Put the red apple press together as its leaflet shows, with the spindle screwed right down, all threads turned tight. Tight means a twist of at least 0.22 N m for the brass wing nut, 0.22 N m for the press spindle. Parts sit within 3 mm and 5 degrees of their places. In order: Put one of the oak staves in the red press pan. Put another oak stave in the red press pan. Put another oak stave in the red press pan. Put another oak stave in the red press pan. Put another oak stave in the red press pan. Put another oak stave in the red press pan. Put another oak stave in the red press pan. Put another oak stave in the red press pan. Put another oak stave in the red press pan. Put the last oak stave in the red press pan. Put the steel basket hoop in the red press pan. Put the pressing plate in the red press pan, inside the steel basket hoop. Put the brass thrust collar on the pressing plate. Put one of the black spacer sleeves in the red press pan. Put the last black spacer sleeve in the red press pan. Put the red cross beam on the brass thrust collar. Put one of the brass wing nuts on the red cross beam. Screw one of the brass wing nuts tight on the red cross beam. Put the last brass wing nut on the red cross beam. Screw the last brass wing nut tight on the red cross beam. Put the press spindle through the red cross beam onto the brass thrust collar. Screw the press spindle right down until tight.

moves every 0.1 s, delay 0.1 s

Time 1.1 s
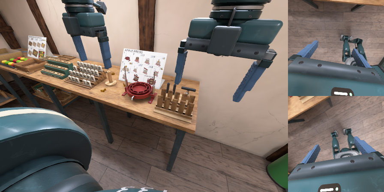C537 R536536302500600500584500446110e587489248 L462534338500600501584501446110e402498296 E533537

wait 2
L498501500500499500500
L495502501500498499500
L492503502500497498500
L489504503500496498500e492507496
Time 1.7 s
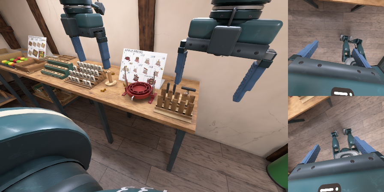C537 R536536302500600500584500446110e587489248 L461535338501600501585500447110e401499296 E533537

L487506503499495498500e491508494
L486508503499495497500e489513495
L485510503499494497500e488517496
L485513503499494496500e487519496
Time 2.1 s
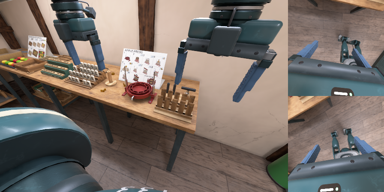C537 R536536302500600500584500446110e587489248 L455538339505600500589495454110e397504294 E533537

L486515503498494496500
L487517503497494496500
L490520503497495496500e489526501
L493521503497496496500e491529504
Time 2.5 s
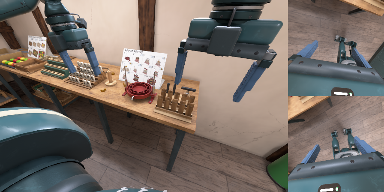C537 R536536302500600500584500446110e587489248 L449545340512599497592488463110e391513293 E533537

L497522502497497496500e494528506
L502522502497499496500e496528508
L506522502497500497500e500526512
L510522503497501498500e503525515
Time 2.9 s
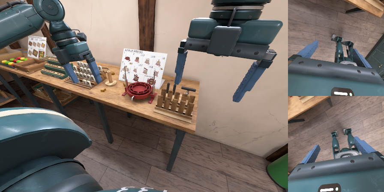C537 R536536302500600500584500446110e587489248 L449555341519598493592480466110e388526295 E533537

L514520503497502499500e505523517
L517518502498503500500e507520519
L519515502499505500500e508517520
L519512502500505501500e510512519
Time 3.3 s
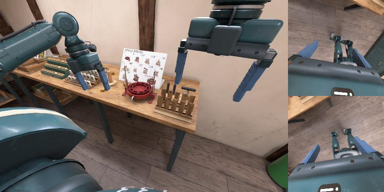C537 R536536302500600500584500446110e587489248 L455563342520597489590478464110e390536302 E533537

L520510502501505503500
L520509501502505504500
L518506501503505504500e514504518
Re501499500 L516504502503505504500e512497515
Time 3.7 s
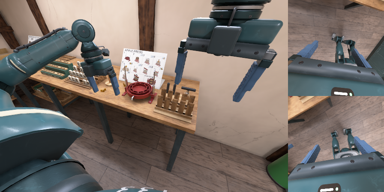C537 R536536302500600500584500446110e587489248 L464568343514598490588483456110e396541311 E533537

L515502502503505504500e513495513
Re500502500 L514500502504504505500e513493513
L512500502504503505500e511492510
L509500502504503504500e509493508
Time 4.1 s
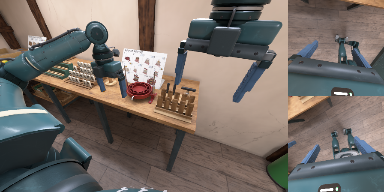C537 R536536302500600500584500446110e587489248 L470568344507600494586491450110e401539317 E533537

L506499502503503504500e508494507
L505499502503502503500e505496505
L504499501503501502500e504495503
L502499500
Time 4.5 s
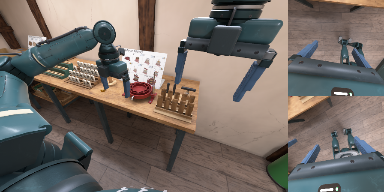C537 R536536302500600500584500446110e587489248 L473568345501600499584498446110e405536321 E533537

L501499500501500501500
hold
hold
hold
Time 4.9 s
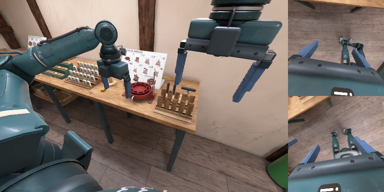C537 R536536302500600500584500446110e587489248 L474568345500600500584500446110e406535321 E533537

R500496500 L500497500
R500489500e499490499 L500490500e500490500
R500483500e500482500 L500483500e500482500
R500483500e501480500 L500482500e499480500
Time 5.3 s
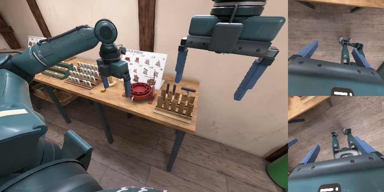C537 R536535302500600500584500446110e586490247 L474567345500600500584500446110e406536321 E533537

R500488500e501486500 L500487500e499485500
hold
R500499500
hold
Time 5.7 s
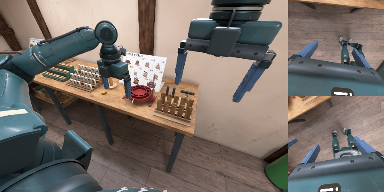C537 R536536302500600500584500446110e587489248 L474568345500600500584500446110e406535321 E533537

hold
hold
hold
B501502500
B504505501
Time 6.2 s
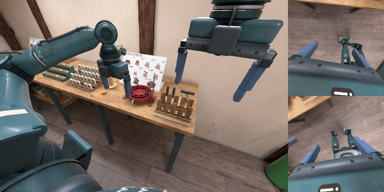C537 R536536302500600500584500446110e587489248 L474568345500600500584500446110e406535321 E533537

B507509502
B509512503
B511515504
B513518504
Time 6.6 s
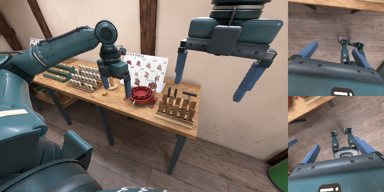C537 R536536302500600500584500446110e587489247 L474568345500600500584500446110e406535321 E533537

B515521505
B517524506
B519527506
B521529506
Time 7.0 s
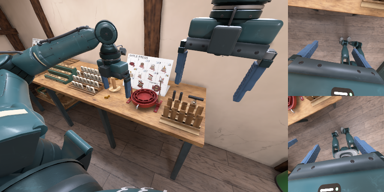C537 R536536302500600500584500446110e587489246 L474568345500600500584500446110e406535320 E533537

B523531507
B524533508
B525535508
B526536508
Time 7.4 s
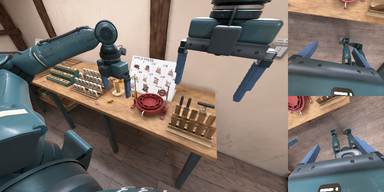C537 R536536302500600500584500446110e588489245 L474568345500600500584500446110e407535319 E533537

B527537508
B527538509
B527538509
B527538509
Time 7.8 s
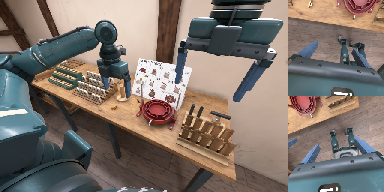C537 R536536302500600500584500446110e588489245 L474568345500600500584500446110e407535319 E533537

B527538509
B527538508
B527537508
B526536508
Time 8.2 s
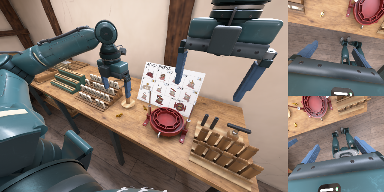C537 R536536302500600500584500446110e588489245 L474568345500600500584500446110e407535319 E533537

B525535508
B524533508
B523531507
B521529507
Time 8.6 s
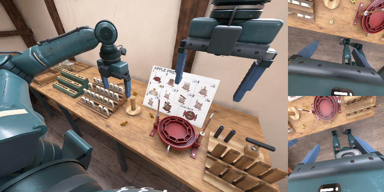C537 R536536302500600500584500446110e587489248 L474568345500600500584500446110e406535321 E533537

B519526506
B517524505
B515521505
B513518504
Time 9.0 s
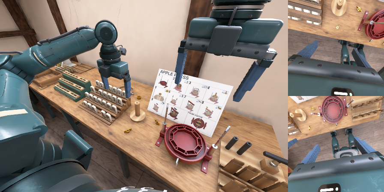C537 R536536302500600500584500446110e587489246 L474568345500600500584500446110e406535320 E533537

B511515504
B509512503
B507509502
B504506501
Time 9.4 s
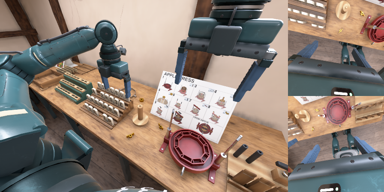C537 R536536302500600500584500446110e587489247 L474568345500600500584500446110e406535321 E533537

hold
hold
hold
hold
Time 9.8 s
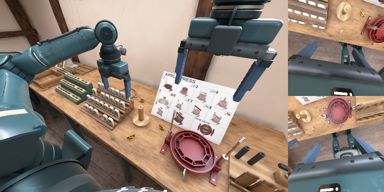C537 R536536302500600500584500446110e587489248 L474568345500600500584500446110e406535322 E533537

hold
hold
hold
E498500
E481503
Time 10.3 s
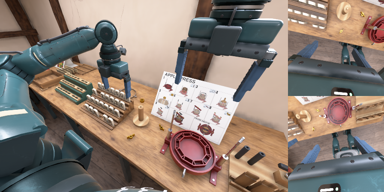C537 R536536302500600500584500446110e587489248 L474568345500600500584500446110e406535321 E533537

E452507
E420511
E400514
E398515
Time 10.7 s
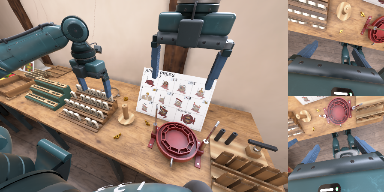C539 R519535308500600500594500466110e580488266 L448567336500600500594500466110e387534298 E520539

E416512
E448508
hold
hold
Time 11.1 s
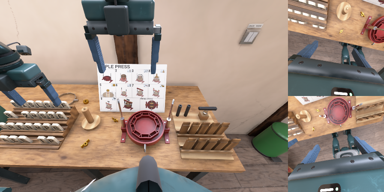C542 R491534310500600500600500499110e563487290 L416566312500600500600500500110e371533256 E501542

hold
hold
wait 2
R507504500500503500460
R515510500500507500460
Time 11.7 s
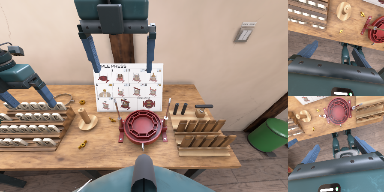C542 R490534309500600500600500501110e562487292 L414566311500600500600500501110e370533254 E500542

R524522500500512500460
R531533500500517500460
R534538500500522500460e533505497
R533539500500524500460e531504495
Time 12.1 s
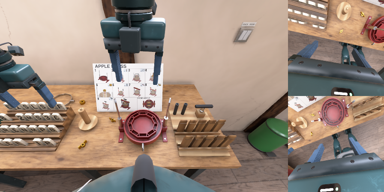C542 R500543309500600500599500483077e573489292 L414566311500600500600500501110e370533254 E500542

R533539499500526500460e528506495
R533540499500527500500e526507494
R533540500500528500500
R533539500500529500500
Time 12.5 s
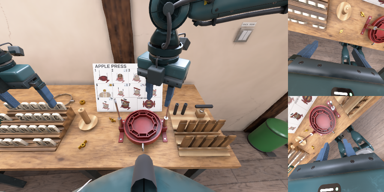C542 R513559309500600500587500451045e586492290 L414566311500600500600500501110e370533254 E500542

R533540500500529500500
R533540500500529500500e519508495
R533539500500528499500e518510496
R533539500500526499500e524523500
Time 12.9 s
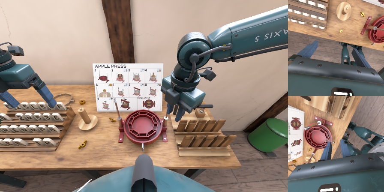C542 R529579309500600499553500415028e596496288 L414566311500600500600500501110e370533254 E500542

R532540499500525500500e532538502
R531540500501523500500e534545500
R527536500501518500500e530542496
R520529500500514500500e522536495
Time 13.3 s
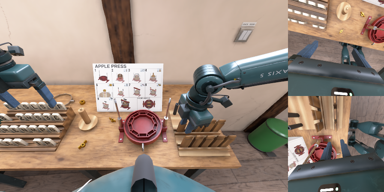C542 R544597309500600500517500401028e608511288 L414566311500600500600500501110e370533254 E500542

R512520500500509500500e512525497
R507512500500505499500e508514498
R503506500
R501503501
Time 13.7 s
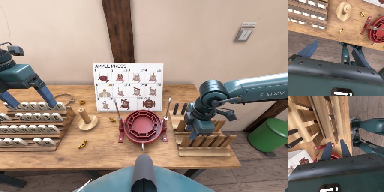C542 R550607308500600500502500400028e615522286 L414566311500600500600500501110e370533254 E500542

R500502500500500500500
hold
hold
hold
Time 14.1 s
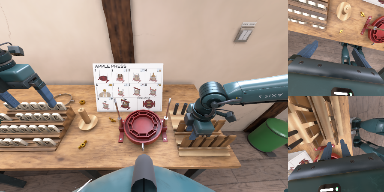C542 R550608309500600500501500400028e615523286 L414566311500600500600500501110e370533254 E500542

R500505500
R501512499
R501520499
R500524500e499517506
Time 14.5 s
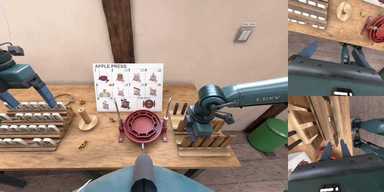C542 R551611308500600500501500400028e615524287 L414566311500600500600500501110e370533254 E500542

R500520500e500518504
R500513500e502513501
R500506500
hold
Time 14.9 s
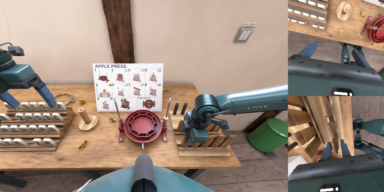C542 R551619308500600500501500400028e615531289 L414566311500600500600500501110e370533254 E500542

hold
R500500500501500500472
hold
hold
hold
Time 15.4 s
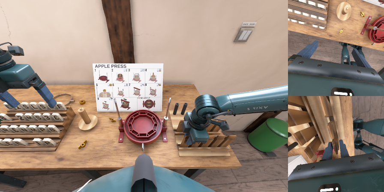C542 R551619308501600501501501400017e615531289 L414566311500600500600500501110e370533254 E500542

hold
hold
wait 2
R500491500
R499482500500501500500
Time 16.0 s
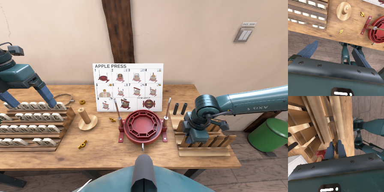C542 R551619308501600501501501400013e615531289 L414566311500600500600500501110e370533254 E500542

R496470499499507500500
R491461500499514500500
R478463500500520500500e487479508
R466472500500525500500e475479519
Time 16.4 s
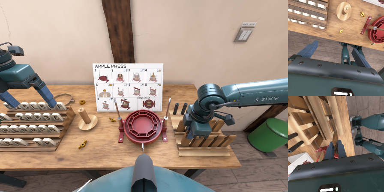C542 R549607308500600500490500400013e616526287 L414566311500600500600500501110e370533254 E500542

R459483501500527500500
R457492504500528501500
R459496511500529501500
R463496520500529501500
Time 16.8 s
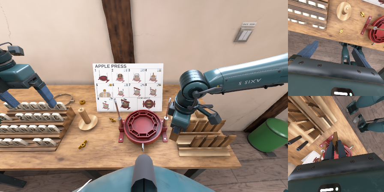C542 R532598309501600500452500412013e602519297 L414566311500600500600500501110e370533254 E500542

R472496530500529501500
R481497539500528501500e475499511
R488498545500527500500
R493500545501525500500
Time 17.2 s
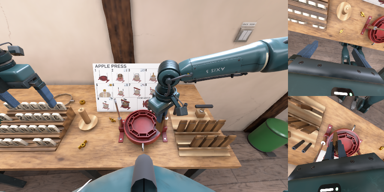C542 R519597322500600499419500441013e588519304 L414566311500600500600500501110e370533254 E500542

R496505536501518500500
R498509525501511500500
R499510513501506500500
R499509504
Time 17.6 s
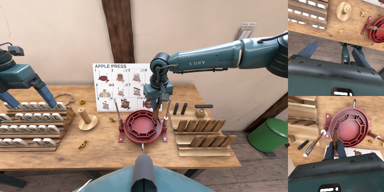C542 R516599337500600500406500467013e581522307 L414566311500600500600500501110e370533254 E500542

R500506500
R500503500
R500501500
hold
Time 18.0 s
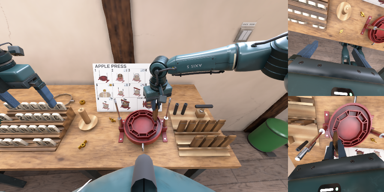C542 R516601339500600501405501469013e580523308 L414566311500600500600500501110e370533254 E500542

hold
R501500499499499500500
R501501499
R501503499
R501504500500500501500
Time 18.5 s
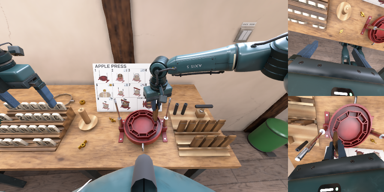C542 R516602338500600500405500468013e581524308 L414566311500600500600500501110e370533254 E500542

R500505500
R500505500
R500505500
R500505500
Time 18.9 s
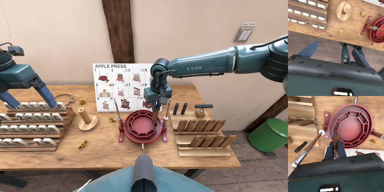C542 R517604338500600499405499468013e581525308 L414566311500600500600500501110e370533254 E500542

R500506500
R500506500
R500505500
R500505500
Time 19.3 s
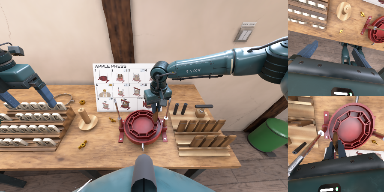C542 R517606338499600499405499468013e581526308 L414566311500600500600500501110e370533254 E500542

R500505500
R500505500
R500504500
hold
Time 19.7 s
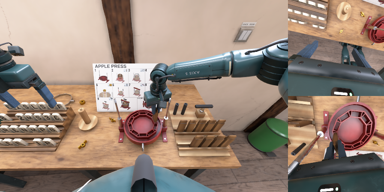C542 R517609338500600500405499468013e580527308 L414566311500600500600500501110e370533254 E500542

hold
R500501500500500500515
hold
hold
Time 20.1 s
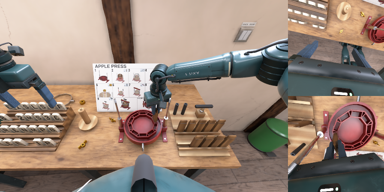C542 R517609338500600499405500468018e580527309 L414566311500600500600500501110e370533254 E500542

hold
hold
hold
R500495500
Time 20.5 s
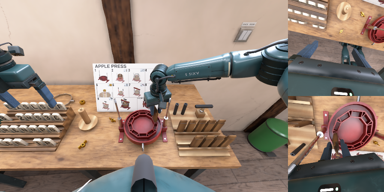C542 R517609338500600500405500468028e580528309 L414566311500600500600500501110e370533254 E500542

R500486500
R504477503500495501500
R513469508500488502500
R523473514501480504500
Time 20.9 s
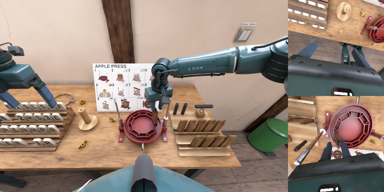C542 R518602339499600499407498462028e582525308 L414566311500600500600500501110e371533254 E500542

R531488520501474506500
R535500519502471506500
R536505512503470506500e530508486
R534505500504470506500
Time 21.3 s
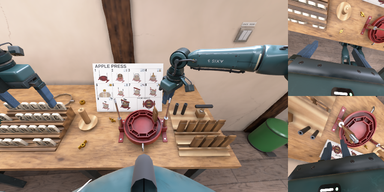C542 R532597347490599500429493429028e594526303 L414566311500600500600500501110e370533253 E500542

R530505487504470507500
R525506476505470507500
R521507468506471506500
R517510466506473505500
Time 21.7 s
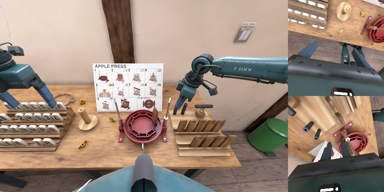C542 R544600340480598500469493405028e609530294 L414566311500600500600500501110e370533254 E500542

R513515471505477505500
R509516480504484504500
R504513489502491502500
R501509496501495501500
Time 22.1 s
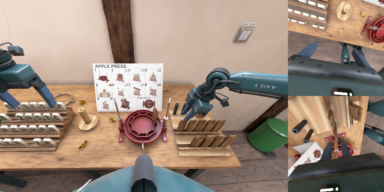C542 R550606328473596500498499400028e620535283 L414566311500600500600500501110e370533254 E500542

R501506499
hold
R500501501500500500500
hold
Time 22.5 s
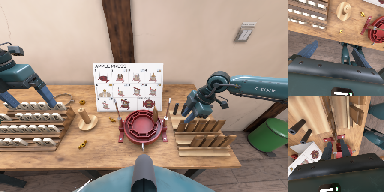C542 R550608328472596499502500400028e621536282 L414566311500600500600500501110e370533254 E500542

R500500500
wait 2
R500503500
R500509501
R500517501
R500523500
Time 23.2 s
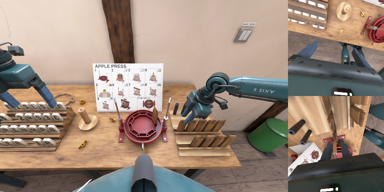C542 R550609328472596500502500400028e621537282 L414566311500600500600500501110e370533254 E500542

R500522500e495505505
R500515500
R500507501
R500503500
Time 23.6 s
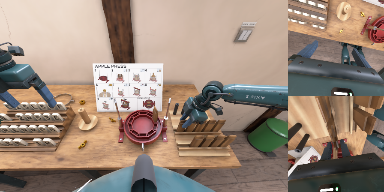C542 R550618328472596499502500400028e620540284 L414566311500600500600500501110e370533254 E500542

hold
R500500499500500500472
hold
hold
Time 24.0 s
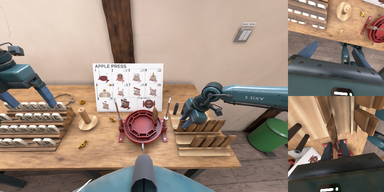C542 R550619328472596500502500400022e620540284 L414566311500600500600500501110e370533254 E500542

hold
hold
hold
R500491500
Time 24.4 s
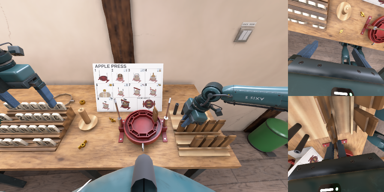C542 R550619328472596500502500400013e620540284 L414566311500600500600500501110e370533254 E500542

R499481501500501500500
R495469507500504499500
R489460513499508499500
R482460520499511499500
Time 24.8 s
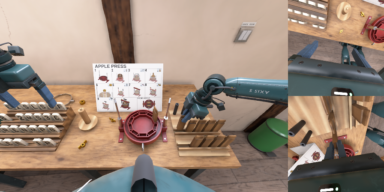C542 R548609330473596501497500400013e620537284 L414566311500600500600500501110e370533254 E500542

R477464526500513499500
R473467527500514500500e476481521
R470468525500515500500
R467467520501515500500
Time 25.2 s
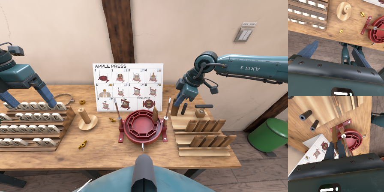C542 R538593341475597505477499403013e612529292 L414566311500600500600500501110e370533254 E500542

R464467514501515500500
R462469508500515500500
R461473504500515501500
R463491501501513501500
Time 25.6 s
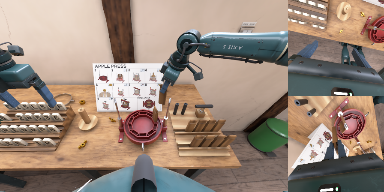C542 R521579347477597511455500411013e599521299 L414566311500600500600500501110e370533254 E500542

R467513500501511501500
R480533501500508501500
R494545501500504501500e493514507
R500543500e498516505
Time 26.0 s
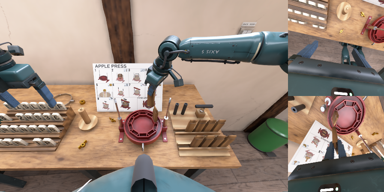C542 R510587347478596515442500418013e588521304 L414566311500600500600500501110e371533254 E500542

R500534499
R500523499
R500513500
R500506500
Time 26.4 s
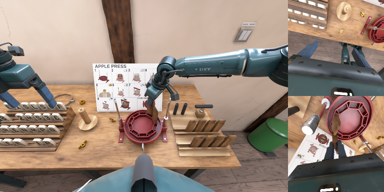C542 R510600347478596515442500418013e587527306 L414566311500600500600500501110e370533254 E500542

R501503500
hold
hold
R500500500
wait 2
R500502500
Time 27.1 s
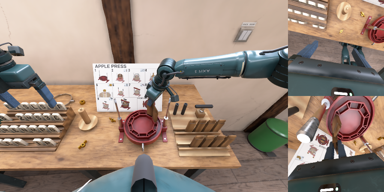C542 R510602347478596515442500418013e587528306 L414566311500600500600500501110e370533254 E500542

R500503500
R500504500
R500505500
R500505500
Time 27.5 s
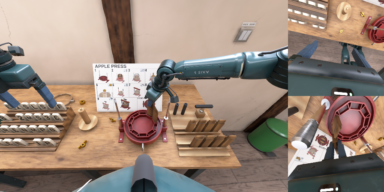C542 R510603347478596515442500418013e587529307 L414566311500600500600500501110e370533254 E500542

R500504500
R500505500
R500505500
R500505500
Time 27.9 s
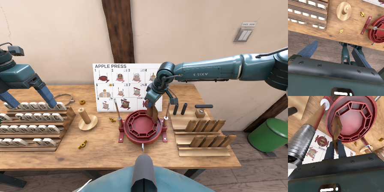C542 R510605347478596515442500418013e587530307 L414566311500600500600500501110e370533254 E500542

R500505500
R500504500
R500504500
R500504500
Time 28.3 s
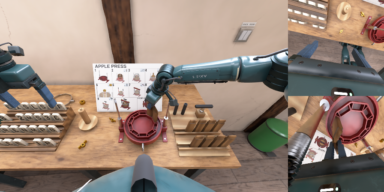C542 R510607347478596515442500418013e587531307 L414566311500600500600500501110e370533254 E500542

R500504500
R500503500
hold
hold
R500501500500500500515
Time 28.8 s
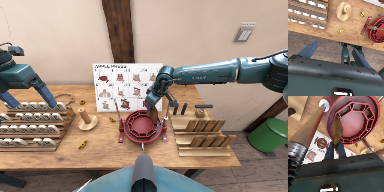C542 R510609347478596516442500418013e586532307 L414566311500600500600500501110e370533254 E500542

hold
hold
hold
hold
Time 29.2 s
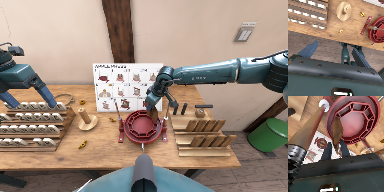C542 R510609347478596516442500418028e586532307 L414566311500600500600500501110e370533254 E500542

hold
R500495500
R500486500
R502475496500499499500
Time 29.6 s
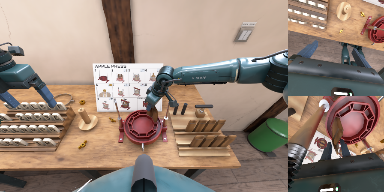C542 R510608347478596516442500418028e587532307 L414566311500600500600500501110e370533254 E500542

R505464488500496498500
R509468476500493496500
R515483462499490495500e517482488
R520498454498488494500e519487487
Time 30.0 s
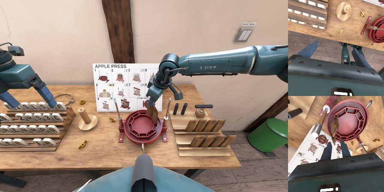C542 R512595341480597515447502415028e590524304 L414566311500600500600500501110e370533254 E500542

R523507452498487493500
R527511455498487493500
R533512461498486493500
R540512469498485494500
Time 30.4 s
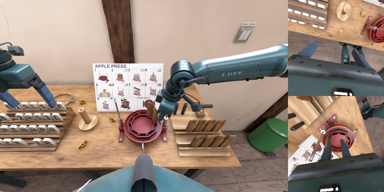C542 R522596321487599509464504407028e600521299 L414566311500600500600500501110e370533254 E500542

R546512477497486494500
R550511485497487494500e532505472
R551511491497487495500
R547511495497489495500
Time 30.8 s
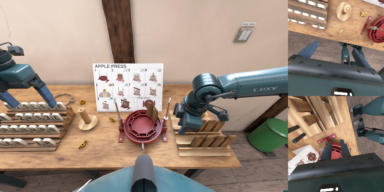C542 R542601310494600504486503401028e614524288 L414566311500600500600500501110e370533254 E500542

R540511497498491496500
R529510498498494497500
R517508498499497498500
R508506500
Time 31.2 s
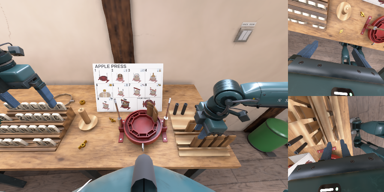C542 R560606308499600500500500400028e624528276 L414566311500600500600500501110e370533254 E500542

R503504500500499500500
R501502500
hold
R500500501
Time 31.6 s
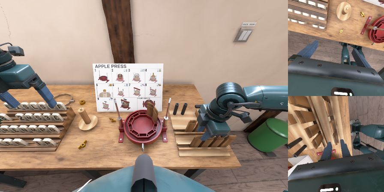C542 R562608308499600500502500400028e625529275 L414566311500600500600500501110e370533254 E500542

hold
R500500500
R500503500
R501509501
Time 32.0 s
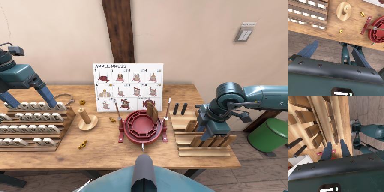C542 R562608308499600500502500400028e625529275 L414566311500600500600500501110e370533254 E500542

R501516501
R500523500499500499500
R500522500
R500515501
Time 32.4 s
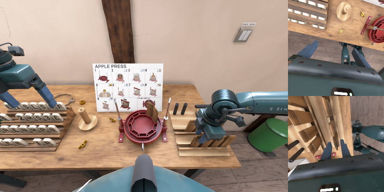C542 R562616308501600499502499400028e624532277 L414566311500600500600500501110e370533254 E500542

R500508500e501508500
hold
hold
R500500500
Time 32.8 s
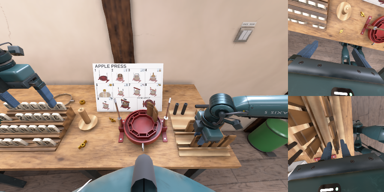C542 R562619309500600499502499400028e624534278 L414566311500600500600500501110e370533254 E500542

R500500500500500500472
hold
hold
hold
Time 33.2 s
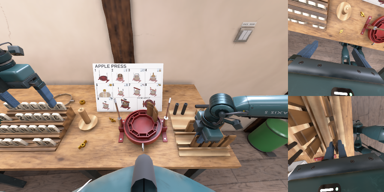C542 R562619309500600499502499400014e624534278 L414566311500600500600500501110e370533254 E500542

hold
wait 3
R500491500
R497481500500499500500
R483475500500490500500
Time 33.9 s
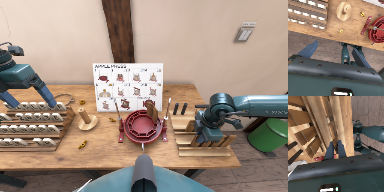C542 R562617309500600499502499400013e624534278 L414566311500600500600500501110e370533254 E500542

R468473501500481500500
R460476502500474500500
R457482502500470500500e470485531
R459485506500469501500e468487529
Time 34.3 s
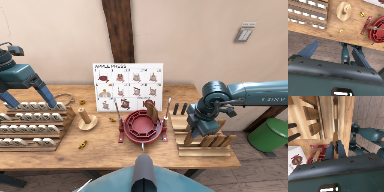C542 R550606309501600499527499404013e618529285 L414566311500600500600500501110e370533254 E500542

R462485511500470501500e469490525
R464485516500470500500
R466486520500469500500
R466487526500469501500
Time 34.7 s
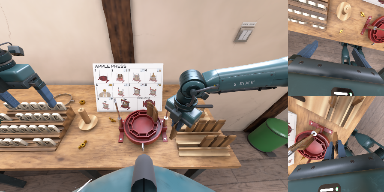C542 R533600314501600500568499427013e603524297 L414566311500600500600500501110e370533254 E500542

R467489530501471501500
R473500527501476500500
R481512519500482500500
R491515510500490500500
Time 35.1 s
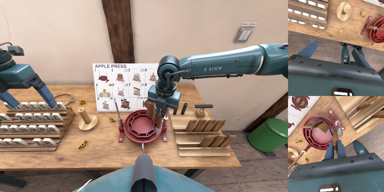C542 R519596325500600500592500462013e589524305 L414566311500600500600500501110e371533254 E500542

R498512503
R500507501
R500504500
hold
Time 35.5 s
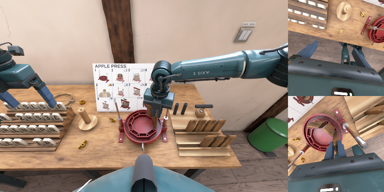C542 R517601328500600500595500470013e586528307 L414566311500600500600500501110e370533254 E500542

hold
hold
R500501500
R500503500501499500500
R500504500
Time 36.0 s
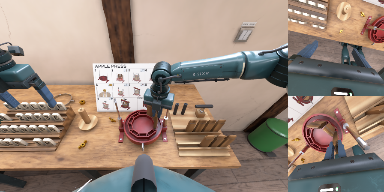C542 R517602328500600500595500470013e586528307 L414566311500600500600500501110e370533254 E500542

R501504500
R500505500
R500505500e500499500
R500505500
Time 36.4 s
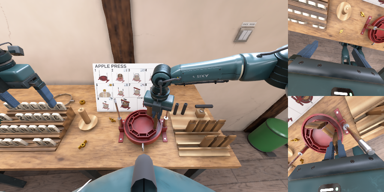C542 R517604328500600500596500471013e586529307 L414566311500600500600500501110e370533254 E500542

R500504500
R500504500
R500505500
R500505500
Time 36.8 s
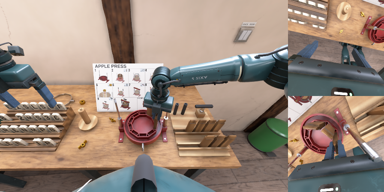C542 R517606328500600500596500471013e585529307 L414566311500600500600500501110e370533254 E500542

R500505500
R500505500
R500505500
R500503500
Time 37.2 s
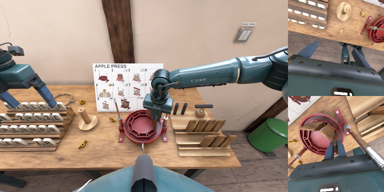C542 R517609328500600500596500471013e585531308 L414566311500600500600500501110e370533254 E500542

hold
hold
R500500500
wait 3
R500500500500500500515
hold
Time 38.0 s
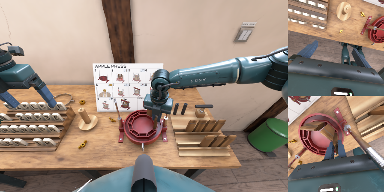C542 R517609328500600500596500471013e585531308 L414566311500600500600500501110e370533254 E500542

hold
hold
R500497500
R500490500
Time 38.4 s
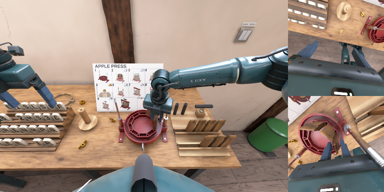C542 R517609328500600500596500471028e585531308 L414566311500600500600500501110e370533254 E500542

R504480498500503500500
R512471494500510500500
R523470490500518500500
R534483486500525500500
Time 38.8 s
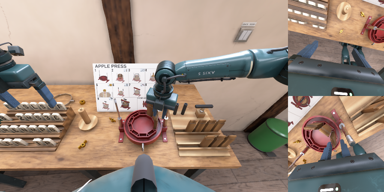C542 R520599326500600501592500461028e589526306 L414566311500600500600500501110e371533254 E500542

R541495486499529501500
R543501490499530501500e537497475
R541503495500530500500e532499476
R539503502500530500500e528503477
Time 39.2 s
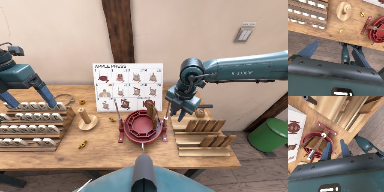C542 R538596321499600500566501425028e604523296 L414566311500600500600500501110e370533254 E500542

R540504509499531500500
R540506514499531500500
R536512515500528499500
R528520513500523499500
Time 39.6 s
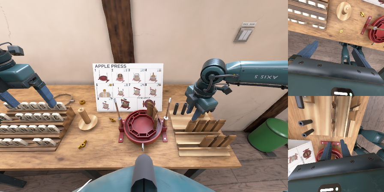C542 R553598325499600500530500405028e616526286 L414566311500600500600500501110e370533254 E500542

R518523509500517500500
R508518504500510500500
R502511501500505500500
R500506500500503500500
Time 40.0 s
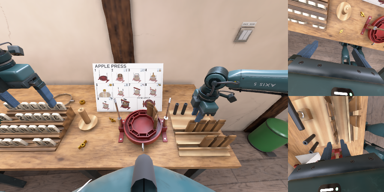C542 R562607328500600500503500400028e619530284 L414566311500600500600500501110e370533254 E500542

hold
R500501500
hold
hold
R499506500
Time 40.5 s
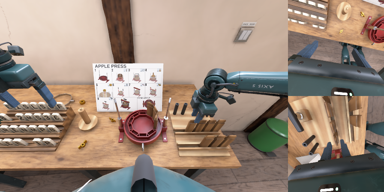C542 R562608329500600500501500400028e619531284 L414566311500600500600500501110e370533254 E500542

R499512500
R500519500e495504506
R500523500
R500520500
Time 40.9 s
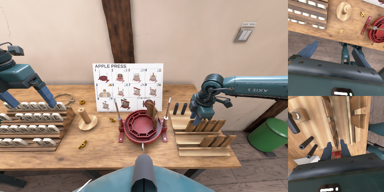C542 R562615329500600500501500400028e618532286 L414566311500600500600500501110e370533254 E500542

R500513500
R500505500
hold
hold
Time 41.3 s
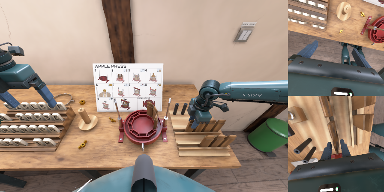C542 R562619328500600500501500400028e617534287 L414566311500600500600500501110e370533254 E500542

R500500500500500499472
hold
hold
hold
hold
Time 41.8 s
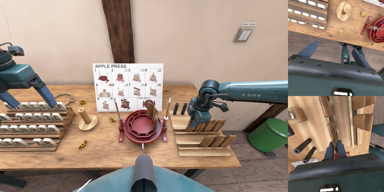C542 R562619328501600500501500400013e617534287 L414566311500600500600500501110e370533254 E500542

hold
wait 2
R500490500
R499479500500499500500
R495466499500496500500
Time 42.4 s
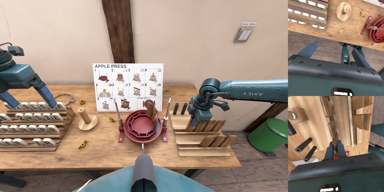C542 R562616328500600500501500400013e617534287 L414566311500600500600500501110e370533254 E500542

R489456498500492500500
R478455496500490500500
R469459494500488500500e484478511
R462465493499486500500
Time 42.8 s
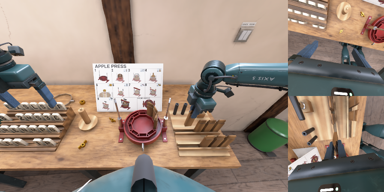C542 R555598327500600500514500401013e616527286 L414566311500600500600500501110e370533254 E500542

R458469493499485500500
R456473492500485500500
R455474492500485500500
R454475492500485500500
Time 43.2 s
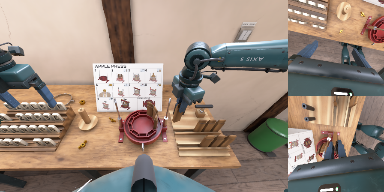C542 R536585324501600500536500407013e606519294 L414566311500600500600500501110e370533254 E500542

R454479492500486500500e464485516
R454491492500487500500e462490516
R457506493500489501500e464500516
R472528496500492501500e476512514
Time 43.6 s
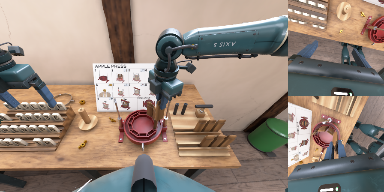C542 R516578320501600500555499416013e589513301 L414566311500600500600500501110e370533254 E500542

R489544499500495501500e488520511
R499546500
R500538500
R500526500500500500500
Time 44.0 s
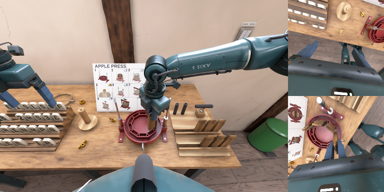C542 R510595320500600500560500420013e582520306 L414566311500600500600500501110e370533254 E500542

R500515500
R501508500
R501504500
hold
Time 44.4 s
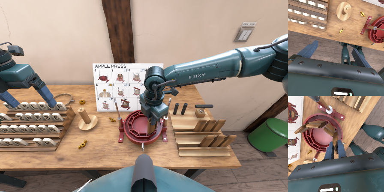C542 R511602320500600500560500420013e581525308 L414566311500600500600500501110e370533254 E500542

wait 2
R500500500
R500502500
R500504500
R499505500
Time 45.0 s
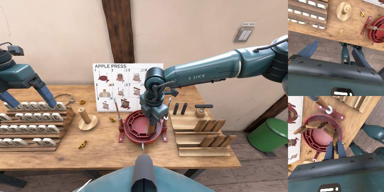C542 R511603319500600500560500420013e581525308 L414566311500600500600500501110e370533254 E500542

R499504500
R500504500
R500505500
R500505500
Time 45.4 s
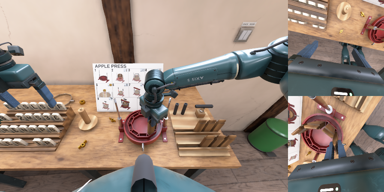C542 R511605320500600500560500420013e581526308 L414566311500600500600500501110e370533254 E500542

R500505500
R500505500
R500504500
R500504500
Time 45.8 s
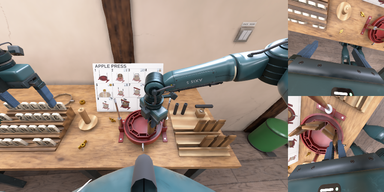C542 R511607320500600500560500420013e581527308 L414566311500600500600500501110e370533254 E500542

R500505500
R500505500
R500503500
hold
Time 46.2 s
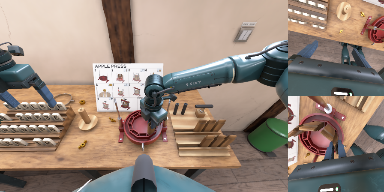C542 R511609320500600500560499420013e580528309 L414566311500600500600500501110e370533254 E500542

hold
R500501500500501500515
hold
hold
hold
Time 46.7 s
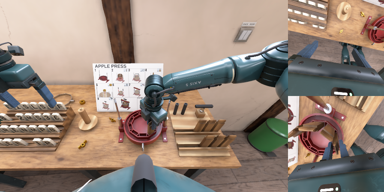C542 R511609320500600500559499420026e580529309 L414566311500600500600500501110e370533254 E500542

hold
hold
R500496500
R500488500
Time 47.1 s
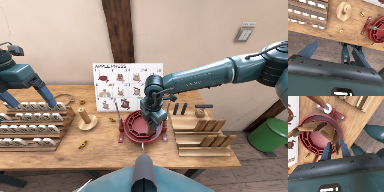C542 R511609320500600500559499420028e580529309 L414566311500600500600500501110e370533254 E500542

R505478499501501500500
R514471497500503500500
R526474495500507500500
R539486493500510500500e535489482
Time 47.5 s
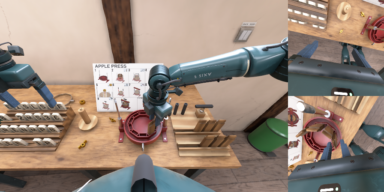C542 R515599319500600500557500418028e584524307 L414566311500600500600500501110e371533254 E500542

R546497492500512500500e541494478
R548502492500513500500e542500475
R548504492499514500500
R547504491499515500500
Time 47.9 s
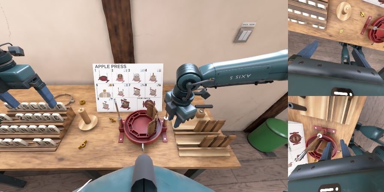C542 R535597315500600501540501408028e602522297 L414566311500600500600500501110e370533254 E500542

R547505491500515499500
R547505492500515499500
R547507492500514500500
R547509492500513500500e530512458
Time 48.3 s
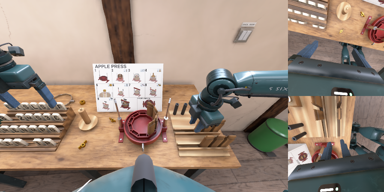C542 R556600312500600500518500402028e620526282 L414566311500600500600500501110e370533254 E500542

R541512493500511500500e521510464
R530514495500508500500
R519513497500505499500
R510510499
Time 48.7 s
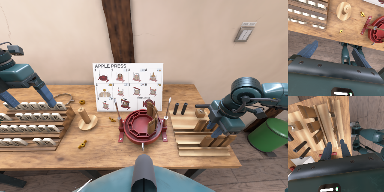C542 R572604309499600500503500400028e630530266 L414565311500600500600500501110e370533254 E500542

R504507499499501500500
R501504500500501500500
R500502500
hold
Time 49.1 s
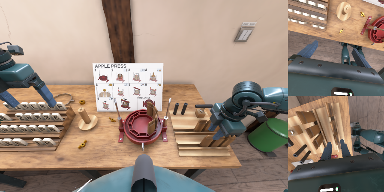C542 R574607309500600500501500400028e631532264 L414566311500600500600500501110e370533254 E500542

hold
R500506500
R499513500499500500500
R499520500
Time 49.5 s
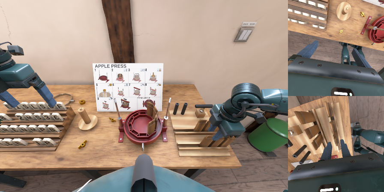C542 R574609308500600500501500400028e631532265 L414566311500600500600500501110e370533254 E500542

R500524501
R501520500
R500512500
R500505500
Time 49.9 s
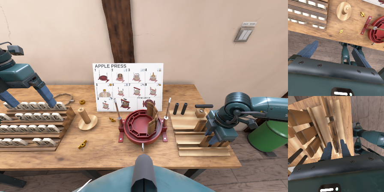C542 R574618308500600499501499400028e630535268 L414566311500600500600500501110e370533254 E500542

hold
R500500500
R500500500500500500472
hold
hold
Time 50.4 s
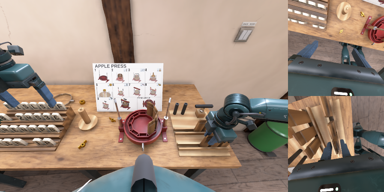C542 R574619308500600499501499400024e630535268 L414566311500600500600500501110e370533254 E500542

hold
hold
hold
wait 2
R500491500
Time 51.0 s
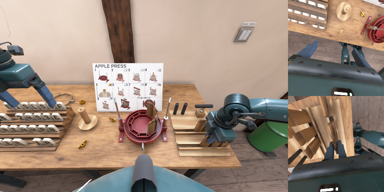C542 R574619308500600499501499400013e630535268 L414566311500600500600500501110e370533254 E500542

R500480500
R499467500
R498457502
R494454509
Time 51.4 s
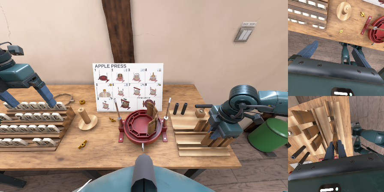C542 R573608309500600500501500400013e631533266 L414566311500600500600500501110e370533254 E500542

R488457517
R481465527
R476473534
R473480538e473481537
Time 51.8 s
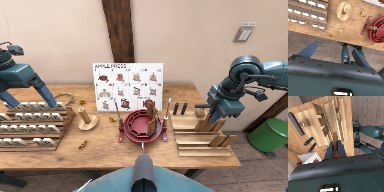C542 R567590318500600499501499400013e627527271 L414566311500600500600500501110e370533254 E500542

R471485539
R469488538
R467489535
R463487531
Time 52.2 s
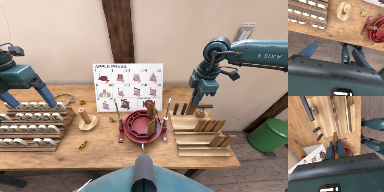C542 R554584335500600499501499400013e614521287 L414566311500600500600500501110e370533254 E500542

R459487527
R456487522e460491523
R454487516e459491520
R453487511e460494517
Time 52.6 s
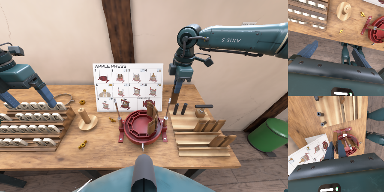C542 R535578346500600499501499400013e596517299 L414566311500600500600500501110e370533254 E500542

R452489507e459494514
R451493505
R451497503
R456511502
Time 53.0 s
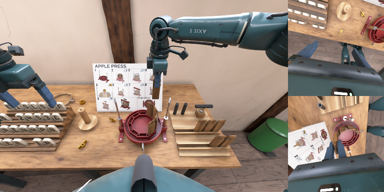C542 R513574349500600499501499400013e577515306 L414566311500600500600500501110e370533254 E500542

R464527502
R480540502
R494546501
R500542500
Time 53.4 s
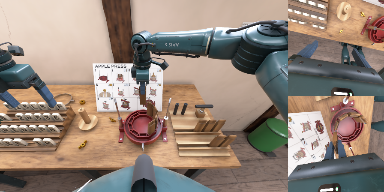C542 R501587349501600499501499400013e564521310 L414566311500600500600500501110e371533254 E500542

R500534500
R500523500
R500513500
R501506500
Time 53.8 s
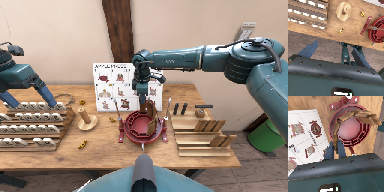C542 R501601349500600500501500400013e563528311 L414566311500600500600500501110e370533254 E500542

R501504500
hold
hold
hold
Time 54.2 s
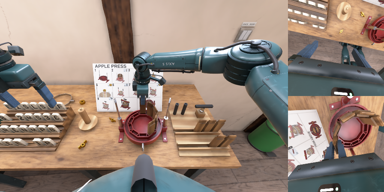C542 R501602349500600500501500400013e563530312 L414566311500600500600500501110e370533254 E500542

R500500500
R500502500500499500500
R500504500
R500504500
R500504500
R500505500
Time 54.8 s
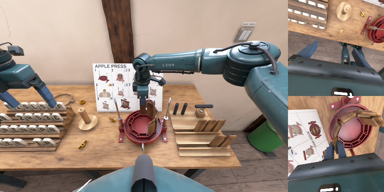C542 R501604349500600500502500400013e563530312 L414566311500600500600500501110e370533254 E500542

R500505500
R500504500
R500504500
R500505500
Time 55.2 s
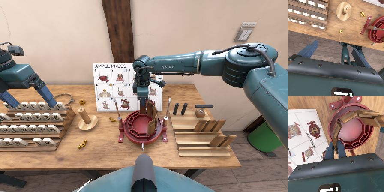C542 R501606349500600500502500400013e563531312 L414566311500600500600500501110e370533254 E500542

R500505500
R500505500
R500505500
R500504500
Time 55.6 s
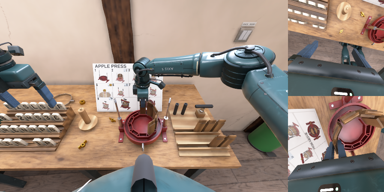C542 R501608349500600500502500400013e562533312 L414566311500600500600500501110e370533254 E500542

R500503500
hold
hold
R500502500500500500515
hold
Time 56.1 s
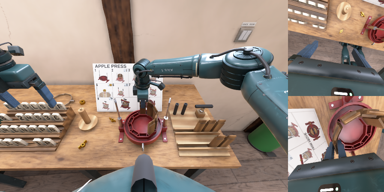C542 R501609349500600500502500400013e562533312 L414566311500600500600500501110e370533254 E500542

hold
hold
R500498500
R500491500
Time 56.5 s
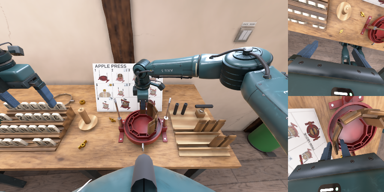C542 R501609349500600500502500400028e562533312 L414566311500600500600500501110e370533254 E500542

R501482500
R510473500e511481497
R521470499
R534479499
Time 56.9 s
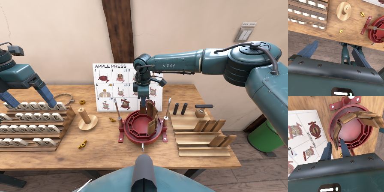C542 R503602349500600500502500400028e565529311 L414566311500600500600500501110e371533254 E500542

R545492499
R550499499
R550503497
R549504494
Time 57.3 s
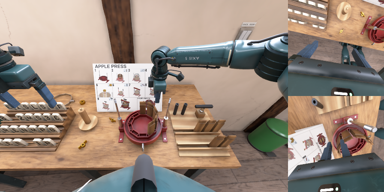C542 R521597349500600500502500400028e581525308 L414566311500600500600500501110e370533254 E500542

R548504491
R547504487500501500500e538498479
R547504484e537497476
R546504481
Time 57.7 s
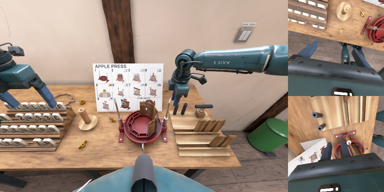C542 R542599345500600500501500400028e599525300 L414566311500600500600500501110e370533254 E500542

R544505478
R542507476
R540509476
R533512481
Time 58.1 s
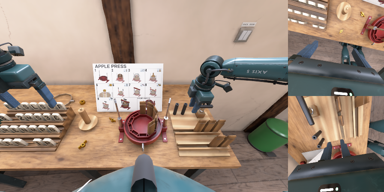C542 R562601335500600500501500400028e616526287 L414566311500600500600500501110e370533254 E500542

R524514486
R513513492
R506509497
R502506499
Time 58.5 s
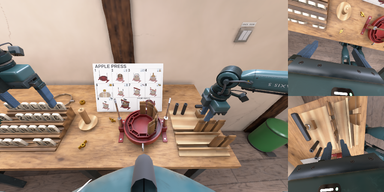C542 R573606329500600500501500400028e623530278 L414566311500600500600500501110e370533254 E500542

R500504499
hold
hold
hold
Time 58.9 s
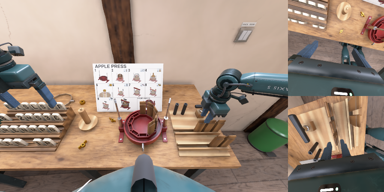C542 R574608328500600500501500400028e624531278 L414566311500600500600500501110e370533254 E500542

R500506500
R500513500
R500520500
R500524500e496505506
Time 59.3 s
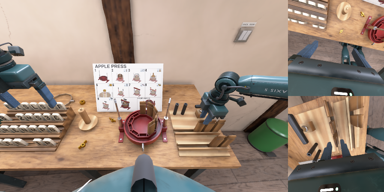C542 R573612328500600500501500400028e623532278 L414566311500600500600500501110e370533254 E500542

R500520500
R500512500
hold
hold
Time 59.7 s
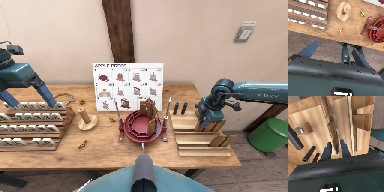C542 R573619328500600500501500400028e622533280 L414565311500600500600500501110e370533254 E500542

R500500500
R500500500500500500472
hold
hold
hold
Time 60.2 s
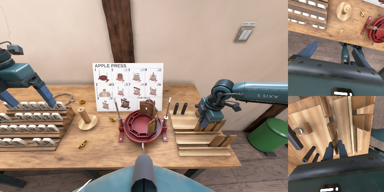C542 R573619328500600500501500400014e622533280 L414565311500600500600500501110e370533254 E500542

hold
hold
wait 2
R500491500
R498480500
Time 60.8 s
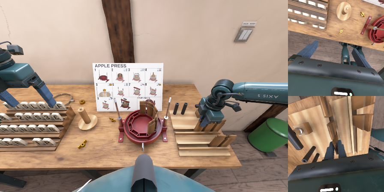C542 R574618328500600499501499400013e622533280 L414565311500600500600500501110e370533254 E500542

R491467499
R483458497
R472460495
R463466494e485481515
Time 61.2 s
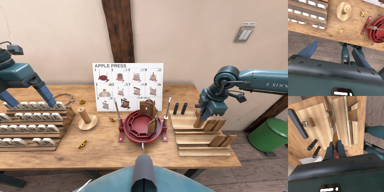C542 R568603328500600500501500400013e622529279 L414565311500600500600500501110e370533254 E500542

R457471493e481480519
R455473492e477482521
R454475492e474483521
R454477493e472483520
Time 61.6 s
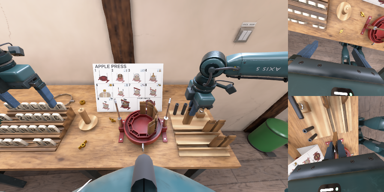C542 R549591324500600500501500400013e614521287 L414566311500600500600500501110e370533254 E500542

R454477493e469483519
R454476492e467483518
R454476492e465483516
R454477493e463484514
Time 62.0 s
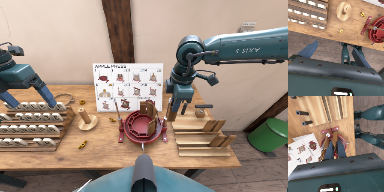C542 R528580321500600500501500400013e600513295 L414566311500600500600500501110e370533254 E500542

R452480493e461486513
R452486492e459489512
R458505493e463498512
R467525495500499501500
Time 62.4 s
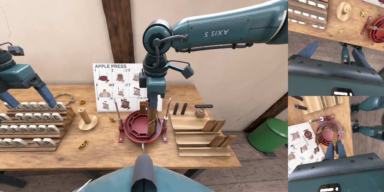C542 R508573318500600500501500400013e582507301 L414566311500600500600500501110e370533254 E500542

R482541498
R495548500
R501546500
R501538499500500500500
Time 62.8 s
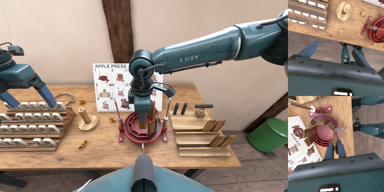C542 R501591317500600500502500400013e573514307 L414566311500600500600500501110e370533254 E500542

R500526500
R500515500
R501507500
R500503500
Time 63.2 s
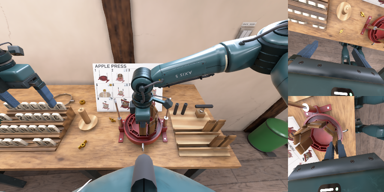C542 R501601316500600500502500400013e571520309 L414566311500600500600500501110e370533254 E500542

hold
hold
R500500500
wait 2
R500502500
R500503500
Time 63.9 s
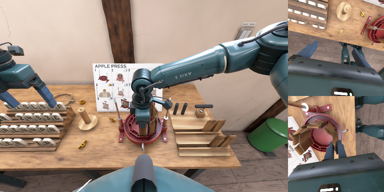C542 R501602316500600500502500400013e571521309 L414566311500600500600500501110e370533254 E500542

R500504500
R500504500
R500505500
R500505500
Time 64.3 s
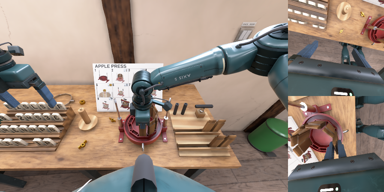C542 R501604316500600500502500400013e571522309 L414566311500600500600500501110e370533254 E500542

R500505500
R500504500e498499500
R500504500
R500504500
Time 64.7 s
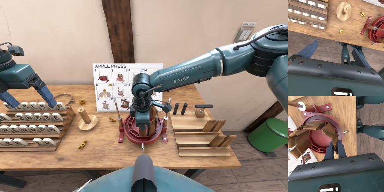C542 R501606316500600500502500400013e570522310 L414566311500600500600500501110e370533254 E500542

R500505500
R500505500
R500505500
R500504500
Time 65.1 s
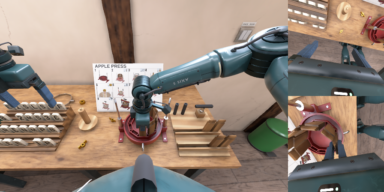C542 R501608316500600500502500400013e570523310 L414566311500600500600500501110e370533254 E500542

R500502500
R500501500
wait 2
R500501500500501500515
hold
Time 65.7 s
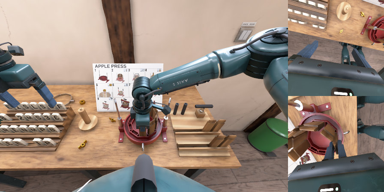C542 R501609316500600500502500400013e570524310 L414566311500600500600500501110e370533254 E500542

R500501500500500500500
hold
R500495500
R500486500
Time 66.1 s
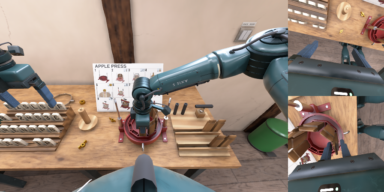C542 R501609316500600500501500400028e569524310 L414566311500600500600500501110e370533254 E500542

R507477500
R518471498
R531475497
R544489496
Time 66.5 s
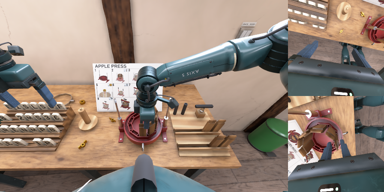C542 R506598316500600500501500400028e575519308 L414566311500600500600500501110e371533254 E500542

R550500495e546496482
R552504495
R551505495
R551506495
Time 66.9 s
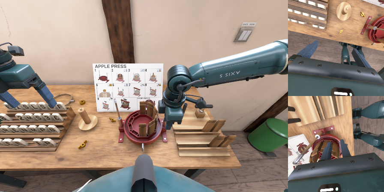C542 R528598314499600500501500400028e595517300 L414566311500600500600500501110e370533254 E500542

R551507495
R551506495e540507465
R551506495e537508462
R551506495e534512460
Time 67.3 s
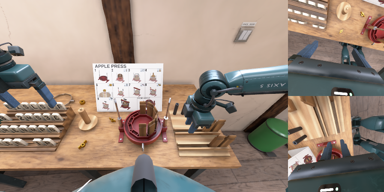C542 R551601312499600500501500400028e615521286 L414566311500600500600500501110e370533254 E500542

R550507496e534521457
R550507496e530525455
R547508496
R540508496
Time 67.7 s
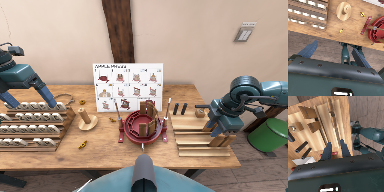C542 R573604310499600500501500400028e629529267 L414566311500600500600500501110e370533254 E500542

R529508497
R517507499
R508505500
R503504500
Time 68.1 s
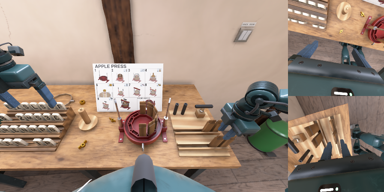C542 R584607309499600499501499400028e634535256 L414566311500600500600500501110e370533254 E500542

hold
hold
R500500500
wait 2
R500506500
R501513501
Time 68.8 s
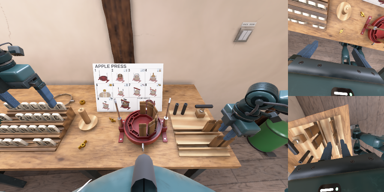C542 R585608308500600499501499400028e634535255 L414566311500600500600500501110e370533254 E500542

R501520501
R500523500
R500519500501500500500e499507504
R500512500e500507501
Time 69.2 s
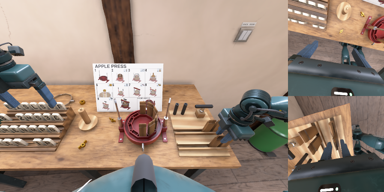C542 R585616309500600499501499400028e634536258 L414566311500600500600500501110e370533254 E500542

R500505500
hold
hold
R500500500500500500472
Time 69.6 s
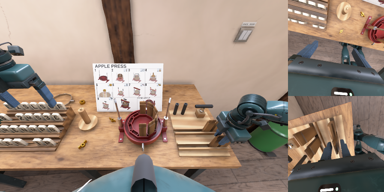C542 R585619309500600500501500400028e634538258 L414566311500600500600500501110e370533254 E500542

hold
hold
hold
hold
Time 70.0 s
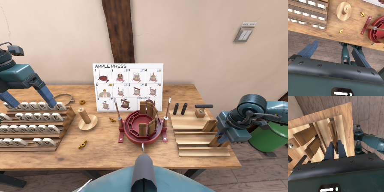C542 R585619309500600500501500400013e634538258 L414566311500600500600500501110e370533254 E500542

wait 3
R500491500
R499480501500499500500
R494469506500498500500
R487461513500496500500
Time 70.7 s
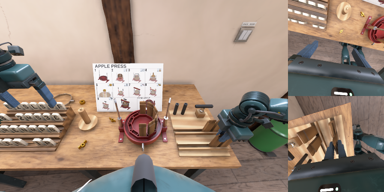C542 R585615309500600500502500400013e634537257 L414566311500600500600500501110e370533254 E500542

R478463521499494500500
R471471527499494500500
R467477531500493500500
R465481532500493500500e474482542
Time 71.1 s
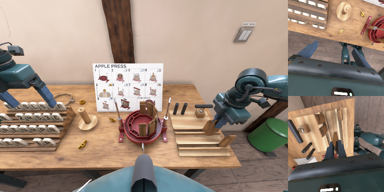C542 R576600317500600499509499400013e630531267 L414566311500600500600500501110e370533254 E500542

R464483532500492500500e471483540
R463483532501492500500e470486536
R462483529501492500500e468488533
R460483526500491500500
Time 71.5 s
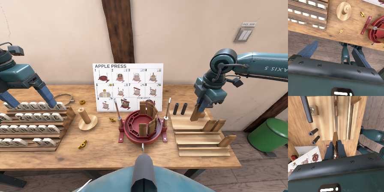C542 R560591332500600499521499402013e617524285 L414566311500600500600500501110e370533254 E500542

R458482523500491500500
R456482520501491500500
R455482516501491501500
R454483512500491501500
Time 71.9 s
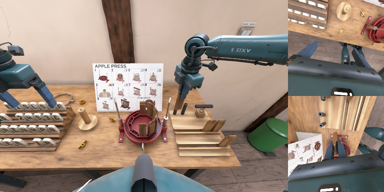C542 R542584342501600499534499406013e601520298 L414566311500600500600500501110e370533254 E500542

R453483508500491500500
R452483505500492500500e458490514
R452483503500492500500
R452485501501492500500
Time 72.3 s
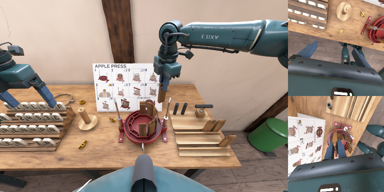C542 R520576346500600499546499411013e583517305 L414566311500600500600500501110e370533254 E500542

R450490500501493500500
R451498500500494500500
R460516500500494501500
R472533500500495501500
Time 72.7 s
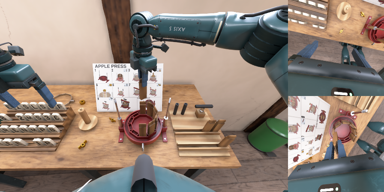C542 R499572346501600499556499417013e563516309 L414566311500600500600500501110e370533254 E500542

R487545501
R497548501
R500544500
R501535500
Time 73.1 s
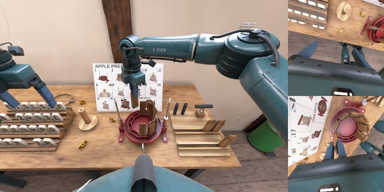C542 R491590346500600499560499420013e556526311 L414566311500600500600500501110e370533254 E500542

R500523500e499508501
R500514500
R500507500
R501504500
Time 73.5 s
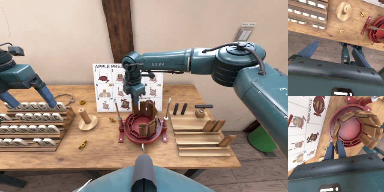C542 R491601346500600499560499420013e556531312 L414566311500600500600500501110e370533254 E500542

hold
hold
hold
R500501500500499500500
R500502500
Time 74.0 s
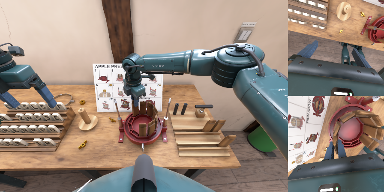C542 R491602346500600499560499420013e556531312 L414566311500600500600500501110e370533254 E500542

R500504500
R500504500
R500504500
R500505500
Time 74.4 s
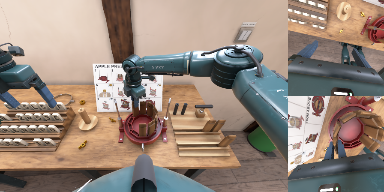C542 R491604346500600499560499420013e556532312 L414566311500600500600500501110e370533254 E500542

R500505500
R500504500
R500504500
R500505500
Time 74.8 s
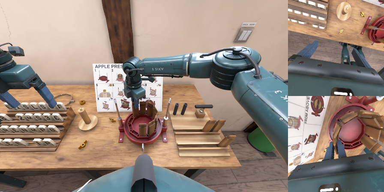C542 R491606346500600499560499420013e555533312 L414566311500600500600500501110e370533254 E500542

R500505500
R500505500
R500505500
R500504500
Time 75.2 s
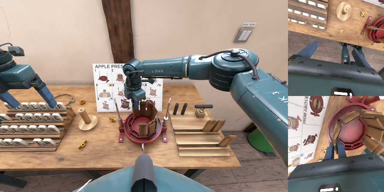C542 R491608346500600499560499420013e555535312 L414566311500600500600500501110e370533254 E500542

R500503500
hold
hold
hold
R500502500500500500515
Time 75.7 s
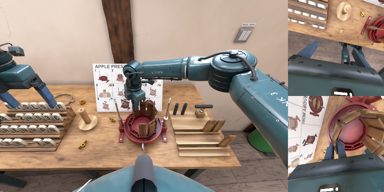C542 R491609346500600499560499420013e555535312 L414566311500600500600500501110e370533254 E500542

hold
hold
hold
R500494500
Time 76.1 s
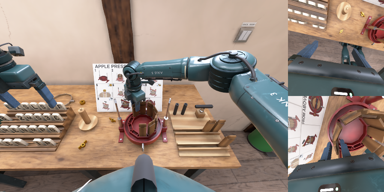C542 R491610346500600499560499420028e555535312 L414566311500600500600500501110e370533254 E500542

R500485500
R507477500501501500500
R519471500500503500500
R533474501500506500500
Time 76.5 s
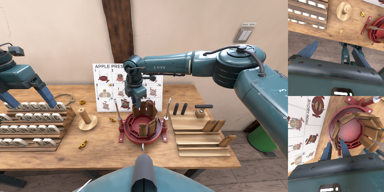C542 R494602346500600500559500420028e557532312 L414566311500600500600500501110e371533254 E500542

R545486501500507500500
R551496501500508500500
R553501501500509500500
R553503499499510500500e541496488
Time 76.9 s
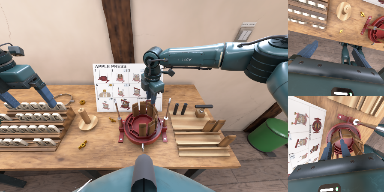C542 R513597347500600500550501413028e574527310 L414566311500600500600500501110e370533254 E500542

R552504497499511500500
R552503495500511500500
R552504493500511499500
R552504490500511499500
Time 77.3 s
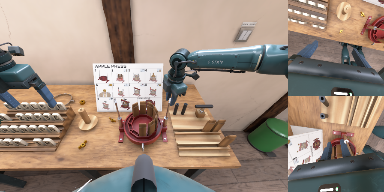C542 R537598345499600500535500406028e594526303 L414566311500600500600500501110e370533254 E500542

R551503487500511500500
R550503485500511500500e536501471
R549504483499510499500e533500469
R549504481499509499500
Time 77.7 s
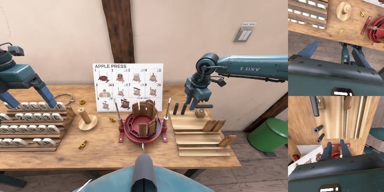C542 R559600339500600500518500402028e611526291 L414566311500600500600500501110e370533254 E500542

R549506480500509500500
R544509482500508500500
R536513485500506500500
R525514490499504500500
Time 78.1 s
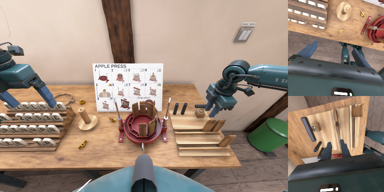C542 R580603331500600500506500400028e625529276 L414566311500600500600500501110e370533254 E500542

R514512495499503499500
R506509498500502499500
R501506499
hold
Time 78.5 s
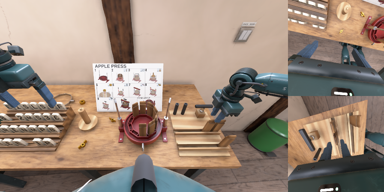C542 R585607329500600500502500400028e628532271 L414566311500600500600500501110e370533254 E500542

hold
R500500501
hold
R500500500
R500503500
R500509500
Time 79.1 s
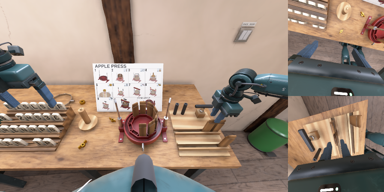C542 R585608329500600500502500400028e628532271 L414566311500600500600500501110e370533254 E500542

R500516500
R500523500e497503506
R500522501
R499516500
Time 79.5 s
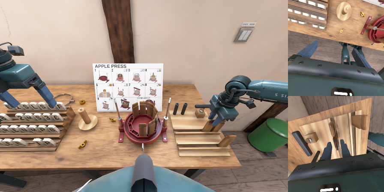C542 R585616329500600500502500400028e627534273 L414566311500600500600500501110e370533254 E500542

R500509500
hold
R500500500
R500500500500500501472
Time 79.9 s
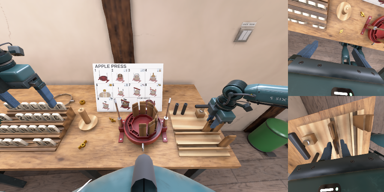C542 R585619329500600500502500400028e627535274 L414566311500600500600500501110e370533254 E500542

R500500500
hold
hold
hold
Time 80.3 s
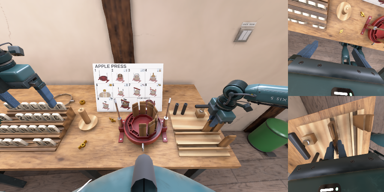C542 R585619329500600500502500400013e627535274 L414566311500600500600500501110e370533254 E500542

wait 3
R500491500
R499480499
R492468497500503499500
R482460494500505500500
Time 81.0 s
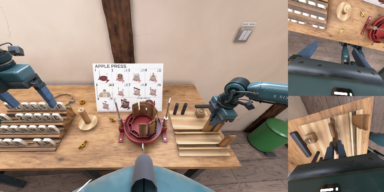C542 R585615329500600500502500400013e627534272 L414566311500600500600500501110e370533254 E500542

R471462491500506500500
R463469488499507500500e491483511
R457475487499508500500
R455479486500508500500
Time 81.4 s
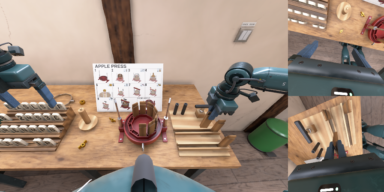C542 R573599325500600500493500400013e626528274 L414566311500600500600500501110e370533254 E500542

R454481486500509500500
R454481487500509501500
R453481490500509501500e473482525
R452482492499510500500e469480526
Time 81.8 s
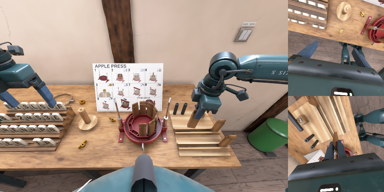C542 R553590319500600500479500402013e617521283 L414566311500600500600500501110e370533254 E500542

R452482494499510500500e465481525
R452481497500510501500e463483522
R452481499500510501500e461483520
R452481501500510500500
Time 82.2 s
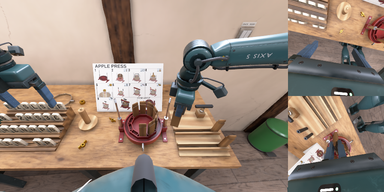C542 R532581316500600500465500406013e602513294 L414566311500600500600500501110e370533254 E500542

R452481503501509500500
R452483505500508501500
R451487506500508501500
R452494505500508501500
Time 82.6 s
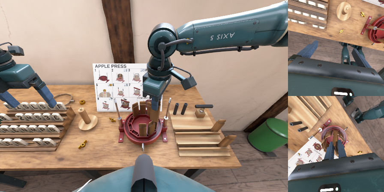C542 R510573317500600500452500412013e582507301 L414566311500600500600500501110e370533254 E500542

R460512504500507500500
R471531504500505500500
R485544503501503501500e482517509
R496549501e491518508
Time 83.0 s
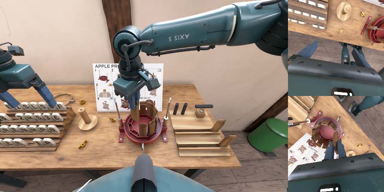C542 R492578319501600499443500418013e565509306 L414566311500600500600500501110e371533254 E500542

R501545500
R501536500
R500524500
R500514500
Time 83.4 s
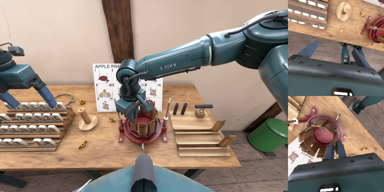C542 R491598319500600500442500418013e561518309 L414566311500600500600500501110e370533254 E500542

R500507500500500500500
R501504500
hold
hold
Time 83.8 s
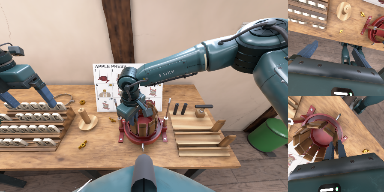C542 R491602319500600500442500418013e561520310 L414566311500600500600500501110e370533254 E500542

hold
R500500500
R500502500
R500504500
R500505500
R500504500
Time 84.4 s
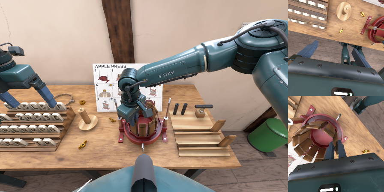C542 R491603319500600500442500418013e561521310 L414566311500600500600500501110e370533254 E500542

R500504500
R500504500
R500504500
R500505500
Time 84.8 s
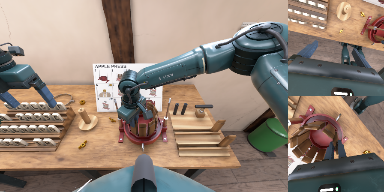C542 R491605319500600500442500418013e560522310 L414566311500600500600500501110e370533254 E500542

R500505500
R500505500
R500504500
R500504500
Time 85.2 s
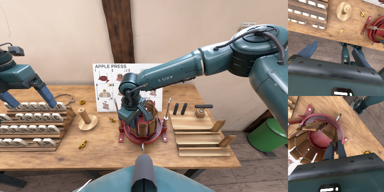C542 R491607319500600500442500418013e560523311 L414566311500600500600500501110e370533254 E500542

R500505500
hold
R500501500
hold
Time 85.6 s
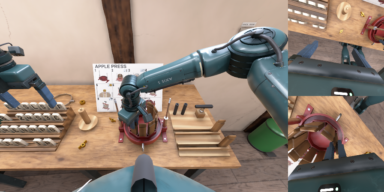C542 R491609319500600500442500418013e560524311 L414566311500600500600500501110e370533254 E500542

hold
R500501500500500500515
hold
hold
hold
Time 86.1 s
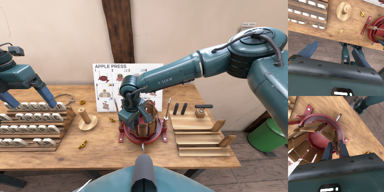C542 R492609319500600500442500418027e560524311 L414566311500600500600500501110e370533254 E500542

hold
hold
R500495500
R500486500
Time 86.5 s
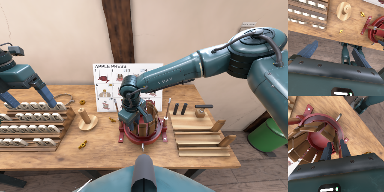C542 R491609319500600500442500418028e560524311 L414566311500600500600500501110e370533254 E500542

R507477500500499500500
R518471498500497500500
R531474497500495500500
R543486495500494499500
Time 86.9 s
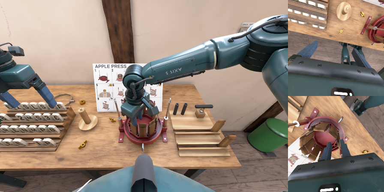C542 R497598319499600500445500417028e565519309 L414566311500600500600500501110e370533254 E500542

R549496495500493500500e546493487
R552501495499492500500e548496484
R552502494499491499500
R551503494500491499500
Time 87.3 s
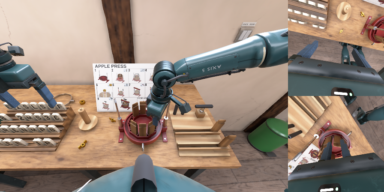C542 R519596317499600500455500411028e585515304 L414566311500600500600500501110e370533254 E500542

R551503495500491500500
R551503495500490500500
R551503495500490499500
R551504495500490499500e539508465
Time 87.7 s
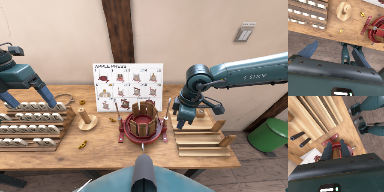C542 R541598314499600500469500405028e606518293 L414566311500600500600500501110e370533254 E500542

R551504495500490499500e536509462
R551503495500490499500e534513459
R551503495499490500500e532521457
R551503495500491500500e527526456
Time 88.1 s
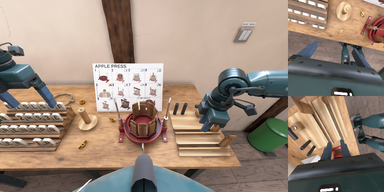C542 R564599312499600500483500401028e623523276 L414566311500600500600500501110e370533254 E500542

R551505495500492499500
R551506495500492499500
R546509496500493499500
R537513497500494499500
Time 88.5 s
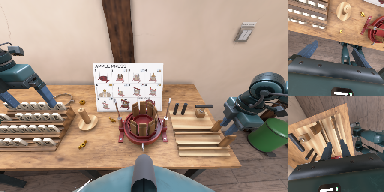C542 R587601310499600500496500400028e634533256 L414566311500600500600500501110e370533254 E500542

R526514498500496499500
R514511499500498500500
R505508500500499500500
R501505500
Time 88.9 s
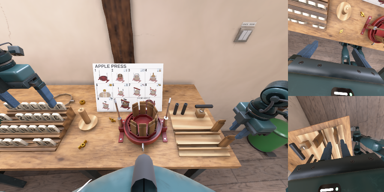C542 R596607309499600500501500400028e636538247 L414566311500600500600500501110e370533254 E500542

hold
R500501500
hold
hold
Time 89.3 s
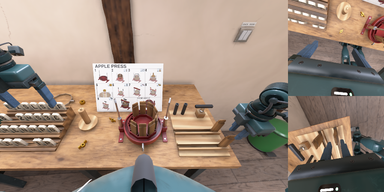C542 R597608309500600500501500400028e636538247 L414566311500600500600500501110e370533254 E500542

hold
R500505500
R500512500
R500520500
R500524500
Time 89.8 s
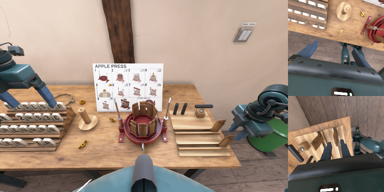C542 R596610309500600500501500400028e636538248 L414566311500600500600500501110e370533254 E500542

R500520500
R500512500
R500505500
hold
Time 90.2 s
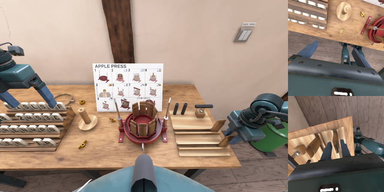C542 R596619309500600500501500400028e636539250 L414566311500600500600500501110e370533254 E500542

hold
R500500500500499500472
hold
hold
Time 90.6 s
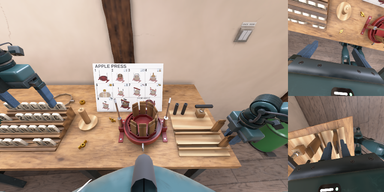C542 R597619309500600500502500400023e636539250 L414566311500600500600500501110e370533254 E500542

hold
hold
hold
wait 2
R500491500
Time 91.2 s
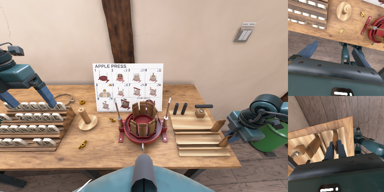C542 R597619309500600500502500400013e636539250 L414566311500600500600500501110e370533254 E500542

R498481500
R488471500500497500500
R476465502500493500500
R464468503499490499500
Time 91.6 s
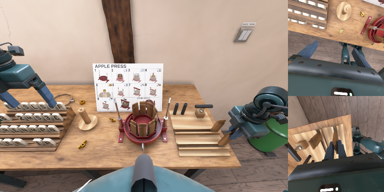C542 R593609309500600500505500400013e636538249 L414566311500600500600500501110e370533254 E500542

R457474503499488500500
R453478504500487500500
R452481504500487500500
R452482504500486500500
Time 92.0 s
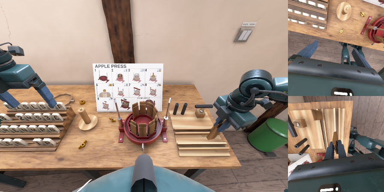C542 R576599310500600500521499402013e632532262 L414566311500600500600500501110e370533254 E500542

R452482505500485501500
R453482506500484501500
R453482508500484500500
R453481509500483500500
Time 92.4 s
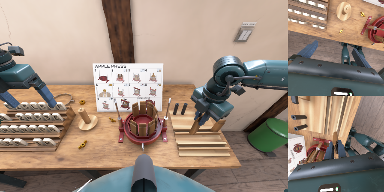C542 R553590313501600499546499411013e621525280 L414566311500600500600500501110e370533254 E500542

R453481511500483501500
R454481512500484501500
R454482514500484500500e459486526
R454482516500484500500
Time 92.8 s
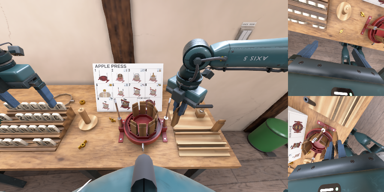C542 R532581318500600499567499426013e605519294 L414566311500600500600500501110e370533254 E500542

R455481517500484500500
R456481518500484500500
R456481519501485501500
R456483520501486501500
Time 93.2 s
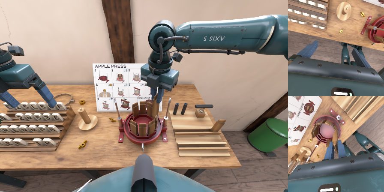C542 R512573326501600499583499444013e585515304 L414566311500600500600500501110e370533254 E500542

R456485520500486500500
R455493520500487500500e450500507
R457504520501489500500e453504504
R470523515501491501500
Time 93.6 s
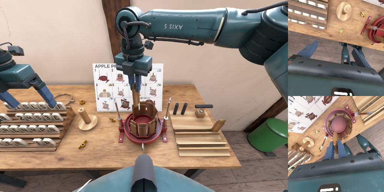C542 R492568335501600499593499463013e564514308 L414566311500600500600500501110e370533254 E500542

R484541508501494501500
R495551504501497500500
R500551502500499500500
R500545500
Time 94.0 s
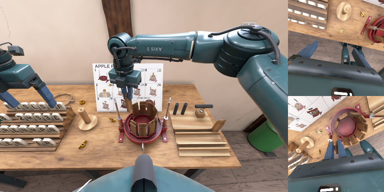C542 R485586338501600500595499470013e554523310 L414566311500600500600500501110e370533254 E500542

R500536500
R501524499
R501514500
R500507500
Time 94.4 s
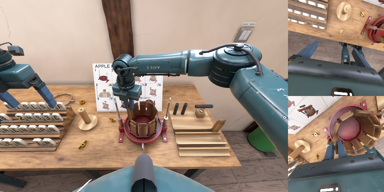C542 R485600338500600499595499470013e554531312 L414566311500600500600500501110e370533254 E500542

R500503500
R500501500
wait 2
R500500500
R500501500
R500503501
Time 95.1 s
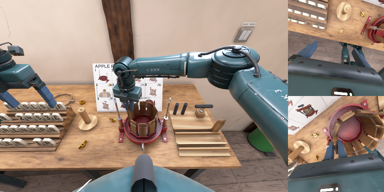C542 R485602338500600499595499470013e554532312 L414566311500600500600500501110e370533254 E500542

R500504501
R500505500
R500505500
R500505500
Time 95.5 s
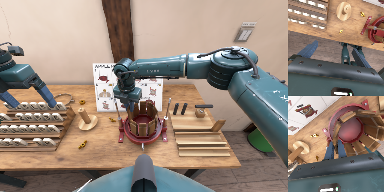C542 R485604338500600500595499470013e554533312 L414566311500600500600500501110e370533254 E500542

R500505500
R500505500
R500504500
R500504500
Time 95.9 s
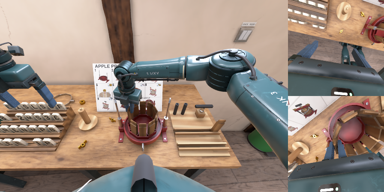C542 R485606338500600499595499470013e553535312 L414566311500600500600500501110e370533254 E500542

R500505500
R500505500
R501504500
R501504500
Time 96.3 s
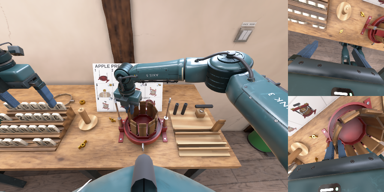C542 R485608338501600499595499470013e553536312 L414566311500600500600500501110e370533254 E500542

hold
hold
R500501500500500500515
hold
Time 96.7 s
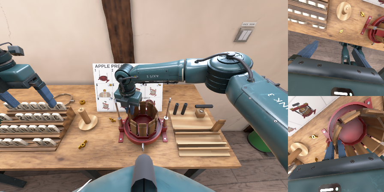C542 R485609338500600500595500470013e553536312 L414566311500600500600500501110e370533254 E500542

hold
hold
R500499500
R500491500
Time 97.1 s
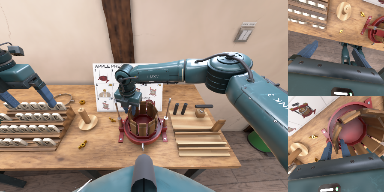C542 R485609338500600500595500470028e553536312 L414566311500600500600500501110e370533254 E500542

R502481499
R511473495500503500500
R522470490500507500500
R534479484500510500500e538479496
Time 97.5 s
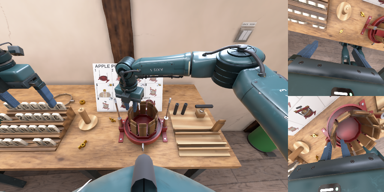C542 R489600336500600500594500467028e557532312 L414566311500600500600500501110e371533254 E500542

R543491480500512500500e544484494
R547499479499514500500e547490491
R547502479499515500500
R548503479499516499500
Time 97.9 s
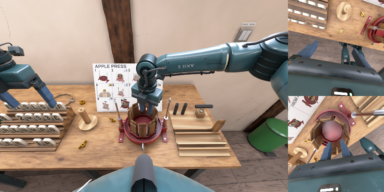C542 R507596328500600500586500449028e575525309 L414566311500600500600500501110e370533254 E500542

R548503481500517499500
R549503485500517500500
R550503488499518500500
R550503491499518500500
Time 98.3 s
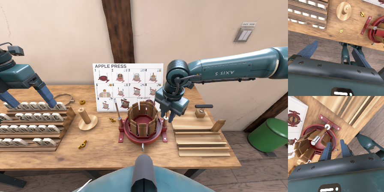C542 R529597320500600500570500429028e596524301 L414566311500600500600500501110e370533254 E500542

R550503494500518499500e540501469
R550503498500517499500e535502468
R550503502499517500500e532505467
R551503506500517500500
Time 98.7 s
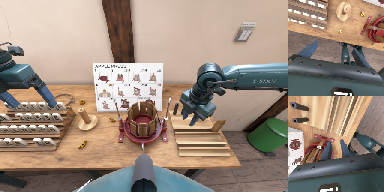C542 R551598318500600500549500413028e615525288 L414566311500600500600500501110e370533254 E500542

R551503509500517499500
R550503511500517499500
R550503513500516500500
R550505513500515500500
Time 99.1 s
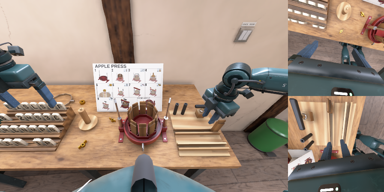C542 R574600322500600500524500403028e626529274 L414566311500600500600500501110e370533254 E500542

R548508513500513499500
R540511511500510499500
R531513509500508499500e503503494
R519512505500505500500e501501498
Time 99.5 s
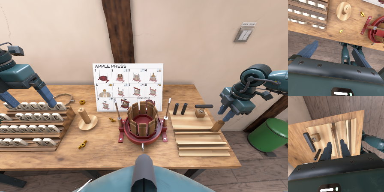C542 R593604328500600499506499400028e631533265 L414566311500600500600500501110e370533254 E500542

R508510503500503500500
R502507501
R500503501
R500501500
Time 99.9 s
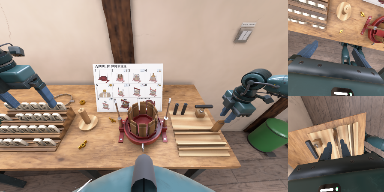C542 R597608329500600499502499400028e631534265 L414566311500600500600500501110e370533254 E500542

hold
hold
hold
R499506500
R499513500
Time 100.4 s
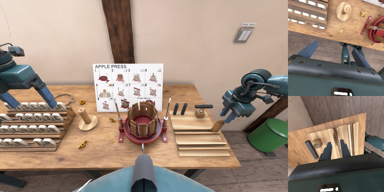C542 R597609329500600499502499400028e631534265 L414566311500600500600500501110e370533254 E500542

R500520500500501500500
R500524500
R500520500
R500512500
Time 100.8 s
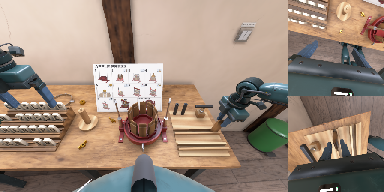C542 R597618328500600499501499400028e630536267 L414566311500600500600500501110e370533254 E500542

R500506500
hold
hold
R500499500501500500472
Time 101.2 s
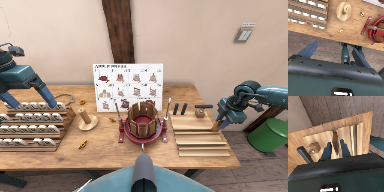C542 R597620329500600499501499400028e630537268 L414566311500600500600500501110e370533254 E500542

hold
R500500500
hold
hold
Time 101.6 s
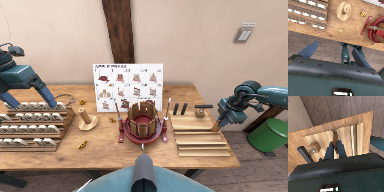C542 R597620329500600500501500400013e630537267 L414566311500600500600500501110e370533254 E500542

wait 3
R500491500
R499481500
R492469499500503500500
R482461497500507500500e499486499
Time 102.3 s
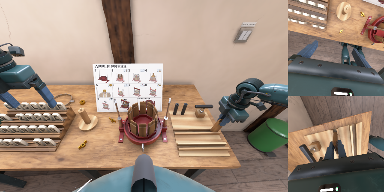C542 R597617329500600500501500400013e630536266 L414566311500600500600500501110e370533253 E500542

R471463494499510500500e497485504
R461469492499512500500
R456476492500513500500
R454480491500514500500
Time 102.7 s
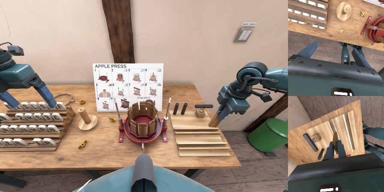C542 R584600326500600500487500401013e629531268 L414566311500600500600500501110e370533254 E500542

R453482491499515501500
R453482492499515501500e482484524
R452482494500516500500e478481526
R452483495500517500500e474482527
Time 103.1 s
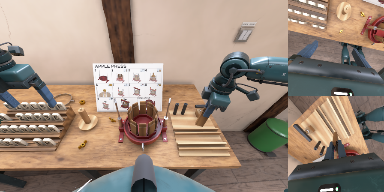C542 R564591323500600499465500406013e622525278 L414566311500600500600500501110e370533254 E500542

R452483496500517501500e470483527
R452482498500517501500e469482525
R452482500500517501500
R452483501500517500500
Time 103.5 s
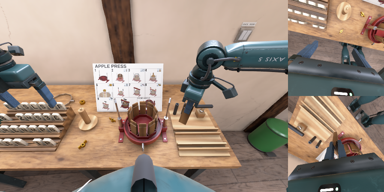C542 R542583321500600500442500418013e609517290 L414566311500600500600500501110e370533254 E500542

R452483502500516500500
R453482504500516501500
R453482506500516501500
R453482508500515500500e455485511
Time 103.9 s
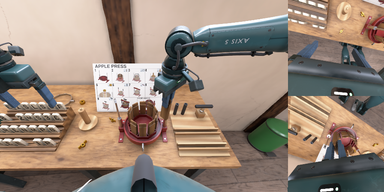C542 R521575322500600499424500435013e591510299 L414566311500600500600500501110e370533254 E500542

R452484508500514500500
R451487508501514501500
R452495509501513501500
R456506508500511500500
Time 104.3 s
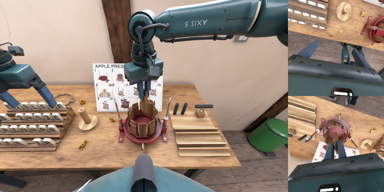C542 R499568325500600500411500454013e571505303 L414566311500600500600500501110e370533254 E500542

R469526506500509500500
R484543504501506500500
R495550502500503501500
R500550500
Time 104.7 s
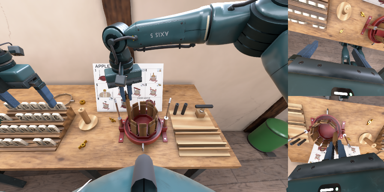C542 R485578328501600500406501467013e556510306 L414566311500600500600500501110e371533254 E500542

R501544500
R501535500
R501523499e496508502
R500513499
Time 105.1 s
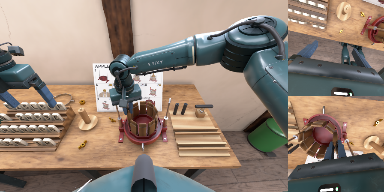C542 R485598328500600499405500468013e554520310 L414566311500600500600500501110e370533254 E500542

R500507500
R500504500
hold
hold
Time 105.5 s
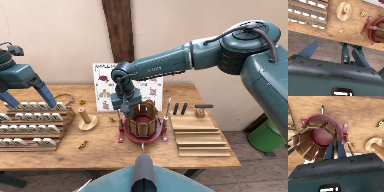C542 R485602328500600499405500468013e553521310 L414566311500600500600500501110e370533254 E500542

hold
R500500501
R500502501
R500504500
R500505500
R501505500
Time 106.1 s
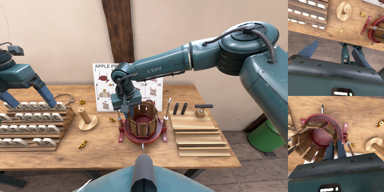C542 R485603328500600499405500468013e553521310 L414566311500600500600500501110e370533254 E500542

R501506500
R500506500
R500506500
R500505500
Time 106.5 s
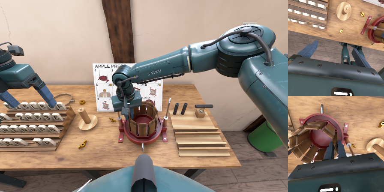C542 R485605328500600499405500468013e553523310 L414566311500600500600500501110e370533254 E500542

R500505500
R500505500
R500505500
R500504500
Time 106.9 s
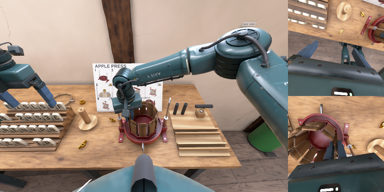C542 R485608328500600499405500468013e553524310 L414566311500600500600500501110e370533254 E500542

hold
hold
R500501501500500500515
hold
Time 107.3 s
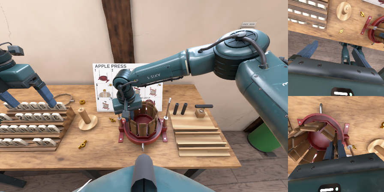C542 R485608328500600499405500468013e552525311 L414566311500600500600500501110e370533254 E500542

hold
hold
R500498499
R500491499
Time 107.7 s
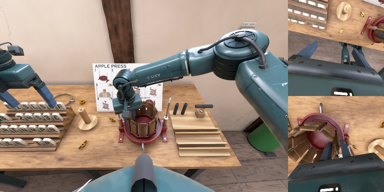C542 R485609328500600499405500468028e552525311 L414566311500600500600500501110e370533254 E500542

R500481500
R500467500
R500455500
R499449500
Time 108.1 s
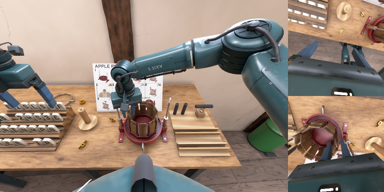C542 R485598328500600500405500468028e554520310 L414566311500600500600500501110e370533254 E500542

R499449500500500499500
R500453500
R500458500
R500470500
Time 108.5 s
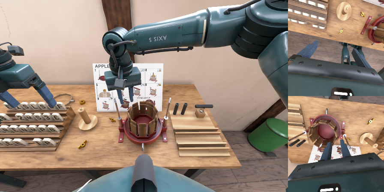C542 R485576328500600500405500468028e556510306 L414566311500600500600500501110e370533254 E500542

R500482500
R500492500
hold
hold
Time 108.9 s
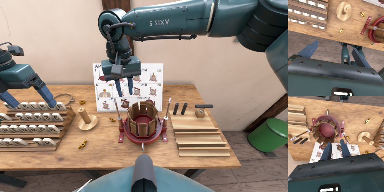C542 R485569328500600500405500468028e556506305 L414566311500600500600500501110e370533254 E500542

B501500500
B508504500
B521511501
R499501502500500500500 B535517502
B544521502
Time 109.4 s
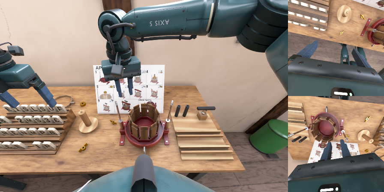C542 R485568328500600500405500468028e556506304 L414565311500600501600500501110e371533253 E500542

B546522502
B543521502
B534517501
B520510501
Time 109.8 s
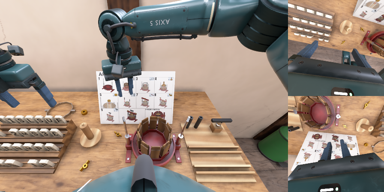C542 R485569328500600500405500468028e557506302 L414566311500600500600500501110e372533251 E500542

hold
hold
hold
hold
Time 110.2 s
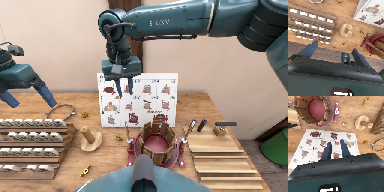C542 R485569328500600500405500468028e556506305 L414566311500600500600500501110e370533254 E500542

R499501502
hold
hold
hold
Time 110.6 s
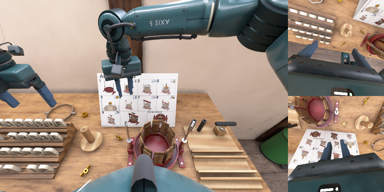C542 R485569328500600500405500468028e556506305 L414566311500600500600500501110e370533254 E500542

hold
R507496499500498500500 L497503507500500500460
R517492497500494500500 L493508514500500500460
R531492495500489500500 L489520523500500500460
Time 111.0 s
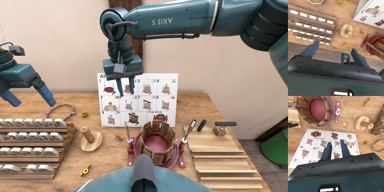C542 R487567327500600500406500465028e557506305 L413567313500600500600500501099e371533254 E500542

R543494493500485500500 L486530531500500500460
R549496493500482500500 L485535534500501500464
R550498492499480500500 L484537533
R550498492499478500500 L484538533
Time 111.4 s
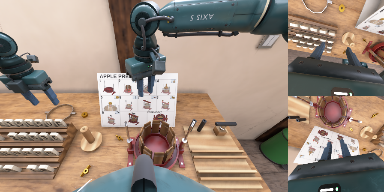C542 R506565325500600500417500444028e575505302 L407580326500600499600500500063e372535259 E500542

R550498492500476499500 L484538533
R550499492500475499500e545508481 L484537534
R550499492499475500500e543509478 L484537534
R550499491499474499500 L485538533501501500500
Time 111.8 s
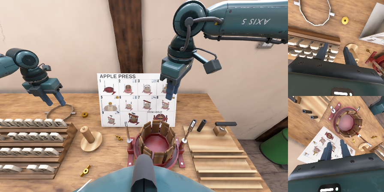C542 R529565321500600500443500418028e596509296 L399597340500600499600500500050e375539268 E500542

R550499492500474499500 L485538533e516511526
R550499492500474500500 L485539532e519511527
R550499492499474500500 L486539531
R550499492499474499500 L489536525
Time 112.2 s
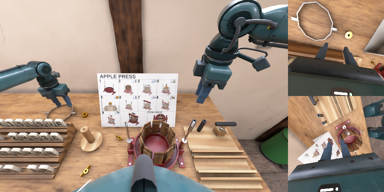C542 R551564317499600500480500402028e615515284 L392614354499600499600501499050e383544280 E500542

R550499492500474499500 L492532518
R550498491500476499500 L495522510
R550498491499477499500 L498513505
R550500492499478500500 L499507502
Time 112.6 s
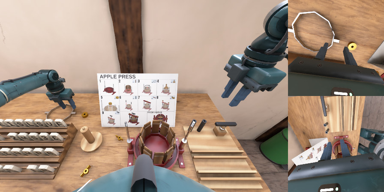C542 R573564314500600499517499401028e628524268 L389626361499600499600501499050e391551288 E500542

R548501493500480500500 L500504501501501500500
R542502494500484499500
R533503494500489499500
R521504497500493499500
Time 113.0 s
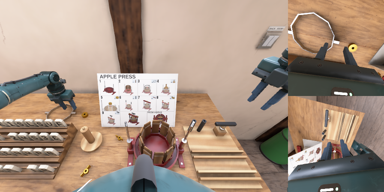C542 R593564311500600499543499410028e634531254 L389627361499600500600501498050e391552289 E500542

R512504499500496500500
R505503500500498500500
R502502500
hold
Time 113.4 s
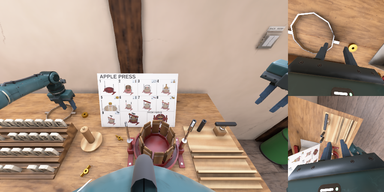C542 R598566310500600499548499412028e636534250 L389627361499600500600501498050e391552288 E500542

hold
hold
L500506500
L500513500
L500519500
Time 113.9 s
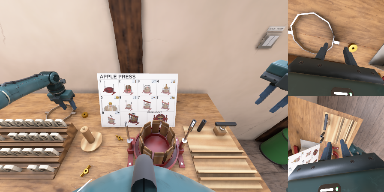C542 R598566310500600499548499412028e636534250 L389628361499600500600501498050e392553289 E500542

L500522501
L500519500
L500512500
L499505500
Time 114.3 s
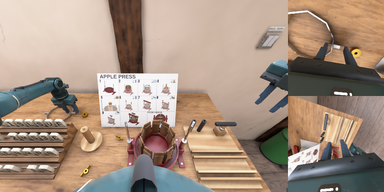C542 R598566310500600499548499412028e636534250 L389637361499600500600501498050e395557290 E500542

hold
hold
L500500500500500500460
L500500500500500500460
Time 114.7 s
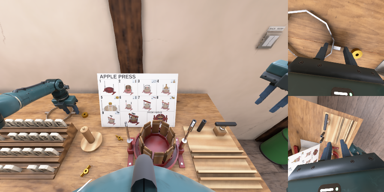C542 R598566310500600499548499412028e636534250 L389638361499600500600501498050e395558290 E500542

L500500500500500500460
L500500500500500500463
hold
hold
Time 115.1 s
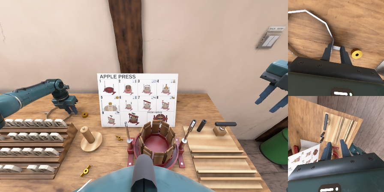C542 R598566310500600499548499412028e636534250 L389638361499600500600501498028e395558290 E500542

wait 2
L500490500
L500478500
R500500499 L500462500e488478495
L501451500500499501500
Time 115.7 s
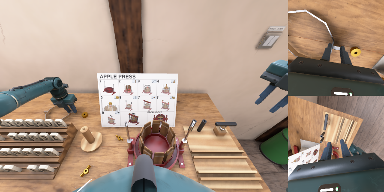C542 R598566310500600499548499412028e636534250 L389634361500600500600500498028e393556289 E500542

L504446499500497501500
L510448497500494501500
L522454493500490501500
L533461490500488500500
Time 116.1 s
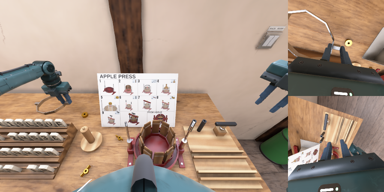C542 R598566310500600499548499412028e636534250 L391612360499600501600501503028e388545286 E500542

Re500501500 L541469488500487500500e496485496
L546476487499485501500e500486499
L548480486499484501500e503489503
L549482486500484500500
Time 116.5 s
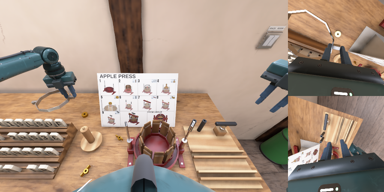C542 R598566310500600499548499412028e636534250 L406599356499600501598501521028e386538284 E500542

L549482486500483500500
L549483486499483500500
L549483486499482500500
L549483486499482500500
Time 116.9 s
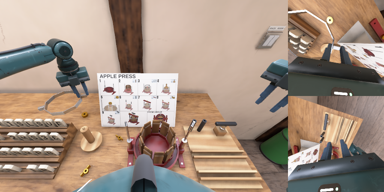C542 R598566310500600499548499412028e636534250 L430590350499600501587500549028e388535286 E500542

L547483486500482501500e518487515
Re499497500 L546483486500482501500
L547483486499482500500
L547483486499482500500
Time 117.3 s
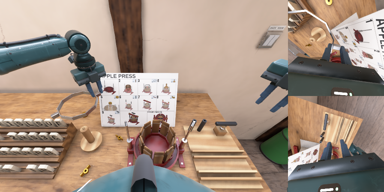C542 R598566310500600499548499412028e636533250 L451582344499600501570499572028e395530293 E500542

L547482486499482500500
L548482486499482500500
L548482486500482501500
L548482486500483501500
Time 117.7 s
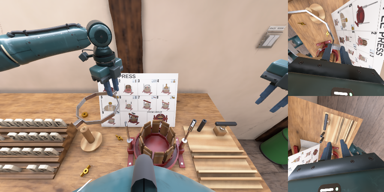C542 R598566310500600499548499412028e636533250 L473575338500600501547499588028e407526300 E500542

L548482485499484500500
L548483485499484500500e539484509
L549485486500485500500e541484507
L549491486500486500500e542490506
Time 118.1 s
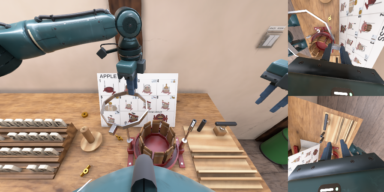C542 R598566310500600499548499412028e636533249 L494567331500600501522499597028e424519305 E500542

L543508487499488500500e538500506
L535525489499489500500e531509506
L520540494499493500500e516518506
L506548498499497500500e505523506
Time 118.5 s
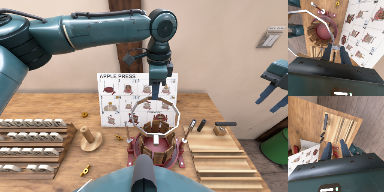C542 R598566310500600499548499412028e635533250 L513571326500600501502499600028e440519308 E500542

L499547500e499524505
L499539500e499518503
L500526499
L500515499
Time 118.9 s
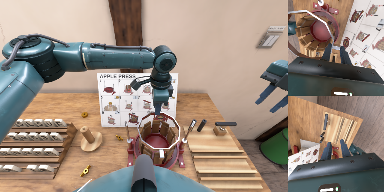C542 R598566310500600499548499412028e636533249 L515591326500600501500499600028e442528310 E500542

L499507500
L500503500
hold
hold
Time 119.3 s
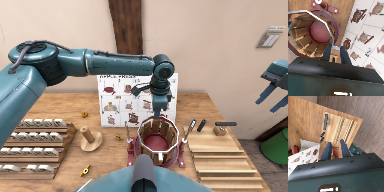C542 R598566310500600499548499412028e636533249 L515595326500600501500499600028e442530311 E500542

hold
L500499500
L500500501498500500500
L500502501
L500503500498500499500
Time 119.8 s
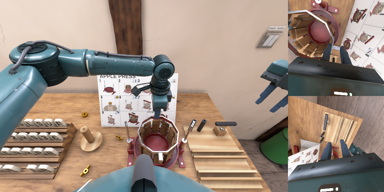C542 R598566310500600499548499412028e636533250 L515595326500600500500500600028e442531311 E500542

L500503499499500499500
L500503499500500500500
L501503499501500501500e505489499
L501503499502500500500e509471496
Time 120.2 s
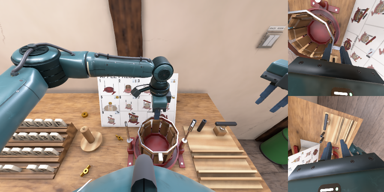C542 R598566310500600499548499412028e636533250 L515597326501600500500500600028e442532311 E500542

L501502499503500500500e510460492
L500502499503500500500e513461490
L499501500502500500500e511471491
hold
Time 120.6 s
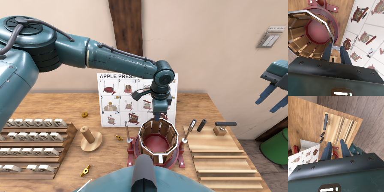C542 R598566310500600499548499412028e636533249 L516599326500600505500495600028e447517308 E500542

hold
hold
L500500499500500500513
hold
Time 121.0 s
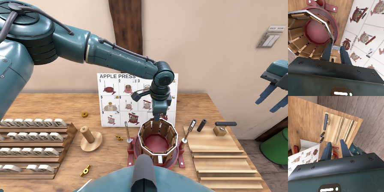C542 R598566310500600499548499412028e636533249 L515599326500600506500494600028e448514307 E500542

L500500500
hold
L500500500
hold
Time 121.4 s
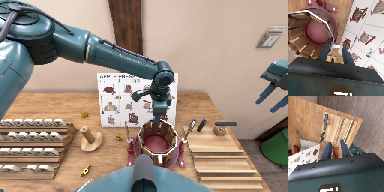C542 R598566310500600499548499412028e636533250 L515599326500600506500494600041e448514307 E500542

hold
L500499500
L500497500
L500490500
L498483500500500500515
L486480498500502499500
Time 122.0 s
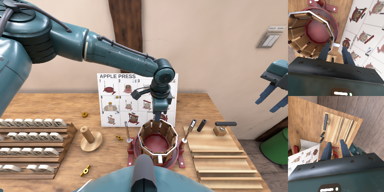C542 R598566310500600499548499412028e636533249 L515596326500600506500494600041e447513306 E500542

L473482497499504498500
L461491497498506498500e458494494
L454501496497508497500e452499492
L452506495497509496500
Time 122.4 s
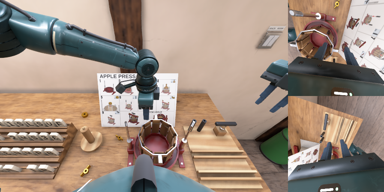C542 R598566310500600499548499412028e636533249 L502590324503600504507496600056e435509304 E500542

L451507494497510496500
R500500500 L451508494497510496500
L452508495497510496500
L452507495497511496500e454513476
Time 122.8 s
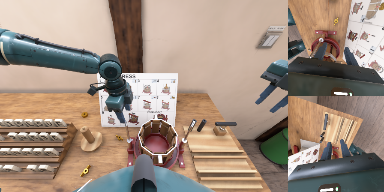C542 R598566310500600499548499412028e636533249 L480593322510599499522499598056e411513298 E500542

L452507495497511495500e457513472
L452507494498510495500e459515469
L452508494498510495500e462517467
L452508495498510496500e467517467
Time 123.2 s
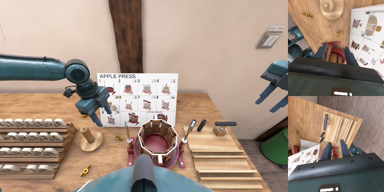C542 R598566310500600499548499412028e636533249 L459597319517598493537500593056e391520285 E500542

L453509496499509496500e473516468
L460509496499507497500
L470509497499505498500
L481508498
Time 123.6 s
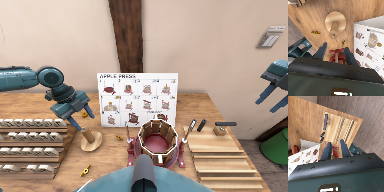C542 R598566310500600499548499412028e636533250 L440601317522597489548499588056e379527271 E500542

L490506499500501500500
L495504500500501500500
L498502500
L500501500
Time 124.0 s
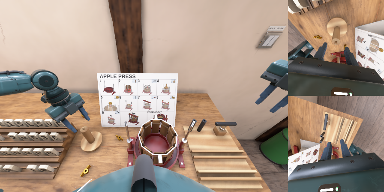C542 R598566310500600499548499412028e636533250 L435603316522597488550499586056e376529268 E500542

hold
hold
L500506499
L501514498
L501523498
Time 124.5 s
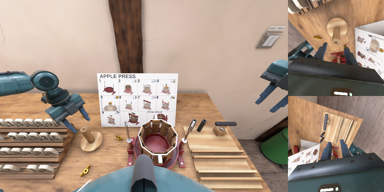C542 R598566310500600499548499412028e636533250 L435604316522597488550499586056e376530268 E500542

L501527499e501513505
L500522499
L500514500
L500506500
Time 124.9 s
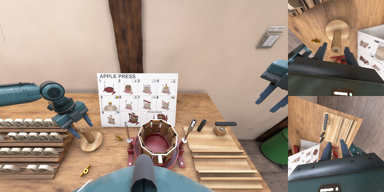C542 R598566310500600499548499412028e636533249 L436614315522597488550499586056e377534270 E500542

hold
L500500500
L500500500500500500460
L500500500500500500460
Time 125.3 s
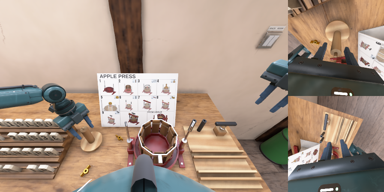C542 R598566310500600499548499412028e636533250 L436616315522597488550499586055e377535270 E500542

L500500500500500500460
L500500500500500500460
L500500500500500500467
hold
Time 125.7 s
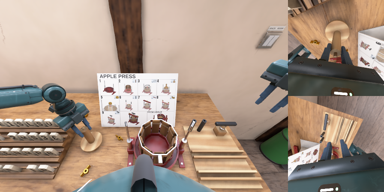C542 R598566310500600499548499412028e636533249 L436616315522597488550499586031e377535270 E500542

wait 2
L500491500
L500479500
L500464500
L501453500
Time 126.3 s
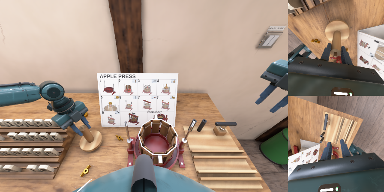C542 R598566310500600499548499412028e636533249 L436612315522597488550499586031e376533269 E500542

L501448501
L504449502e501483497
L514454508
L526461515
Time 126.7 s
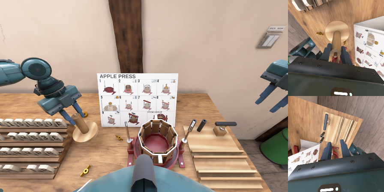C542 R598566310500600499548499412028e636533249 L436590316522597488550499587031e376528266 E500542

L535473521
L541482525
L544489526e533483535
L545492524
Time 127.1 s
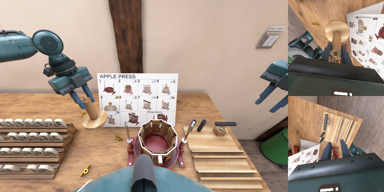C542 R598566310500600499548499412028e636533249 L451577325522597488550500587031e385520279 E500542

L547493520
L549494515
L550493505
L550492495e532490516
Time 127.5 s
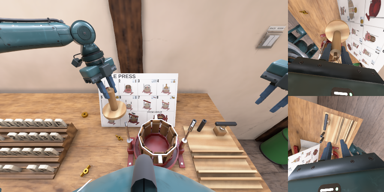C542 R598566310500600499548499412028e636533249 L472574334522597488550500587031e401515293 E500542

L547493484e529488511
L544493476e524488507
L540493469e522488505
L537493464e520488503
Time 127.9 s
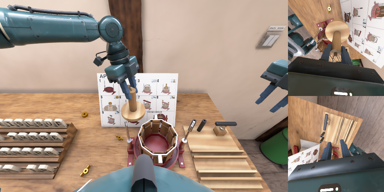C542 R598566310500600499548499412028e636533250 L493571328522597488550499587031e415510299 E500542

L536494462e521487502
L534496463e523487501
L529500467e522490501
L523504474e519494502
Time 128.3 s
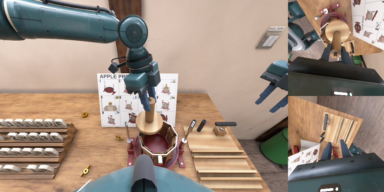C542 R598566310500600499548499412028e636533249 L509569312523597489550499587031e425505300 E500542

L513507486
L505508496
L500507500
L500504500
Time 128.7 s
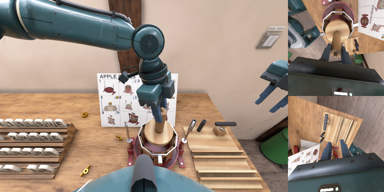C542 R598566310500600499548499412028e636533249 L516572305523597488550499587031e430504301 E500542

L500501500
hold
hold
L499507500
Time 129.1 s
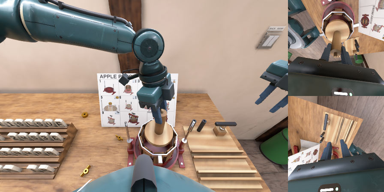C542 R598566310500600499548499412028e636533249 L516573305523597488550499587031e430504301 E500542

L499516500
L500529500
L500538500500500501500
L500539500e508514507
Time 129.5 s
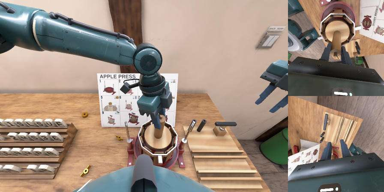C542 R598566310500600499548499412028e636533249 L516583305523597488550499587031e431508303 E500542

L500535500e508512506
L500525500
L500514500
L500506500
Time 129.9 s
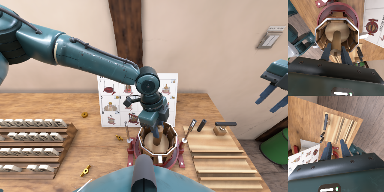C542 R598566310500600499548499412028e636533249 L516596304522597488550499586031e434513306 E500542

hold
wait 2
L499501500
L499503500
L500504500
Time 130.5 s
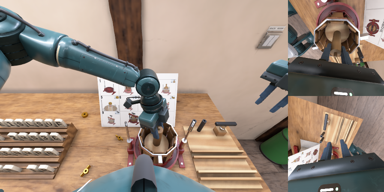C542 R598566310500600499548499412028e636533249 L516597305522597488550499586031e435514306 E500542

L500505500
L500505500
L500505500
L500504500
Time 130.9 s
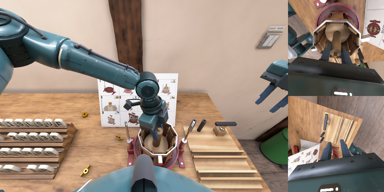C542 R598566310500600499548499412028e636533249 L516600305522597488550499586031e435515307 E500542

L500504500
L500505500
L500505500
L500505500
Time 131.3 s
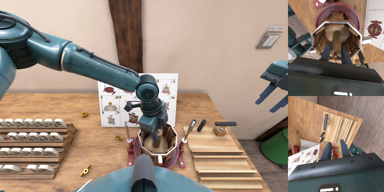C542 R598566310500600499548499412028e636533249 L516602305522597488550499586031e436517307 E500542

L500504500
L500502500
hold
hold
L500501500500500500516
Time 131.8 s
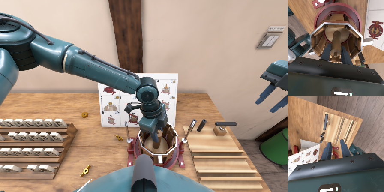C542 R598566310500600499548499412028e636533250 L516603305522597488550499586031e436518308 E500542

hold
hold
hold
L500495500
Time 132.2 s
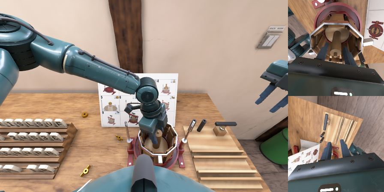C542 R598566310500600499548499412028e636533249 L516604305522597488550499586047e436518308 E500542

L500486500
L493479505500500500511
L480477514501500501500
L469482523e472492491
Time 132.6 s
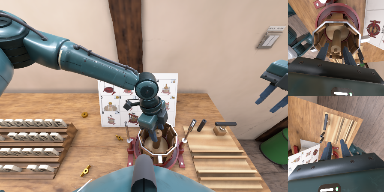C542 R598566310500600499548499412028e635533249 L515598306522597488550499586049e433515307 E500542

L462491529501500502500e469497491
L458498532501500503500e469503492
L457501532501500503500e471506492
L456501532502500503500e474505491
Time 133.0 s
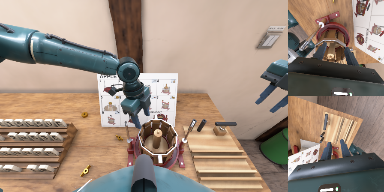C542 R598566310500600499548499412028e636533249 L499593317519598490550499586058e420514303 E500542

L456501531502500503500e476504490
L456500530502500503500e478503490
L454500529502500503500e479504490
L453501527502500504500e481504490
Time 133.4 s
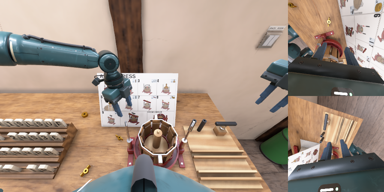C542 R598566310500600499548499412028e636533249 L479594331515599493550499586058e409516298 E500542

L453501525502500504500e483503490
L452500524502500504500e483504490
L451500522502500503500e484504490
L450501520502500503500
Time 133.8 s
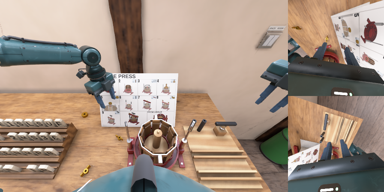C542 R598566310500600499548499412028e636533249 L457594342510599495551499586058e401518294 E500542

L450501519502500504500
L450501518502500504500
L450501517502500503500e489505492
L449504517502500503500e492504494
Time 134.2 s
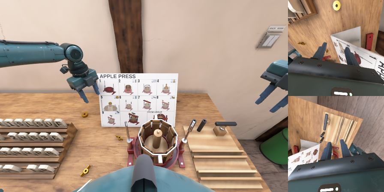C542 R598566310500600499548499412028e636533249 L435594351504600498551500586058e394521289 E500542

L450510516502500503500e493508496
L458522514e496514500
L468535511501500502500e498520502
L481545507501500502500e500527505
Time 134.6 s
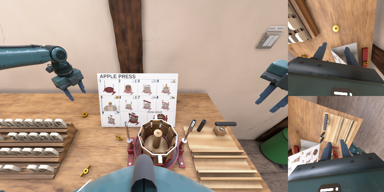C542 R598566310500600499548499412028e636533250 L413599357501600500551500586058e391525288 E500542

L492550503
L499548500501500501500
L501542500
L501532500
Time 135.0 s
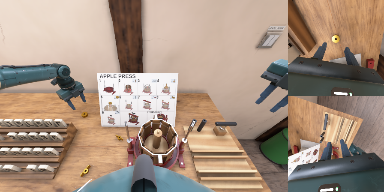C542 R598566310500600499548499412028e636533249 L408620359499600501551500586058e392536291 E500542

L501520500
L500511500
L500505500
L500502500
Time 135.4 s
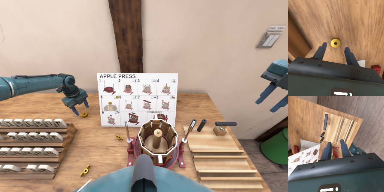C542 R598566310500600499548499412028e636533250 L408630359499600501551500586058e394542292 E500542

L500501500
hold
hold
L500505500500499500500
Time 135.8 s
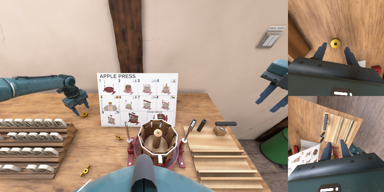C542 R598566310500600499548499412028e636533250 L408631359499600501551500586058e394542292 E500542

L499511499
L499517499
L500520499e506509505
L500517500
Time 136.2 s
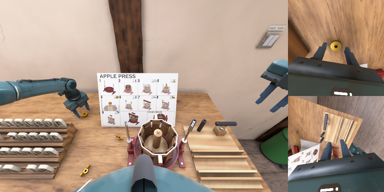C542 R598566310500600499548499412028e636533250 L408636358499600501550500586058e395545293 E500542

L500510500
L500504500
L500501500
L500500500500500500460
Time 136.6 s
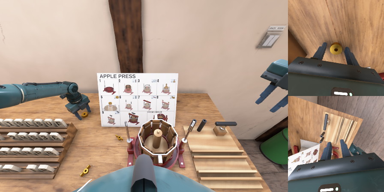C542 R598566310500600499548499412028e636533250 L408640358499600501551500586058e397547294 E500542

L500500500500500500460
L500500500500500500460
L500500500500500500460
L500500500500500500462
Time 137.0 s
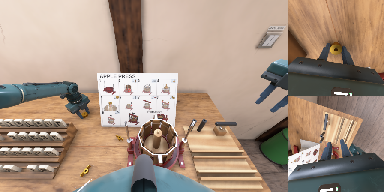C542 R598566310500600499548499412028e636533250 L408640358499600501551500586035e397547294 E500542

hold
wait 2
L500491500
L500479500
L500464500
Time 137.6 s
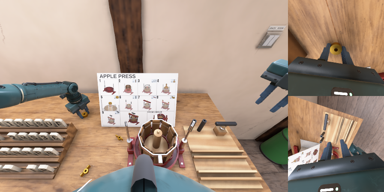C542 R598566310500600499548499412028e636533249 L408639358499600501551500586035e396546294 E500542

Re500499500 L500453500e491474493
L502448500e492471492
L504449497
L514454492
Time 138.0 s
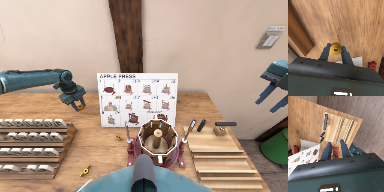C542 R598566310500600499548499412028e636533250 L408620359499600502550499586035e392536290 E500542

L526461487
L536471482499500500500
L542480479e502483498
L545487477
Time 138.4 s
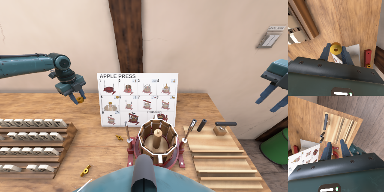C542 R598566310500600499548499412028e636533250 L419603353499600501550499587035e389527286 E500542

L546491476
L546493476
L546493477
L546493477e515489510
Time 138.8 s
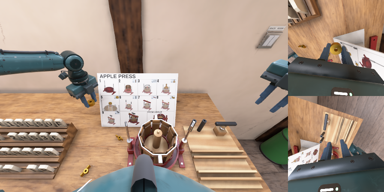C542 R598566310500600499548499412028e636533250 L439598343499600501550499587035e392522288 E500542

L547492477e519487512
L547492476e521489513
L546493476e522491513
L546493476e526491514
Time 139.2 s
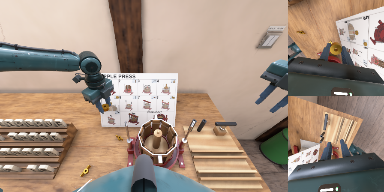C542 R598566310500600499548499412028e636533250 L460595333499600501550499587035e400518293 E500542

L546492477e529490514
L546492477e532490513
L546493476e535490512
L546493476
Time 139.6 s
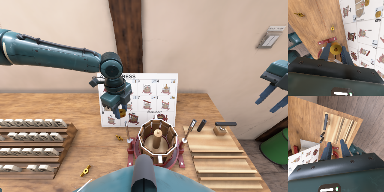C542 R598566310500600499548499412028e636533250 L481592322500600501550499587035e413513299 E500542

L546492476
L546493477
L545495477
L540499480
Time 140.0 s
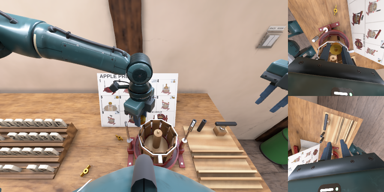C542 R598566310500600499548499412028e636533250 L502589312500600501550499587035e430510304 E500542

L532503484
L518506491
L505508497
L500507500e502500500
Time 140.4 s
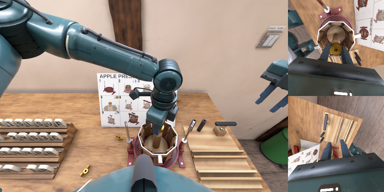C542 R598566310500600499548499412028e635533250 L515590305500600501550499587035e444510306 E500542

L500504500
L500501500
hold
hold
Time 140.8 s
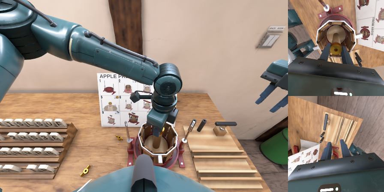C542 R598566310500600499548499412028e636533250 L516592305501600501550499587035e445511306 E500542

hold
L500502500
L500503501
L500504501
L500504500
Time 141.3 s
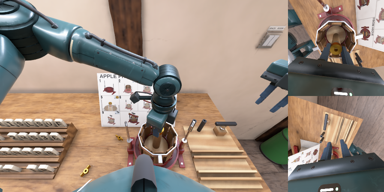C542 R598566310500600499548499412028e636533250 L515593305501600501550499587035e445511306 E500542

L500504500
L500504500
L500504500
L500504500
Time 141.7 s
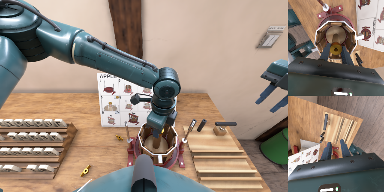C542 R598566310500600499548499412028e636533250 L516595305501600501550499586035e445512306 E500542

L499505500
L499505500
hold
hold
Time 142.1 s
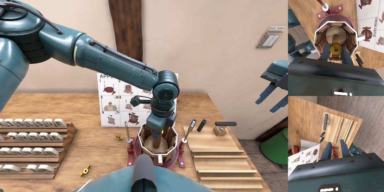C542 R598566310500600499548499412028e636533250 L515597305501600501550499586035e445513307 E500542

L500501500500500500516
hold
hold
hold
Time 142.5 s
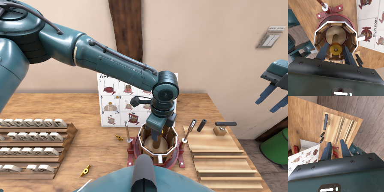C542 R598566310500600499548499412028e636533249 L515597305501600501550499586051e445513307 E500542

L500499500
L500491500
L500481500
L500467500
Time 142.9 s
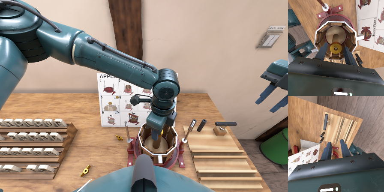C542 R598566310500600499548499412028e636533249 L515594305501600501550499587051e445512306 E500542

L500455500
L500453500e494478490
L500458499e496480490
L501470499
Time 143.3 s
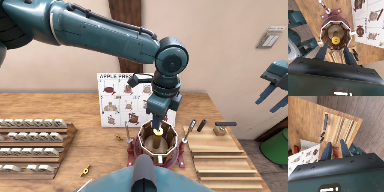C542 R598566310500600499548499412028e636533250 L515576305501600501550498587051e442505303 E500542

L501482500
L500492501
hold
hold
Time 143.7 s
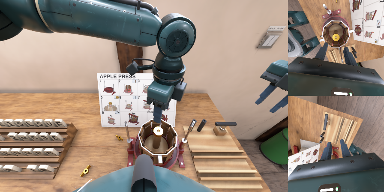C542 R598566310500600499548499412028e636533249 L515569305501600501550499587051e441501301 E500542

B499500499
L500500500 B496503490
B490509474
B484516457
B479520445
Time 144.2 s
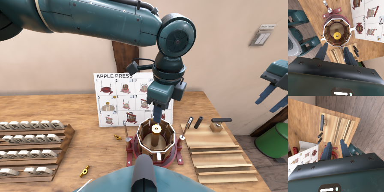C542 R598566310500600499548499412028e636533252 L515569305500600501550499587051e440501300 E500542

B477522439
B478521441
B481518449
B486513463
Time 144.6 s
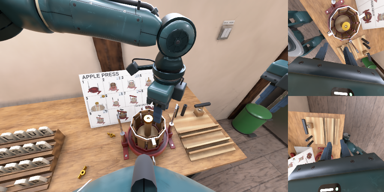C542 R598566310500600499548499412028e636533253 L515569305501600501550499587051e440501301 E500542

B493507481
hold
hold
hold
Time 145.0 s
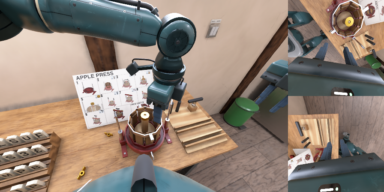C542 R598566310500600499548499412028e636533249 L515569305501600501550499587051e441501301 E500542

hold
hold
hold
R499500501500500500510 L499499500
R495500505 L492496500500501500500
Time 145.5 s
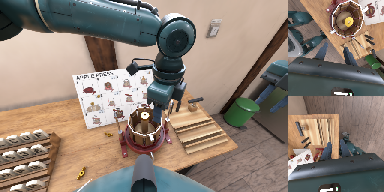C542 R598566310500600499548499412028e636533249 L515569305501600501550499587051e441501301 E500542

R489502511 L483493501
R480511520 L468493502500502500500
R473519527500499500500 L455494503500504500500
R469523530 L449496503500505500500
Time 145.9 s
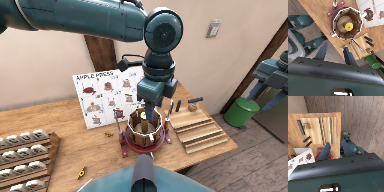C542 R593568315500600499548499412038e634531256 L507566306501600501551499586051e433501300 E500542

R469525530 L448498502500506500500e450505484
R470526530 L448498502500506501500
R470526530501499500500 L448498503500506501500
R470526530 L448499503500506500500
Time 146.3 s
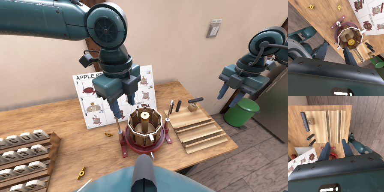C542 R580579328500600499549499413038e627529271 L485565306501600502559498581051e410503293 E500542

R470525530500499500500e476500534 L448499503499506500500
R470525530 L448499503499506501500
R470525530501499500500 L448499503500506501500e464515467
R470526530 L448499502500506501500
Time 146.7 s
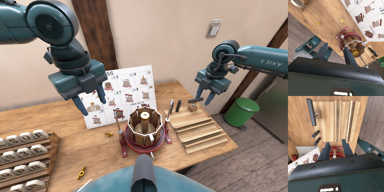C542 R566590341501600498550498413038e616530287 L461564308501600501566499575051e390511281 E500542

R471526530501499501500 L448498502500506501500
R471526530 L448499503500506501500
R472526529501499500500 L449500503500505501500
R477523524 L455502503500504501500
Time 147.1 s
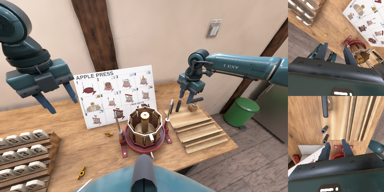C542 R553602354500600499551499414038e602535300 L438564308500600501573499569051e377520265 E500542

R483519518 L464503502500503500500
R490514511 L477504501
R495509506 L487504501500501501500
R498505503 L495503501
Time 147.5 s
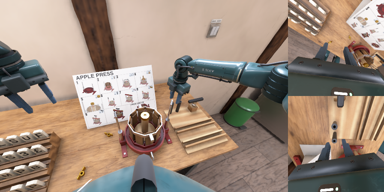C542 R545611362501600499552499414038e591540306 L422565309500600501576499566051e372527255 E500542

R500503501 L498502501
R500501500500499500500
R500500500 L500501500
hold
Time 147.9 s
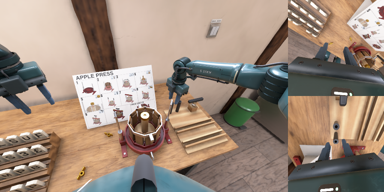C542 R544613363500600500552499415038e590541306 L420566309499600501576500565051e371528254 E500542

hold
R499506500
R499513500
R499520500
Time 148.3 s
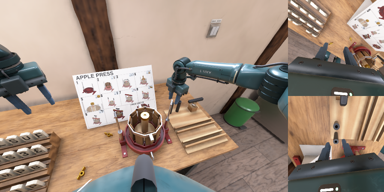C542 R544614363500600500553500415038e590542306 L420566309499600501576500565051e371528254 E500542

R499523500
R499519500
R500512500
hold
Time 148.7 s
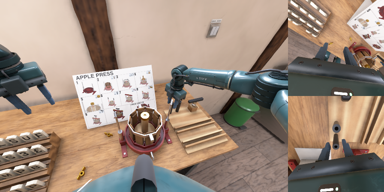C542 R544622363500600499553499415038e588546307 L420566309499600501576500565051e371528254 E500542

R500501500
R500500501500501500462
hold
hold
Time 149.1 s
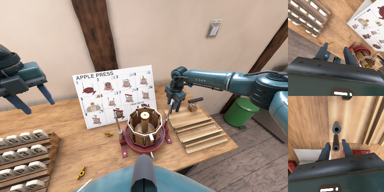C542 R544624363501600500552499415036e588547307 L420566309499600501576500565051e371528254 E500542

hold
hold
hold
hold
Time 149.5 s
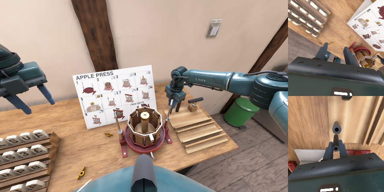C542 R544624363501600500552499414018e588547307 L420566309499600501576500565051e371528254 E500542

hold
R500490500
R500479500
R500465500
R499455499
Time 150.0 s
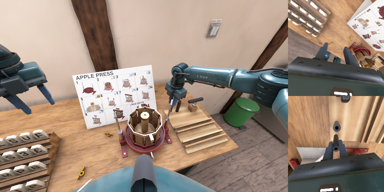C542 R544618363501600500552499415018e589545307 L420566309499600501576500565051e371528254 E500542

R494450495e504473498
R487452490e500473499
R479458485e497476499
R471464480
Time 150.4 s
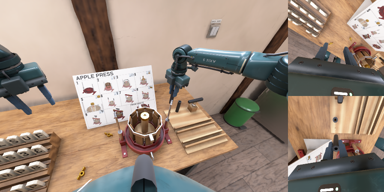C542 R540597360500600500552500414018e590534306 L420567309499600501576500565051e371528254 E500542

R466470476
R463475473
R462477473
R461479473
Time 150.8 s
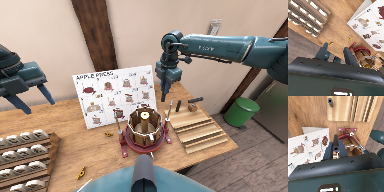C542 R524583349501600500552500414018e586526306 L420566309499600501576500565051e371528254 E500542

R461479473
R461479472
R462479472
R462479473
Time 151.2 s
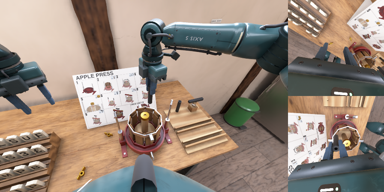C542 R507574337500600500552500414018e577520308 L420566309499600501576500565051e371528254 E500542

R461478473
R461479473
R461480472e468484496
R462481473e467485495
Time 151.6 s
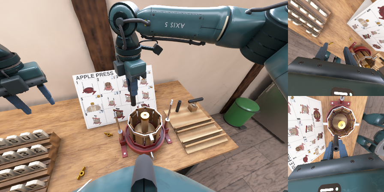C542 R490564325501600500552500414018e564514308 L420566309499600501576500565051e371528254 E500542

R466486476e470489495
R473493480
R484501489
R495507497
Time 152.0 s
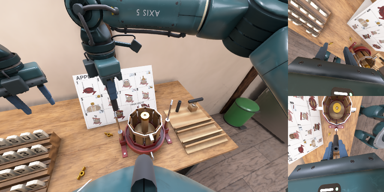C542 R476560315500600500552500414018e551509306 L420567309499600501576500565051e371528254 E500542

R500507500
R501504500
hold
R500500501
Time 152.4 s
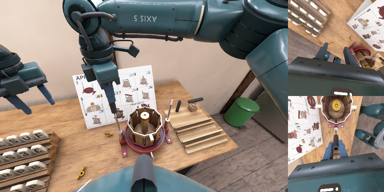C542 R476562315500600500552500414018e550510306 L420567309499600501576500565051e371528254 E500542

R500500501
hold
hold
R500501500
R500503500
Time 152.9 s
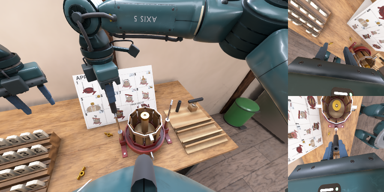C542 R476562315500600500552500414018e550510306 L420567309499600501576500565051e371528254 E500542

R500505500
R500505500
R500505501
R500505501
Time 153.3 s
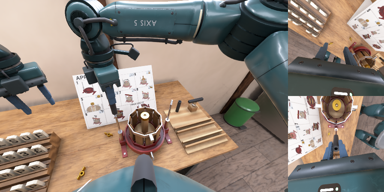C542 R476564315500600500552500414018e550511306 L420567309499600501576500565051e371528254 E500542

R500505500
R500505500
R500505500
R500504500
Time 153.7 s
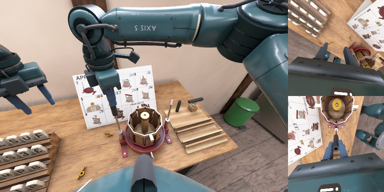C542 R476567315500600500552500414018e550512307 L420567309499600501576500565051e371528254 E500542

R500502500
hold
hold
R500507500
R500516500
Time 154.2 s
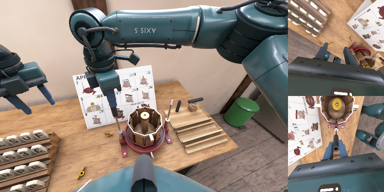C542 R476568315500600500552500414018e550513307 L420567309499600501576500565051e371528254 E500542

R500528500
R500544500
R500558501
R501559501
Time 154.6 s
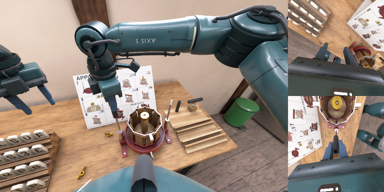C542 R475575316499600501552501414018e550517309 L420567309499600501576500565051e371528255 E500542

R500536500
R500523500501500501500
R500515500
R500508501
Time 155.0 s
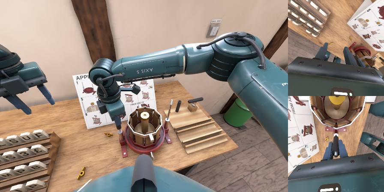C542 R476595315500600500552500414018e549526311 L420566309499600501576500565051e371528254 E500542

R500504500
R500502500
R500501501
hold
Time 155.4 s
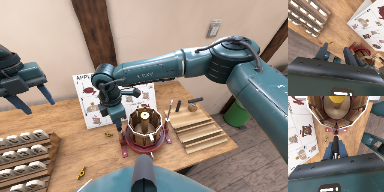C542 R476597315500600500552500415018e549528311 L420566309499600501576500565051e371528254 E500542

hold
R500500500500500500516 L500500500
hold
hold
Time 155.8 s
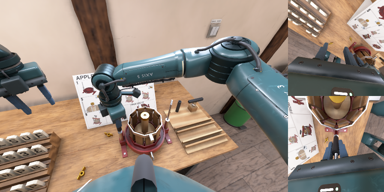C542 R476597315500600500552500415023e549528311 L420567309499600501576500565051e371528254 E500542

R500500500
R500498500
R500490500
R502481501500500500504
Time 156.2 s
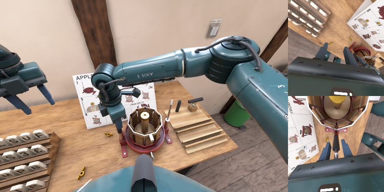C542 R476596315500600500552500415034e549527311 L420567309499600501576500565051e371528254 E500542

R512475507
R524475515
R536486523
R542499527e537498499
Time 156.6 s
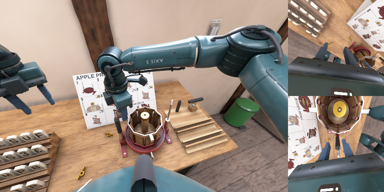C542 R483586319499600500552500415038e555523310 L420567309499600501576500565051e371528254 E500542

R545507529
R544509529
R544511528
R544511528
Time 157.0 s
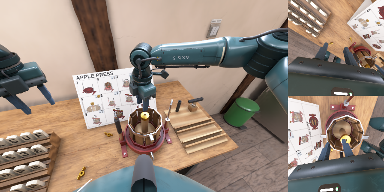C542 R503589332499600500552500415038e572524310 L420566309499600501576500565051e371528254 E500542

R545511529
R544511529
R544511528
R544510528
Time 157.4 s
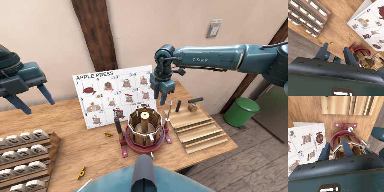C542 R523594345500600499552500415038e585528307 L420566309499600501576500565051e371528254 E500542

R544510528
R544512528e513506495
R543515528
R541518527
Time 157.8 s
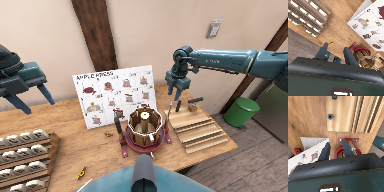C542 R542599357500600499552500415038e593532304 L420566309499600501576500565051e371528254 E500542

R534523522
R524525516
R513521508501500499500
R504514503
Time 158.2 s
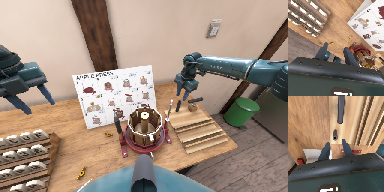C542 R556610366500600499552499415038e594538304 L420566309499600501576500565051e371528254 E500542

R500507501
R499504500
hold
hold
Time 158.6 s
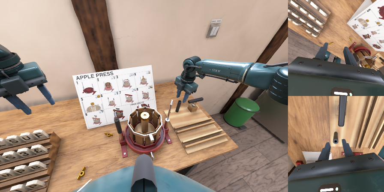C542 R556613366500600500552500415038e594540304 L420566309499600501576500565051e371528254 E500542

hold
R500506501
R499512501
R499520500
R499524500
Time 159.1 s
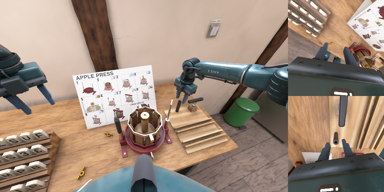C542 R556615366500600500552500415038e593541305 L420566309499600501576500565051e371528254 E500542

R500519500
R500512499
R500505500
R500502500
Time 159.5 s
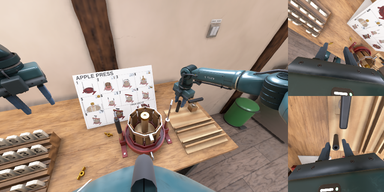C542 R556623366500600500552500415038e592545305 L420566309499600501576500565051e371528254 E500542

hold
R500500500499499500462
hold
R499500500500500500500
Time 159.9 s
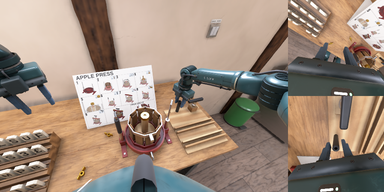C542 R556624366501600499553499415030e592546305 L420566309499600501576500565051e371528254 E500542

hold
hold
hold
hold
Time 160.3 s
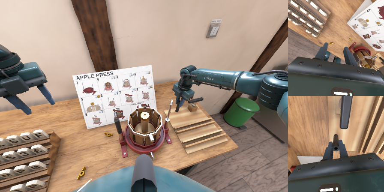C542 R555624366501600499553499415018e592546305 L420566309499600501576500565051e371528254 E500542

hold
R501491500
R500479500
R498464498
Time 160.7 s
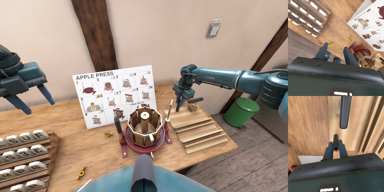C542 R556621366501600499552499415018e592545305 L420566309499600501576500565051e371528254 E500542

R497453495
R494449490e509471494
R489451484
R485455478
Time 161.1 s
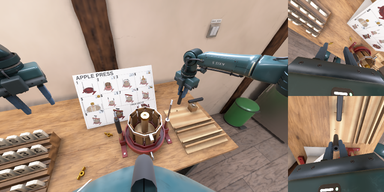C542 R553601363500600500552500415018e596535303 L420566309499600501576500565051e371528254 E500542

R483457475
R482459473
R480460471
R480461471
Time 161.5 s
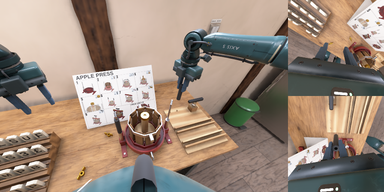C542 R545582352500600500552500415018e599525300 L420566309499600501576500565051e371528254 E500542

R480460471
R480461470e497477494
R480464470
R481475473
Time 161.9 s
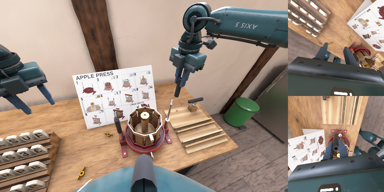C542 R537565339500600500552500415018e599516297 L420566309499600501576500565051e371528254 E500542

R484488477
R491500487
R497507496500500501500
R499508500
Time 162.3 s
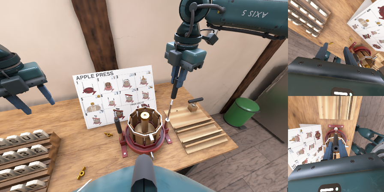C542 R531560331500600500552500415018e597511297 L420567309499600501576500565051e371528254 E500542

R500505500
hold
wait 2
R500500501
R500502501
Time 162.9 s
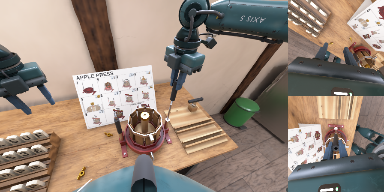C542 R531562331500600500552500415018e598513297 L420566309499600501576500565051e371528254 E500542

R500504500
R500505500
R500505500
R500505500
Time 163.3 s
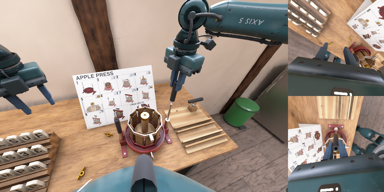C542 R531564331500600500552500415018e598513297 L420566309499600501576500565051e371528254 E500542

R500505500
R500504500
R500504500
R500505500
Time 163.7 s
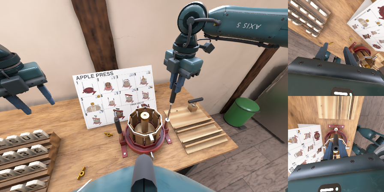C542 R531566331500600500552500415018e598514297 L420566309499600501576500565051e371528254 E500542

R500504500
hold
hold
hold
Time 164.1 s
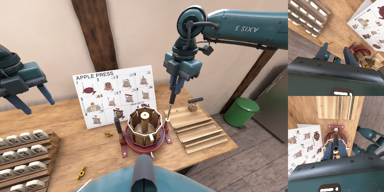C542 R531568331500600500552500415018e598515297 L420566309499600501576500565051e371528254 E500542

R500507500
R500516500
R500528500e500508503
R500537499500500499500
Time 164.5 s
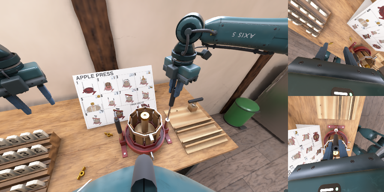C542 R531573331500600500552500415018e598517298 L420567309499600501576500565051e371528254 E500542

R500542499
R500542500
R501534500
R500524500
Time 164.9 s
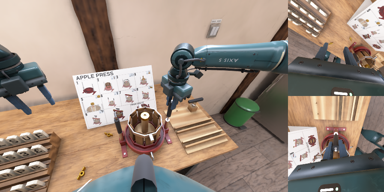C542 R531591330501600500552499415018e598524300 L420567309499600501576500565051e371528254 E500542

R500515500
R500509500
R500505500
R500502500
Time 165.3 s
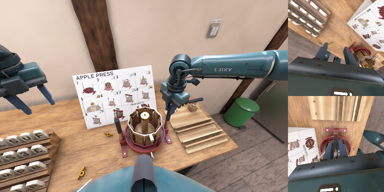C542 R531597330501600500552500415018e598527301 L420567309499600501576500565051e371528254 E500542

R500501500
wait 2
R500501500500500500516 L500494500
R500500500 L500490499
R500493500 L500496499
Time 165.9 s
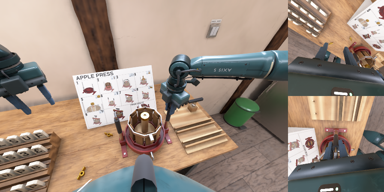C542 R531597331501600500552499415019e598528301 L420566309499600501576500565051e371528254 E500542

R500481500 L499504500
R500466500 L499506500
R502456499e502478493 L500504500
R510454496500499500500e508478488
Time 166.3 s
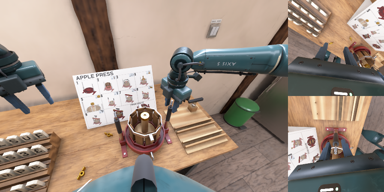C542 R531589330501600500552500415034e598524300 L420566309499600501576500565051e371528254 E500542

R520458492499497500500e517484483 L500501500
R532468488499497500500e527491477
R540478484500497500500e533497472
R545487482500496500500e535504468
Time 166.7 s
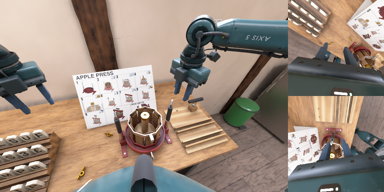C542 R540571327500600500555500416034e606517293 L420566309499600501576500565051e371528254 E500542

R546492482500496500500e534508466
R547494482499496500500e532511464
R547496482499496500500e529511462
R547497481500496499500e527516461
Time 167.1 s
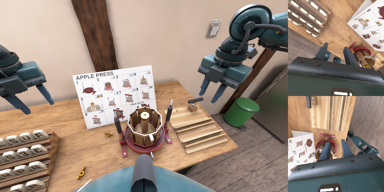C542 R560566319499600500560500420034e621520277 L420566309499600501576500565051e371528254 E500542

R546497482500497499500e523517462
R540499485499498500500e517515467
R531501488499498500500
R520503492
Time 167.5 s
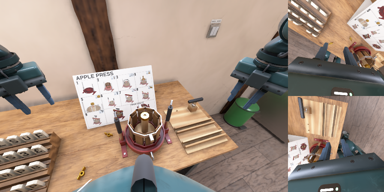C542 R579565312499600499564500423034e632527261 L420566309499600501576500565051e371528254 E500542

R511503496500499499500
R505503499
R502503499
hold
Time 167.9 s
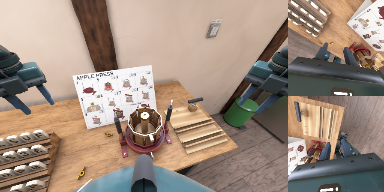C542 R586566309500600499565500424034e634530255 L420566309499600501576500565051e371528254 E500542

hold
R500500501
hold
R500500500 B500500499
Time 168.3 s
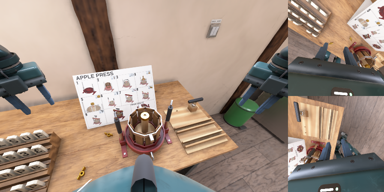C542 R586567309500600499565499424034e634530255 L420566309499600501576500565051e371528254 E500542

B498503491
B494509476
B489516459
B485521446
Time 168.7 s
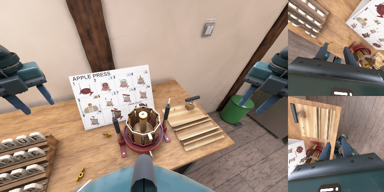C542 R586567309500600499565499424034e634530258 L420566309499600501576500565051e371528252 E500542

B484524438
B483525435
B484524436
B486522443
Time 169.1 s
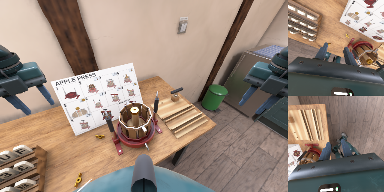C542 R586567309500600499565500424034e634530260 L420566309499600501576500565051e372528252 E500542

B488517454
B492511469
L501500500 B497505486
hold
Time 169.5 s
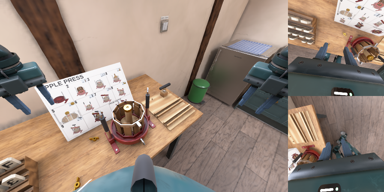C542 R586567309500600499565500424034e634530256 L420566309499600501576500565051e371528254 E500542

hold
hold
hold
hold
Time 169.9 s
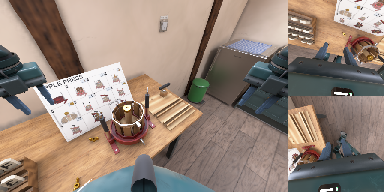C542 R586567309500600499565499424034e634530255 L420566309499600501576500565051e371528254 E500542

hold
L494497506501497499503
L487494514502493498500
L478496525504486495500
L470500535506480492500
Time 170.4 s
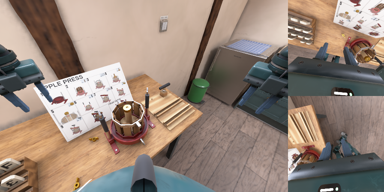C542 R586567309500600499565499424034e634530255 L417565312501600502573498569051e371529254 E500542

L465502539507476490500
L465503540507474489500
L467504539506473488500
L468504538505473487500
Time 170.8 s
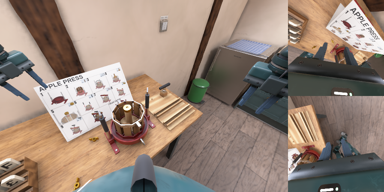C542 R586567309500600499565499424034e634530255 L403566328512598514543482588054e370531252 E500542

L469503538505473485500
L469503538504473484500
L468503537503474483500e504497513
L468505538502474483500
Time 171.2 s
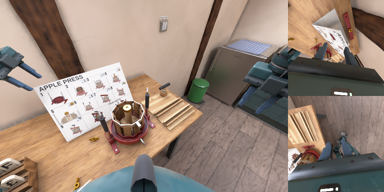C542 R586567309500600499565499424034e634530255 L388567344525593528500471596054e371532255 E500542

L468510538501475482500
L470518537500478482500
L476529530500481483500
L484540521500484486500
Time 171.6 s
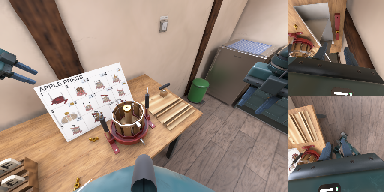C542 R586567309500600499565499424034e634530255 L374572360537584540458476588054e375533266 E500542

L492548511500490492500
L498551504500496497500
L500546501
L500538500e503513506
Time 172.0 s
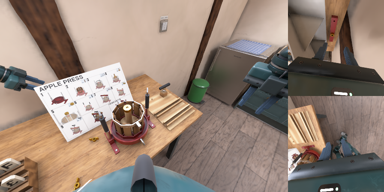C542 R586567309500600499565499424034e634530255 L370593365541579546442484580054e377541272 E500542

L500526500e503507506
L500515500
L500508500
L500504500
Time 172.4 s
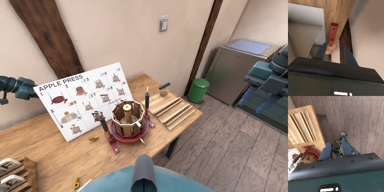C542 R586567309500600499565499424034e634530255 L370604365541579546442483580054e379545274 E500542

hold
hold
hold
R500505500e500504500 L500505500e500505500
R500512500e500511500 L500512500e500513500
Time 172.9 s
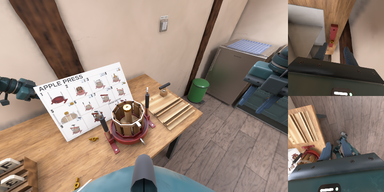C542 R586567309500600499565499424034e634530255 L370605365541579546442483580054e379545274 E500542

R500519500e500518500 L500520500e501519501
R500523500e501520499 L500524500e501520502
R500523500e500519499 L500522500e501520501
R500518500e500517500 L500518500e500518500
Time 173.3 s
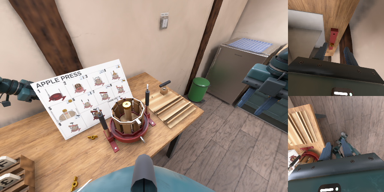C542 R586569309500600499565499424034e634531255 L370608365541579546442483580054e379547274 E500542

R500515500e500516500 L500515500e500516500
R500515500e500515500 L500515500e500515500
R500514500e500514500 L500514500e500514500
R500514500e500514500 L500514500e500514500
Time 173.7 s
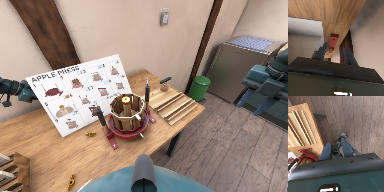C542 R586569309500600499565499424034e634531255 L370608365541579546442483580054e379547274 E500542

R500511500e500514500 L500511500e499513499
Re499510501 Le498509499
hold
hold
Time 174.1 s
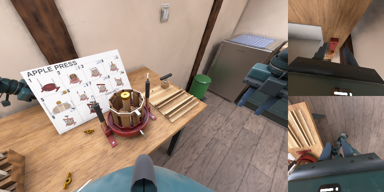C542 R586567309500600499565499424034e634530255 L370606365541579546442483580054e379546274 E500542

hold
hold
R500501500 L506501504
L513501509
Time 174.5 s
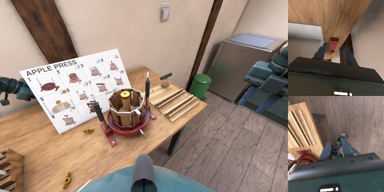C542 R586567309500600499565499424034e634530255 L370605365541579546442483580054e379546274 E500542

L519501514
L522500516
L522500515
L519500514
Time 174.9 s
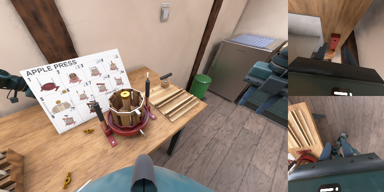C542 R586567309500600499565499424034e634530255 L376606370541579546442483580054e381546277 E500542

L514500510
L509500506
L504500503
L502500502
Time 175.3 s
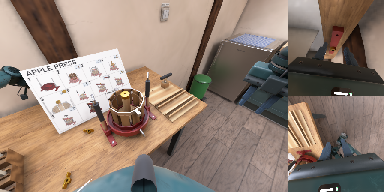C542 R586567309500600499565499424034e634530255 L384606375541579546442483580054e383546280 E500542

hold
hold
hold
L501508502
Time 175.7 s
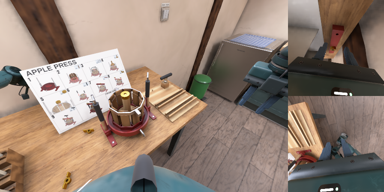C542 R586567309500600499565499424034e634530255 L384606376541578546442483580054e383546280 E500542

L502515504
L501521504
L500523502
L500520500
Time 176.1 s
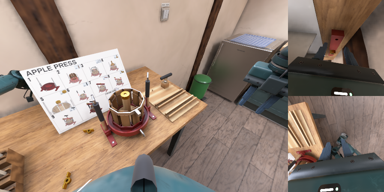C542 R586567309500600499565499424034e634530255 L385613377541579546442483580054e386549283 E500542

L500515500
L499508500
L500502500
hold
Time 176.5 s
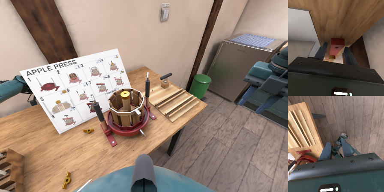C542 R586567309500600499565499424034e634530255 L385618377541578546442483580054e388553285 E500542

L500500500500500500460
L500500500500500500460
L500500500500500500460
L500500500500500500460
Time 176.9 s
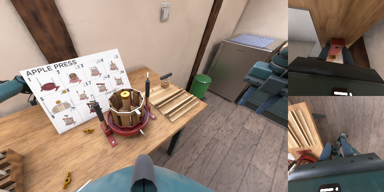C542 R586567309500600499565499424034e634530255 L385618377541578546442483580038e388553285 E500542

hold
hold
hold
hold
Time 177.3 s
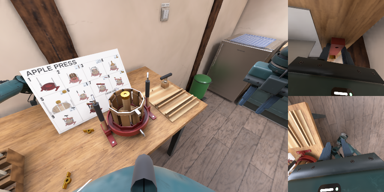C542 R586567309500600499565499424034e634530255 L385618377541578546442484580037e388553285 E500542

L496501498
L492501495
L484502489
L476503484499499501500
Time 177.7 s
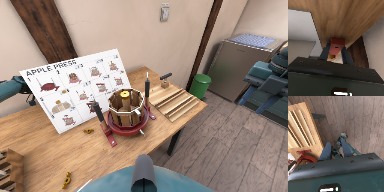C542 R586567309500600499565499424034e634530255 L383618376542578546442484580037e387553284 E500542

L471502480
L470501479499500500500
L470501478498499500500
L471500478
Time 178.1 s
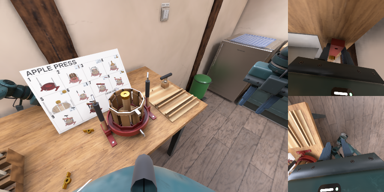C542 R586567309500600499565499424034e634530255 L372618368543579545442486580036e385554280 E500542

L471500477499498500500
L472500476
L474500477499498499500
L475500476499498499500
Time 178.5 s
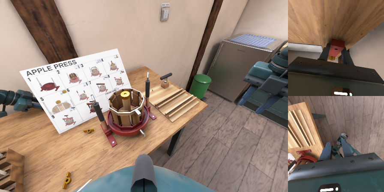C542 R586567309500600499565499424034e634530255 L361619358542579544440488579036e382554276 E500542

L476499476499497499500
L477499474499497499500
L478499473500496499500
L480499472499496498500
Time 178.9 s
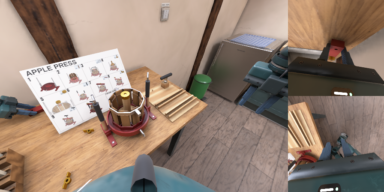C542 R586567309500600499565499424034e634530255 L350619347541580544436490577036e379554271 E500542

L481499472499495498500
L483499472499494499500
L484499470499494499500
L485499469500494498500
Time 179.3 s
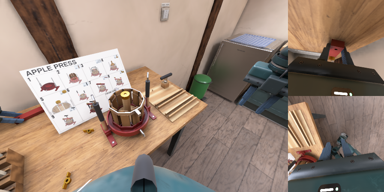C542 R586567309500600499565499424034e634530255 L342619334538580546430493571036e373553260 E500542

L487499469500493499500
L489499468499492499500
L491499468499491498500
L493500468499491498500
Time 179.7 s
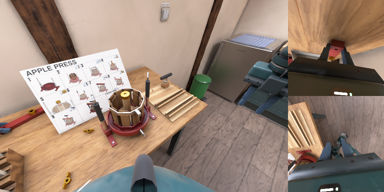C542 R586567309500600499565499424034e634530255 L337619320534580549422495562036e369548246 E500542

L495500467499490498500
L496500466500490499500
L497499467500490499500
L498499469499491499500
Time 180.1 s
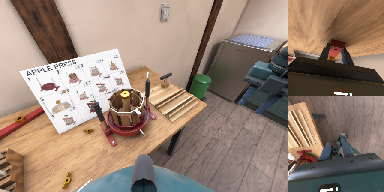C542 R586567309500600499565499424034e634530255 L335619306528580554413497549036e368539233 E500542

L499499478500493499500
L500500485500495499500
hold
hold
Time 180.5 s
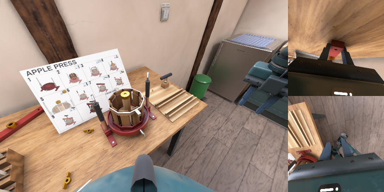C542 R586567309500600499565499424034e634530255 L335619297524580556409499540036e368534224 E500542

hold
L501500499500500500518
hold
L500500500
hold
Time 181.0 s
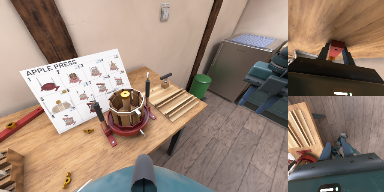C542 R586567309500600499565499424034e634530255 L335619297524580556408499540046e368534224 E500542

L500499501e500503497
L500493500e501501493
L500487500e501500491
L500486500e501499492
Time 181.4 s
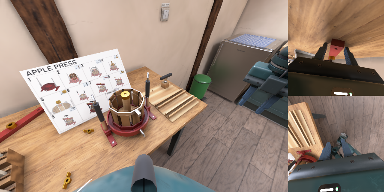C542 R586567309500600499565499424034e634530255 L335618297524580556408499540054e369535222 E500542

L500488500e501499493
L500493499
hold
hold
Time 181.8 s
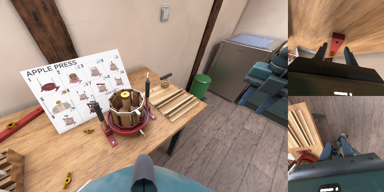C542 R586567309500600499565499424034e634530255 L335613297523580556408499540054e369534219 E500542

hold
R500498500 L500498500
R500492500e500493500 L500492500e500492500
R500484500e500485500 L500484500e500484501
R500477500e500481501 L500478500e500480499
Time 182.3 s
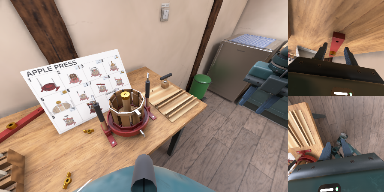C542 R586566309500600499565499424034e634530255 L335613297524580556408499540054e369534219 E500542

R500476500e500479501 L500477500e500479498
R500478500e500478500 L500477500e500478500
R500480500e500480500 L500479500e500480500
R500481500e500481500 L500481500e500481500
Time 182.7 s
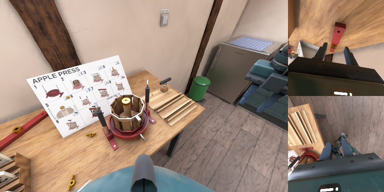C542 R586565309500600499565500424034e634530256 L335612297523580556408499540054e369533219 E500542

R500482500e500481500 L500482500e500481501
R500486500e500483499 L500486500e499484501
R500493500e501489499 Le499489502
hold
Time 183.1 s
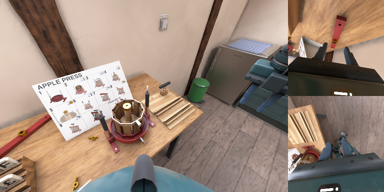C542 R586566309500600499565499424034e634530256 L335612297523580556408499540054e369534219 E500542

hold
R500500500
hold
L500499500500501501500
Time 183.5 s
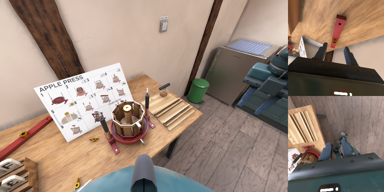C542 R586568309500600499565499424034e634531255 L335614297523580556408499540054e369535219 E500542

L501498502500504503500
L502497504501509507506
L503498507501516512500
L504500510501521516500
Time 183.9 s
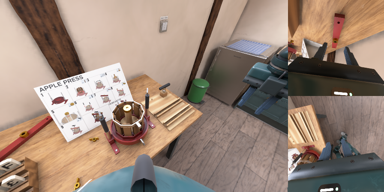C542 R586567309500600499565499424034e634531255 L335613298523581554413491549059e369535219 E500542

L505502511501524518500
L505503510501525518500
L504504509500526517500
L504504509500526516500
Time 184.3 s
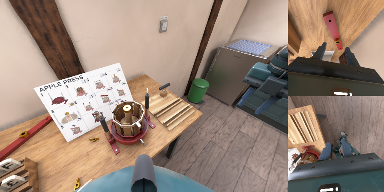C542 R586567309500600499565499424034e634531255 L337614303519586547443471577060e368535222 E500542

L503504508500526516500
L504504508500527515500
L504504508499527514500
L503503508499528514500
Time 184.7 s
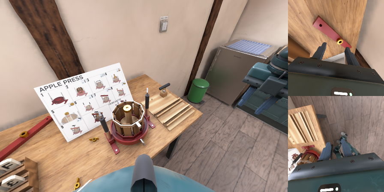C542 R586567309500600499565499424034e634531255 L339616307516591539487463592060e368537226 E500542

L503504507499528514500
L503504507499528513500
L503504507498528512500
L503504507498528511500
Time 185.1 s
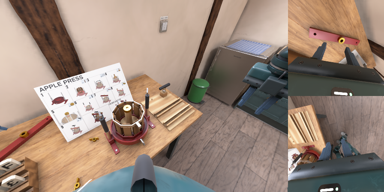C542 R586567309500600499565499424034e634531255 L340617309513594531528466590060e368539231 E500542

L503504507498529511500
L503504507498529510500
L503503507497529509500
L503504507497529509500
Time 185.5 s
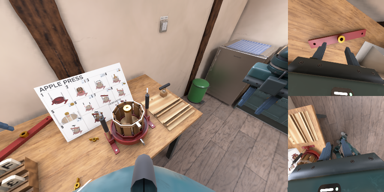C542 R586567309500600499565499424034e634531255 L341619313509597522573479565060e368541236 E500542

L503504508497530508500
L503504508496530508500
L504505508496530507500
L504505508496530506500
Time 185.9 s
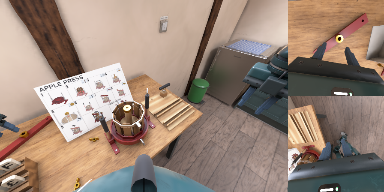C542 R586567309500600499565499424034e634531255 L343621317504599512596493525060e368544242 E500542

L503506508496530505500
L503506509496529505500
L503507508496527504500
L503507507496523503500
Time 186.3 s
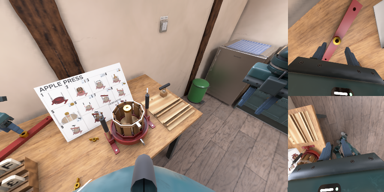C542 R586567309500600499565499424034e634531255 L344624320500600505598500481060e369547249 E500542

L502506504497516502500
L501504502498509501500
L501503501499505501500
hold
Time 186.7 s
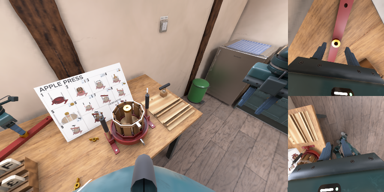C542 R586567309500600499565499424034e634531255 L345626322499600500592501460060e371549254 E500542

hold
L500500500500500500500
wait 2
L500508500
L500517499500500499500
L499527499
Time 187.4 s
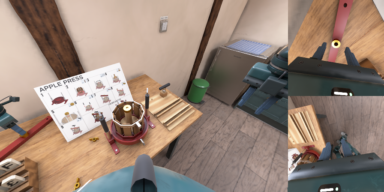C542 R586567309500600499565499424034e634531255 L345627322498600500591502459060e371550255 E500542

L499531500
L500526500500499500500e504508510
L500516500
L500506500
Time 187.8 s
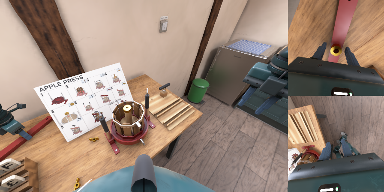C542 R586567309500600499565499424034e634531255 L345639322499600500591501459060e373554259 E500542

L500502499
hold
L500500500500500500460
L500500500500500500460
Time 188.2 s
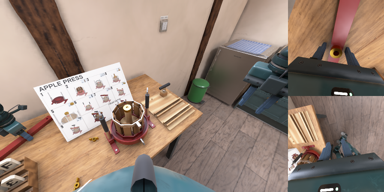C542 R586567309500600499565499424034e634531256 L345641322499600500591501459060e373554259 E500542

L500500500500500500460
L500500500500500500460
L500500500500500500461
hold
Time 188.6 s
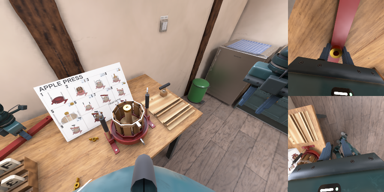C542 R586567309500600499565499424034e634531256 L345641322499600500591501459036e373554259 E500542

hold
hold
L500490500
L500478500
L500462501
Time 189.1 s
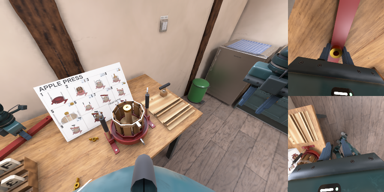C542 R586567309500600499565499424034e634531255 L345640321499600500591501459036e373553258 E500542

L500449501
L500443500
L501444500
L501446500
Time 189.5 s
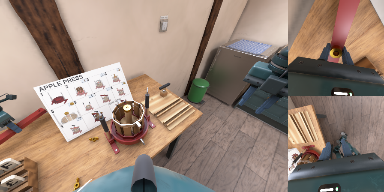C542 R586567309500600499565499424034e634531255 L345620322499600500591501460036e370547253 E500542

L500446500
L501445501
L501445501
L504446500500501500500
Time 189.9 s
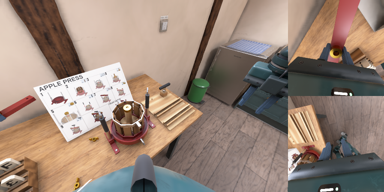C542 R586567309500600499565499424034e634531255 L345596322499600500592501460036e370542250 E500542

L509449500500502500500
Re500501500 L523457502500503500500e501490503
L538468504500504500500
L548481504500505500500
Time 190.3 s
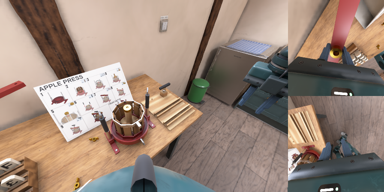C542 R586567309500600499565499424034e634531256 L350575322499600500591501458036e370539252 E500542

L552491504500506499500
L553497504500506499500
L554499505500505499500
L555500505500506500500
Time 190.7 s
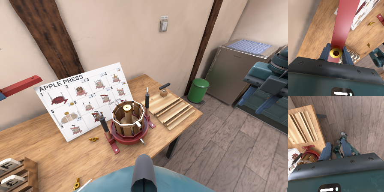C542 R586567309500600499565499424034e634531256 L372570324499600500587501451036e370538253 E500542

L554500504500506500500
L554500504500506499500e506498516
L554500504500507499500e507496519
L554499504500507500500
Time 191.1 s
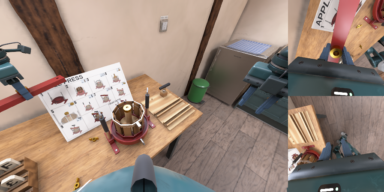C542 R586567309500600499565499424034e634531256 L395570327499600501583501444036e372538259 E500542

L554499504500506500500
L554499504500506499500
L553499504500507499500
L553499504500507500500
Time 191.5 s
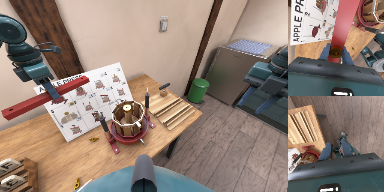C542 R586567309500600499565499424034e634531256 L419571329499600501577501436036e377538270 E500542

L553499504500506500500
L553499504500506499500e525490530
Re500497499 L553499504500506499500e527485528
L553498504500505500500e530490529
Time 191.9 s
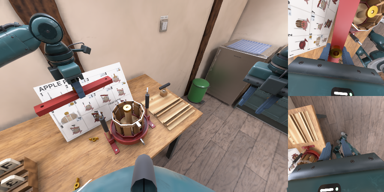C542 R586567309500600499565499424034e634531256 L443571331500600501570501428036e387536285 E500542

L553499504500505500500e534493529
L553500504500505500500
L551501504501504500500
L545504503501504500500
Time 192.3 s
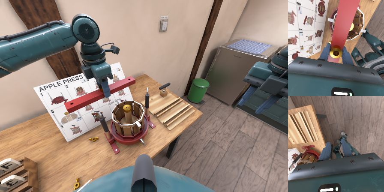C542 R586567309500600499565499424034e634530255 L467572333500600500564501423036e402533298 E500542

L536507502500503499500
L520508502
L506508501
L500505500
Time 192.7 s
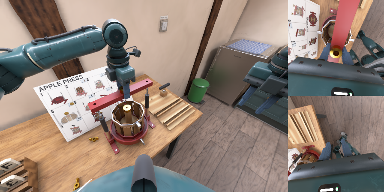C542 R586567309500600499565499424034e634530255 L482575334500600501561501421036e414534305 E500542

L499502499
L500500500
L500499500
hold
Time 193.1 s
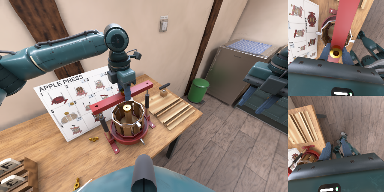C542 R586567309500600499565499424034e634530255 L483577334500600501561500421036e414535305 E500542

hold
L500499500
L501500500501501500500
L501502500
L500503499
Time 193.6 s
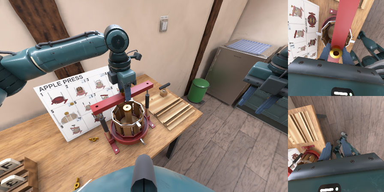C542 R586567309500600499565499424034e634530255 L483578334500600502560501420036e414535305 E500542

L500504499
L500504500
L500503500
L500503500
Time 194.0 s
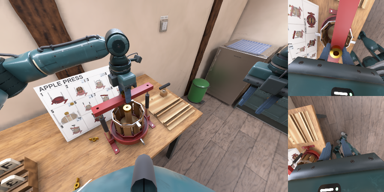C542 R586567309500600499565499424034e634530255 L483580334500600502560501420036e414537305 E500542

L500502500
hold
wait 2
L500499500
hold
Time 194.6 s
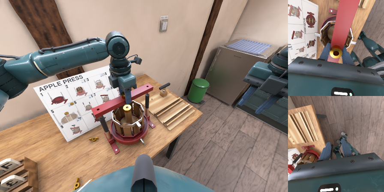C542 R586567309500600499565499424034e634530255 L483582334500600502560501420036e414537305 E500542

L500501500
L500502500
L500503499
L500504499
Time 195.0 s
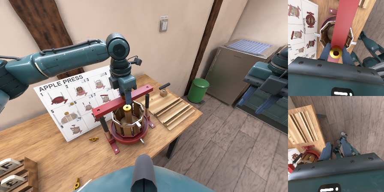C542 R586567309500600499565499424034e634530255 L483583334500600502560501420036e414538305 E500542

L500504500
L501503500
L501503500e500500500
L500505500e498498499
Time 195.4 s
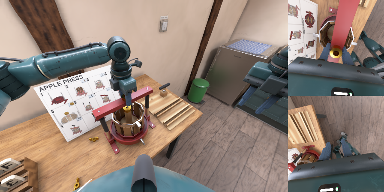C542 R586567309500600499565499424034e634530255 L483585334499600501560501420036e414539305 E500542

L500505500e497502499
L500504500e498503499
L500503500
L500502500
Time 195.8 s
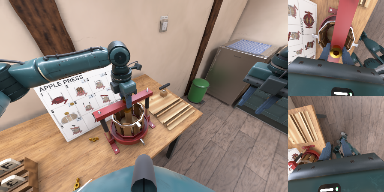C542 R586567309500600499565499424034e634530255 L483588334500600502560501420036e413540304 E500542

L500503500
L500504500
L500503499
hold
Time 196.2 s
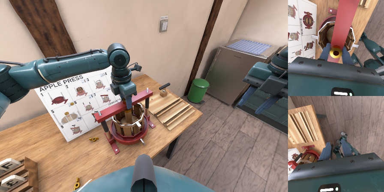C542 R586567309500600499565499424034e634530255 L483590334501600502560501420036e413541304 E500542

L500498500500500500500
L500498500499500501500
hold
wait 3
L500501500500500501516
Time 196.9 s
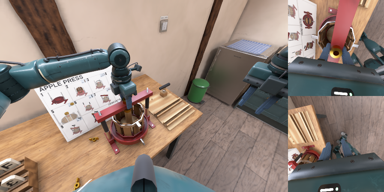C542 R586567309500600499565499424034e634530255 L483589334501600502560501420036e413541304 E500542

hold
L500500499499500501500
hold
L500499500
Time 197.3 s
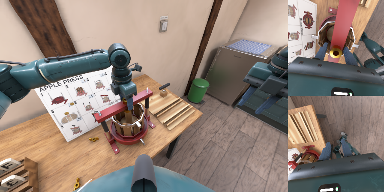C542 R586567309500600499565499424034e634530255 L483590334500600502560501420052e413541305 E500542

L500493500
L500485500
L501473500
L501466500
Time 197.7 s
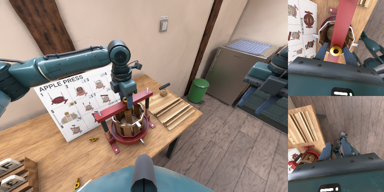C542 R586567309500600499565499424034e634530255 L483586334500600501560501420052e414539305 E500542

L500466500
L500472500
L500481500
L500489500
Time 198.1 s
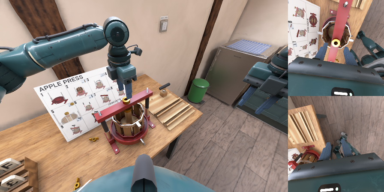C542 R586567309500600499565499424034e634530255 L483572334500600501561501420052e415533305 E500542

hold
L500499500
hold
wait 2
B500497504
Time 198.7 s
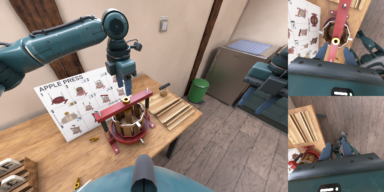C542 R586567309500600499565499424034e634530255 L483569334500600501561501420052e416531305 E500542

B501493510
B502488516
B503484522
B503480528
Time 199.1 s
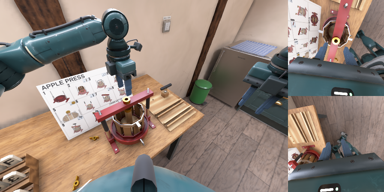C542 R586567309500600499565499424034e633530254 L483569334500600501561501420052e415531306 E500542

B504476533
B504473537
B505470541
B506468544
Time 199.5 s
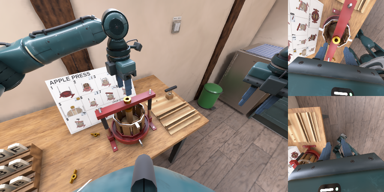C542 R586567309500600499565499424034e633530253 L483569334500600501561501420052e415531306 E500542

B506466547
B506465549
B507464550
B507464550
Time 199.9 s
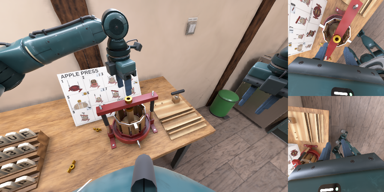C542 R586567309500600499565499424034e633530253 L483569334500600501561501420052e415531307 E500542

B506464550
B506464550
B506465548
B506467545
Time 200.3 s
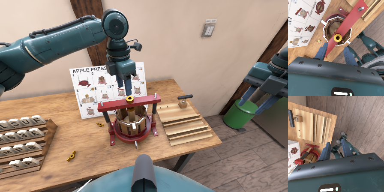C542 R586567309500600499565499424034e633530253 L483569334500600501561501420052e415531307 E500542

B506470542
B505473539
B504476534
B503479529
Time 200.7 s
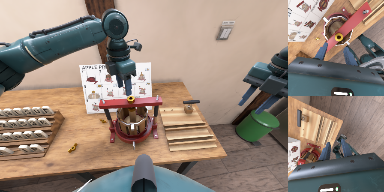C542 R586567309500600499565499424034e633530253 L483569334500600501561501420052e415531306 E500542

B503483524
B502487518
B501491512
B500495506
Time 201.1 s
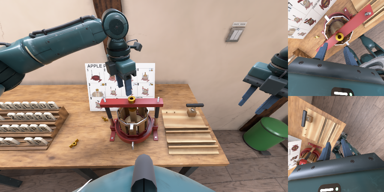C542 R586567309500600499565499424034e633530255 L483569334500600501561501420052e415531305 E500542

hold
hold
hold
hold
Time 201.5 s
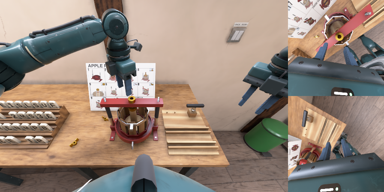C542 R586567309500600499565499424034e634530255 L483569334500600501561501420052e416531305 E500542

L499500500500499500512
L492500498500496500500e492495496
L483501495500492500500e483490491
L471507492500484500500e471496485
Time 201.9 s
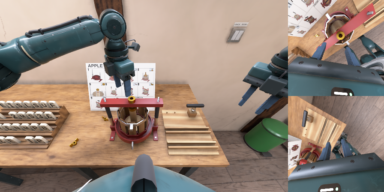C542 R586567309500600499565499424034e634530255 L481569333500600501564501423064e414531304 E500542

L460515489500477500500e463505480
L457519488500473500500
L458519489500471500500
L461519490500470500500
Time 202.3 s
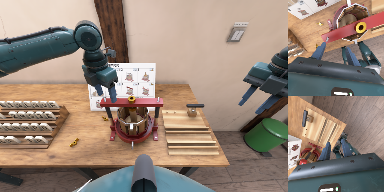C542 R586567309500600499565500424034e634530255 L464576329500600502587501450064e399531296 E500542

L463518490500470500500
L464518490500470500500
L465517490500470501500
L465517490499470501500
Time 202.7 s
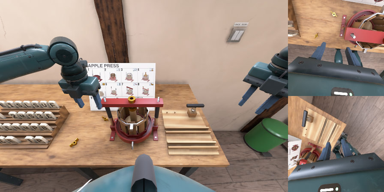C542 R586567309500600499565499424034e634530255 L447584324500600502600500495064e386536284 E500542

L465517491500470500500
L465518491500470500500
L464519490500470500500
L464522490500470500500
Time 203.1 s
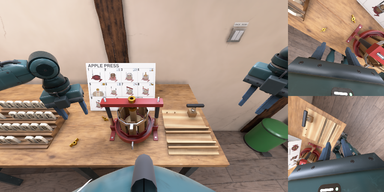C542 R586567309500600499565499424034e634530255 L432592320499600501592500540064e377540271 E500542

L465526491500471500500
L468532491500471501500
L472539492500473501500
L482545495500479500500
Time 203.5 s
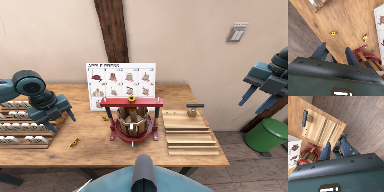C542 R586567309500600499565499424034e634530255 L417605315498600501565500576064e371542257 E500542

L491547498500486500500
L497543500
L499534500501499500500
L500523500
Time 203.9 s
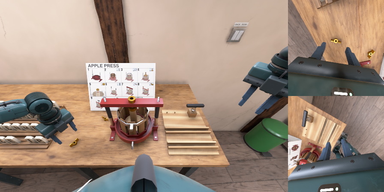C542 R586567309500600499565499424034e634530255 L413624314499600500551500586064e371547255 E500542

L501513500
L500506500
L500503500
L500502500
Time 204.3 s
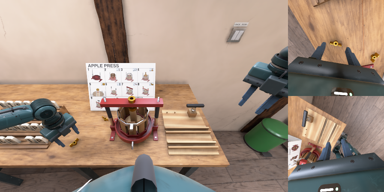C542 R586567309500600499565499424034e634530255 L413630314499600501551500586064e371549257 E500542

hold
hold
hold
L501505499500499500500
L501511499500498500500
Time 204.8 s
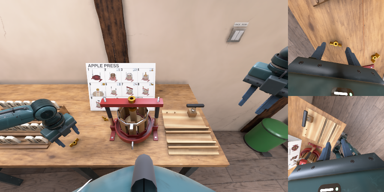C542 R586567309500600499565499424034e634530255 L413630314499600501551500586064e372549257 E500542

L501518499500498500500e502501506
L501521499e503503507
L501517500
L500512500
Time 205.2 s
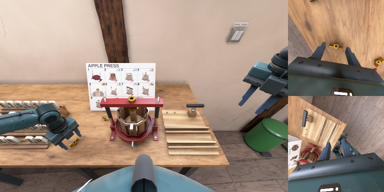C542 R586567309500600499565499424034e634530255 L413637314499600501549500587064e372550259 E500542

hold
L500501500
L500500500500500500460
L500500500500500500460
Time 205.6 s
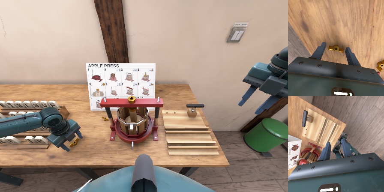C542 R586567309500600499565499424034e634530255 L413640314499600501549500587064e373552260 E500542

L500500500500500500460
L500500500500500500460
L500500500500500500460
L500500500500500500490
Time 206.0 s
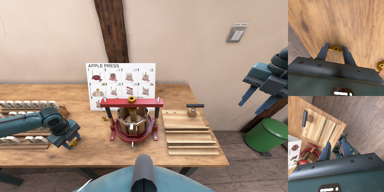C542 R586567309500600499565499424034e634530255 L413640314499600501549500587045e373552260 E500542

L500500500500500500490
L500500500500500500490
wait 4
L500490500
L500478500
L500464500
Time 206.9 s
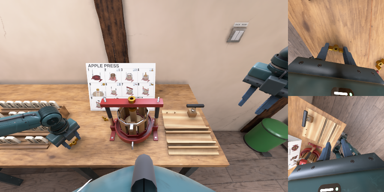C542 R586567309500600499565499424034e634530255 L413637314499600501549500587045e373551259 E500542

L501453500
L505448499
L511449498
L523456496
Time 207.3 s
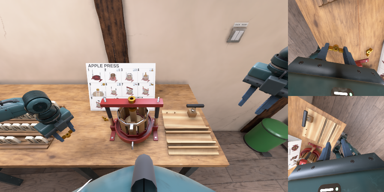C542 R586567309500600499565499424034e634530255 L415617314499600502549499587045e371546255 E500542

L535464495
L544471494e509495527
L548478493e513495533
L550482492e516497536
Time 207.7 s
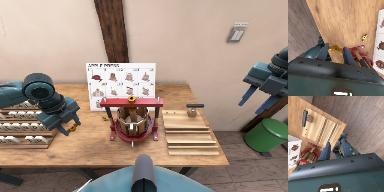C542 R586567309500600499565499424034e634530255 L431601311499600502549499587045e373543261 E500542

L551484493e523497541
L551484496e526496542
L551484498e532494543
L551483502
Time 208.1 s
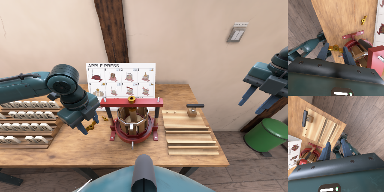C542 R586567309500600499565499424034e634530255 L454594309499600501548499587045e382542279 E500542

L551483506500501499500
L550483511
L548484514
L547484518
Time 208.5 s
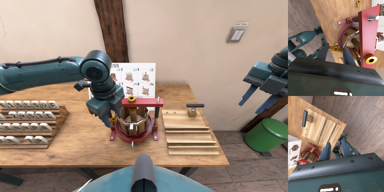C542 R586567309500600499565499424034e634530255 L476586313499600501549499587045e400538297 E500542

L546483522
L545483524
L544484526
L543485527e547487510
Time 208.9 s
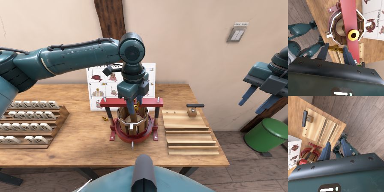C542 R586567309500600499565499424034e634530255 L497579322499600501549499587045e421534307 E500542

L542487528
L538491525
L532496521
L518502513
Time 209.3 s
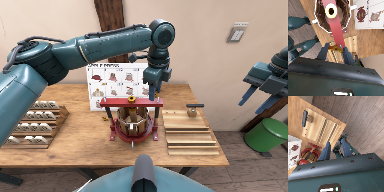C542 R586567309500600499565499424034e634530255 L514574334499600501549500587045e441530311 E500542

L506508506
L500508502
L499505501
hold
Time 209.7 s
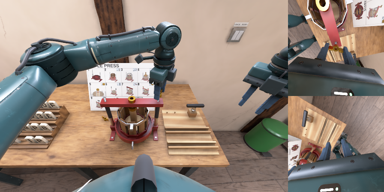C542 R586567309500600499565499424034e634530255 L518577336500600502549499587045e447531311 E500542

hold
hold
L499500500500501500500
L499501500499502500500
L500502500
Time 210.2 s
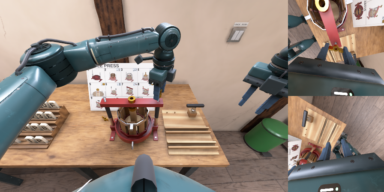C542 R586567309500600499565499424034e634530255 L517577336500600502550499587045e447531311 E500542

L500504500500501500500
L500505500
L500505500
L500504500
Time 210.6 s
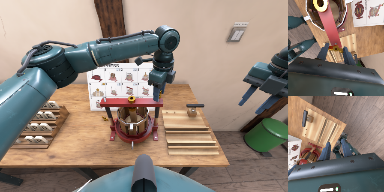C542 R586567309500600499565499424034e634530255 L517579336500600501551499586045e447532311 E500542

L500505500
L500505500
L500505501
L500504501
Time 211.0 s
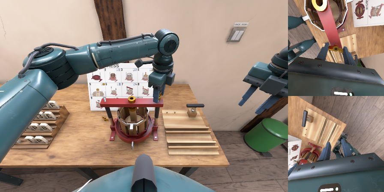C542 R586567309500600499565499424034e634530255 L517581336500600501551499586045e447533311 E500542

L501504500
L501505500
L500505500
L500504500
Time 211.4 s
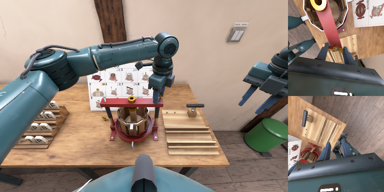C542 R586567309500600499565499424034e634530255 L517583336499600501551499586045e447534311 E500542

L500500500
hold
hold
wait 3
L501500501500523500500
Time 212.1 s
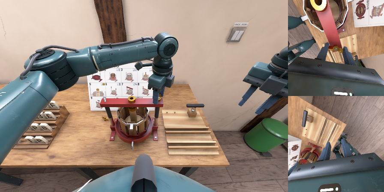C542 R586567309500600499565499424034e634530255 L517583336499600501551499586045e446535311 E500542

L501500501500542500513
L501500501500531500500
hold
L500500500500502500500
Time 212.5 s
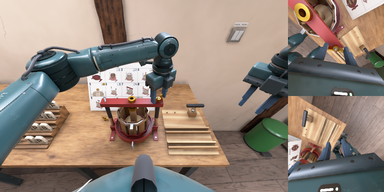C542 R586567309500600499565499424034e634530255 L517583336499600502581499559055e447535311 E500542

L499499501
L494496510
L491492519
L504494523
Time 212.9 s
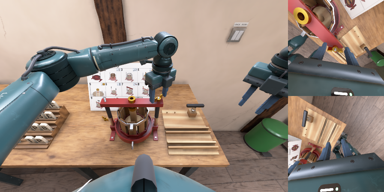C542 R586567309500600499565499424034e634530255 L516582338499600502582500558058e446535311 E500542

L520498521
L527500513500500500500
L525501503
L521501491e516495496
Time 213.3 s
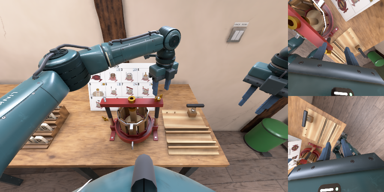C542 R586567309500600499565499424034e634530255 L522580347499600501582500558058e456534310 E500542

L517500482e508495498
L510500477e500500501
L503500476
L491500482
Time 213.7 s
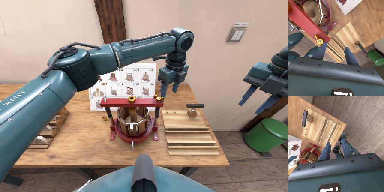C542 R586567309500600499565499424034e634530255 L529581340499600502582500558058e461533309 E500542

L482501490
L478501501
L478500512
L484500520
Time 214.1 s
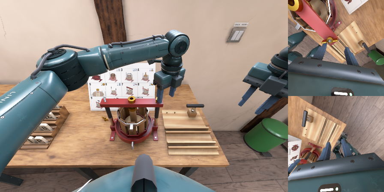C542 R586567309500600499565499424034e634530255 L523581336500600502582499558057e452534311 E500542

L492500525
L504500523
L514500516
L520500505
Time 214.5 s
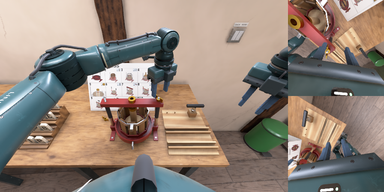C542 R586567309500600499565499424034e634530255 L520581345499600501581500558058e454535311 E500542

L522500494
L519500484
L513500477e502498500
L503500475e491498502
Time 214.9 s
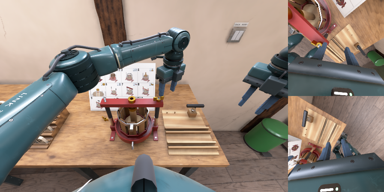C542 R586567309500600499565499424034e634530255 L528581344499600502582500558058e461534309 E500542

L492500480e482499503
L483501490
L478501499
L478500510
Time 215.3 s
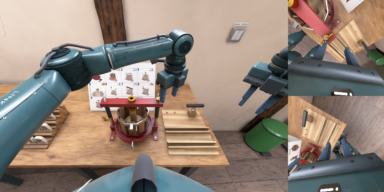C542 R586567309500600499565499424034e634530255 L526581336500600502582499558057e455533310 E500542

L482500520
L491500525
L501500524
L513500515
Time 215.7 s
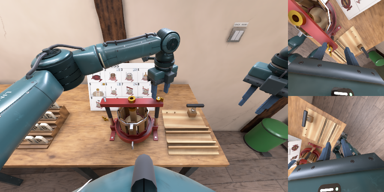C542 R586567309500600499565499424034e634530255 L519581343500600501581500558058e451534311 E500542

L520500506
L522500495
L521501486
L513501479
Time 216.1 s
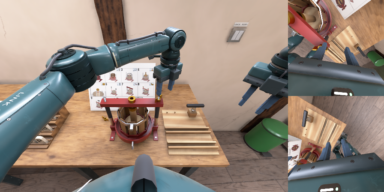C542 R586567309500600499565499424034e634530255 L526581346499600501582500558058e460534310 E500542

L505500475e491498501
L493500479
L484500488
L479500499
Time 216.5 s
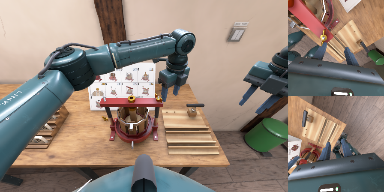C542 R586567309500600499565499424034e634530255 L528581337500600502582499558057e458533310 E500542

L478500509
L482500518
L489500525
L500500524
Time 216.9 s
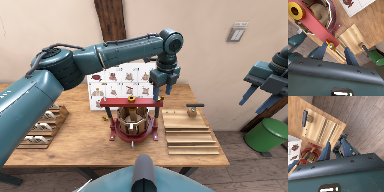C542 R586566309500600499565500424034e634530256 L520581339500600501582499558058e450534311 E500542

L511501517
L519500507
L523500497
L521500487
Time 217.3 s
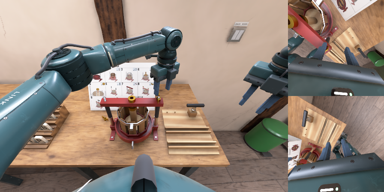C542 R586566309500600499565499424034e634530255 L523581347499600501581500558058e458534310 E500542

L515501479
L506501475e494499502
L495500478e483499503
L484500489e480500504
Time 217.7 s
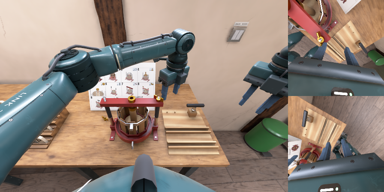C542 R586567309500600499565499424034e634530255 L529582339499600502582500558058e460534310 E500542

L478501497e476501503
L477501496
L480500493
L486500499
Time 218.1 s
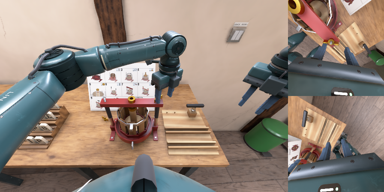C542 R586567309500600499565499424034e634530255 L523582336500600502582499558058e450534311 E500542

L491500506
L496500506
hold
hold
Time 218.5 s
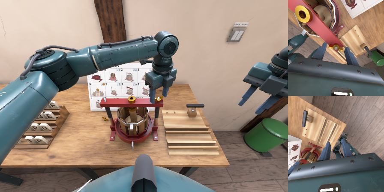C542 R586567309500600499565499424034e634530255 L517582336500600501582499558058e446535311 E500542

hold
L500504500
L500508500500500500460
L500506500500500500460
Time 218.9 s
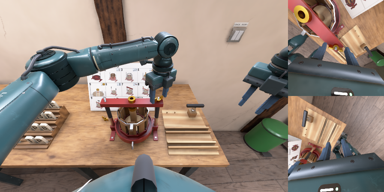C542 R586567309500600499565499424034e634530255 L517583336500600501582500558058e447535311 E500542

L500502500500500500460
L500500500500500500460
L500500501500500500490
L500500501500500500490
L500500501500503500490
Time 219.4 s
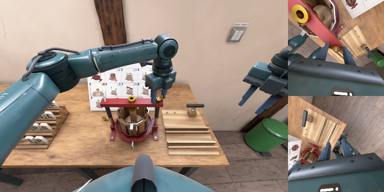C542 R586567309500600499565499424034e634530255 L517584336500600501582500558045e446536311 E500542

L500500501500521500500
L500500501500540500500
L500500501500549500500e500500500
L500500500500551500500
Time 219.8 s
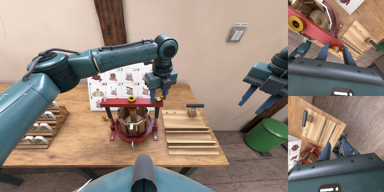C542 R586567309500600499565499424034e634530255 L517584336499600501595500530045e447536311 E500542

L500500500500550500500
L500500500500550500500e500499500
L500500501499550500500
L500500501499550500500
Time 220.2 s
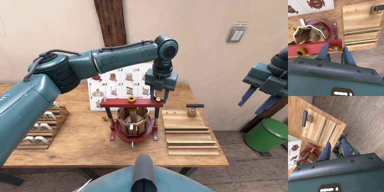C542 R586567309500600499565499424034e634530255 L517584336500600502589501455045e447537311 E500542

L499500501500550500500e499500500
L499500501500550500500
L499500501499550500500
L499500501499548500500e501497500
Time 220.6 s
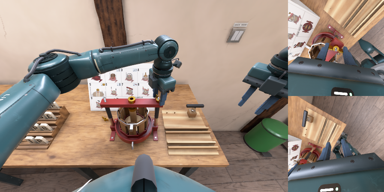C542 R586568309500600499565500424034e634530255 L517585336499600502534502406045e447537311 E500542

L499500501499539500500
L499500501499529500500
L499500501499521500500
L499500502499515500500
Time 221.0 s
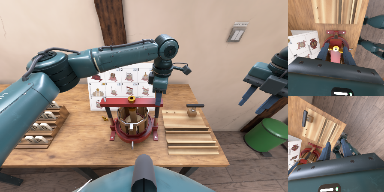C542 R586567309500600499565500424034e634530255 L518584336500600502475502403045e446536311 E500542

L499500502499511500500
L499500502500508500500
L499500502500505500500
hold
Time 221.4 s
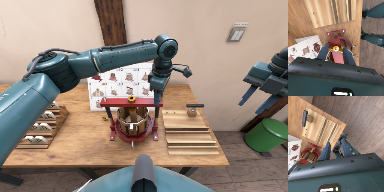C542 R586567309500600499565500424034e634530255 L517584336500600501458501409045e446536311 E500542

hold
L500500500500500500500
hold
hold
hold
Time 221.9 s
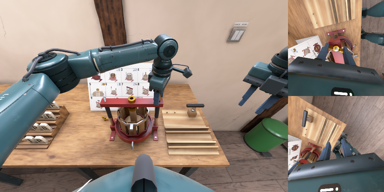C542 R586567309500600499565499424034e634530255 L517584336500600501457501410045e446536311 E500542

L500500501500500500513
hold
hold
L500500500500501500500
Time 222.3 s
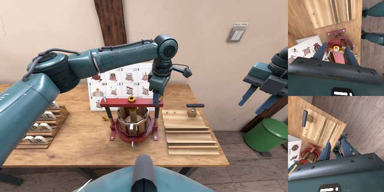C542 R586567309500600499565499424034e634530255 L517584336500600501457501410058e446537311 E500542

hold
L500493500
L499483500500499500506
L487478503500494500500
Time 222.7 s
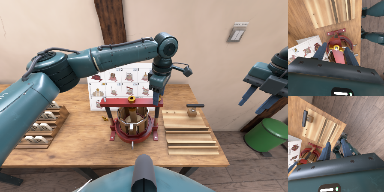C542 R586567309500600499565499424034e634530255 L517582336500600501456501410058e446536311 E500542

L472478506500488500500
L458485509500482500500
L451494511500477500500
L448500512499473501500e458500493
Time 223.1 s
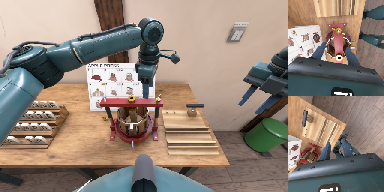C542 R586567309500600499565499424034e634530255 L503574339500600502477502403064e437533311 E500542

L448501511499471501500e458500490
L449501511500469500500e462499489
L450501511500469500500
L451500511500469500500
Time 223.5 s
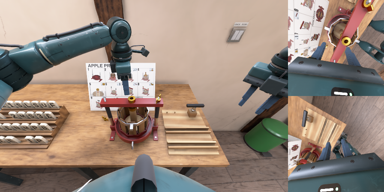C542 R586567309500600499565499424034e634530255 L480574344500600501522501403064e419533306 E500542

L451501511500469500500
L450504511500470501500
L449507511500471501500
L453516510500472500500
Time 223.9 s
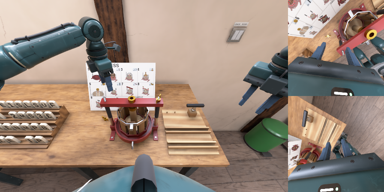C542 R586567309500600499565500424034e634530255 L458575349499600501564501423064e405534300 E500542

L459527509500475500500e479509485
L473539506500482500500
L488547503500488500500
L496552501
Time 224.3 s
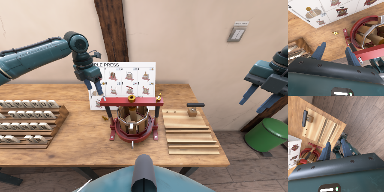C542 R586566309500600499565500424034e634530255 L443588352500600501586501448064e396538294 E500542

L499553501500499500500
L500553500
L501553500500500500500e505518501
L501548500
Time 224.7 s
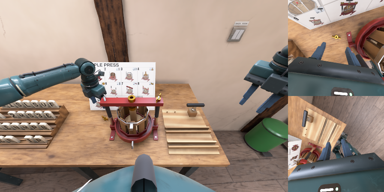C542 R586566309500600499565499424034e634530255 L442612352500600500587500451064e396549293 E500542

L500541500
L500529500
L500516500
L500508500
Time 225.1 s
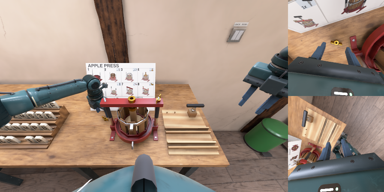C542 R586567309500600499565499424034e634530255 L442629352500600500587500451064e398556293 E500542

L500505500
hold
hold
hold
L500504499
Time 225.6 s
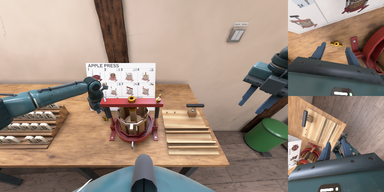C542 R586567309500600499565499424034e634530255 L442631352500600501587501451064e398557293 E500542

L500511499501500501500
L501518498
L501520499
L500517499
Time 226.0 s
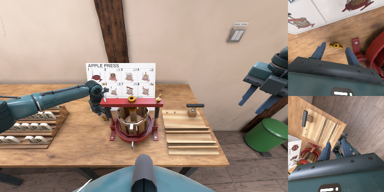C542 R586567309500600499565499424034e634530255 L443636351499600501587502451064e399559293 E500542

L500510500
L500505500
hold
hold
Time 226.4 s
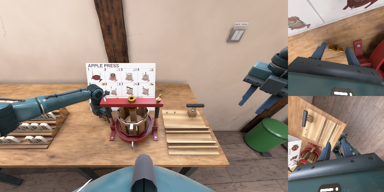C542 R586567309500600499565499424034e634530255 L443640351499600501587502451064e400562293 E500542

L500499500500500500460
L500499500500500500460
L500500500500500500460
L500500500500500500460
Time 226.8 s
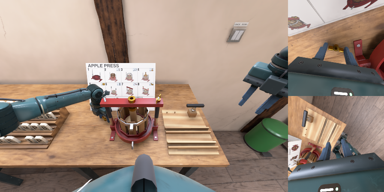C542 R586567309500600499565499424034e634530255 L443640351499600501587502451048e400562293 E500542

L500500500500500500490
L500500500500500500490
L500500500500500500490
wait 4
L500491500
L500480500
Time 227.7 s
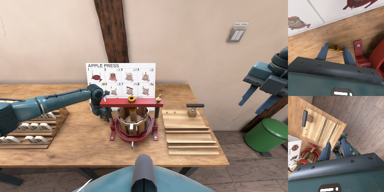C542 R586567309500600499565499424034e634530255 L443640351499600501587502451045e400562293 E500542

L500465500
L500455500e492479500
L500449500e492475500
L500448500e494477500
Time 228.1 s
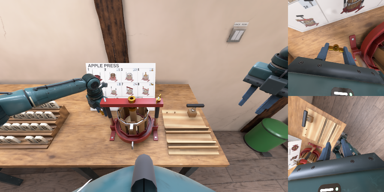C542 R586567309500600499565499424034e634530255 L443623351499600502587502451045e397556293 E500542

L500448500e496480500
L500449500e497480500
L501449499500499500500e499477502
L503449498499497500500
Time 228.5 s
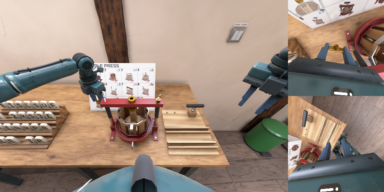C542 R586567309500600499565499424034e634530255 L443600351499600502587502451045e395546293 E500542

L508451493499493499500
L515455486500490499500
L524464477500489500500
L530474472499489500500
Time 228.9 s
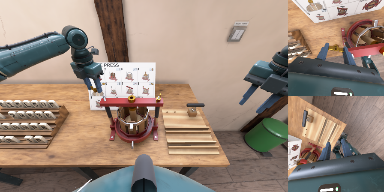C542 R586566309500600499565499424034e634530255 L448578347500600502593501462045e395537293 E500542

L529486473499490500500
L524495478500493500500
L514503487500496500500
L505508496
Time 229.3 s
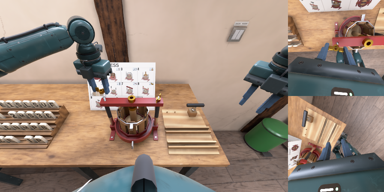C542 R586566309500600499565499424034e634530255 L459573336500600502597501474045e398533295 E500542

L500508500
L500504501
L500502500
L500501500
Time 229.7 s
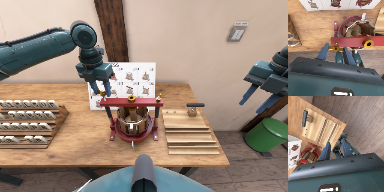C542 R586566309500600499565499424034e634530255 L460576336500600501597501475045e398535295 E500542

hold
hold
L500500500500501500500
L500500499500503500500
L500502498500503500500
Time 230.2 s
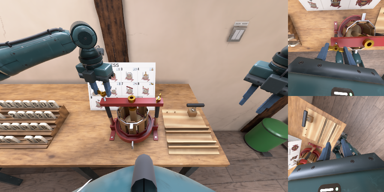C542 R586566309500600499565499424034e634530255 L460576336500600501597501474045e398535295 E500542

L499504499
L500505500
L500504500
L500504500
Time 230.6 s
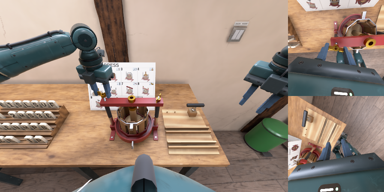C542 R586566309500600499565499424034e634530255 L460577335500600501596500472045e397536295 E500542

L500505500
L500505500
L500505500
L500505500
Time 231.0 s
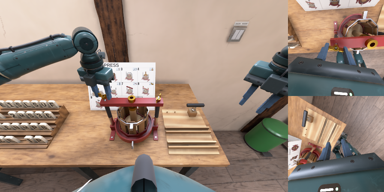C542 R586566309500600499565499424034e634530255 L460579335500600501596501472045e397537295 E500542

L500505500e500498500
L500504500
L500504500
L500504500
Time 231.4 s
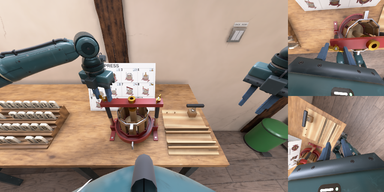C542 R586567309500600499565499424034e634530255 L460583335500600501596501472045e397538294 E500542

hold
hold
L500503500500524500500
L500503500500543500513
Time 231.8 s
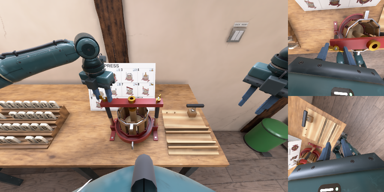C542 R586567309500600499565499424034e634530255 L460583336500600501594501467045e397538295 E500542

L500503500500531500500
L500502500500511500500
hold
L501498501
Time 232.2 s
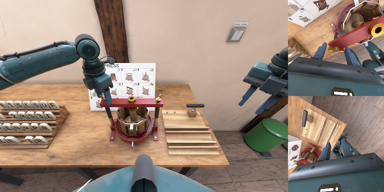C542 R586567309500600499565499424034e634530255 L460584335500600501576501435058e397539295 E500542

L509495508
L517492513
L524494502
L526498487
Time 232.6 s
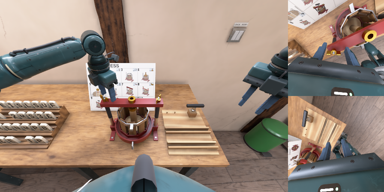C542 R586567309500600499565499424034e634530255 L465582339500600501576501435058e401538297 E500542

L518500479e505498503
L508501478e497497498
L497501478
L487500478
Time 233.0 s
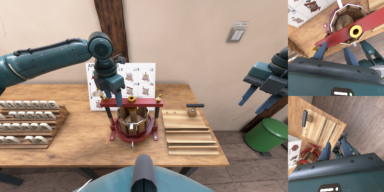C542 R586567309500600499565499424034e634530255 L471581330500600502576501435058e404537299 E500542

L480500484
L477500493
L480501505
L487501515
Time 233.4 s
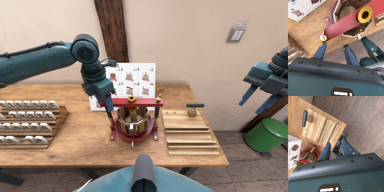C542 R586567309500600499565500424034e634530255 L463581325500600502576501435057e396537294 E500542

L497500522
L506500524500500500500
L516500520
L523500513
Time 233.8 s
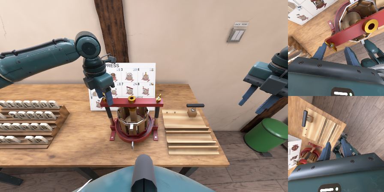C542 R586567309500600499565499424034e634530255 L463581333500600501576500435058e398538295 E500542

L523500502
L518500491
L509500482e500498500
L499500476e491497494
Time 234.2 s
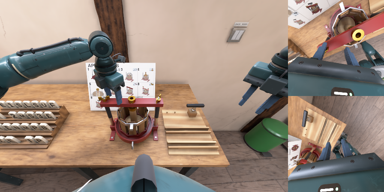C542 R586567309500600499565499424034e634530255 L471582333500600501576501435058e404538300 E500542

L488501477
L481501482
L478500493
L479500503
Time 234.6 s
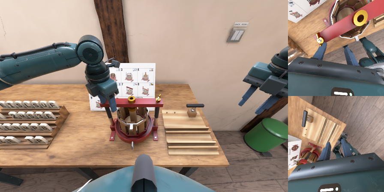C542 R586567309500600499565499424034e634530255 L466582324500600501576501435058e398538295 E500542

L486500514
L494500521
L505500523
L515500521
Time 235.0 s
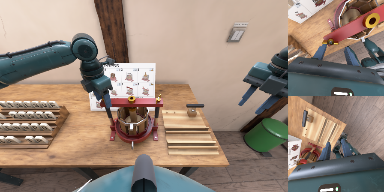C542 R586567309500600499565499424034e634530255 L461582331500600501576500435058e396538294 E500542

L522500514
L524500504
L518500492
L511500483
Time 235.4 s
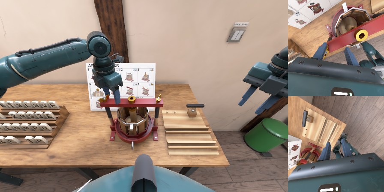C542 R586567309500600499565499424034e634530255 L470582335500600501576501435058e403538299 E500542

L501500478e492498495
L491501477e485498490
L482501482e482499487
L477500489
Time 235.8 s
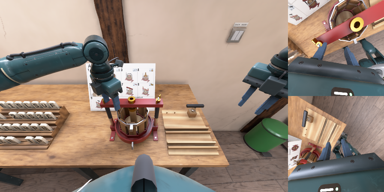C542 R586567309500600499565499424034e634530255 L469582326500600502576501435058e401538297 E500542

L478499501
L484500512
L493500521
L503500524
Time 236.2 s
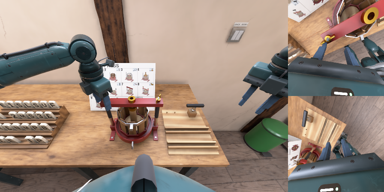C542 R586567309500600499565500424034e634530255 L461582328500600501576500435057e395538293 E500542

L514500521
L521500516
L523500506
L520500494
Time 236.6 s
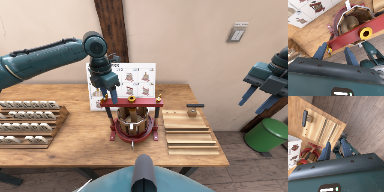C542 R586567309500600499565499424034e634530255 L467582335500600501576501435058e401538298 E500542

L512500484
L503501477
L491501477
L482500480
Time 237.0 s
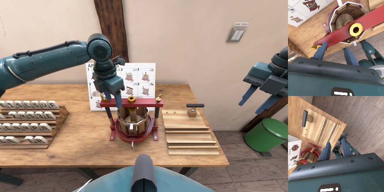C542 R586567309500600499565499424034e634530255 L471582328500600502576501435058e403538299 E500542

L478500489
L478501500e485499488
L485501512e494498495
L491500520e503498502
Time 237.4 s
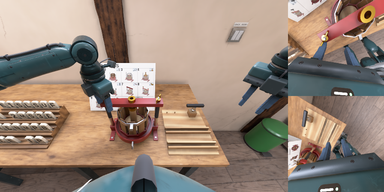C542 R586567309500600499565500424034e634530255 L463582326501600501576500435057e395538293 E500542

L490500521e501500501
L489500518e499499499
L495500513
L504500510
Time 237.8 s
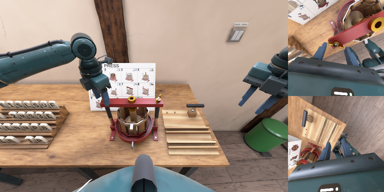C542 R586567309500600499565499424034e634530255 L458582334500600501576500435058e395538293 E500542

L506499506
hold
L500500500
hold
L500501500
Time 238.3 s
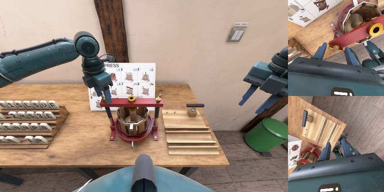C542 R586567309500600499565499424034e634530255 L460582336500600501576501435058e397538295 E500542

L500505500
L500508500
hold
L500502500
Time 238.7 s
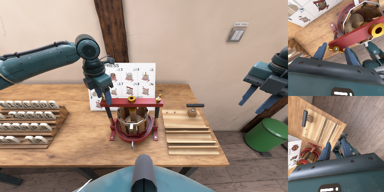C542 R586567309500600499565499424034e634530255 L460584336500600501576501435058e397539295 E500542

L500500500500500500460
L500500499500500500460
L500500500500500500460
L500500500500500500460
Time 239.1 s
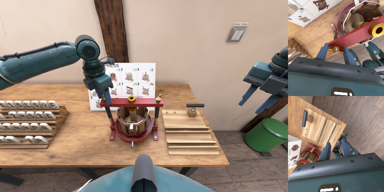C542 R586567309500600499565499424034e634530255 L460584335500600501576501435046e397539295 E500542

L500500500500500500490
L500500500500500500490
L500500500500504500490
L500500500500521500500
L500500500500540500500
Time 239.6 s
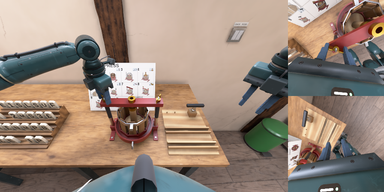C542 R586567309500600499565499424034e634530255 L460584335500600501575501433045e397539295 E500542

L500500500500549500500
L500500501500550500500e499498499
L500500501500550500500
L500500501500550500500
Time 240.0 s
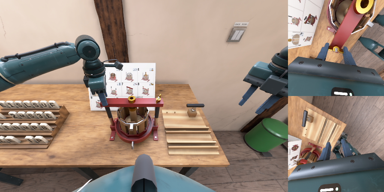C542 R586567309500600499565499424034e634530255 L460584335500600501516501401045e397539295 E500542

L500500501500550500500
L500500501500550500500e500500500
L500500501500550500500
L500500501500550500500
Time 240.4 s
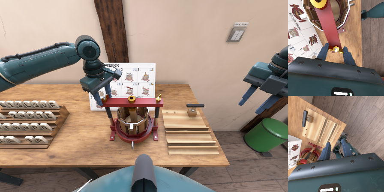C542 R586567309500600499565499424034e634530255 L460585335500600501444501417045e397540295 E500542

L500500501500550499500e499500500
L500500501500548499500
L500500501500539500500
L500500501500529500500
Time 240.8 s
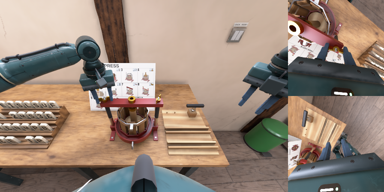C542 R586567309500600499565499424034e634530255 L460585335500600501402500478045e397540295 E500542

L500500501500521499500
L500500501500516499500
L501500501500512499500e500498501
L501500501500508499500
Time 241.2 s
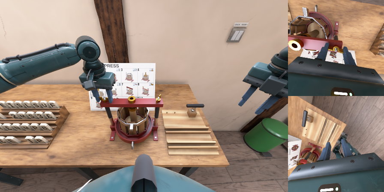C542 R586567309500600499565499424034e634530255 L460585335500600501401499513045e397541295 E500542

L501500501500505500500
L500500500500499500500
hold
hold
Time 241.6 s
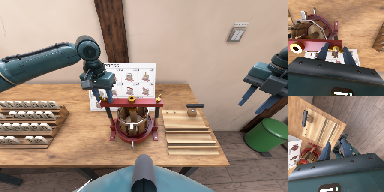C542 R586567309500600499565499424034e634530255 L460585335500600501402500519045e397540295 E500542

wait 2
L500500500500502500500
L500500500500505500500
L500500500500506500500
hold
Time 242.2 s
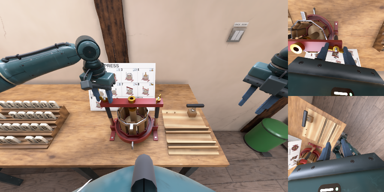C542 R586567309500600499565499424034e634530255 L460585335500600501402500521045e397540295 E500542

hold
R499502507500502500506 L500500500500502500513
R497506515500504500500 L500499500
R495516526500507500500 L500492500
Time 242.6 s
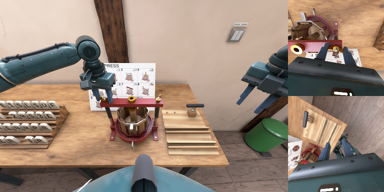C542 R585568311500600499563500423040e634530256 L460585335500600501403500523051e397540295 E500542

R494525534500511500500 L498483499500499500500
R494530537500514500500 L488477494500490500500
R494532537500516500500 L476476488500481500500
R493531537501517500500 L469482484500475500500
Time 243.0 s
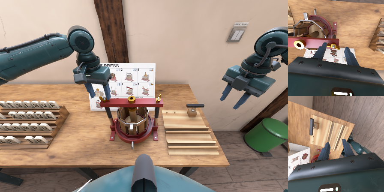C542 R583579326500600498549499413040e630529266 L456577333500600501401500513058e395537293 E500542

R493531536501517500500e485501527 L468488484500472500500
R493532537501517500500 L469492485500470500500
R494532537501517500500 L471493486500470500500
R494533536500516500500 L472494486499471500500
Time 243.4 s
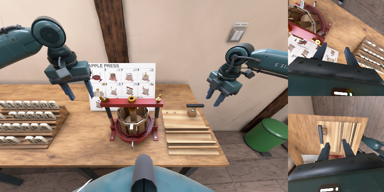C542 R580593342500600499525499403040e623531279 L442572327500600501405500470058e385536283 E500542

R494533535500515499500 L473494486499471500500e484495476
R494529530501512499500 L473494486500470500500
R496523522501508500500 L473494486500470500500
R498516514501505500500 L472494486500471500500
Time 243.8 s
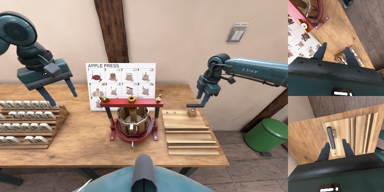C542 R577607356501600498505498400040e613536291 L430569320500600501428501431058e378535272 E500542

R499510507501503500500 L472494486500471501500
R499505503 L470494485499470500500
R500503501 L469494484499471500500
L471496485500476500500
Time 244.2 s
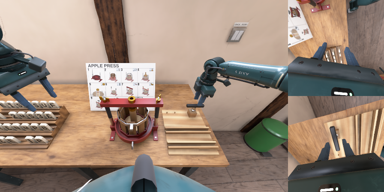C542 R577611359501600499501499400040e610538294 L417566314500600501466501406058e372535260 E500542

L475498487500481500500
L482501491500487501500
L489503495500493501500
L495503498500497500500
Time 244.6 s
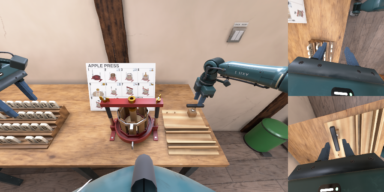C542 R577611359501600499501499400040e610538294 L407566309499600502491502400058e369537249 E500542

L498502499499498500500
hold
L500500500500500500500
hold
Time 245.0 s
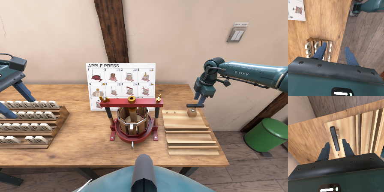C542 R577611359501600499501499400040e610538294 L406567308499600501494501400058e369537248 E500542

L500500500
R500501500
R500506501
R499512501
R499519501
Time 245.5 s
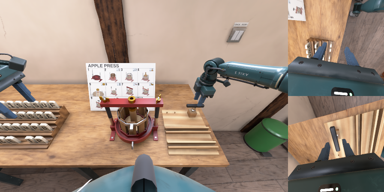C542 R577612359501600499501499400040e609539294 L406567308500600501494501400058e369537247 E500542

R500524501500501500500
R500519501
R499512500
R500505500
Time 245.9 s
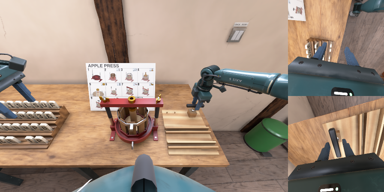C542 R577621359501600499501499400040e608543295 L406567308500600501494501400058e369537247 E500542

hold
R500500500
R500500500500500500460
hold
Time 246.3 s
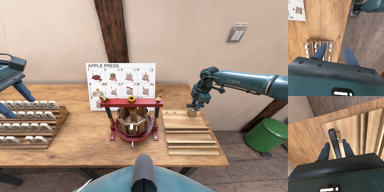C542 R576622359501600499501499400040e608543296 L406567308500600501494501400058e369537247 E500542

hold
hold
hold
hold
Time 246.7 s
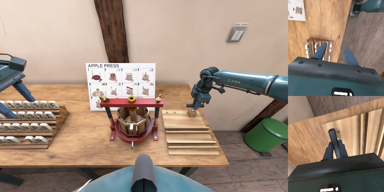C542 R577622359501600499501499400018e608543296 L406567308500600501494501400058e369537247 E500542

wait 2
R500491500
R500480500
R500465500 L500500500
R499454500e504478496
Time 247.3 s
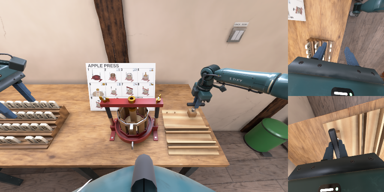C542 R577618359501600499500499400017e608542295 L406567308500600501494501400058e369537247 E500542

R496450500e502477497
R491451499e498478500
R480456499
R469462499
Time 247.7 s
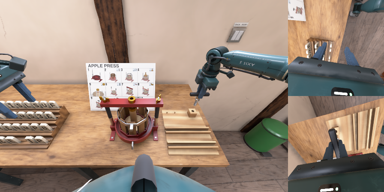C542 R575597359501600499500499400017e609532294 L406567308500600501494501400058e369537248 E500542

R460469498
R455475498
R453479498
R452482497
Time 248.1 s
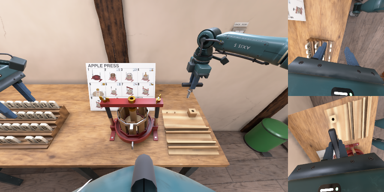C542 R558583358501600499500499400017e602526298 L406567308500600501494501400058e369537248 E500542

R452482495
R453483492e474487509
R453482490501500501500
R454482488
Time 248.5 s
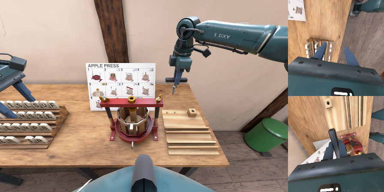C542 R537575356501600499500499400017e590521304 L406567308499600501494501400058e369537248 E500542

R455482485
R455482483
R456482480
R457483479
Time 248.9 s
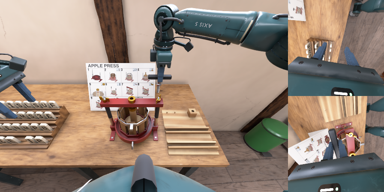C542 R517567350500600500500500400017e577516306 L406567308499600501494501400058e369537248 E500542

R457484478
R458486478
R463490480
R471496485e477493498
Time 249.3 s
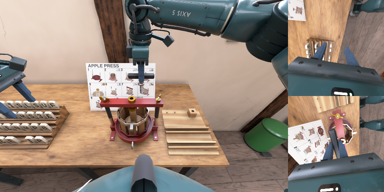C542 R497560340500600500500500400017e564512307 L406567308499600501494501400058e369537248 E500542

R484503492
R495507498
R500506500
R501503500
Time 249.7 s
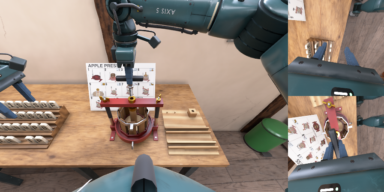C542 R489560336500600500500500400017e558511307 L406567308500600501494501400058e369537248 E500542

R500501500
hold
R500500500
hold
hold
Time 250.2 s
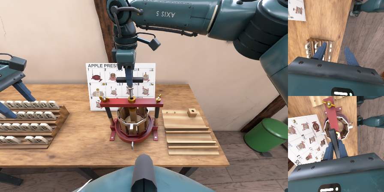C542 R489561336500600500500500400017e558511307 L406567308500600501494501400058e369537248 E500542

R500501500
R500503500499499499500
R500504500
R500505499500500500500
R500505499
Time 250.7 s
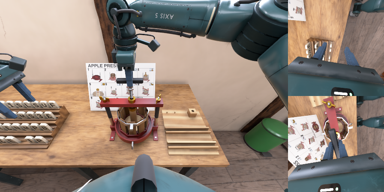C542 R489563336501600499501499400017e558512307 L406567308500600501494501400058e369537248 E500542

R500505500
R500505501
R500505500
R500504500
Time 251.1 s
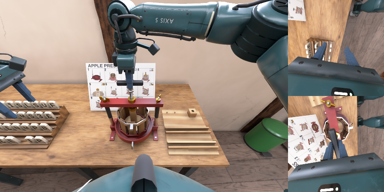C542 R489565336501600499501499400017e558513307 L406567308500600501494501400058e369537248 E500542

R501505500
R500505500
R500505500
R500505500
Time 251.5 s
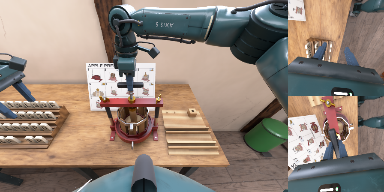C542 R489568336501600500501499400017e558514308 L406567308500600501494501400058e369537248 E500542

R500505500
R500505500
R500504501
R500503501
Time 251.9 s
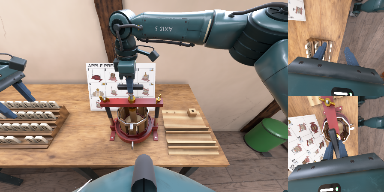C542 R489570336501600500501500400018e559515308 L406567308500600501494501400058e369537248 E500542

R500500501
hold
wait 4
R500500501500504500500
R500500501500523500500
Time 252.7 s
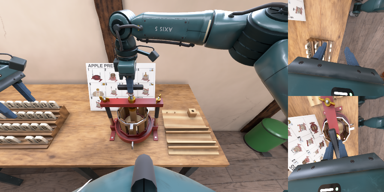C542 R489570336501600500501500400017e559515308 L406566308500600501494501400058e369537248 E500542

R500501501500540500540
R500501501500530500540
R500500501500512500540
R500500500500502500540
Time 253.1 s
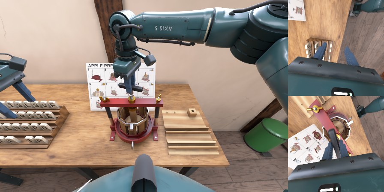C542 R489570336501600500462500407026e558514308 L406567308500600501494501400058e369537248 E500542

R500500499500500500540
R500500500500500500536
hold
R500500500
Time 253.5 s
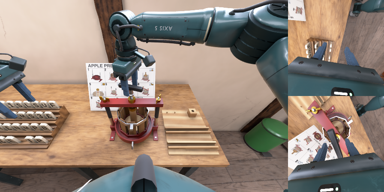C542 R489570336501600500460500408062e558513308 L406567308500600501494501400058e369537248 E500542

hold
hold
R501500497
R508500483
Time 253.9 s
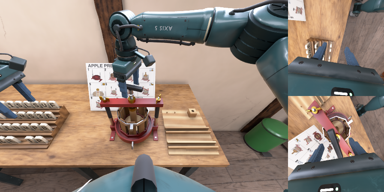C542 R489570336501600500460500408080e558513308 L406567308500600501494501400058e369537248 E500542

R513500468
R506500459
R491500458
R471501471
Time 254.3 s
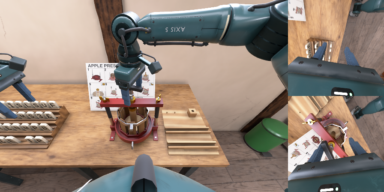C542 R492570324500600500460500408081e565511307 L406566308500600501494501400058e369537248 E500542

R457501492
R460501517
R474501536
R499501543
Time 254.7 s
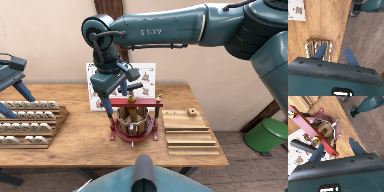C542 R478570320501600500460500408080e551512307 L406567308500600501494501400058e369537248 E500542

R522501539
R540501521e534496502
R545501498e546491499
R535500474e542492497
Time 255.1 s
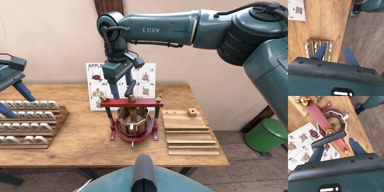C542 R485571334501600499460500408080e554514307 L406567308500600501494501400058e369537247 E500542

R517500458e527492495
R491501457e499492497
R469501467
R456501490
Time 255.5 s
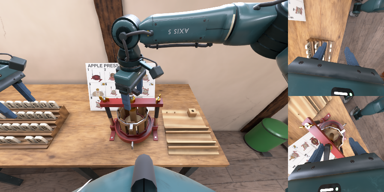C542 R492571320500600500460500408080e564510306 L406566308499600501494501400058e368537248 E500542

R457501514
R473501533
R494501544
R520501539
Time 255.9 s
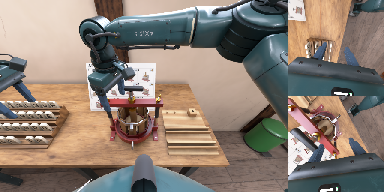C542 R476572324501600499460500408080e548513307 L406567308500600501494501400058e369537248 E500542

R539501525
R544501500
R538500476
R520500460
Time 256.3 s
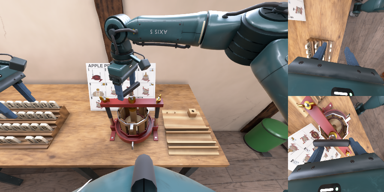C542 R488572333501600500461500408080e559514308 L407567308500600501494501400058e369537247 E500542

R495500455e503489495
R470501467e477492498
R457501485e460499500
R458501511e457506501
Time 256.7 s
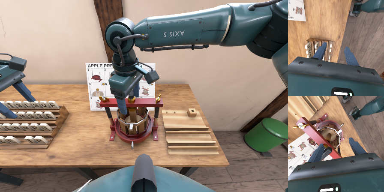C542 R488572318501600500460500408080e561510306 L406567308500600501494501400058e369537248 E500542

R469501532
R493501542
R517501542
R537501526
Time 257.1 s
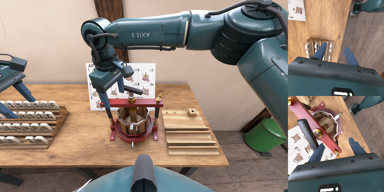C542 R476573328501600499460500408080e547514307 L407567308500600501494501400058e369537248 E500542

R546501504
R538500479
R522500461
R496501456
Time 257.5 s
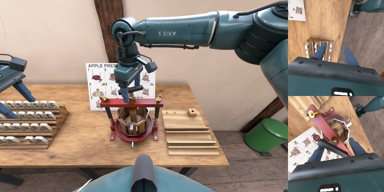C542 R492573330500600500460500408080e563513308 L406567308500600501494501400058e369537247 E500542

R474501464
R458501484e461497499
R455501508
R468501530
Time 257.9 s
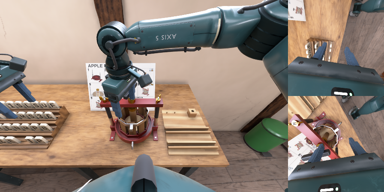C542 R484573317501600500460500408080e557511307 L406567308499600501494501400058e369537248 E500542

R489501543
R515501541
R535501529
R544501506
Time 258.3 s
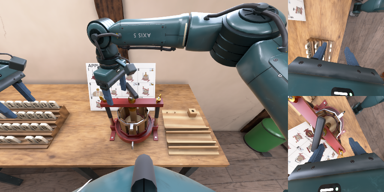C542 R478574332501600499460500408080e549515307 L407567308500600501494501400058e369537248 E500542

R541500482
R526500463
R501500454
R476501464
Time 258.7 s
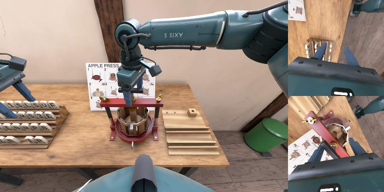C542 R493574326500600500460500408080e565513307 L406566308500600501494501400058e368537247 E500542

R459501480e462495499
R456501505
R465501527
R489501539
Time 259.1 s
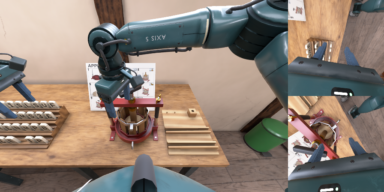C542 R480574318501600500460500408080e553511307 L406566308499600501494501400058e369537248 E500542

R513501541
R525501530
R526501516
R515500506
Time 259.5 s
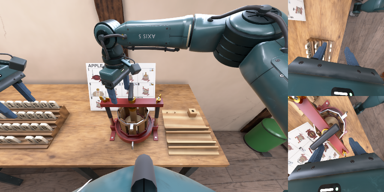C542 R481575333501600499460500408080e551515308 L406567308500600501494501400058e369537247 E500542

R505500501
hold
hold
hold
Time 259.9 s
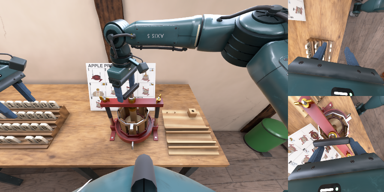C542 R485575335500600500460500408080e554515308 L406567308500600501494501400058e369537248 E500542

R503499499
R505499499
R507499499
R509499498
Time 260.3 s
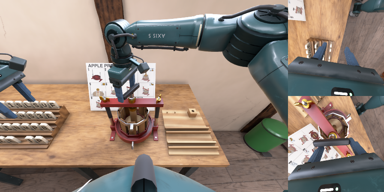C542 R485575335500600500461500408081e555515308 L407567308500600501494501400058e369537247 E500542

R510499498
R511499498
R511499498
R508499498
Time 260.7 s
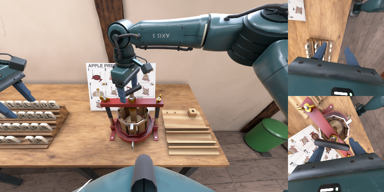C542 R488575334500600500461500408080e558515308 L406567308500600501494501400058e369537248 E500542

R504500498
R504500497
R505500496
R505500496
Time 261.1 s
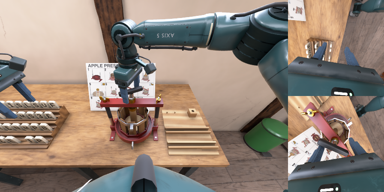C542 R490575333501600500460500408080e560514308 L406567308500600501494501400058e369537248 E500542

R504500495
R504500494
R504500494
R505500493
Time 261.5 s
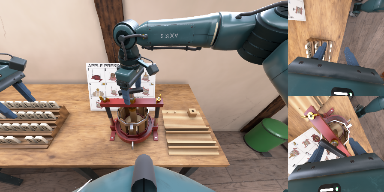C542 R492575331500600500461500408081e562514308 L406567308500600501494501400058e369537247 E500542

R504500494
hold
hold
R498499499
R496497502
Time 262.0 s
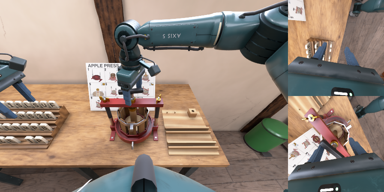C542 R493575330500600500461500408081e564514307 L406567308500600501494501400058e369537247 E500542

R496489502499501500500
R501481501
R515477496
R531478491
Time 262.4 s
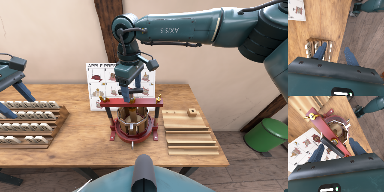C542 R492570331501600499460499408080e562512307 L406567308500600501494501400058e369537247 E500542

R543486488
R549495486e548494486
R551499486
R552500486
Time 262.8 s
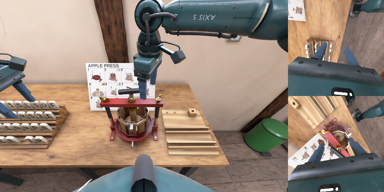C542 R509564326500600499460499408080e580508303 L406567308500600501494501400058e369537248 E500542

R552500486
R552500485
R551501485
R550502486e541509469
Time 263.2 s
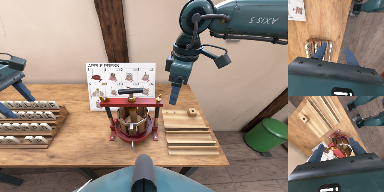C542 R532563320500600499460499408080e602511293 L406566308500600501494501400058e369537248 E500542

R545503488
R538504489
R525505493
R514505497
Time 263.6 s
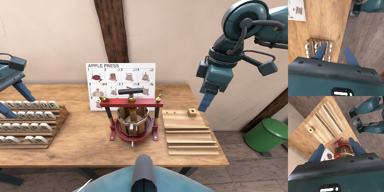C542 R552565315500600499460499408080e618516280 L406566308500600501494501400058e369537248 E500542

R506504499
R502503499
hold
hold
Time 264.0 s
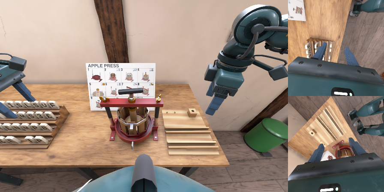C542 R556567313500600499460499408080e621518278 L406567308500600501494501400058e369537248 E500542

hold
hold
hold
hold
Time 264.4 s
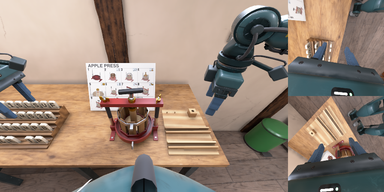C542 R556567313501600499460499408080e621518278 L406566308500600501494501400058e369537248 E500542

hold
hold
hold
hold
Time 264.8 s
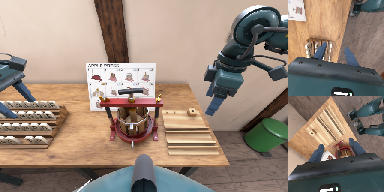C542 R556567313501600499460499408080e620518278 L406566308500600501494501400058e369537248 E500542

done
